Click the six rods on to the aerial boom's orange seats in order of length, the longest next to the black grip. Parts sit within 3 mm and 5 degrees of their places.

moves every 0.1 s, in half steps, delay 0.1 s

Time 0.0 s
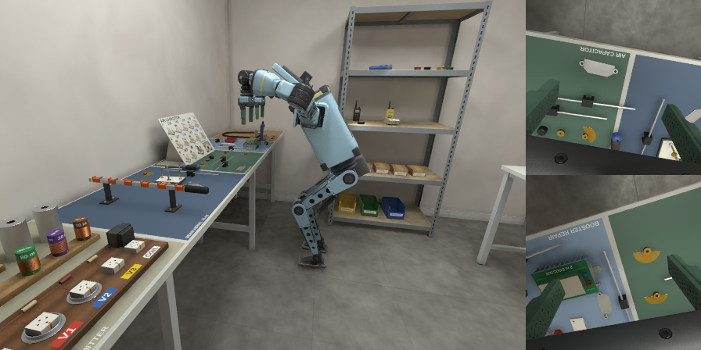C518 R494550699499600500473500404110e526507768 L480544595500600499474499403110e541511554

hold
B501501497
B504502489
B507503478
B511505466
B514507456
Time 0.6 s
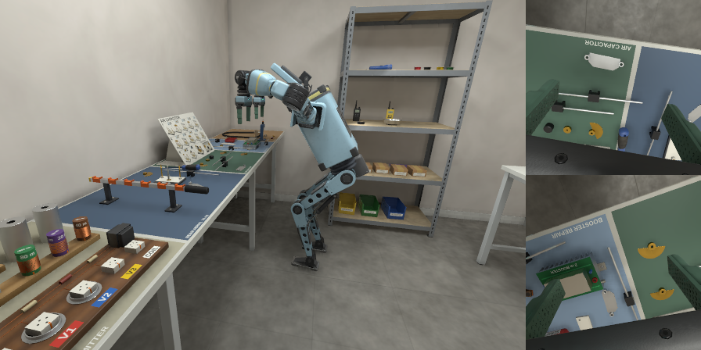C518 R492550703499600500469500405110e527507770 L474544601500600500470499405110e535511556

B517508448
B520509440
B522509434
B524510428
B525511424
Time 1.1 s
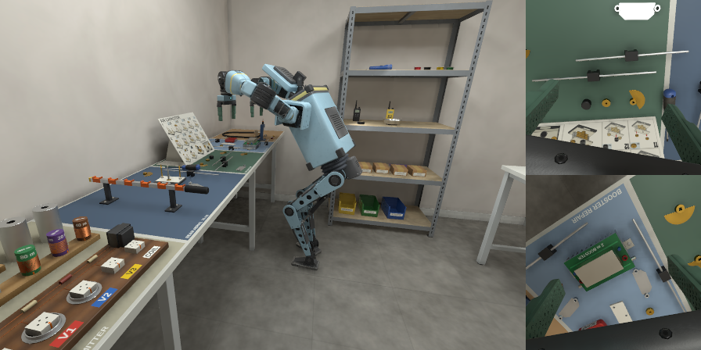C518 R488550723499600500451500413110e536507782 L450544626500600500452499413110e499511571

B525511423
B525511423
B525510425
B524510427
B522510433
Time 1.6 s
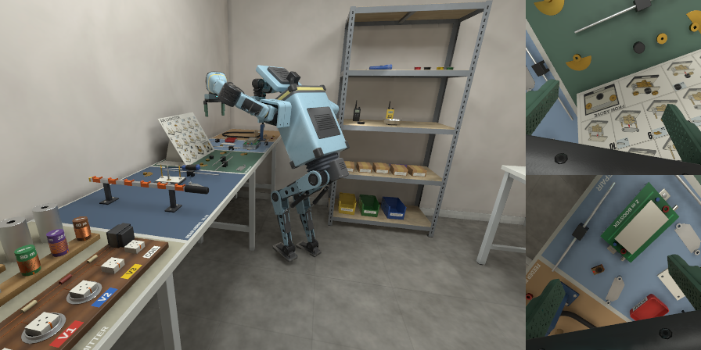C518 R490550753499600500427500431110e552507796 L424544671500600500428499431110e456511604

B520509439
B517508447
B514506455
B511505465
B508504476
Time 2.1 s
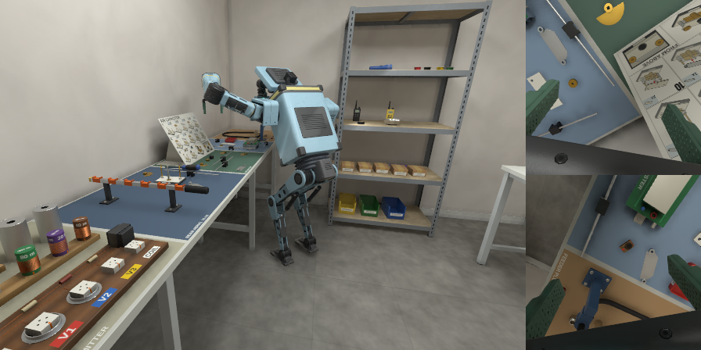C518 R497550776499600500413500450110e567508802 L415544712500600499414499449110e431511637

B504502487
hold
hold
hold
hold
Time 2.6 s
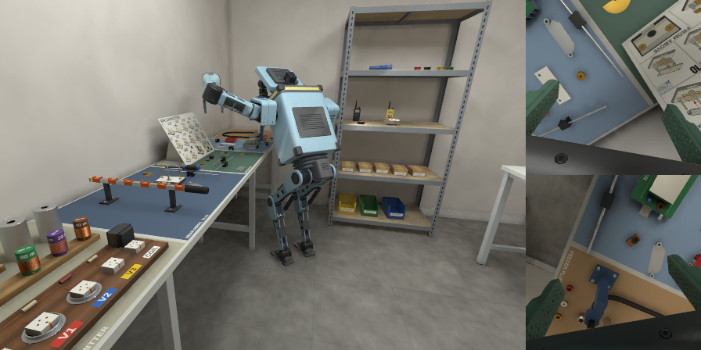C518 R499550779499600500412500453110e571508803 L414544718499600500412499452110e427511645

hold
R527502507500514500460 L496510524500508500460
R557506512500532500460 L493522550500516500460
R584508520500546500460 L493532574500522500460
R599510525498554498460 L488538591500528500460
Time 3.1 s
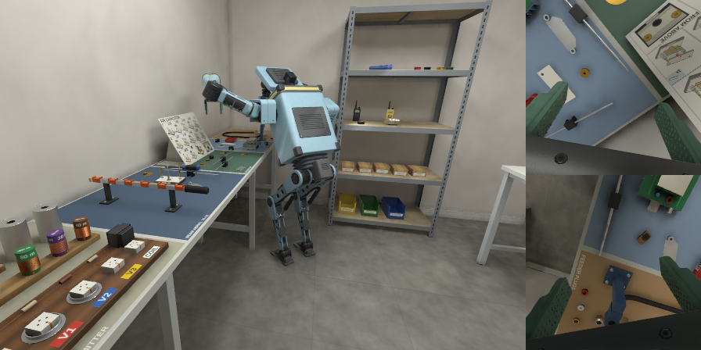C518 R507551781499600501405499468087e576507806 L413548725500600500408500460086e426508649

R602512534498558498460e603492524 L485542599500532500460
R598514545500560498470 L485544601502532500472
R576514568500560500500 L484544603502532500500
R548514589500560500500 L484544603502534500500
R513514604498560498500 L484544605502534500500
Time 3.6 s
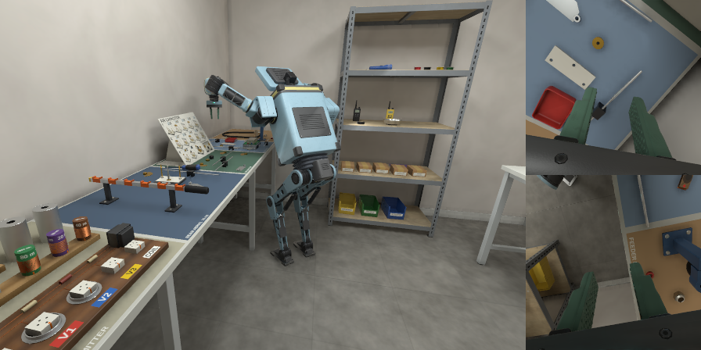C518 R531554795499600500403499523036e604507813 L410559753500600499401500489036e425500675

R489514610500560498500e503510505 L484546605502534500500
R478512606502558498500e486504502 L483552599502532500500
R477508598502554500500e475504502 L484560591502532502500e495562590
R480508580502544500500e475506502 L488572571502532502500e488574569
R484506556502530500500 L490580547500528500500e493562550
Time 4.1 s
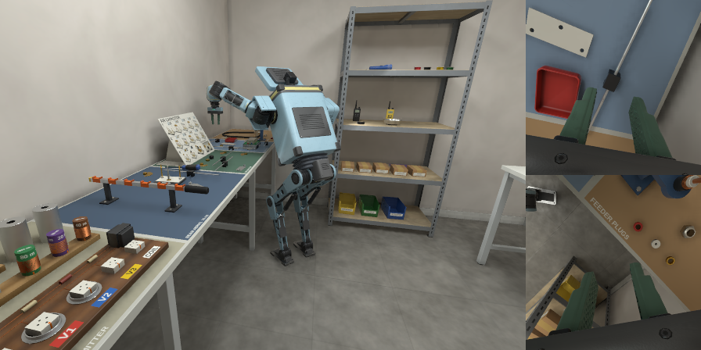C518 R529558823500600499429500571036e605510814 L407575780500600500402500521036e425508703

R491502527502516500500 L494568525502522500500
R499500508 L496550510502516500500
L500526502
L500508500500502502500
hold
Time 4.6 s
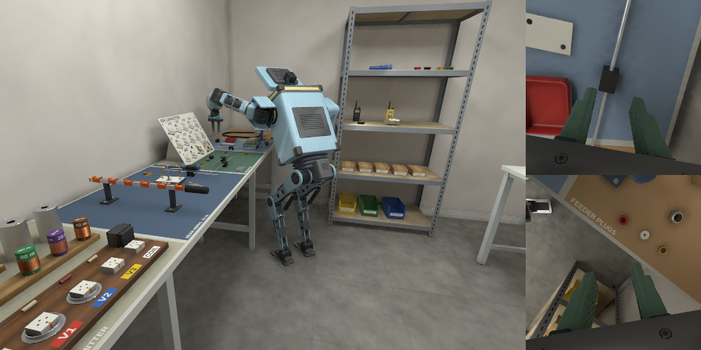C518 R527558828500600500437500578036e602511814 L406589785500600500407500536036e424519711

hold
L504522501500502500500
L508544501
L508556501
L508556503e492536501
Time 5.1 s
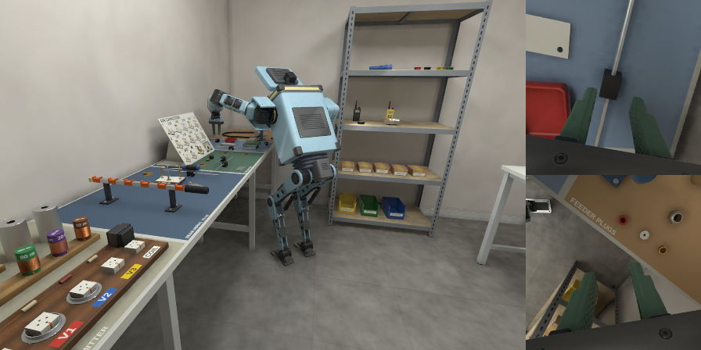C518 R527558828500600500437500578036e602511814 L407595785500600500407500537036e424520712

L504546501
L500532500
L500514500
L500504500
hold
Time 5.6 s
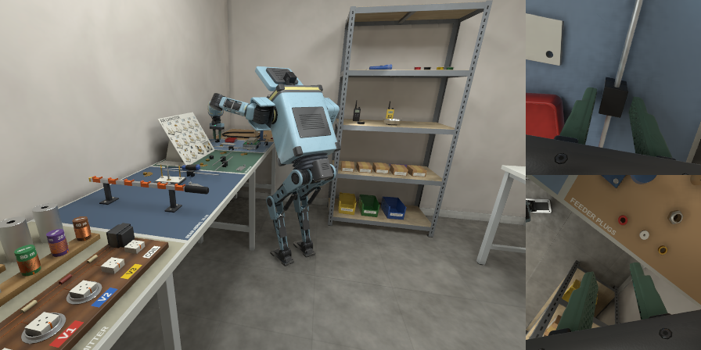C518 R527558828500600500437500578036e602511814 L408604786500600500407500537036e423527713

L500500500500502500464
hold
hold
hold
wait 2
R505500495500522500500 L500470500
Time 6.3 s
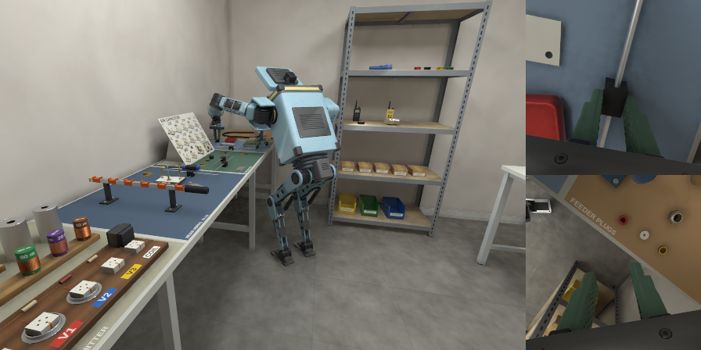C518 R527558828500600500437500578036e602511814 L408604786500600500407500538023e423527713

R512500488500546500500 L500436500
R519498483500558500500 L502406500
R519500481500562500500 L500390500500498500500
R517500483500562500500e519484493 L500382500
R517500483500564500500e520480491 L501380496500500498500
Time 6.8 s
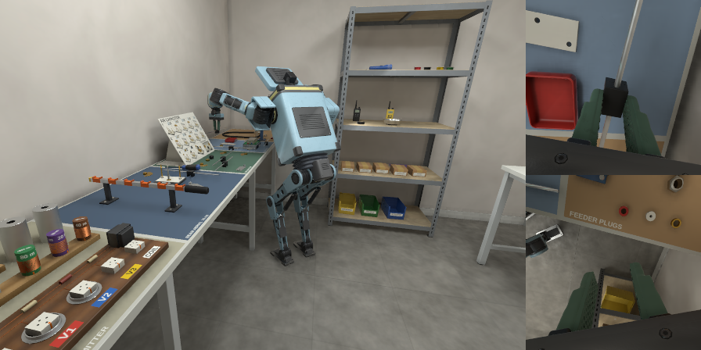C518 R531558824500600500479500598036e606509814 L408582786500600500407500537023e424518710

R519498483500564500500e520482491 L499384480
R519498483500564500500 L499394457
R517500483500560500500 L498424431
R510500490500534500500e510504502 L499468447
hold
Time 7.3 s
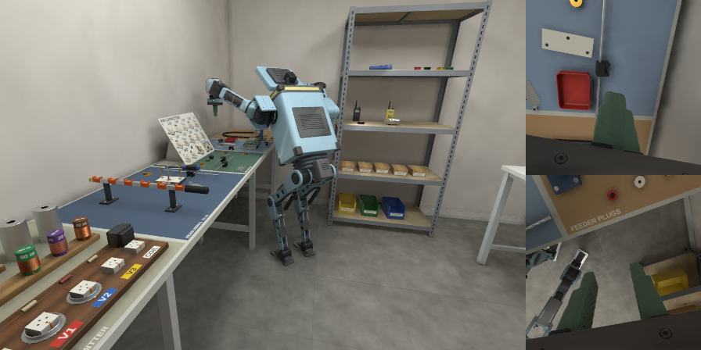C518 R536558820500600500535500594036e612505812 L407555775500600501407500537000e425507700

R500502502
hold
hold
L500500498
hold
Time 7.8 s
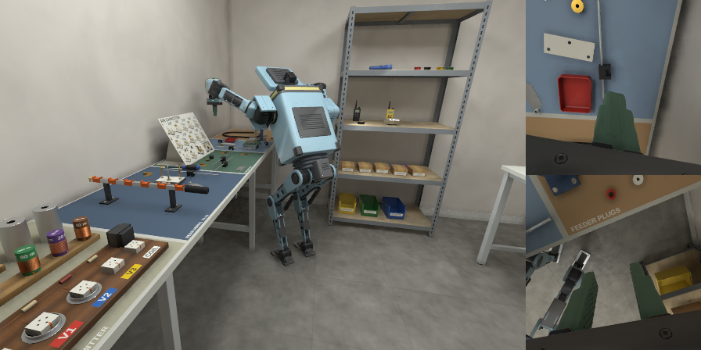C518 R536558820500600500536500593036e612506812 L407555774500600500407500537000e424507698

hold
L512540500504494515515
L524580500507486530500
L529594499510484534500
L528594501510486534500
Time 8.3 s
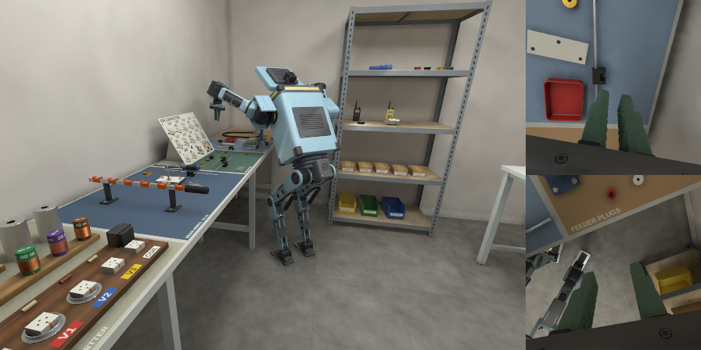C518 R536558820500600500536500593036e612506812 L411567774486599503406485530015e423507695

L528592501508486534500
L528594501508484534500e503510531
L528592501511484532500e497534542
L524586500511484530500e491554543
L514552500507490519500e493542529
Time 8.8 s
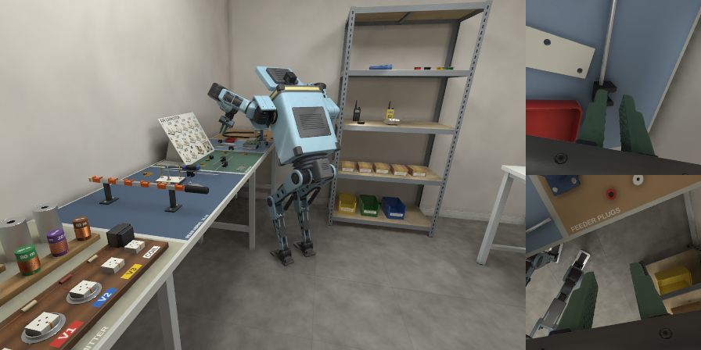C518 R536558820500600500536500593036e612506812 L418593774454589507413454515015e423511701

hold
hold
hold
L500500500
hold
L496508499
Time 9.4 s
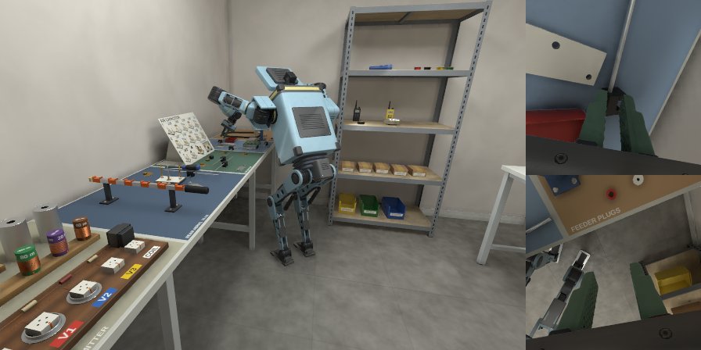C518 R536558820500600500536500593036e612506812 L419598774449586508415449511015e422516704

L486520500
L480530501
L480534501
L484528499500500502500
L490518500
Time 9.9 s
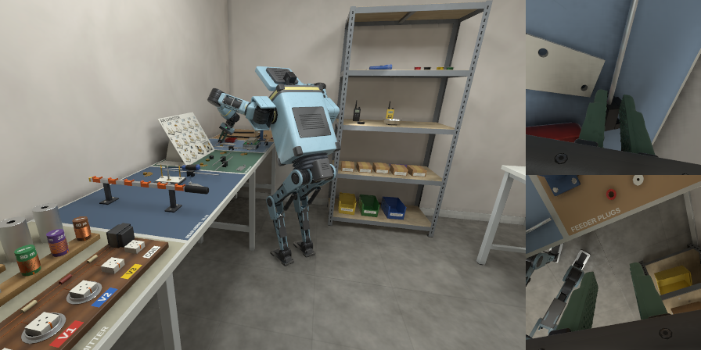C518 R536558820500600500536500593036e612506812 L415604774449586507415449511015e421519705

L494514501
L492512501
L494508501
hold
hold
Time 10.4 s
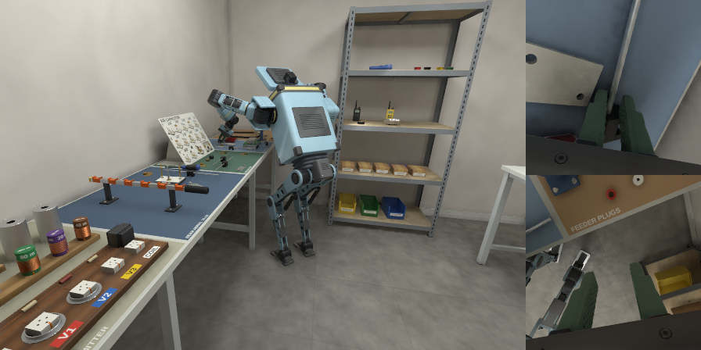C518 R536558820500600500536500593036e612506812 L413607774449585507415448511015e421521706

L500500500500500500485
hold
hold
hold
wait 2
L504484501499488480500
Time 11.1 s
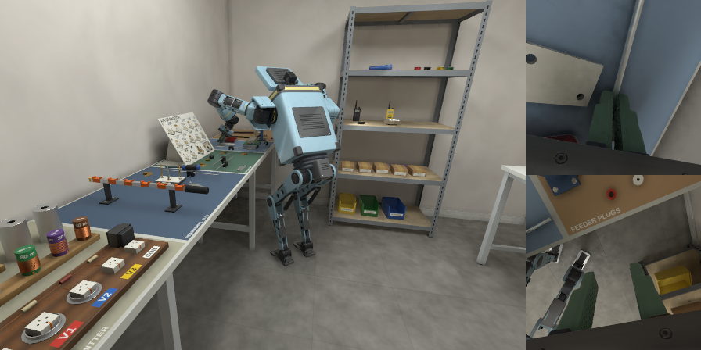C518 R536558820500600500536500593036e612506812 L413607774449585507415448511005e421521706

L508466501497478459500
L510458502498474453500
L510462502500474453500
L510476504510468455500
L511494504517464458500
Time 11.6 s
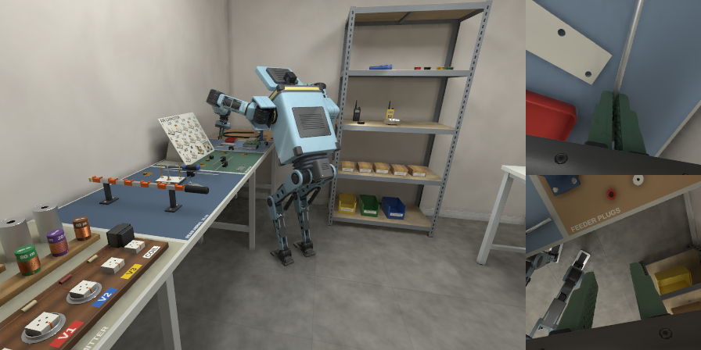C518 R536558820500600500536500593036e612506812 L416598775483599500402483492005e420520701

L511500504519462461500
L510500504521460461500
L511502504521460461500e484534453
L511502504521460461500e485536455
L510500504521460461500e488534451
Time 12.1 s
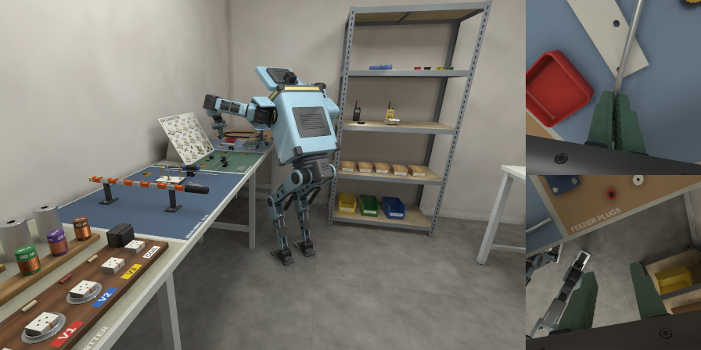C518 R536558820500600500536500593036e612506812 L419598776518597519413525457005e415527691

L511500504521460461500
L511500504521462461500
L510502504520464465500
L506508501512478478500
L502514500503492492500
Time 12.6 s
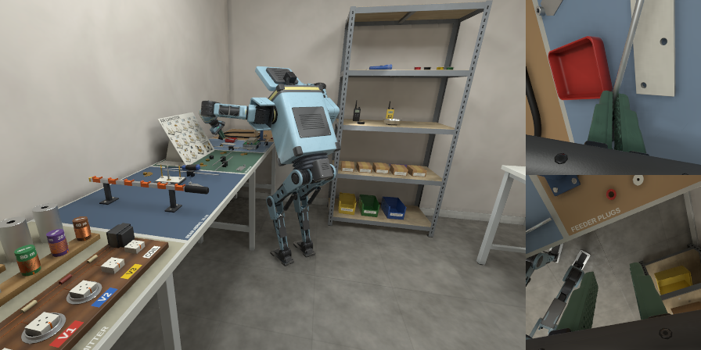C518 R536558820500600500536500593036e612506812 L422599777538581545448559439005e413536678

L502518500
L500520500
L500518500
L500516500
L500510500
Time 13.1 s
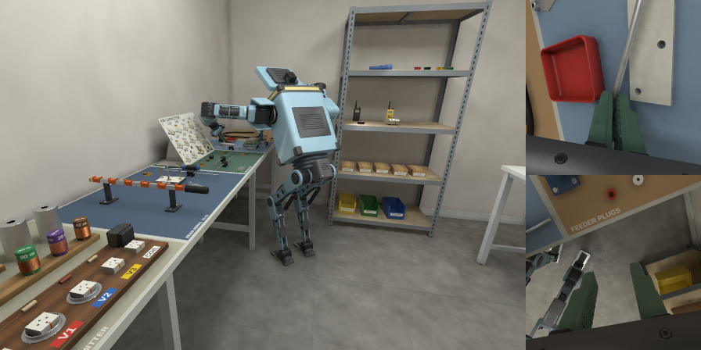C518 R536558820500600500536500593036e612506812 L422603777539580546449560438005e413538678

L500504500500500500519
hold
hold
hold
L498496498
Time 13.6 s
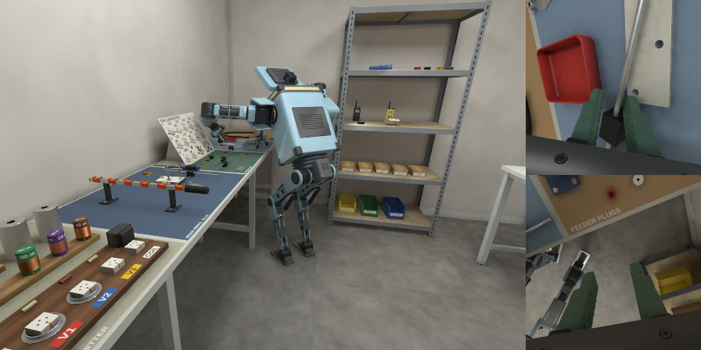C518 R536558820500600500536500593036e612506812 L422605777539580546449560439024e413538678

L488476486
L479458478498500502512
L481456491483500515500
L486466510465502528500
L488470522457500535500
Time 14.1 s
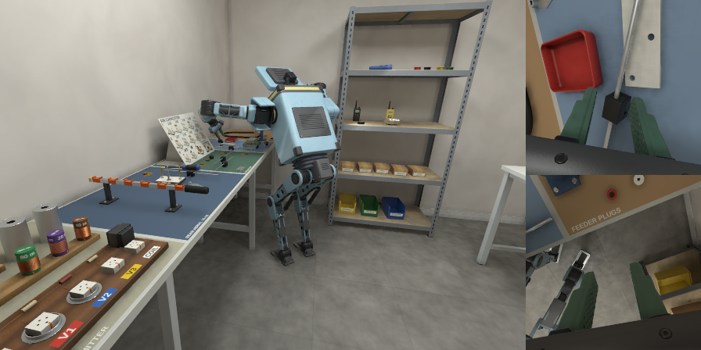C518 R536558819500600500536500593036e612506812 L418596775532586539445551434036e413535676

L486470522455500537500
L484468520455500537500
L487470518460500534500
L492480513476500520500
L497494504491500507500
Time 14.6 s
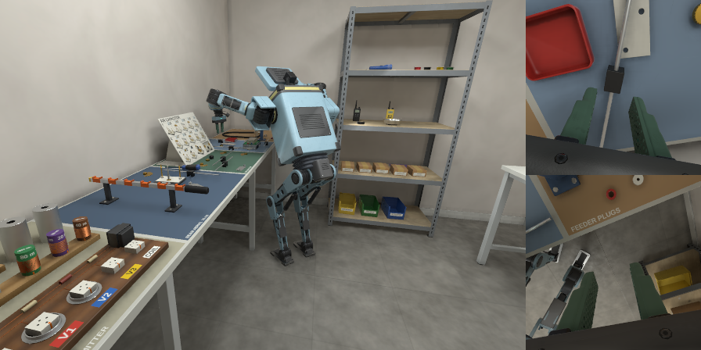C518 R536558820500600500536500593036e612506812 L415589780501600502436503423036e420519701

hold
hold
hold
hold
hold
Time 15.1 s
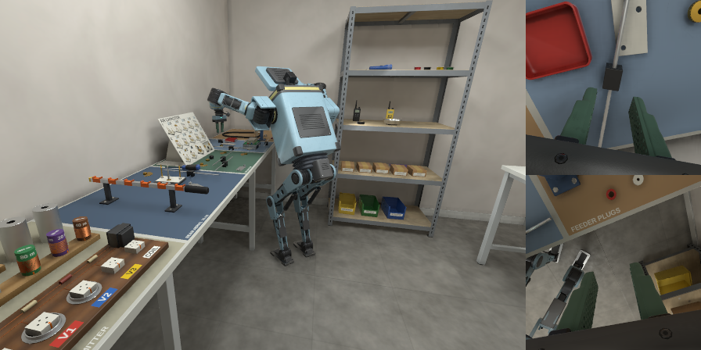C518 R536558820500600500536500593036e612506812 L415588780500600500436500423036e421518704

L500502500
hold
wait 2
L502522502500496500500
L502544502500492500500
L502558500500492500500e494528509
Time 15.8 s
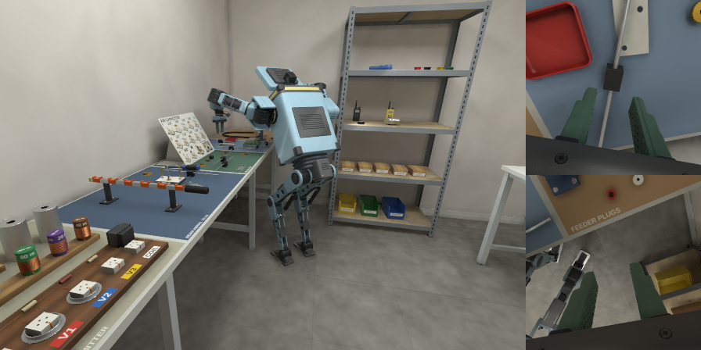C518 R536558820500600500536500593036e612506812 L415590780500600500437501422036e421519704

L502556502500494500500e495530507
L500546500
L500532500
L500516500
L500504500
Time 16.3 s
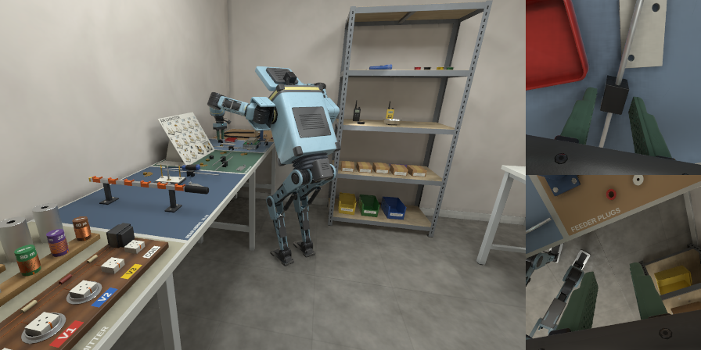C518 R536558820500600500536500593036e612506812 L415604780501600500440500420036e420525706

hold
L500500500500500500464
hold
hold
hold
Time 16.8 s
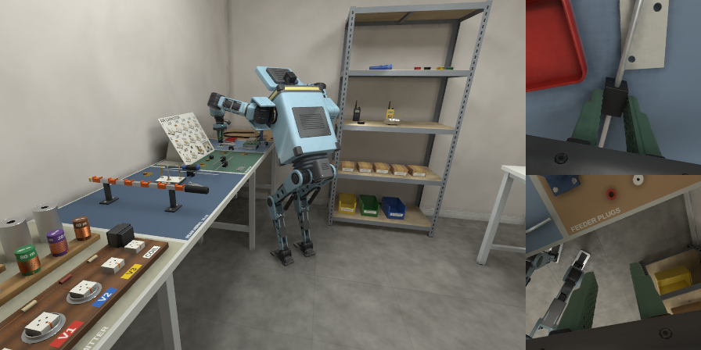C518 R536558820500600500536500593036e612506812 L415604781501600500440500420023e420525706

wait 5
L498500498
hold
hold
hold
R505500495500518500500 L500470502
R510500490500536500500e512502500 L500438502
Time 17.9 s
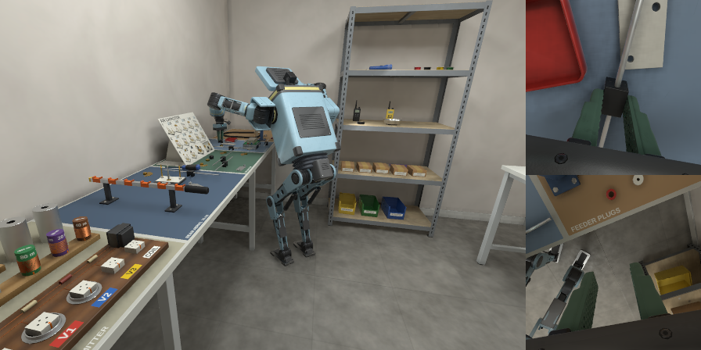C518 R536558820500600500537500593036e612506812 L415604780501600500440500420023e420525706

R514500488500544500500e511510504 L502410500502502502500
R514500488500540500500e512508502 L502398498500508502500
R507500493500524500500 L499400494500526500500
L496408485500546500500
L494416466500558500500
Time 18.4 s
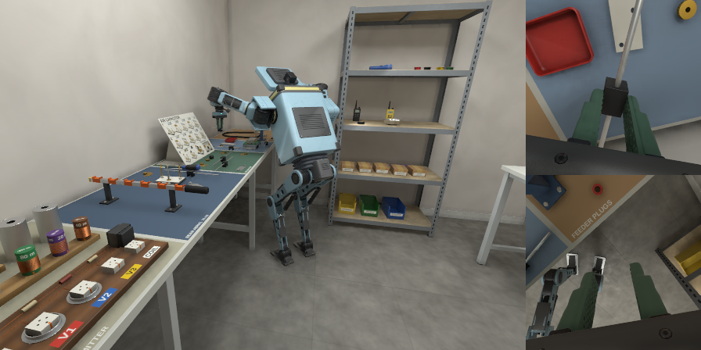C518 R539558817499600500564500577036e615507812 L415578779500600501429500429023e421516702

R500500500500500498500 L491422448498562500500
L488434429498562500500
R500500500500500500500 L486450414500562500500
L483464408500562498500
L484468406498562498500
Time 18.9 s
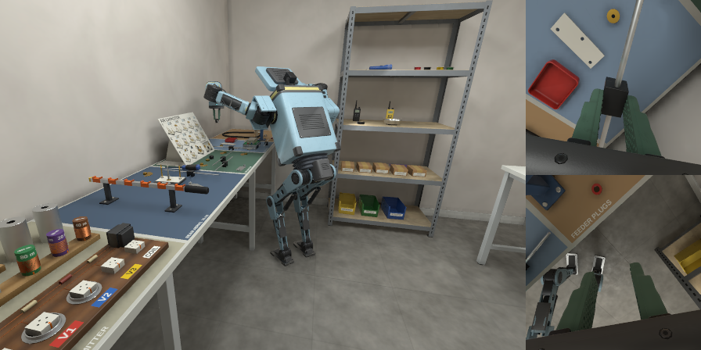C518 R539558817500600500564500577036e615507812 L412561764499600501403500475023e419512686

L484470406498562500500
L485472410500560500500
L487476425500550500500
L491484444498536500500
L495492471498518500500
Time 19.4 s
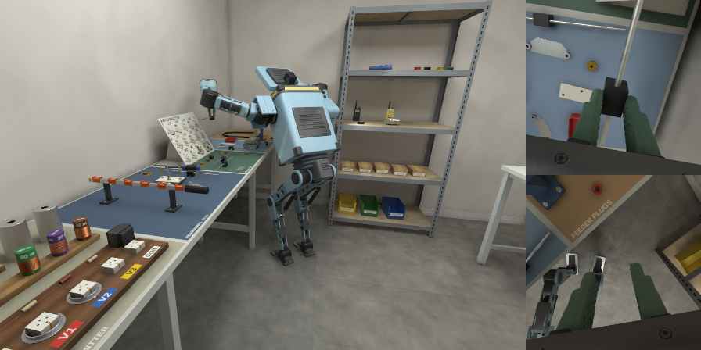C518 R539558817500600500564500577036e615507812 L407553739500600502405500530023e418519664

hold
hold
hold
L500500500500500500500
B497503504
B492507510
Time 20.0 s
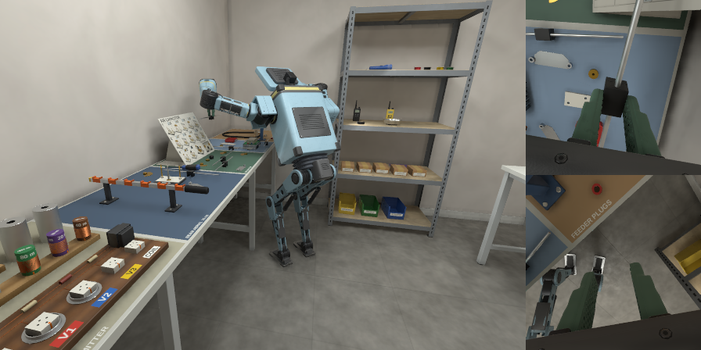C518 R539558817500600500564500577036e615507812 L407552735500600501407500537023e418520661

B486512517
B480517523
B475522530
B470525535
B466528540
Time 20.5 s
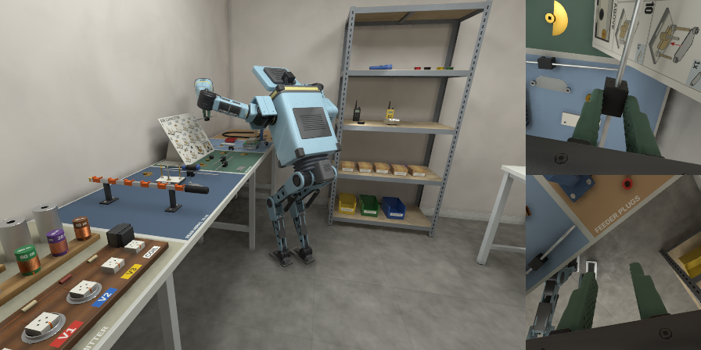C518 R527558804500600500558500581036e604507805 L401552713500600500405500531023e418520640

B463531543
B461533546
B460534548
B459534549
B459533548
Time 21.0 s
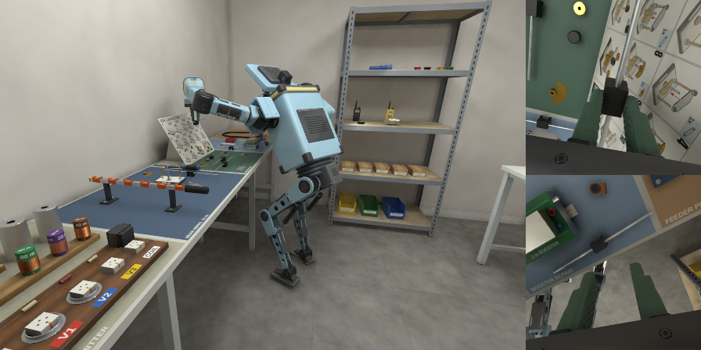C518 R504558770500600500544500590036e579507784 L396552659500600501401500514023e424520590

B460533547
B462531545
B465529541
B469526537
B474523532
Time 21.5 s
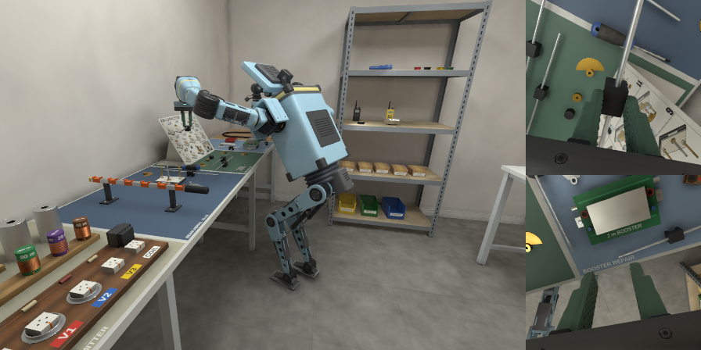C518 R487558731500600500527500596036e559507758 L400552603500600501400500496023e440520540

B478519527
B483514520
B489509513
B495505506
hold
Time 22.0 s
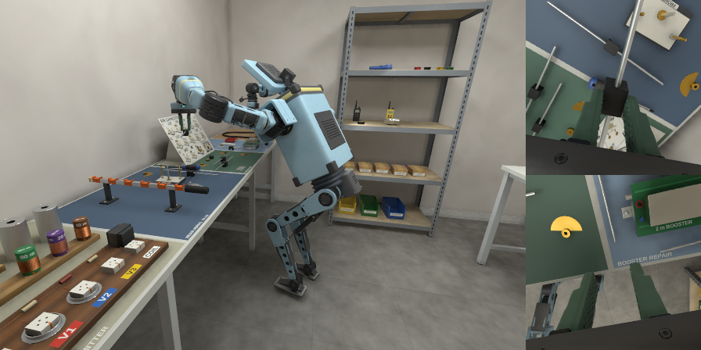C518 R481558709500600500518500598036e550507743 L406552573500600501401500487023e452520515

hold
hold
hold
hold
hold
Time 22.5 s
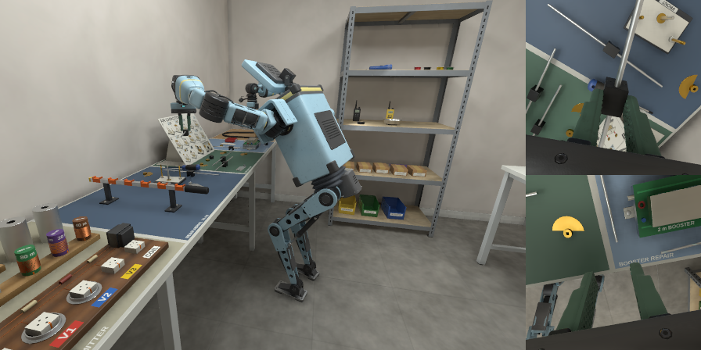C518 R481558709500600500518500598036e550507743 L406552573500600501401500487023e452520514

hold
R473512505
R443524513
R418536518
R401542523
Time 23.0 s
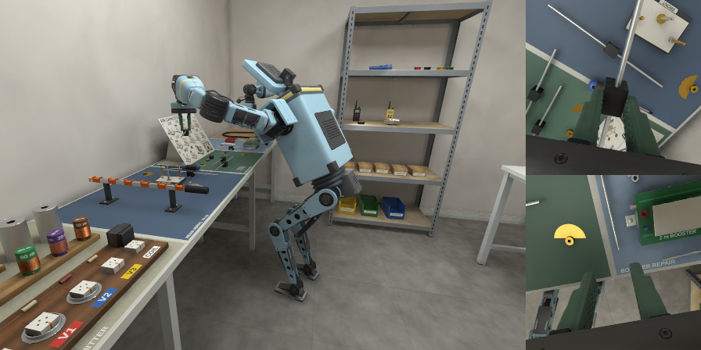C518 R475560711500600500518500598036e545509741 L406552573500600501401500487023e452520514

R394550524
R397558523
R416574518e428544457
R439586514
R466578508
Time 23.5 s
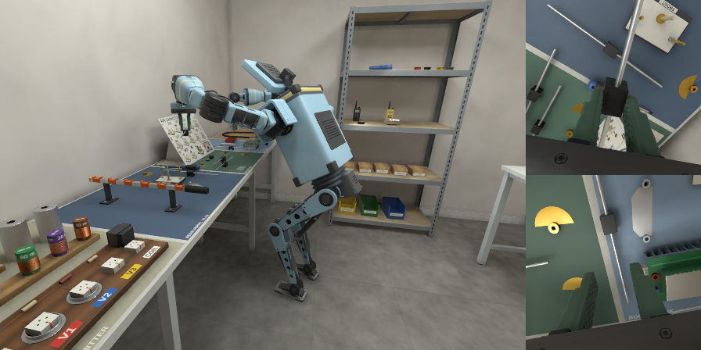C518 R450573716501600500518500598036e523519730 L406552573500600501401500487023e452520514

R485560504
R496532501
hold
hold
hold
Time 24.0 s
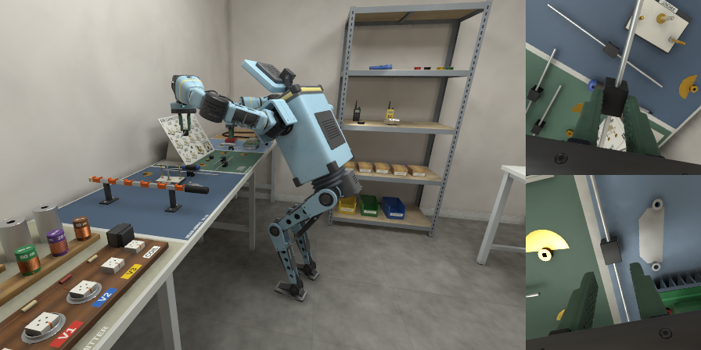C518 R443589718500600500518500598036e519527729 L406552573500600501401500487023e452520514

R498522500
R496544497
R496558497
R496556499
R500546500
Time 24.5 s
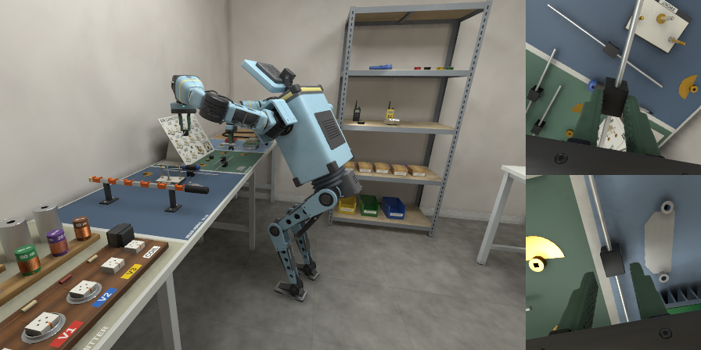C518 R443598718500600500518500598036e518531728 L406552573500600501401500487023e452520514

R500532498
R500516500
hold
hold
R500500500500500500464
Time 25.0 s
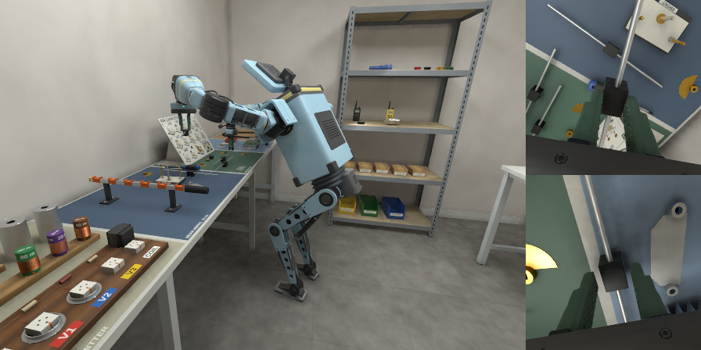C518 R443604717500600500518500598036e517535728 L406552573500600501401500487023e452520514

hold
hold
hold
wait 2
R500470500 L481500515
R500436500 L462500532
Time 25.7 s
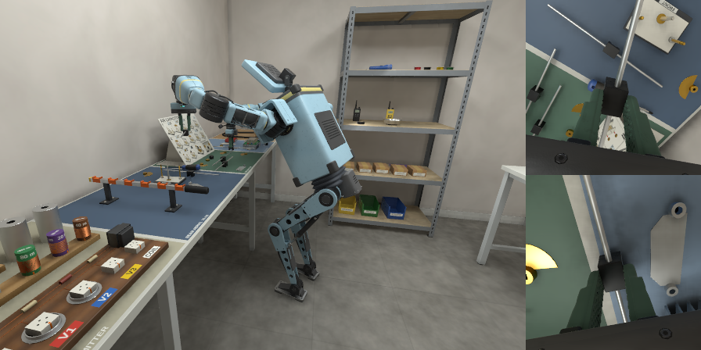C518 R443604717500600500518500598023e517535728 L405552574500600501401500487023e452520514

R500408502500496500500 L446500545
R500390500500492500500 L434500554498500502500
R504378499500480500500 L430500555
R512382492498466500500e512438490 L434500554
R529418462498462500500e520450501 L446500543
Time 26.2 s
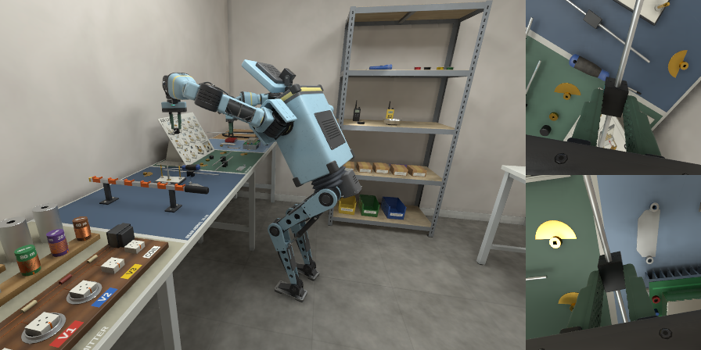C518 R443575717500600500507500600023e519523728 L389552587501600500401501487023e444512531

R543460426500462500500 L462500530
R539486401500460500500 L481500515
R528496385500460498500
R521500376500460498500
R519500377498462500500
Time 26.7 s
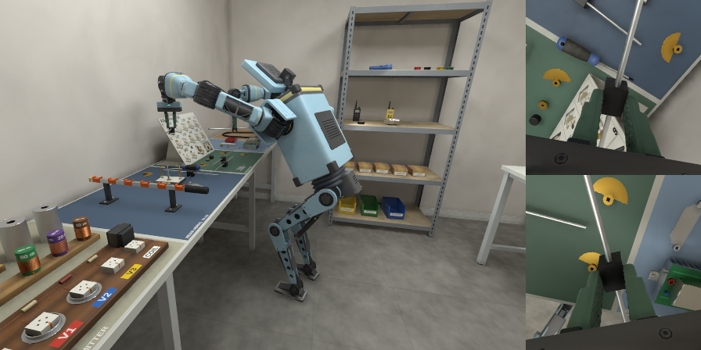C518 R452567693500600501469499595023e522514727 L382552593500600500401500487023e440510542

R518500381498464500500
R519500392498466500500e471488454
R515500413498472500500
R511500437500480500500
R505500468500490500500
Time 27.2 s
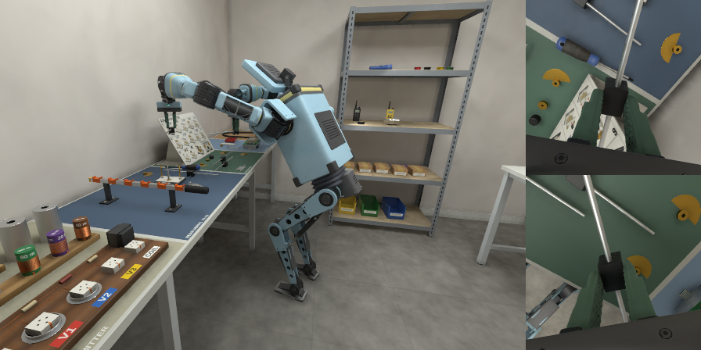C518 R457567665500600500441500581023e515511716 L382552593500600500401500487023e440510542

R501500492
hold
hold
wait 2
R500500500
B500502502
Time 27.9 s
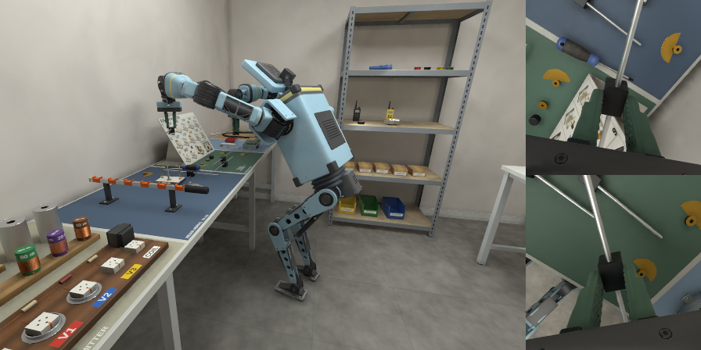C518 R457567662500600500439500579023e514511714 L382552593500600500401500487023e440510542

B500506505
B500509508
B500512510
B500515513
B500517515
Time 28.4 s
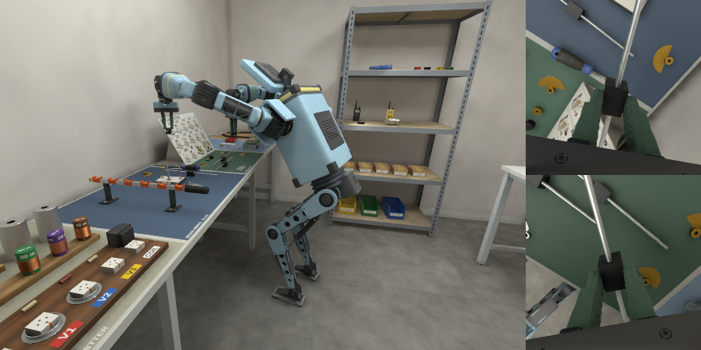C518 R454567657500600500437500578023e510511710 L381552586500600500401500485023e440510536

B500520517
B500522519
B499525522
B499527524
B499529525
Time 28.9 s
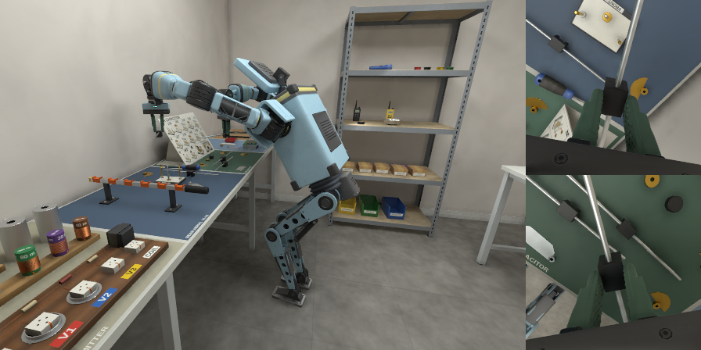C518 R446567639500600500432500573023e497511696 L377552564500600500402500478023e439510518

B500531527
B500532528
L498500500 B499534530
B499535531
B499536532
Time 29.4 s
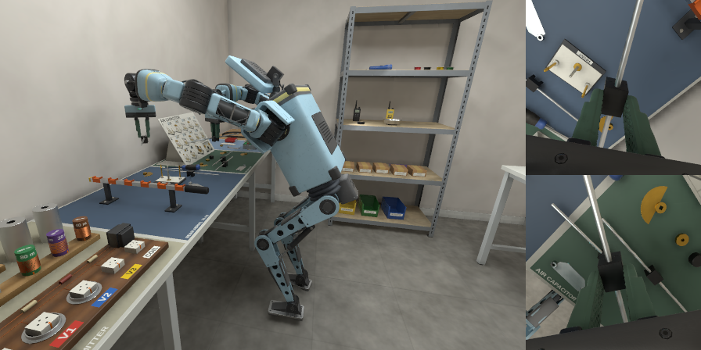C518 R434567612500600500425500566023e480511673 L374552529500600500405500468023e441510490

B499537532
B499539533
B499539534
B499539534
B499539534
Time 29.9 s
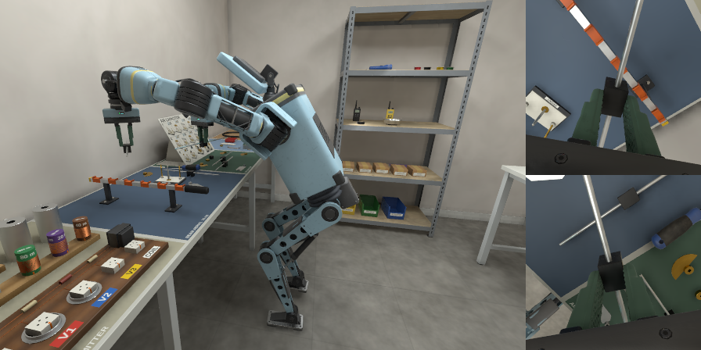C518 R425567573500600500416500555023e462511644 L377552483500600500411500455023e447510458

B499539534
B499538534
B499537533
B499537532
B499536531
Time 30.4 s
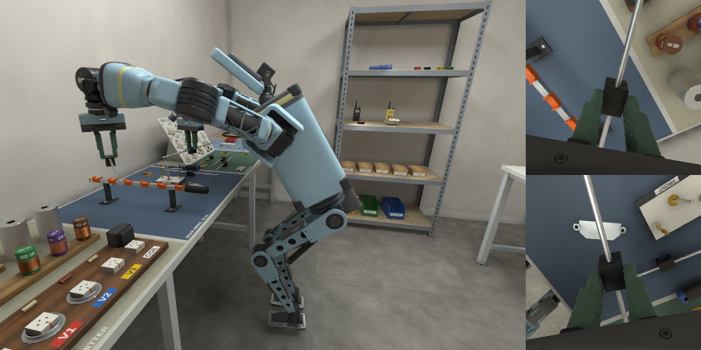C518 R420567537500600500410500543023e448511612 L385552442500600500417500444023e458510425

B499534530
B499532528
B499531527
B499529525
B500527523
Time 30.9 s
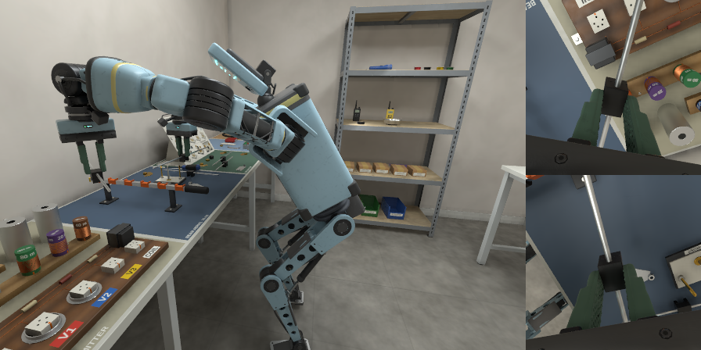C518 R421567506500600500406500533023e440511583 L396552407500600500424500435023e471510398

B500525522
B500522520
B500520517
B500517515
B499514513
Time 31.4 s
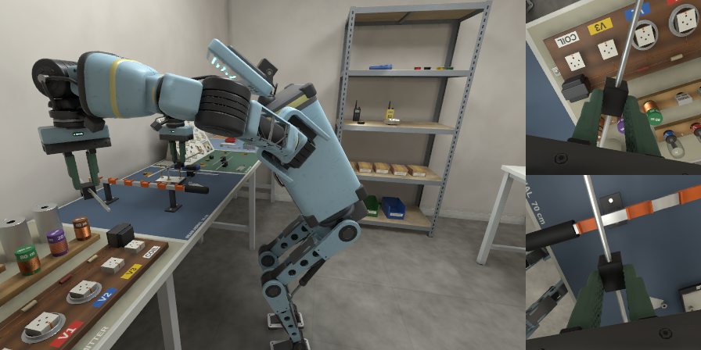C518 R423567484500600500403500526023e436511561 L405552384500600500429500429023e481510380

B499512510
B500509507
B501506505
hold
hold
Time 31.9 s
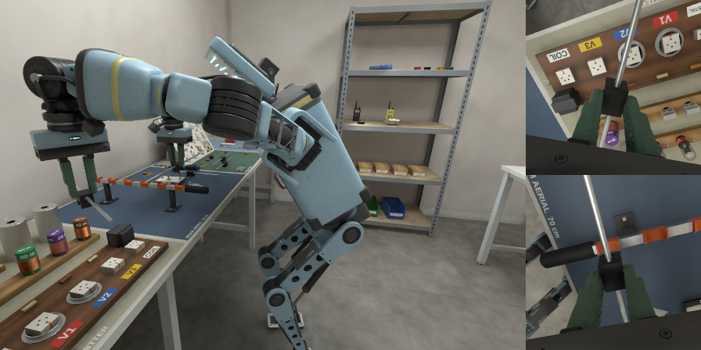C518 R424567476500600500403500523023e435511552 L410552375500600500432500427023e487510372

hold
hold
hold
hold
hold
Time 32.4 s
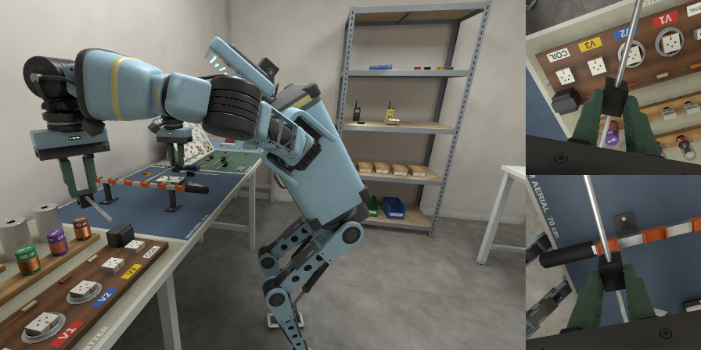C518 R424567476500600500403500523023e435511552 L410552375500600500432500427023e487510372

R502502500
R505514493
R508528487500498500500
R508534489
R503532496500498500500
R500520500
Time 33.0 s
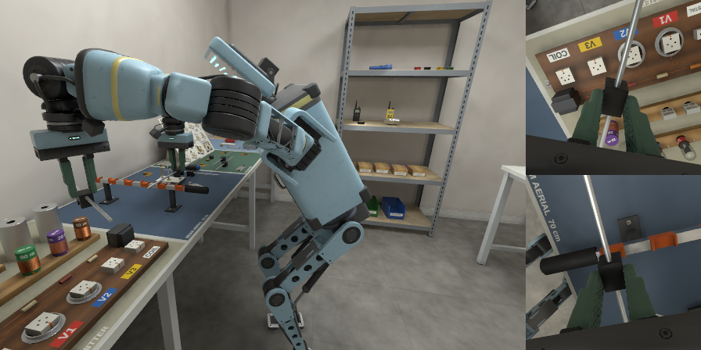C518 R425571474500600500402500522023e434514550 L410552375500600500432500427023e487510372

hold
hold
hold
R500508500
R500516500
R500524500
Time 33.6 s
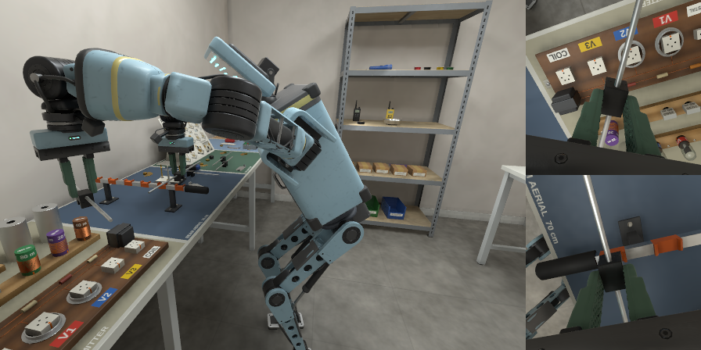C518 R425575474500600500402500521023e433515550 L410552375500600500432500427023e487510372

R500526500
R502526500
R502522500
R500518500
R498514500
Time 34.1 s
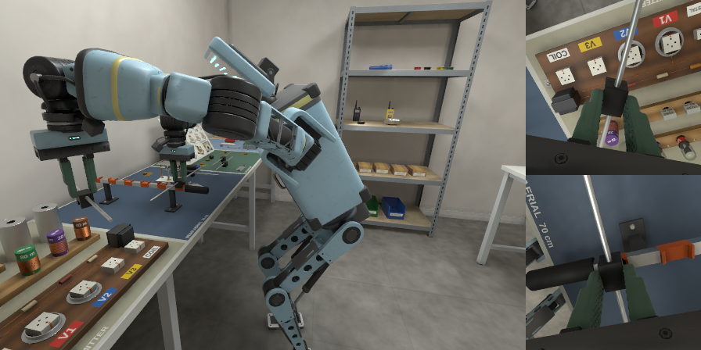C518 R425581474500600500402500521023e432519550 L410552375500600500432500427023e487510372

R500508500
hold
hold
R500512500
R500518500
R500524500
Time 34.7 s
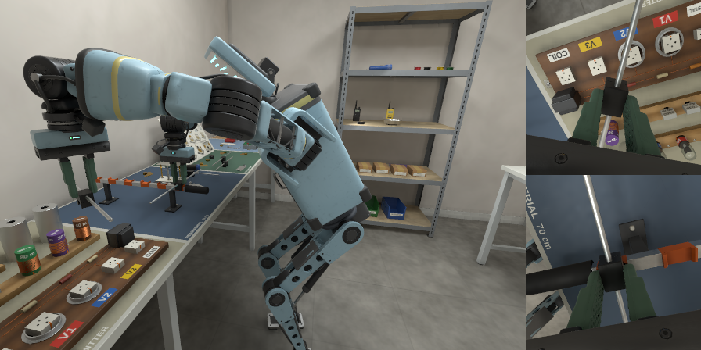C518 R425583474500600500402500521023e432519550 L410552375500600500432500427023e487510372

R500528500
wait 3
R500516500
R500508500
R500500500
R500496500
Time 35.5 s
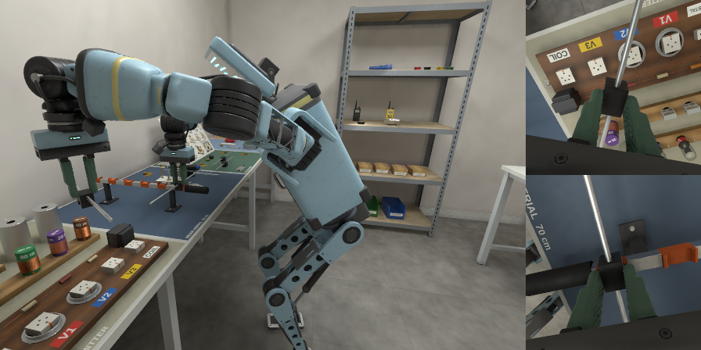C518 R425584474500600500402500521023e432520550 L410552375500600500432500427023e487510372

hold
hold
hold
R500496500500500500513
hold
R502500500
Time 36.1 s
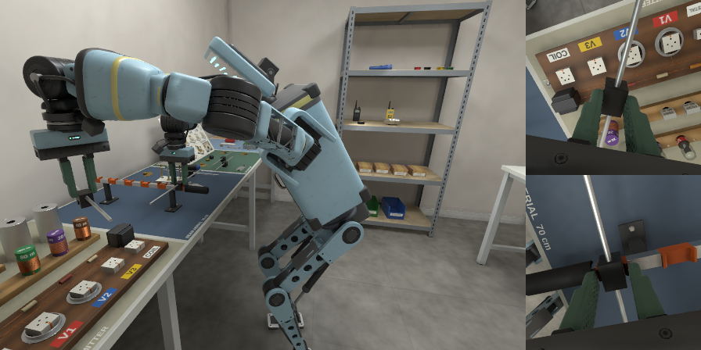C518 R425583474499600500402499521033e432519550 L410552375500600500432500427023e487510372

hold
hold
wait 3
R500474510
R502452527
R504452562e506466562
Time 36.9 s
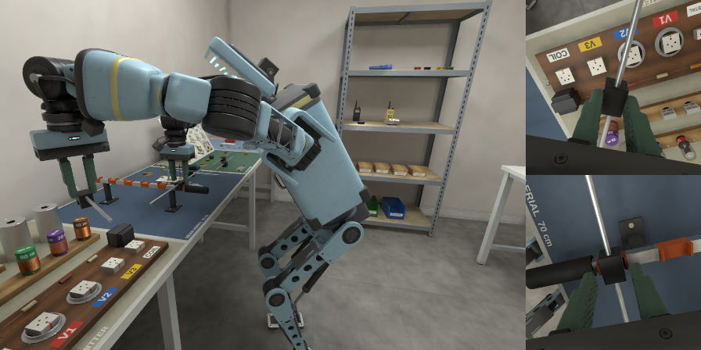C518 R425579475500600500402500521036e432518551 L410552375500600500432500427023e487510372

R508466595500500498500e506472596
R509482613e507486611
R508494619e513496616
R510500621e521502615
R510500619
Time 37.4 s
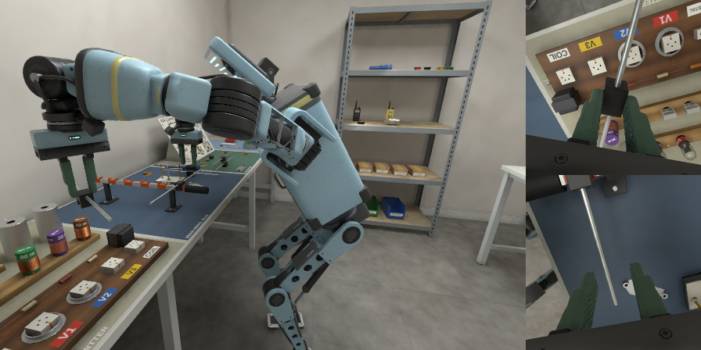C518 R428573503500600500402500521036e435513576 L410552375500600500432500427023e487510372

R510502621
R510500621
R510500621e558518611
R510500621e567520605
R510500619e574528600
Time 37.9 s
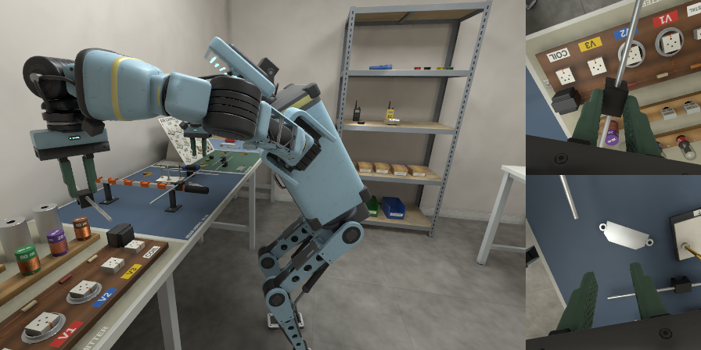C518 R430573536500600499402500521036e446517608 L410552375500600500432500427023e487510372

R510500619e579538593
R508500619e585540584
R508500619
R510500619
R510500619
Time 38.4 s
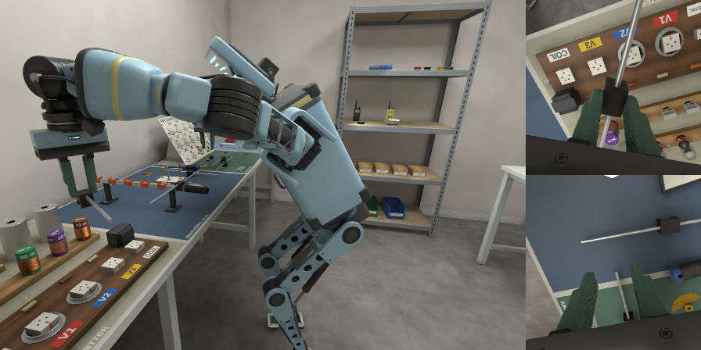C518 R433573569500600499402500521036e469527633 L410552375500600500432500427023e487510372

R508500619
R508500621
R508500621
R508500621
R508500621
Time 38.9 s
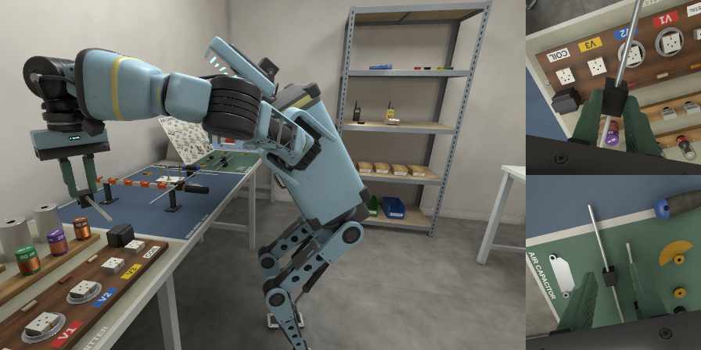C518 R436573602500600499402500521036e494540644 L410552375500600500432500427023e487510372

R508500621
R508504621
R508514617
R507538599
R505560576
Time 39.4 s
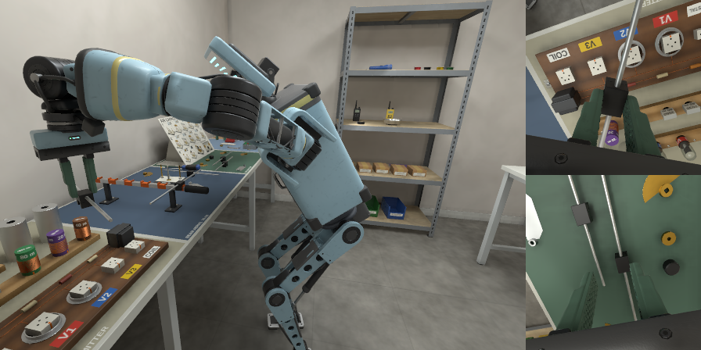C518 R439576634500600499402500521036e509547646 L410552375500600500432500427023e487510372

R502564545
R499554518
R497530504
R500508500
hold
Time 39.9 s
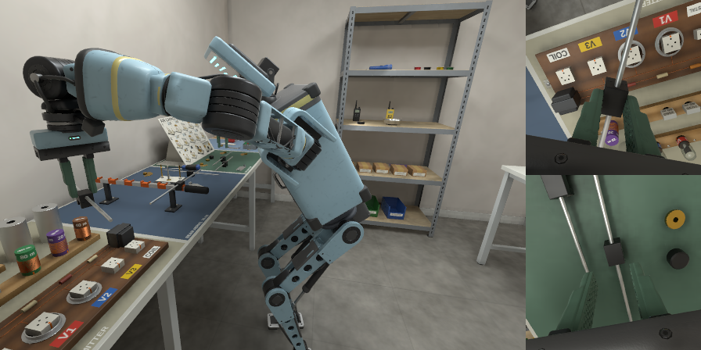C518 R439589642500600500402500521036e514548646 L410552375500600500432500427023e487510372

R500500500
R498504500
R498522500
R498542500
R500554502
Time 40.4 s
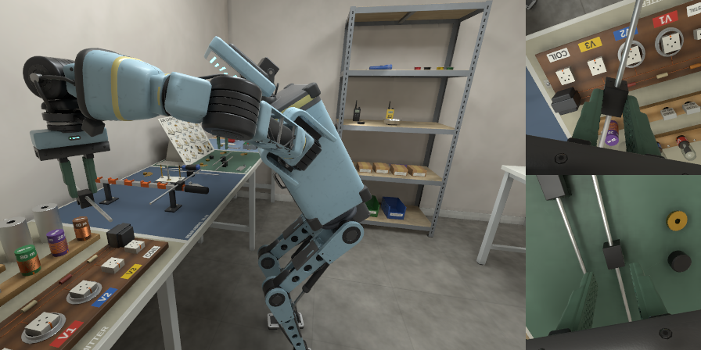C518 R439592642500600500402500521036e515548646 L410552375500600500432500427023e487510372

R500556502
R500546500
R500530500
R500514500
hold
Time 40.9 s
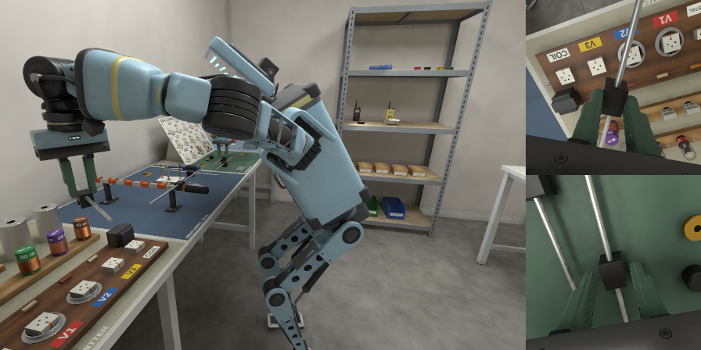C518 R439604642500600500402500521036e515548646 L410552375500600500432500427023e487510372

R500500500
R500500500500500500464
hold
hold
hold
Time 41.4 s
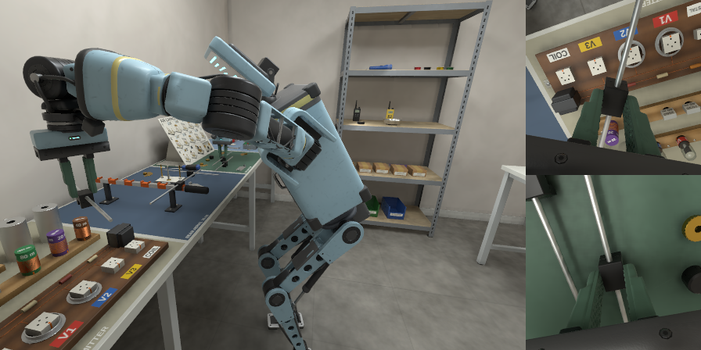C518 R439604642500600500402500521023e515548646 L410552375500600500432500427023e487510372

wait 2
R500470500
R498436500
R498408498
R499392496e480496501
R497386483e469496501
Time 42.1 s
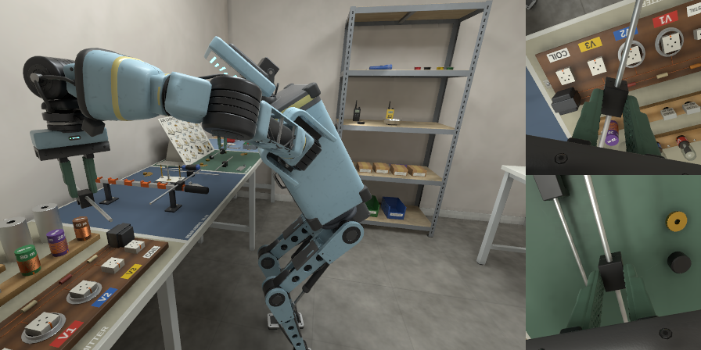C518 R439589642500600500402500521023e515547646 L410552375500600500432500427023e487510372

R492394462e459488501
R486422429498500500500e453482500
R481452399e450482497
R479478387
R478494383
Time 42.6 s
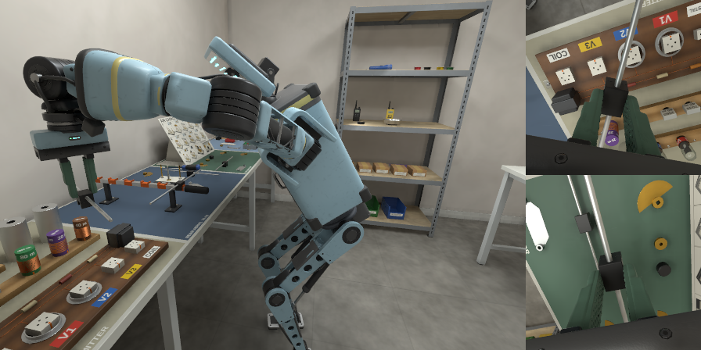C518 R436567624500600500402500521023e504544646 L410552375500600500432500427023e487510372

R476502378
R476502378
R478502379
R478502379
R478500381e412468458
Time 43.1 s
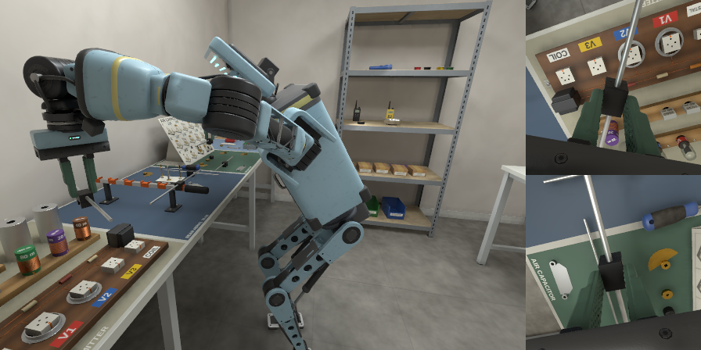C518 R430567594500600500402500521023e485537641 L410552375500600500432500427023e487510372

R476500378500500500500e409462450
R478500381e411466442
R478502381e412474434
R478502381e416472425
R476500380
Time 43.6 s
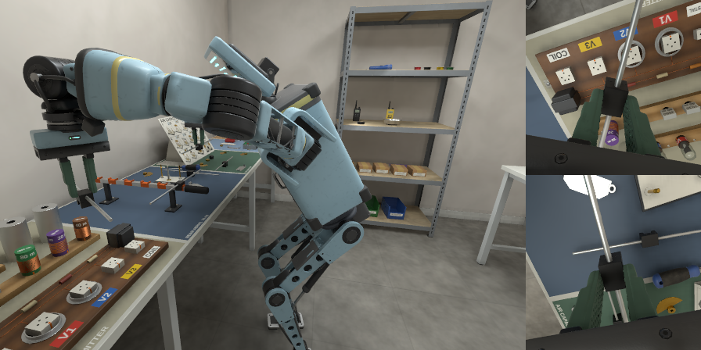C518 R423567558500600500402500521023e459529626 L410552375500600500432500427023e487510372

R478498381
R478500381
R478500381
R478500381e451484396
R478500381e460484392
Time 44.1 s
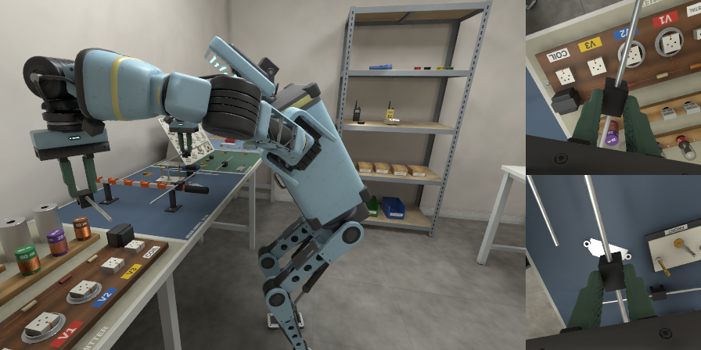C518 R417567524501600500402501521023e439523600 L410552375500600500432500427023e487510372

R476500380e467486385
R478500383
R478502383
R477508386
R479516399
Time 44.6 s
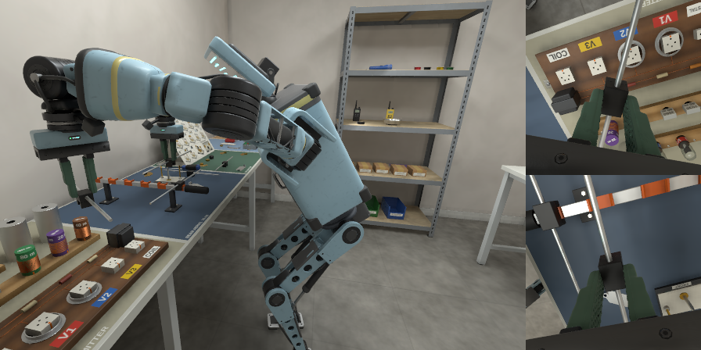C518 R411567491501600500402501521023e431521568 L410552375500600500432500427023e487510372

R486530431
R490538462
R494524487
hold
hold
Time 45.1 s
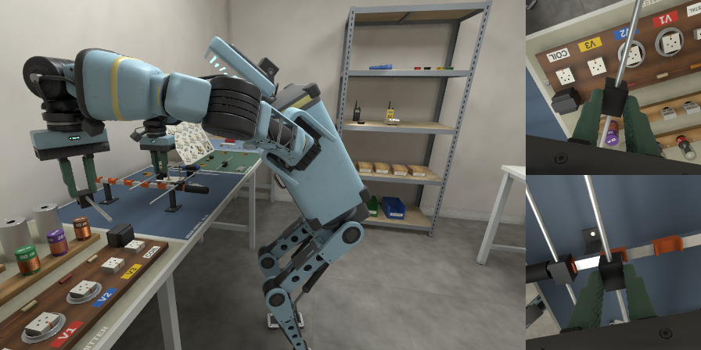C518 R408574477500600500402500521023e431525550 L410552375500600500432500427023e487510372

hold
R498508502
R498518502
R500524502
R502524500
R500524500
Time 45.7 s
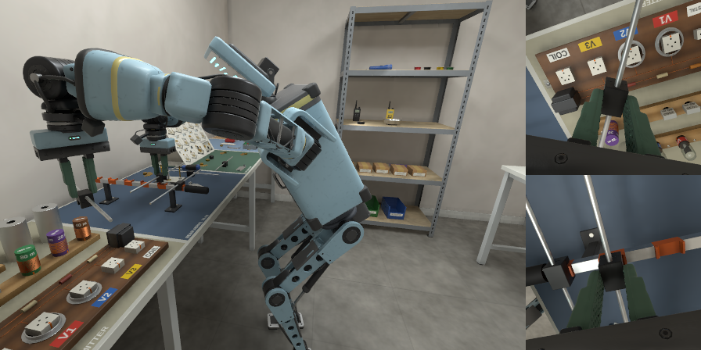C518 R408577478500600500402500521023e430527551 L410552375500600500432500427023e487510372

R500520500
R500518500
R500516502
hold
R500504502
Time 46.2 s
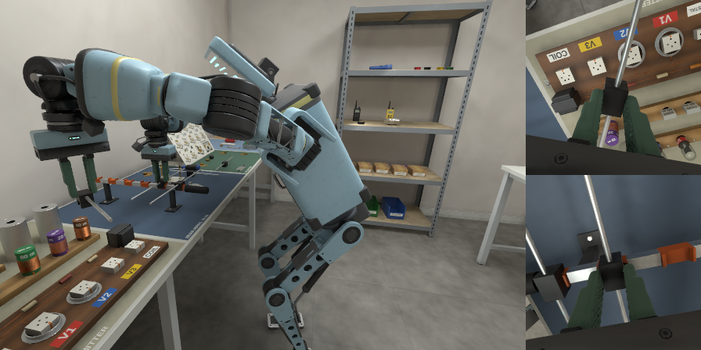C518 R408583478500600500402500521023e430529551 L410552375500600500432500427023e487510372

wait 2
R500510502
R500518502
R500524502
R500528502
hold
R500526502
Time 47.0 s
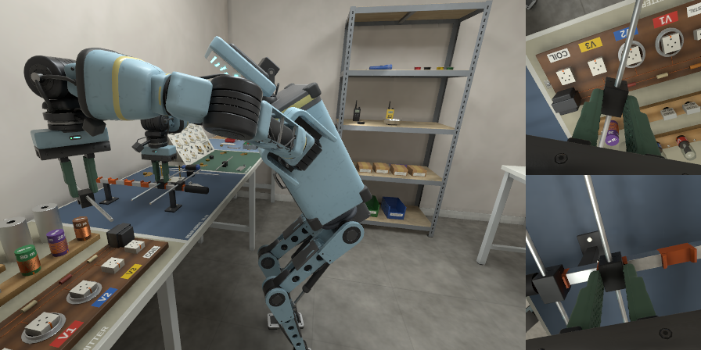C518 R408583477500600499402500521023e430530551 L410552375500600500432500427023e487510372

R500518502
R500508502
R500502502
R500496502
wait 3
R500496502500500500513
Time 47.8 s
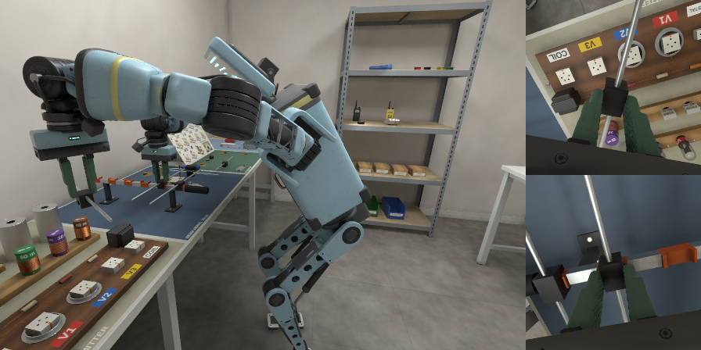C518 R408583477500600499402500521023e429530551 L410552375500600500432500427023e487510372

R500498502
hold
hold
hold
hold
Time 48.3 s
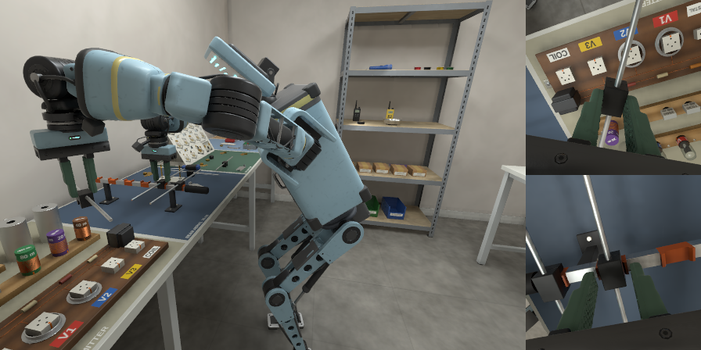C518 R408583478500600499402500521036e430530552 L410552375500600500432500427023e487510372

hold
R500474512
R499452528502496500500
R499452563502478500500e502470559
R500468595500460500500e501482591
R500484616500450498500e505496612
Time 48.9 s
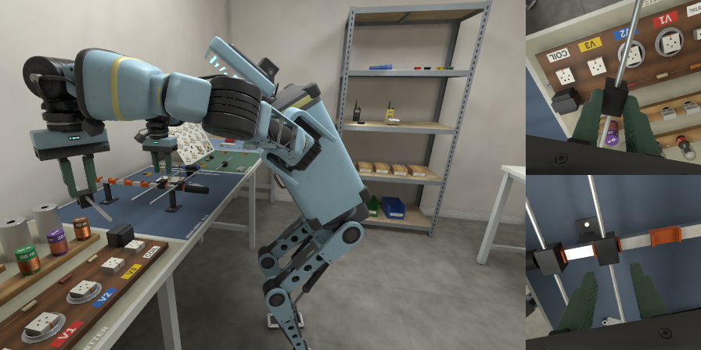C518 R408575485500600500401499514036e430525558 L410552375500600500432500427023e487510372

R499496622500446498500
R499500622500446498500
R501502622500446500500
R501500622500444500500
R499500622502446498500e542512599
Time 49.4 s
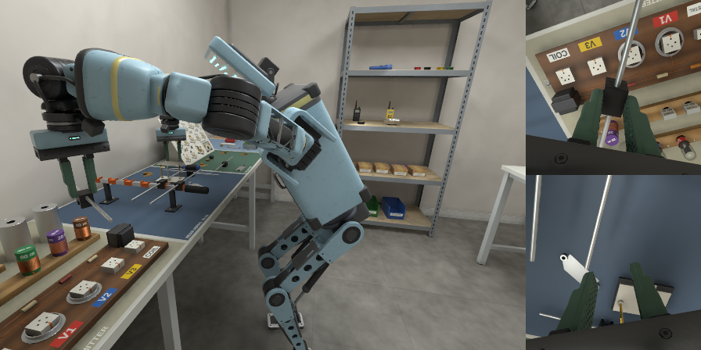C518 R408573514500600500405500470036e434527590 L410552375500600500432500427023e487510372

R499500622502446498500e549508594
R501500622500444498500
R500504620500444500500
R500514618500446500500
R501536602500448500500
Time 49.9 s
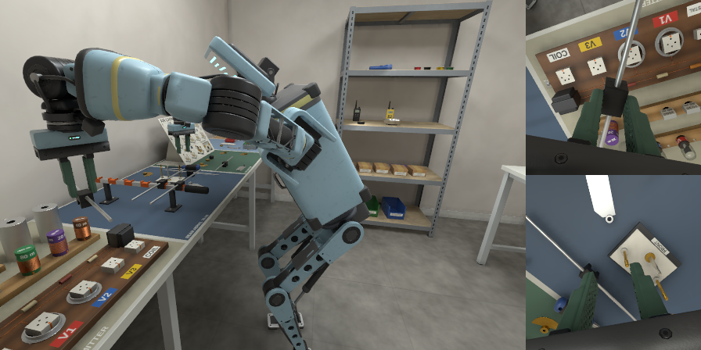C518 R408574551499600500437499423036e448532616 L410552375500600500432500427023e487510372

R501560579500450500500
R500568547502460498500
R499556516502472500500e510512510
R500530502500486500500e505504505
R500508500500496500500
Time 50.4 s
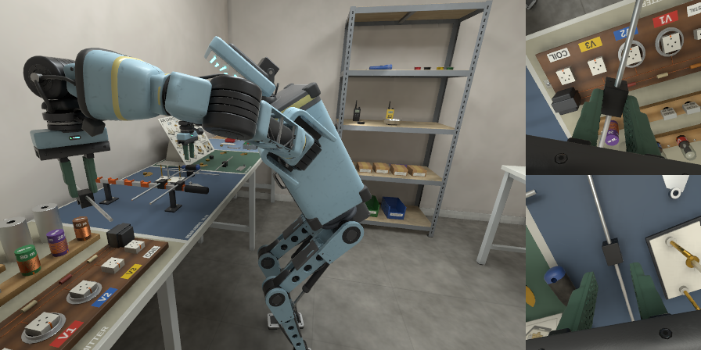C518 R408588569500600500472500404036e458539627 L410552375500600500432500427023e487510372

hold
hold
R500522500
R498544502
R497556504
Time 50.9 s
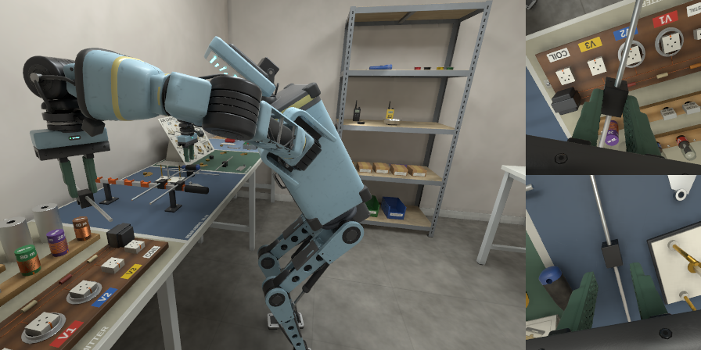C518 R408590569499600500474500403036e459540627 L410552375500600500432500427023e487510372

R500556502
R500546500
R500532500
R500516500
hold
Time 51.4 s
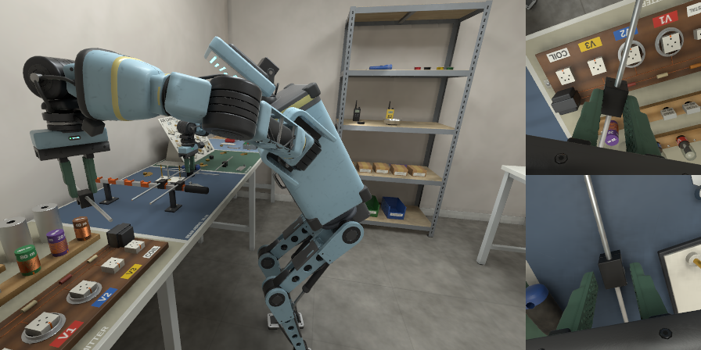C518 R408603570500600500474500403036e458544627 L410552375500600500432500427023e487510372

hold
R500498500500500500464
hold
hold
R500500500
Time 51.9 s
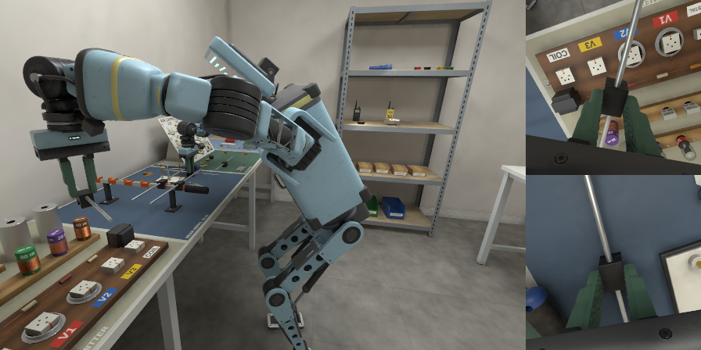C518 R408604570500600500474500403023e459545627 L410552375500600500432500427023e487510372

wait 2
R500470500
R500436500
R500406500500504500500e498464498
R499390496500510500500e493456493
R495386481500526498500e481458479
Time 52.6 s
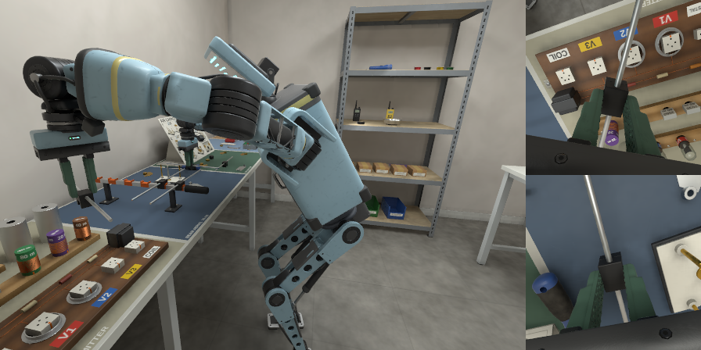C518 R408592570499600500473500404023e459540627 L410552375500600500432500427023e487510372

R491392458500544498500e466458464
R485422424500552500500e451456445
R480456395502552500500
R476480380502552500500
R476496378500552502500
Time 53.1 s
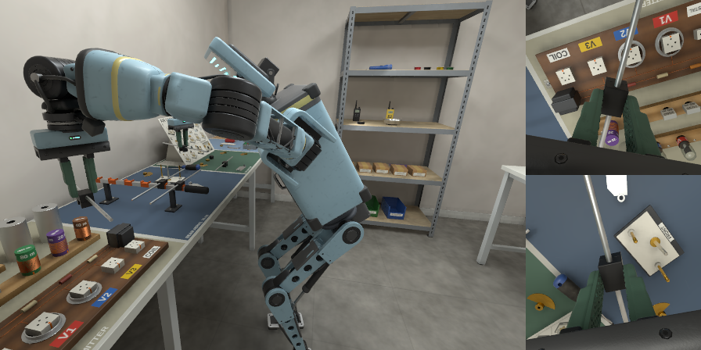C518 R405567554500600500438500421023e448529615 L410552375500600500432500427023e487510372

R477502376498552502500
R479502377500552502500e455480397
R477502376500554500500
R477500376500554502500
R476502378500552502500
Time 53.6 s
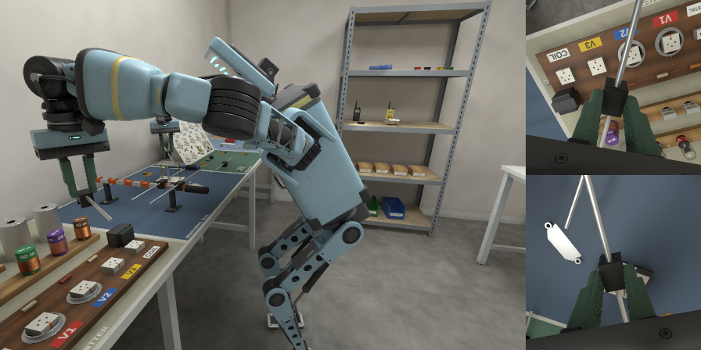C518 R399567523500600501410500456023e433524586 L410552375500600500432500427023e487510372

R476502378500552502500
R478508381500552502500
R478518393500548502500
R484532426500538502500
R491538460498528502500
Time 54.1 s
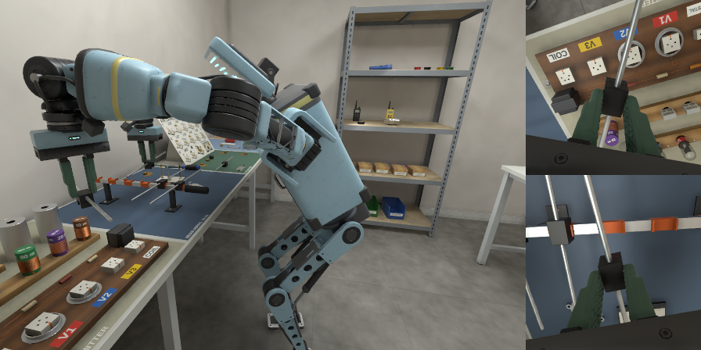C518 R392569487500600501400500509023e431524552 L410552375500600500432500427023e487510372

R494526485498514502500
R498508498500504500500
hold
R500500500
R500502500
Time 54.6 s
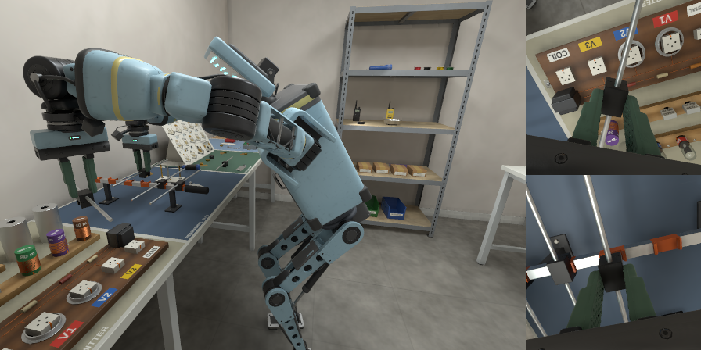C518 R391574481500600500402500521023e431527546 L410552375500600500432500427023e487510372

R500510500
R500518500
R500522500
R500524500
R500524500
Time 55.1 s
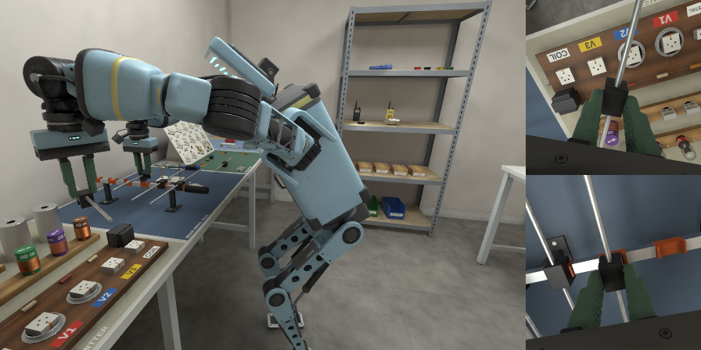C518 R391577481500600500402500521023e430529547 L410552375500600500432500427023e487510372

R500522500
R500518500
R500516500
hold
hold
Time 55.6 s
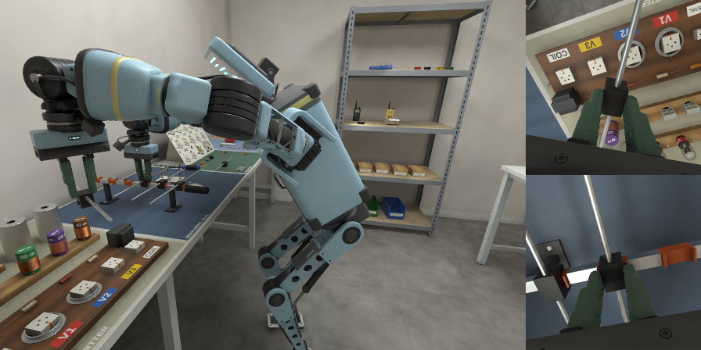C518 R391583481500600500402500521023e430531547 L410552375500600500432500427023e487510372

R500504500
hold
R500506500
R500512500
R500520500
R500526500
R500532500
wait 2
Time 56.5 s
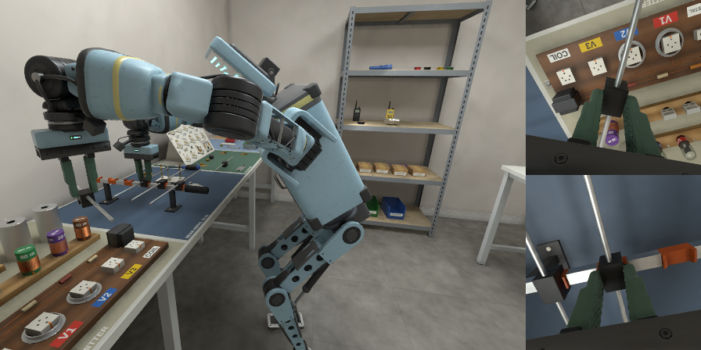C518 R391583481499600500402499521023e430532547 L410552375500600500432500427023e487510372

R500520500
R500510500
R500502500
R500498500
R500496500
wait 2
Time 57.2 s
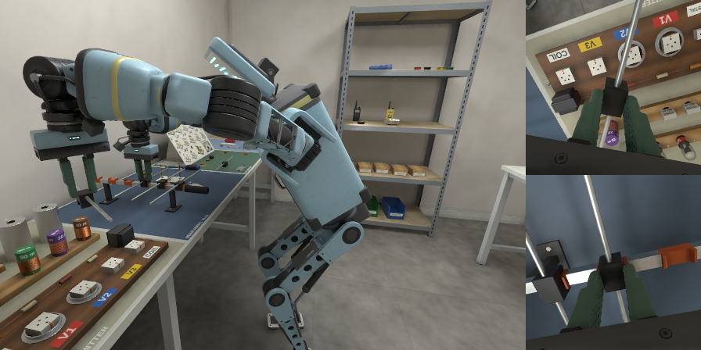C518 R391583481499600500402499521023e430532547 L410552375500600500432500427023e487510372

R500498500500502498513
hold
R502500500500500500500
hold
hold
hold
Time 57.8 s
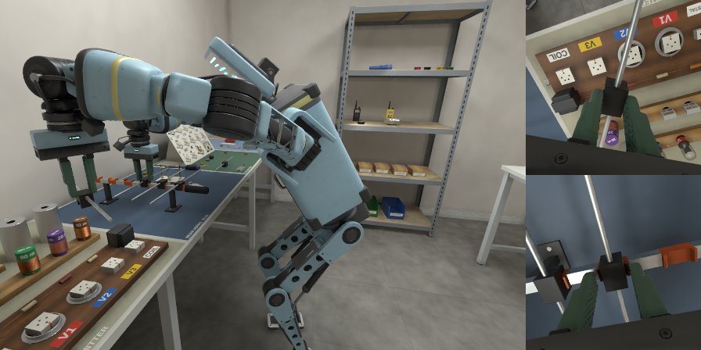C518 R391583481500600500402500522036e430531547 L410552375500600500432500427023e487510372

hold
R500500500
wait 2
R501478506 L497512518500512500500
R505458517500498498500 L491524539500524500500
R513456543500484498500e498468544 L486534556500534500500
R521466568500470500500 L485540566500542500500
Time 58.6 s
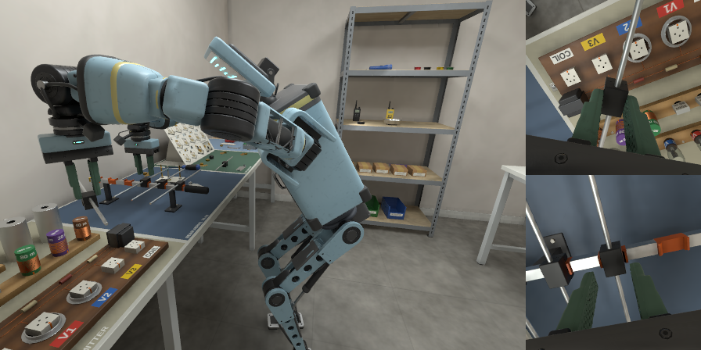C518 R392578483500600500402500521036e430529549 L409555379500600500425500434023e486511372

R526480586500460500500 L486542571500544500500
R528492594500452498500 L485540566500542500500
R529496592500452498500 L487534551500534500500
R526498584500458500500 L492522535502524500500
R521500567500466500500 L497512520502512500500
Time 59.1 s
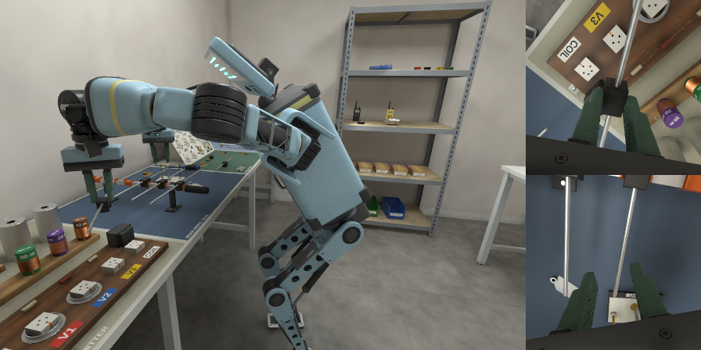C518 R399573505500600500401500483036e430526574 L405566396500600499406500466023e480513375

R516500547500476498500
R508500524500488498500
hold
R500502500
hold
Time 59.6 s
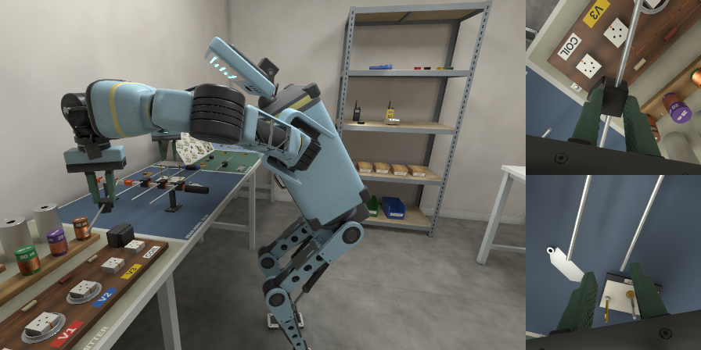C518 R402573516500600500406500465036e433527586 L405567399500600500404500471023e479513376

B500500499
B500499492
B499497480
B499496465
B499494452
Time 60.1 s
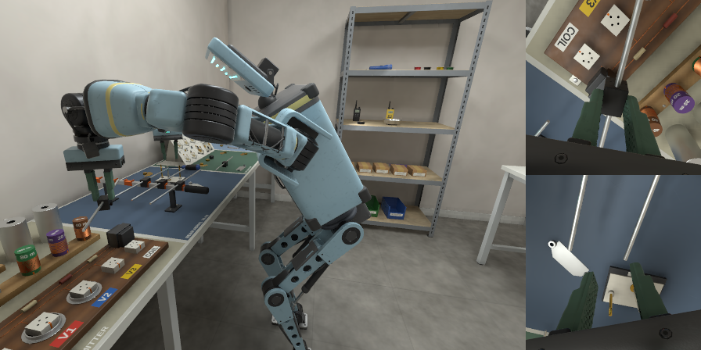C518 R403573522500600500405500469036e435527589 L400567405500600500403500475023e476513378

B498493442
B498492434
B498491429
B498491428
B497491431
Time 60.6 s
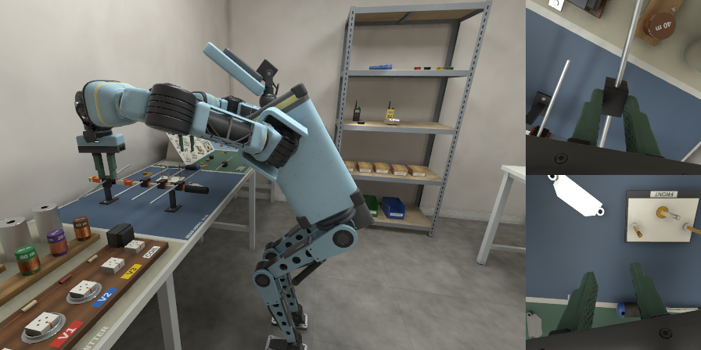C518 R412573559500600500400500493036e458527614 L382567445500600500400500499023e450513399

B498492436
B498493444
B498495455
B499496468
B500498482
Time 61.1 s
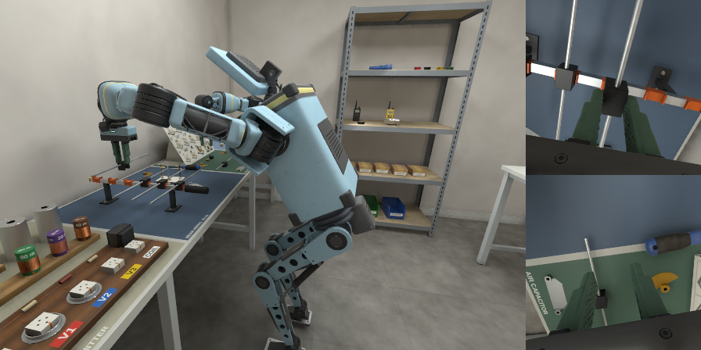C518 R428573588500600500401500514036e487527634 L374567484500600500402500520023e430513426

hold
hold
hold
hold
hold
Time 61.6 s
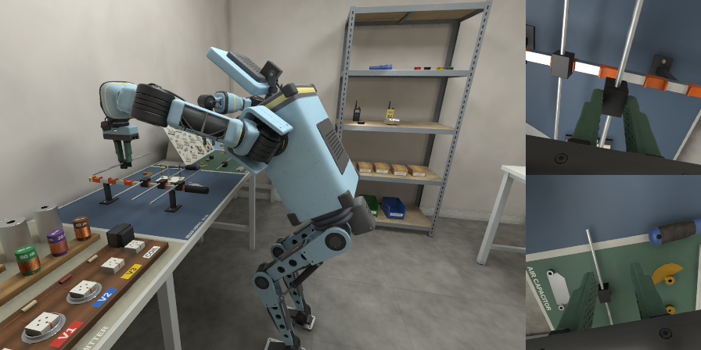C518 R430573590500600500401500516036e491527636 L374567487500600500402500522023e427513430

hold
hold
L505514497
L507528495
L505534495
L503530496
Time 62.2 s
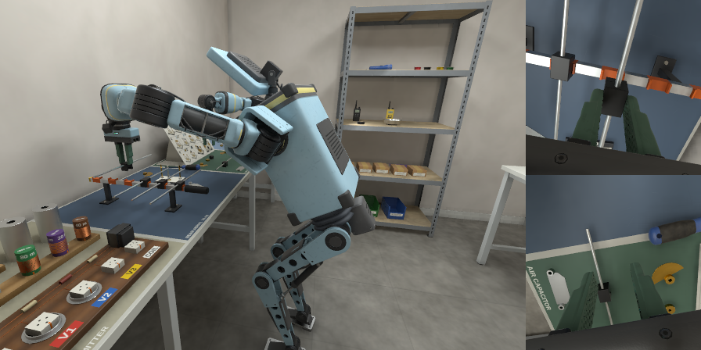C518 R430573590500600500401500516036e491527636 L374570487500600500403500522023e427514429

L500518500
hold
hold
hold
L500508500
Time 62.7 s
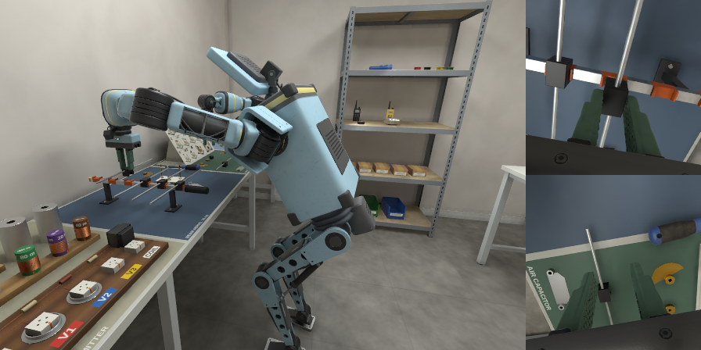C518 R430573590500600500401500516036e491527636 L375574486500600500402500522023e427516429

L500518498
L500524498
L500526500
L500524500
L500520500
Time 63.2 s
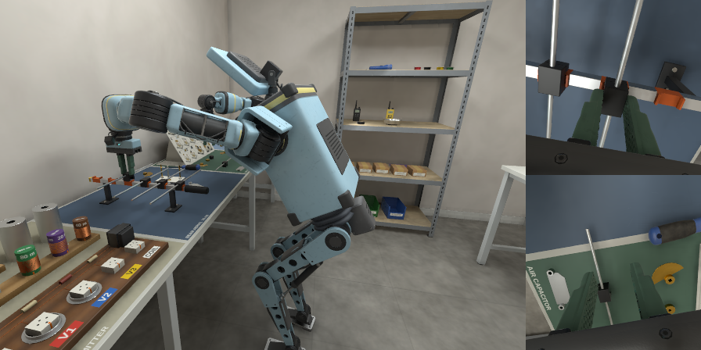C518 R430573590500600500401500516036e491527636 L375579486500600500403500522023e427517428

L500518500
L502518500
hold
hold
L500512502
L500518502
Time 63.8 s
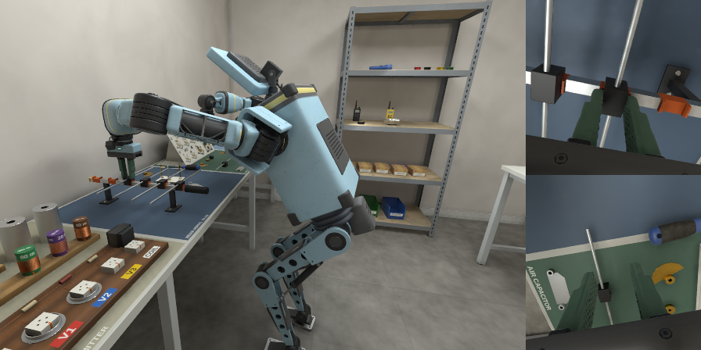C518 R430573590500600500401500516036e491527636 L375583486500600500402500522023e426519428

L500524500
L500528500
hold
L500526500
L500518502
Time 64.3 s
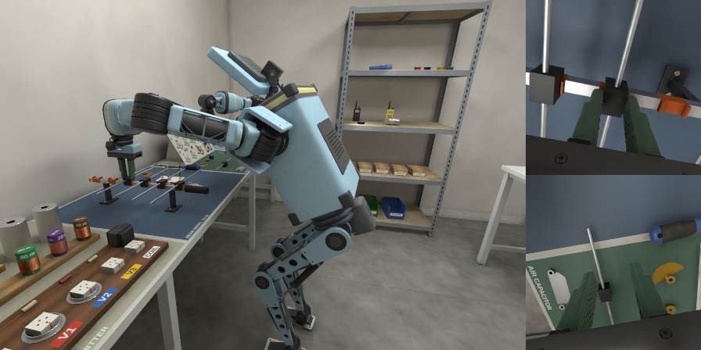C518 R430573590500600500401500516036e491527636 L375583486499600500402499522023e426519428

L502508502
L502500502
L500496502
L500494502
hold
hold
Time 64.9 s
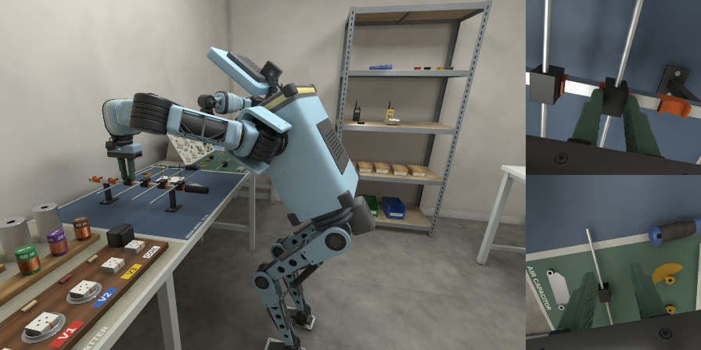C518 R430573590500600500401500516036e491527636 L375583486500600500402500522023e426519428

L500496502500502498513
hold
hold
L502502500500500500500
hold
L500500498
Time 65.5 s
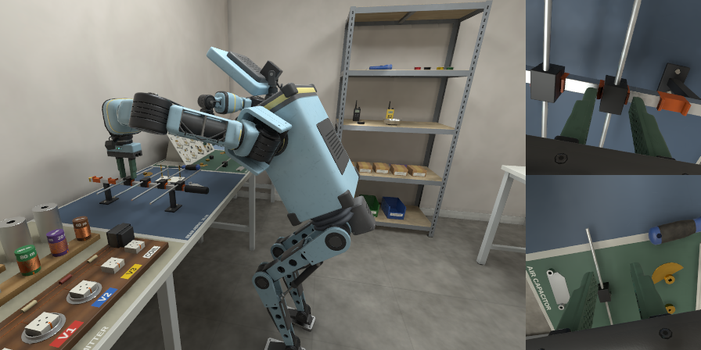C518 R430573590500600500401500516036e491527636 L375583486500600500403500523036e426519428

hold
hold
hold
R515500521 L509476508
R531500544 L521452518500496500500
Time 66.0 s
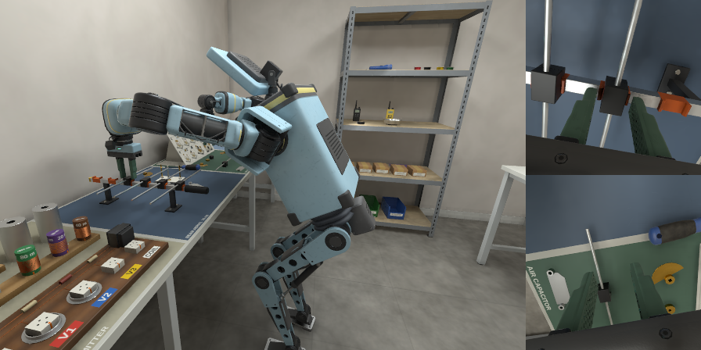C518 R430573591500600500401500516036e491527636 L375583486500600500403500523036e426519428

R546500565 L547452536500478500500
R555500579 L570466553500458500500
R560500585 L586482566500448500500e506474513
R560500587 L591494571500444498500
R559500583e582506541 L592498569500444498500
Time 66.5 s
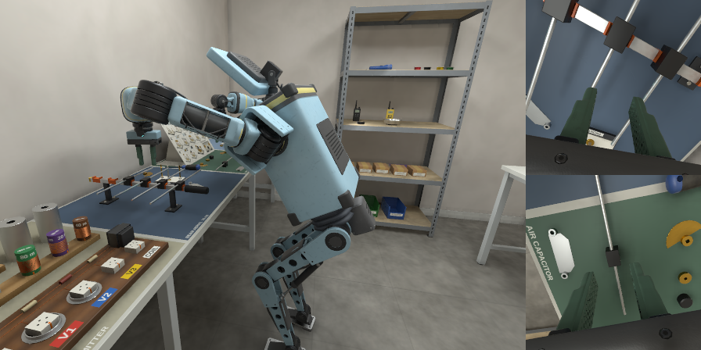C518 R444574611500600500401500516036e507529648 L392573499500600500400500491036e429511430

R552500574e574504531 L585498563500448500500
R542498560e559508522 L568500550500458500500
R531500544e540504513 L549502535500470498500
R515500521e519500505 L525500519502484498500
R503500505
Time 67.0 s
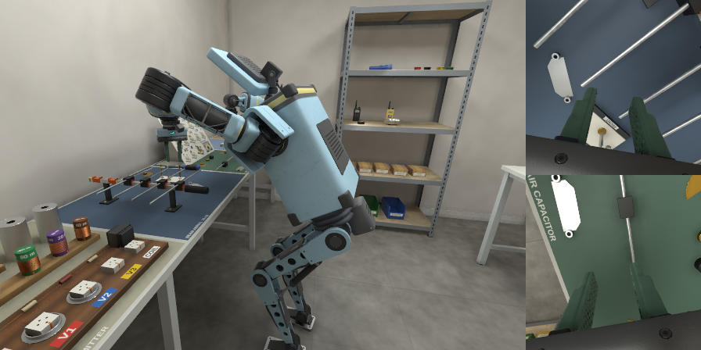C518 R456573627500600500401500516036e525531656 L410573512500600499411499455036e429504438

hold
hold
hold
B501499494
B502497483
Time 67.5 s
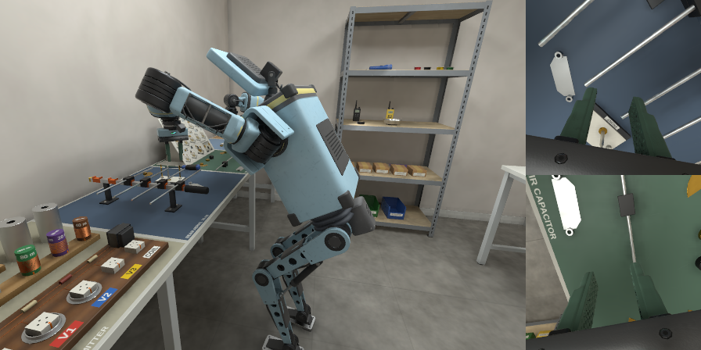C518 R456573628500600500401500516036e526531656 L411573513500600500412500453036e429504438

B503494470
B504492458
B505490448
B505488440
B506487433
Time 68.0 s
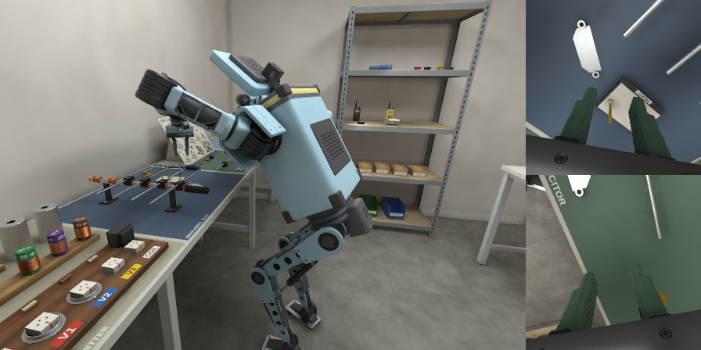C518 R474573643500600500405500531036e544531661 L413573536500600500406500467036e421504456

B507486428
B507485426
B507485426
B506486427
B506487430
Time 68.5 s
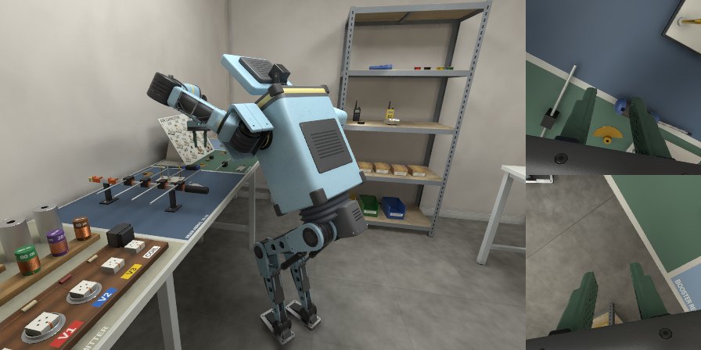C518 R514573666500600500417500556036e585531663 L425573580500600500400500494036e411504500

L500500498500500500500 B506487435
L500500500 B505489443
B504491453
B504493463
B503495474
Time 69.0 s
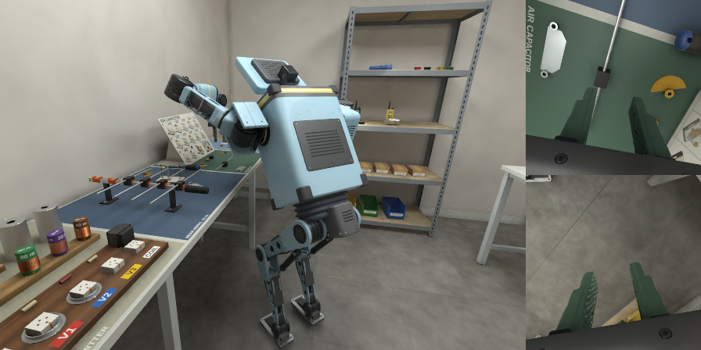C518 R549573675500600500432500573036e620531656 L443573611500600500401500516036e412504538

B502497486
hold
hold
hold
hold
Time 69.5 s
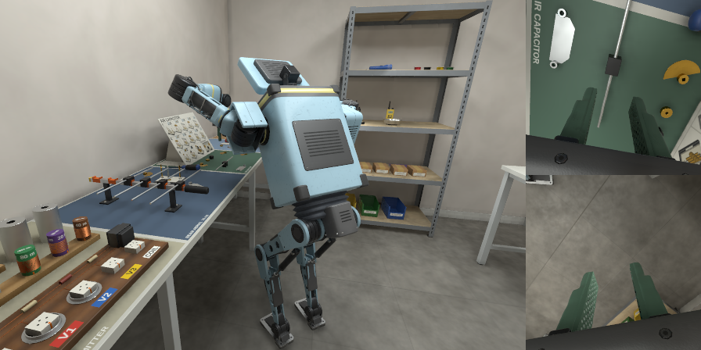C518 R554573675500600500434500575036e627531653 L447573615500600500402500520036e413504546

hold
L500518500
L500538500
L500554500e486536512
L500556500e482544511
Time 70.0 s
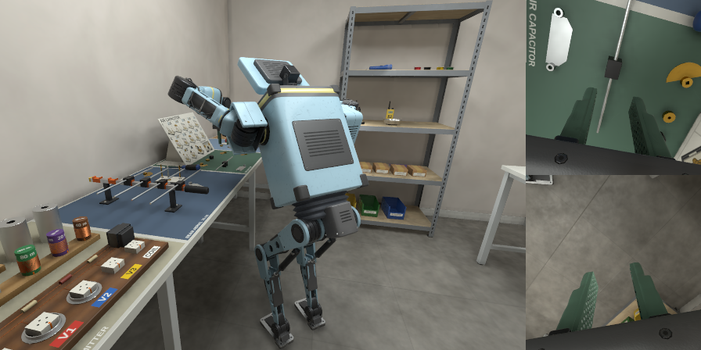C518 R554573675500600500434500575036e626531653 L447579615500600500402500520036e413505547

L500550500e488532510
L500536500
L500520498500502500500
L500506500
hold
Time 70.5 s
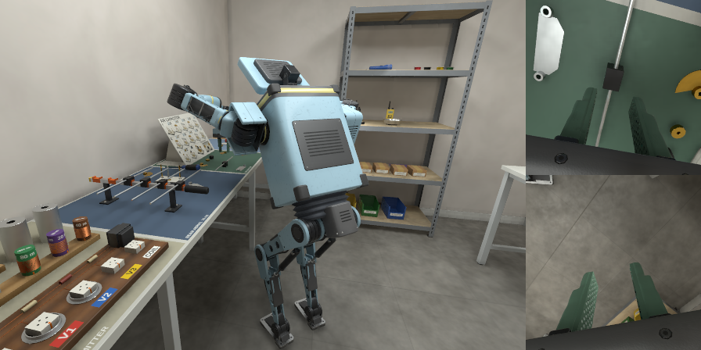C518 R554573675500600500434500575036e626531653 L447589615500600500402500521036e410513550

hold
L502522500
L502544500
L500556500e494532513
L500556500e488546510
L500546498e490540508
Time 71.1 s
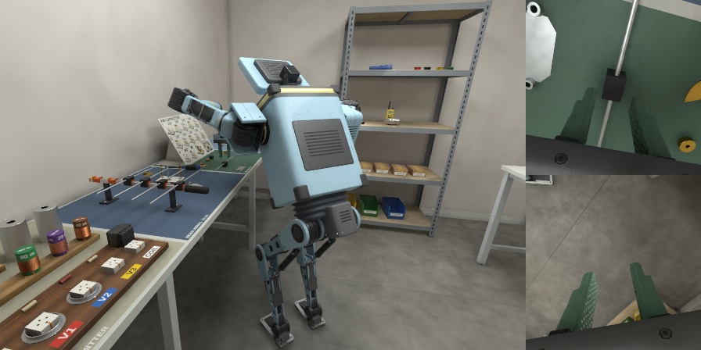C518 R554574675500600500434500575036e626531653 L447598615500600500402500521036e409516552

L500532498
L500516500
hold
hold
L500498500500500502464
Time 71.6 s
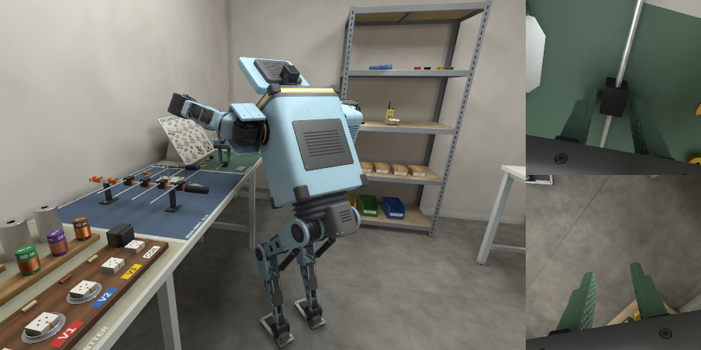C518 R554573675500600500434500575036e626531653 L447604615501600500402501521036e408522553

hold
hold
hold
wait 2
R521500520500496500500 L500470500
R544500542500490500500 L500438500
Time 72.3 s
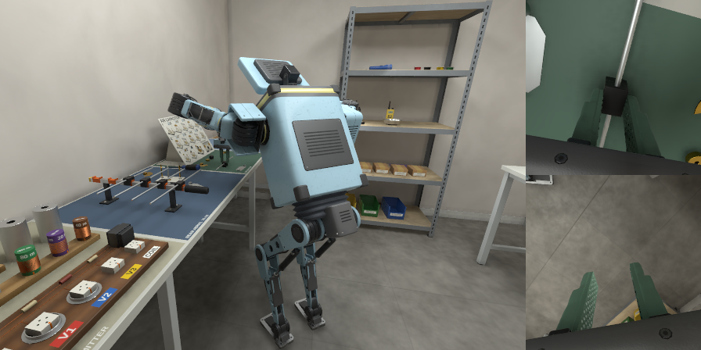C518 R554573675500600500434500575036e626531653 L447604615500600500402500521023e408522553

R565500560500486500500 L502408500500500498500
R577500572500484500500 L500390498500502498500e503462472
R584500579500482500500 L488384486500508500500
R587502582500480500500 L475394467500514500500
R585500582500480500500e514500490 L458422440500516500500
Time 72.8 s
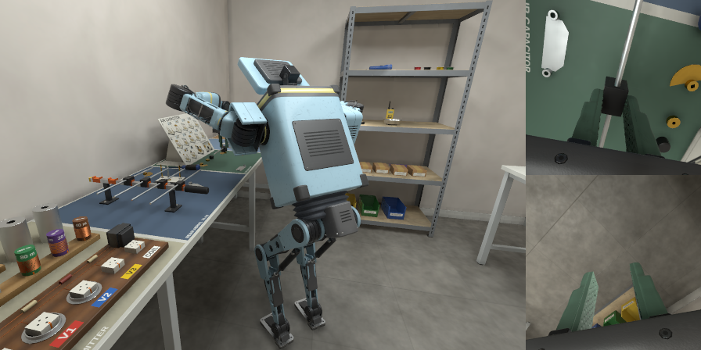C518 R572573692500600500425500566036e634534650 L446579614500600500403500523023e409512546

R585500582502480500500e505494497 L440454415500516500500
R580498579502482500500 L431482403498516500500
R575498572500484498500 L430498399498516500500
R561500559500486498500 L428504398498516500500
R542500542502490500500 L428504400498516502500
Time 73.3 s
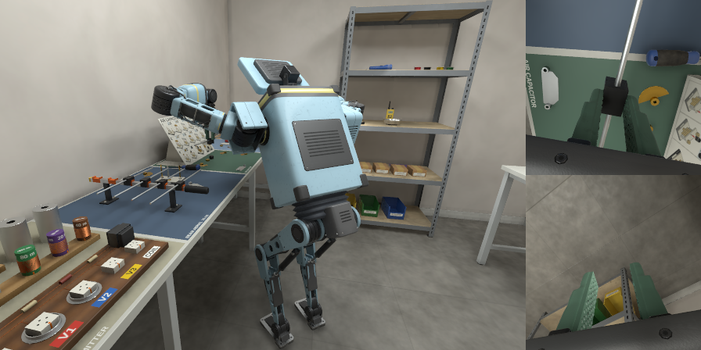C518 R595573714500600499414500552036e634534650 L430567591501600501408500538023e402516518

R521500522 L431504403498516502500
R505500507502498498500 L437502408498516500500
L448502426498512500500
L462504447500508502500
L480502474
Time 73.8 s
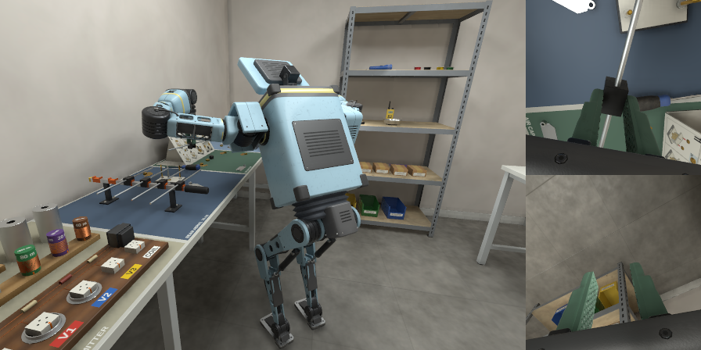C518 R601573719500600500412500548036e632534651 L412567567501600500414501551023e403534492

hold
L498500500498500500500
L500502500
R500500500
hold
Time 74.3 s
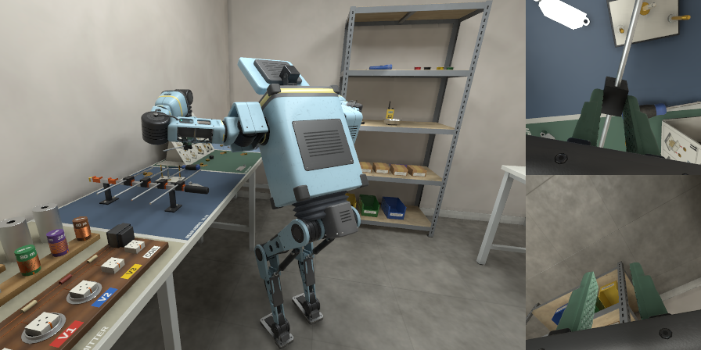C518 R601573720500600500412500548036e632534651 L410567563501600500415501553023e403537489

B503500504
B514500516
B529500532
B542500546
B552500557
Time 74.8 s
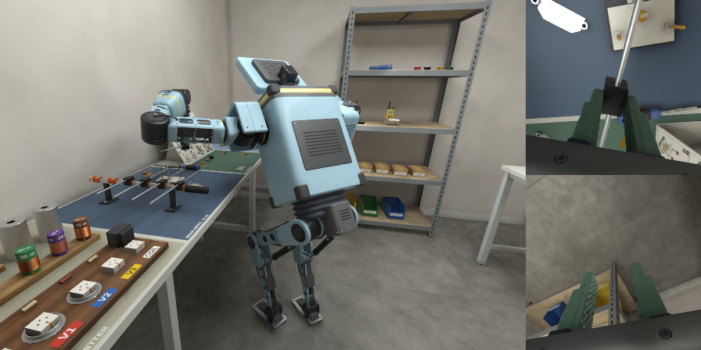C518 R590573727500600501410499543036e623534660 L406567561500600500413500548023e403537488

B557501563
B556501563
B552501558
B544501549
B532500536
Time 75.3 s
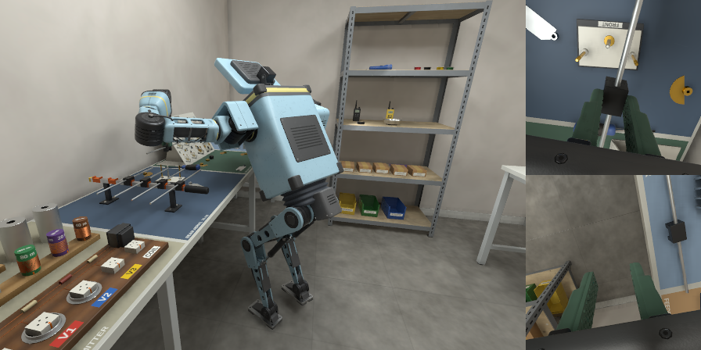C518 R527574758500600500402500521036e576534700 L386567555501600500404501527023e401537482

B517500520
hold
hold
hold
hold
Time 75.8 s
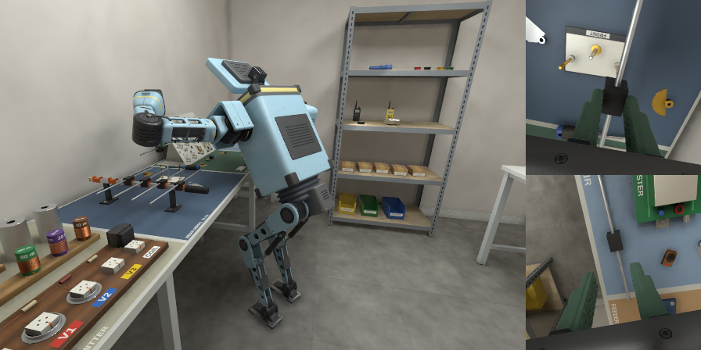C518 R507574764500600500401500515036e560534709 L381567551501600500402501520023e400537479

hold
hold
hold
hold
hold
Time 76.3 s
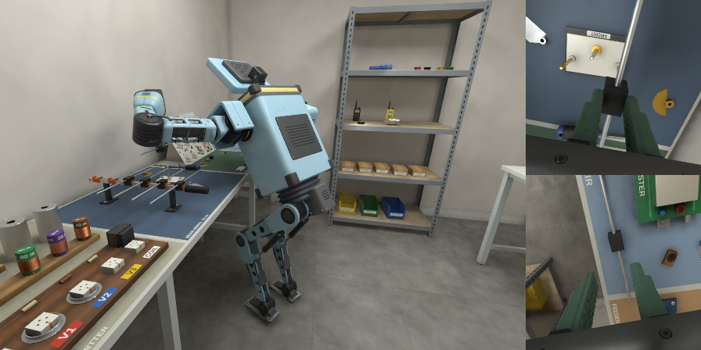C518 R508573763500600500401500515036e560534709 L381567551501600500402501520023e400537479

R500518500
R500538500
R500552502
R498558502
R500550502
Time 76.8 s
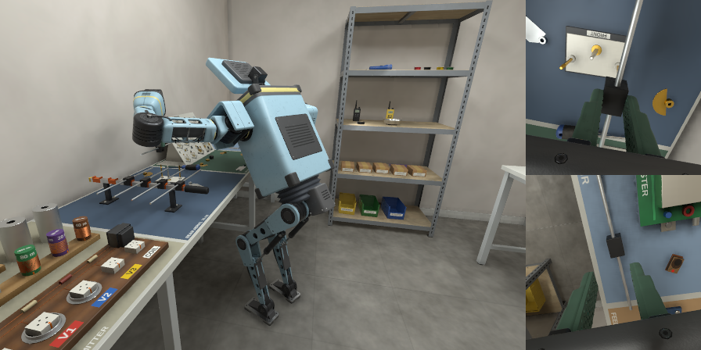C518 R507582764500600500401500515036e561536710 L381567551501600500402501520023e400537479

R500536500
R500518500
R500506500
hold
hold
R498522500
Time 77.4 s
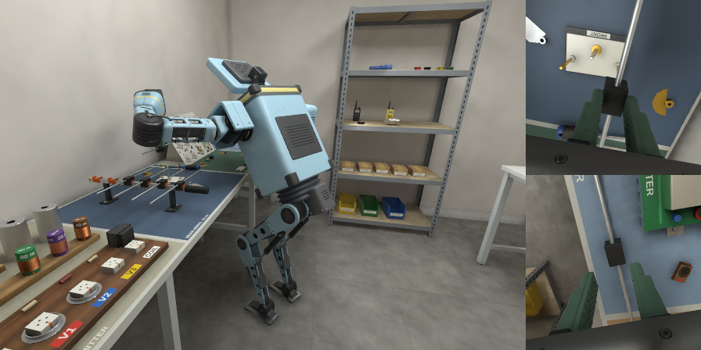C518 R507589764500600500401500515036e561539710 L381567551501600500402501520023e400537479

R498544502
R498556502
R498556502
R500544500
R500530500
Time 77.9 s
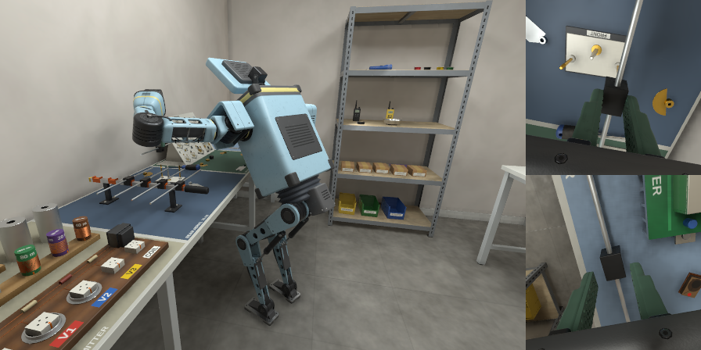C518 R507600764500600500401500515036e561543710 L381567551501600500402501520023e400537479

R500516500
hold
hold
R500500498500500500464
hold
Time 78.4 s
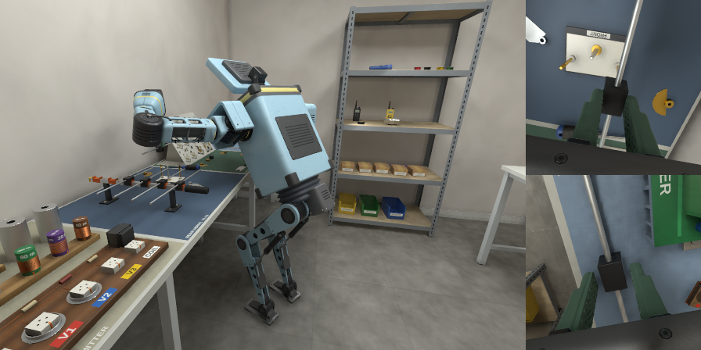C518 R506604764500600500401500515036e561545710 L381567551501600500402501520023e400537479

hold
hold
hold
hold
R500472502 L492500476
R500448502 L483500455
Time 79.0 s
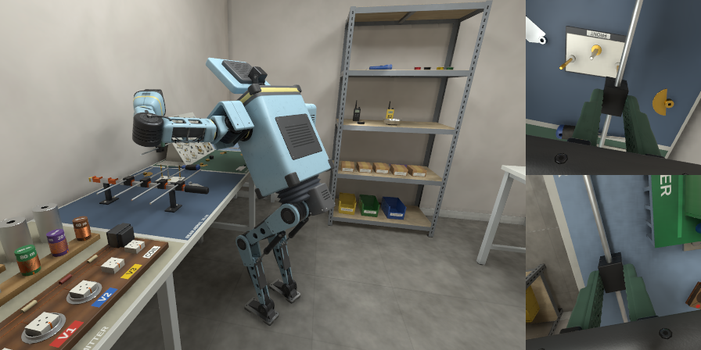C518 R507604764500600500401500515023e561545710 L381567550501600500402501521023e400537479

R500446498 L484500453
R500456498 L487500459
R500462502 L488500465
R500462502e498478500 L487500467
R500460500e498484502 L486500465e515514486
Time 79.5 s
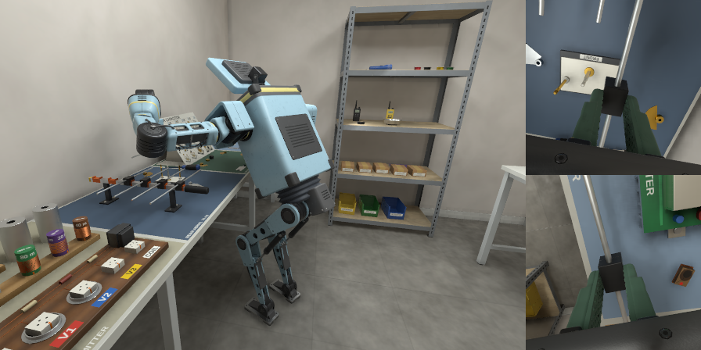C518 R507592764500600500401500515023e561541710 L377567540501600500402501520023e405545474

R498460498498504500500e496486501 L486500461e519504481
R494462497498510500500e493490503 L487500459e522496479
R495464495500514500500e496486501 L486500461498500502500e520498479
R493462495500516500500 L486498461e519498483
R493460495500516500500 L486496461
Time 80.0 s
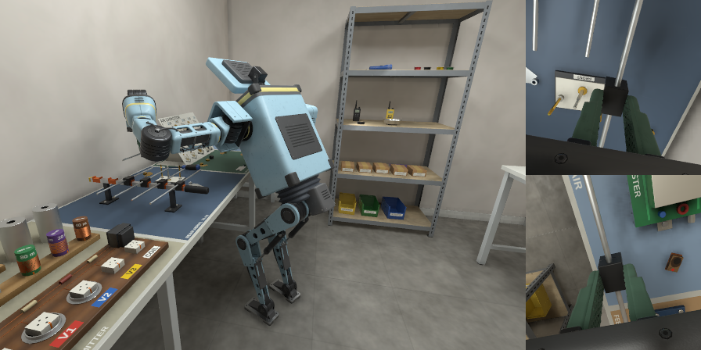C518 R506580763500600500403500523023e560537710 L373567529500600500402500521023e410547470

R488460488500520500500 L483498455
R465454468500532500500 L477500431
R440448445500540500500 L470500405
R425466430500544500500 L463500396
R418488425500546500500 L463504396
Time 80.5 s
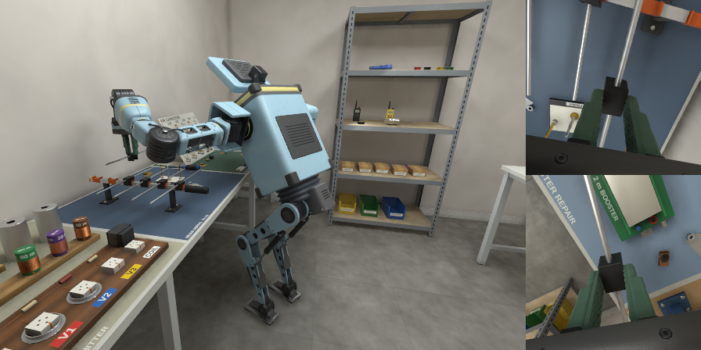C518 R496567754500600500413500549023e556532710 L366567510500600501402500521023e417547464

R416500425500548500500 L467512407
R418500425500548500500e458490499 L473520420e523492486
R418500425500546500500e452486498 L481530446e522490492
R418498423500546500500 L491532472e511498494
R423500428500544500500 L495520491
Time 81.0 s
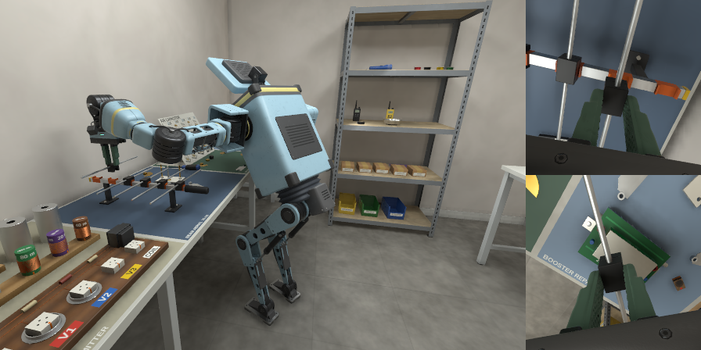C518 R473567733500600500443500582023e545529710 L358572489500600501402500521023e424546460

R430500435500540502500
R444500450500532502500 L500500500498500500500
R461500465500522500500
R481500482500512500500
hold
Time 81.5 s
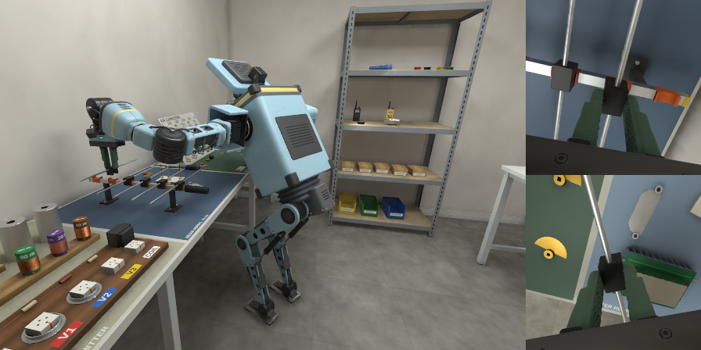C518 R458567719500600500468500595023e532528708 L358574489500600500402500521023e425546460

hold
hold
L500502502
L495508505
L490516510500502500500
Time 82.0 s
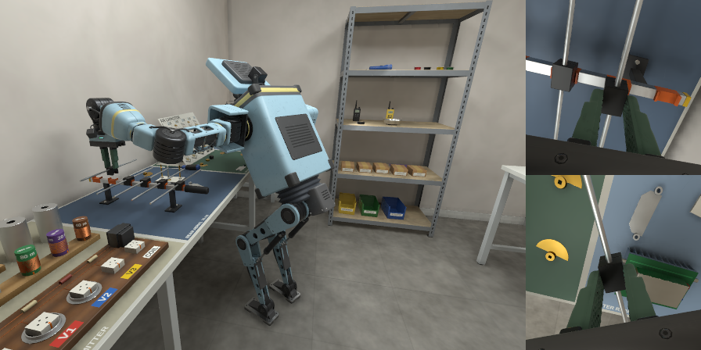C518 R457567719500600500470500595023e532528708 L358574489500600500402500521023e425546460

L493524507
L498528502502502500500
L500526500
L500520500
L500518500
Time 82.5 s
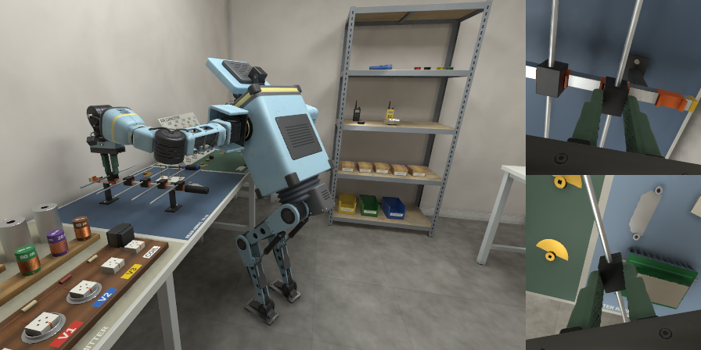C518 R457567719500600500470500595023e532528708 L356581490500600500402500522023e425547459

L500516502
hold
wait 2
L502510502
L502516502
L502522502
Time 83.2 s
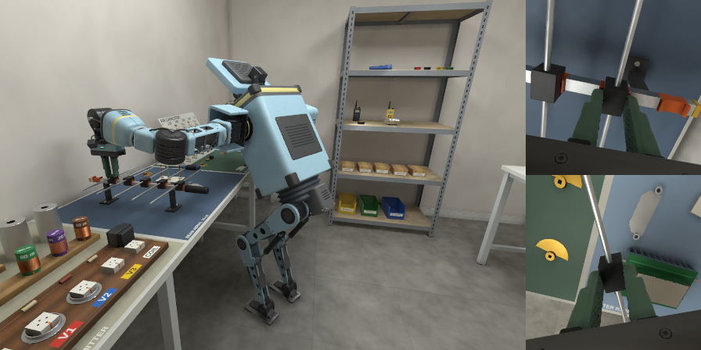C518 R457567719500600500470500595023e532528708 L356583490500600500402500522023e426547459

L500526502
hold
L502522502
L502514502
L502506502
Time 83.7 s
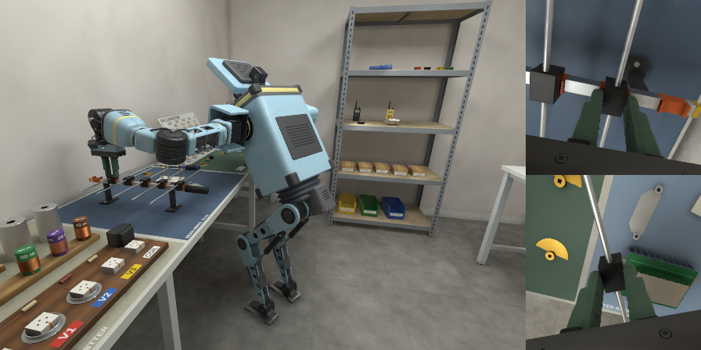C518 R458567719500600500470500595023e532528708 L356583490499600500402499522023e426547459

L502500502
L502496502
L502494502
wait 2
L501496504500500498513
hold
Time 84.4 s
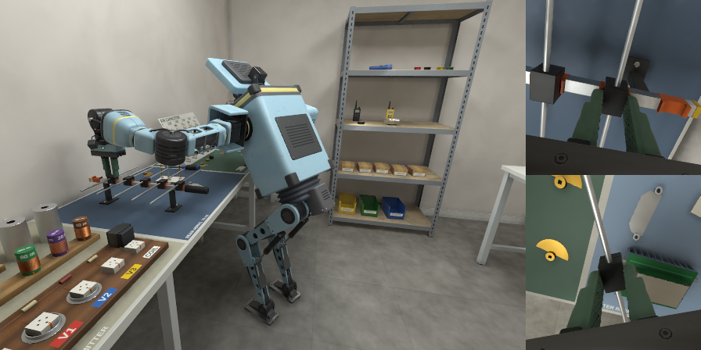C518 R457567719500600500470500595023e532528708 L356583490499600500402499522023e426547459

hold
hold
hold
hold
hold
R502484476 L503480496
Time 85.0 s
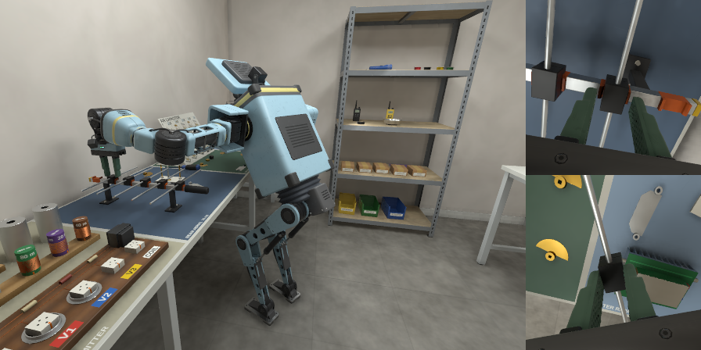C518 R457567719500600500470500595023e532528708 L357583490500600500402500522036e426547459

R503464448e502490498 L509460493e502492498
R504448428e499470494 L525458484
R503444421e500460490 L541466475498500500500
R504450430 L543478473
R503464448 L534492479
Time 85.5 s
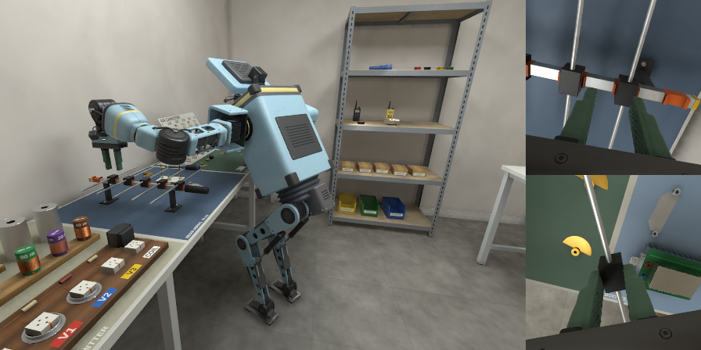C518 R458559707500600501470499595023e532522707 L360575488500600500403500522036e429547458

R500482474 L518498489500500500500
L507500497
hold
hold
hold
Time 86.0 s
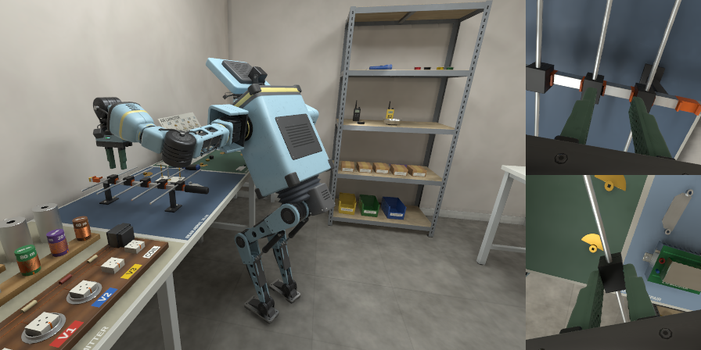C518 R458552698500600500470500595023e532519706 L366573484500600500403500522036e433548456

B500502505
B500506513
B500510523
B500513532
B499517540
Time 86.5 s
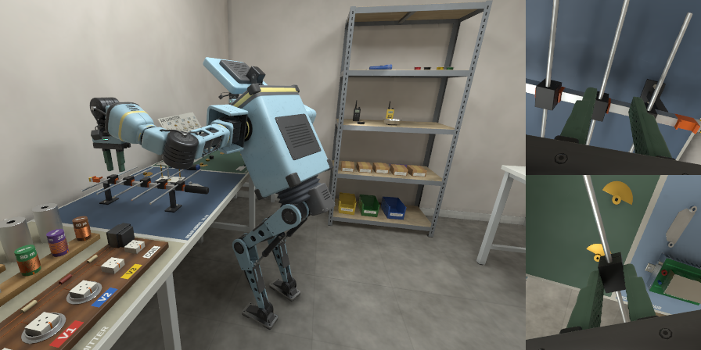C518 R450552692500600500465500594023e525519704 L369573474500600499402500517036e436548451

B499521548
B499524555
B499526562
B499528567
B498530572
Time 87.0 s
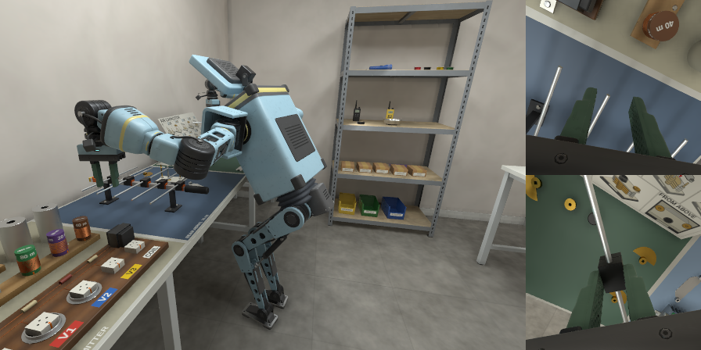C518 R418552665500600500446500584023e491519693 L384573435500600500400500497036e453548428

B498532576
B498533578
B498533579
B498533579
B498533578
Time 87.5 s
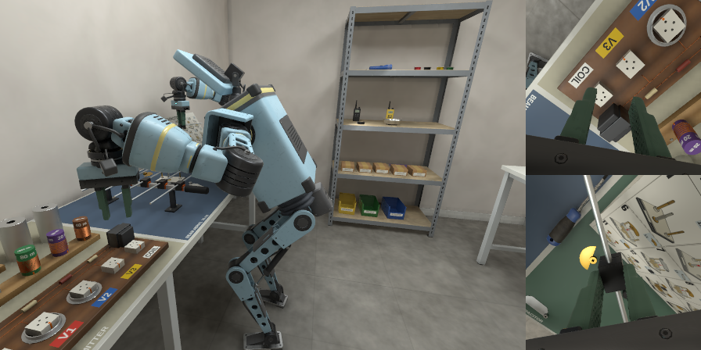C518 R384552616500600500424500565023e446519665 L419574386500600500405500467036e487548400

B498532577
B498531573
B498529569
B499527564
B499524558
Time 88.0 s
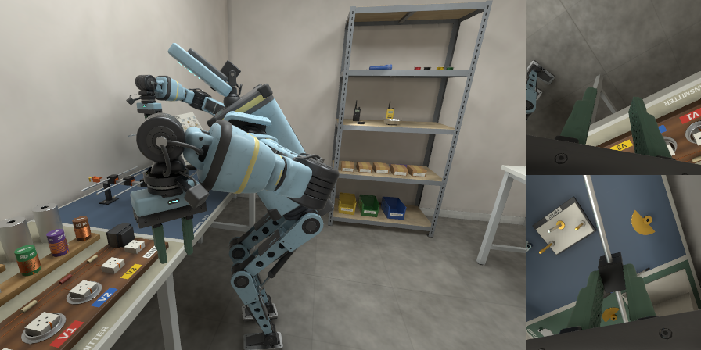C518 R366552562500600500409500541023e411519625 L464573351500600500418500442036e526548383

B499521551
B500518543
B500515536
B500511527
B500508518
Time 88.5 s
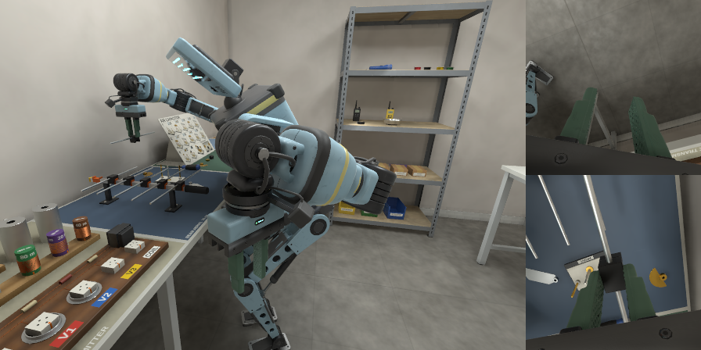C518 R363552527500600500403500525023e396519595 L496574336500600500430500429036e554548378

B500504508
R500500502
hold
hold
hold
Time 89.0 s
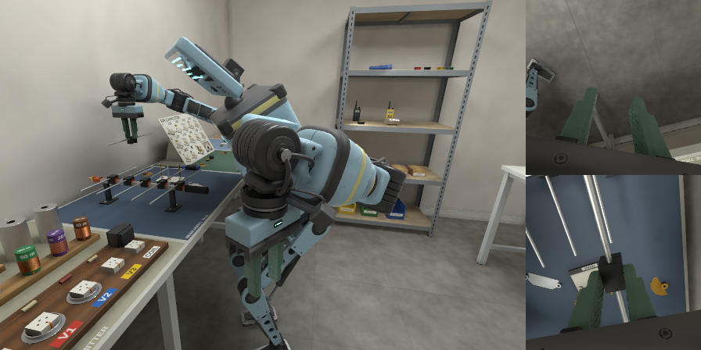C518 R363552523500600500403500523023e394519590 L500573335500600500431500427036e559548378

R485508479
R471520458
R456530438500498500500
R446534426
R441540419500498500500
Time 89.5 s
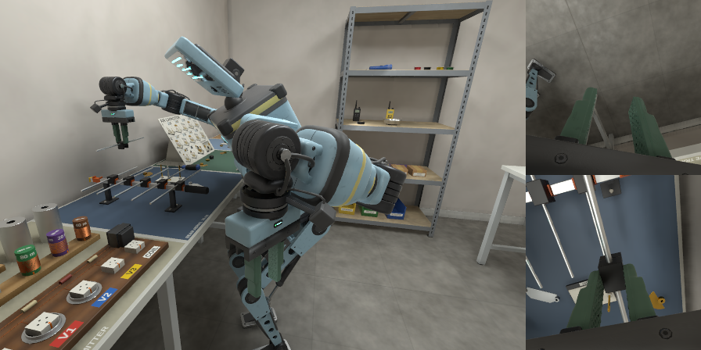C518 R356557512500600500402500522023e391521581 L500573335500600500431500427036e559548378

R441542419
R446548424500498502500
R453552433
R469550458500498502500
R483542479
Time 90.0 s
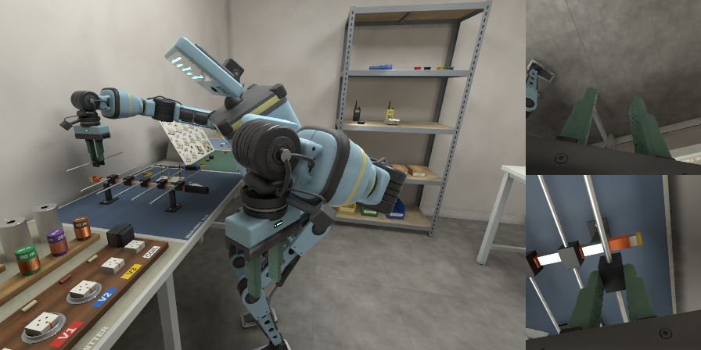C518 R341570492501600500402501520023e388527554 L500573335500600500431500427036e559548378

R493524493
hold
R500500500
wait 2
R499508504
R497518506500502500500
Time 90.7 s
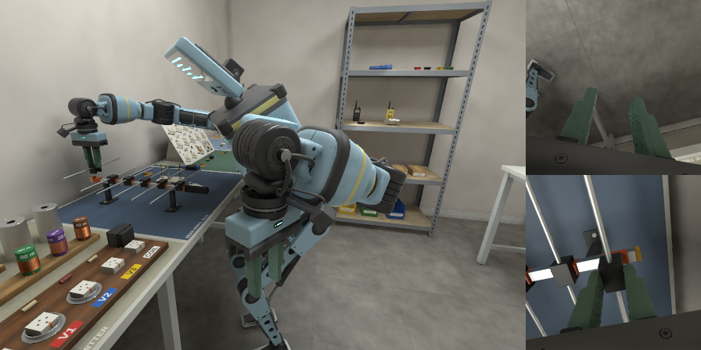C518 R340574491500600500402500520023e388530550 L500573335500600500431500427036e559548378

R497524506
R500526502
R500524500
R500520500
R500518500
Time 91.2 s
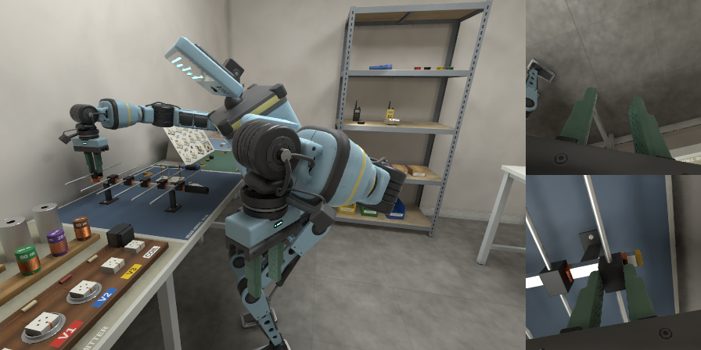C518 R340580492500600500402500521023e387533552 L500573335500600500431500427036e559548378

R500516500
R500510500
hold
hold
R500512500
R500520500
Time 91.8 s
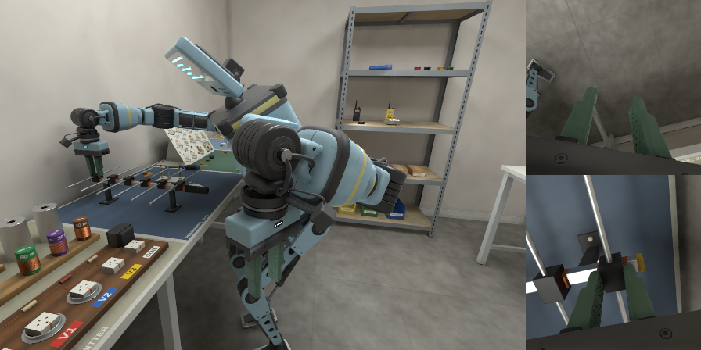C518 R340583492500600500402500521023e387534552 L500573335500600500431500427036e559548378

R500526500
R500532500
R500534500
R500530500
R500520500
R500510500
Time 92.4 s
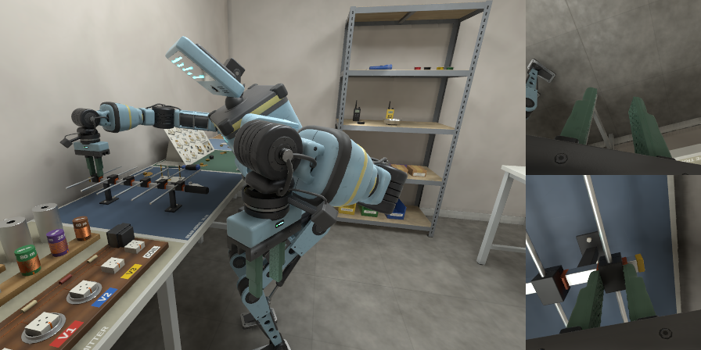C518 R339583492499600499402499521023e387535552 L501573335500600500431500427036e559548378

R500502500
R500496500
hold
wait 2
R500496500500502498513
hold
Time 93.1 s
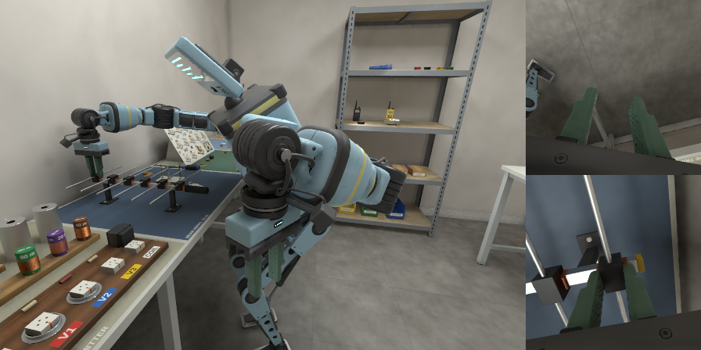C518 R339583492499600500402499521023e387534552 L500573335500600500431500427036e559548378

hold
R502502500
hold
hold
hold
hold
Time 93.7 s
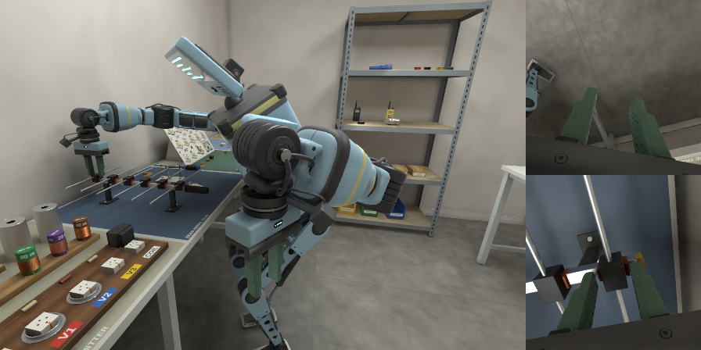C518 R340583492500600500402500522036e387534552 L500573335500600500431500427036e559548378

R500470500
R504436503
R518416513
R536414528502500500540e507450544
R557428546502500500540e506456574
R573450559500500500538e506472596
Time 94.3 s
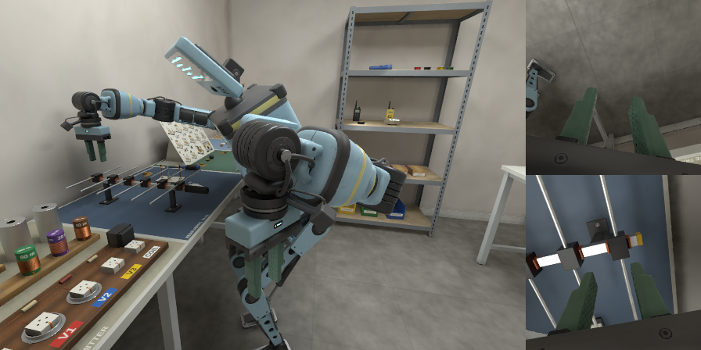C518 R342569494500600500402500522037e388525556 L500573335500600500431500427036e559548378

R578464566e509480599
R576468564
R564476552
R547482536
R525492521
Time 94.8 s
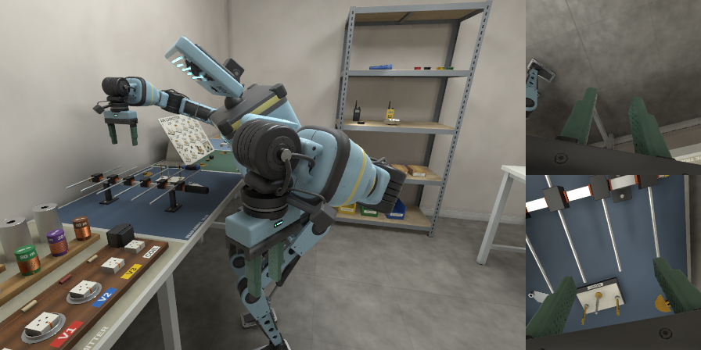C518 R362556510499600500402499522082e391520580 L500573335500600500431500427036e559548378

R509498508
hold
hold
hold
hold
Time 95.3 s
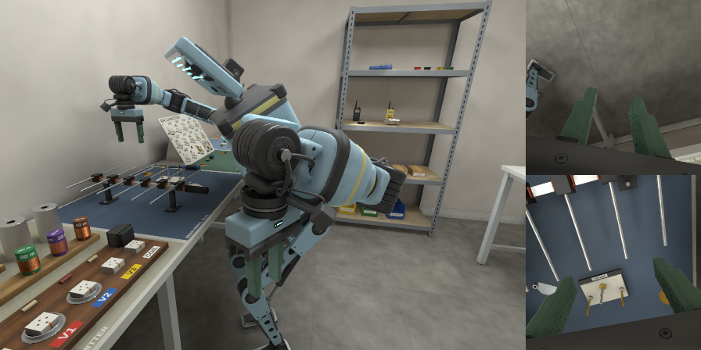C518 R367555514500600500402500522082e392520583 L500573335500600500431500427036e559548378

hold
hold
hold
hold
hold
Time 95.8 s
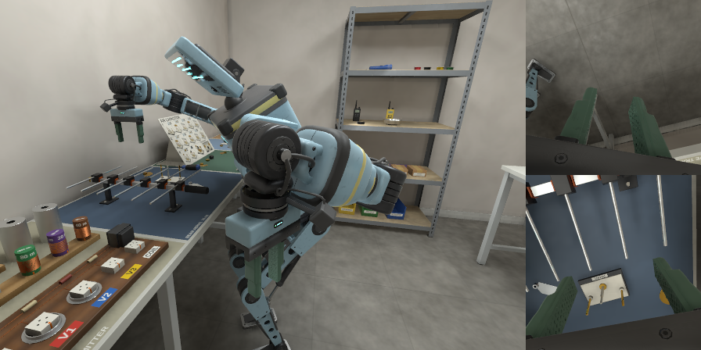C518 R367555514500600500402500522082e392520583 L500573335500600500431500427036e559548378

done
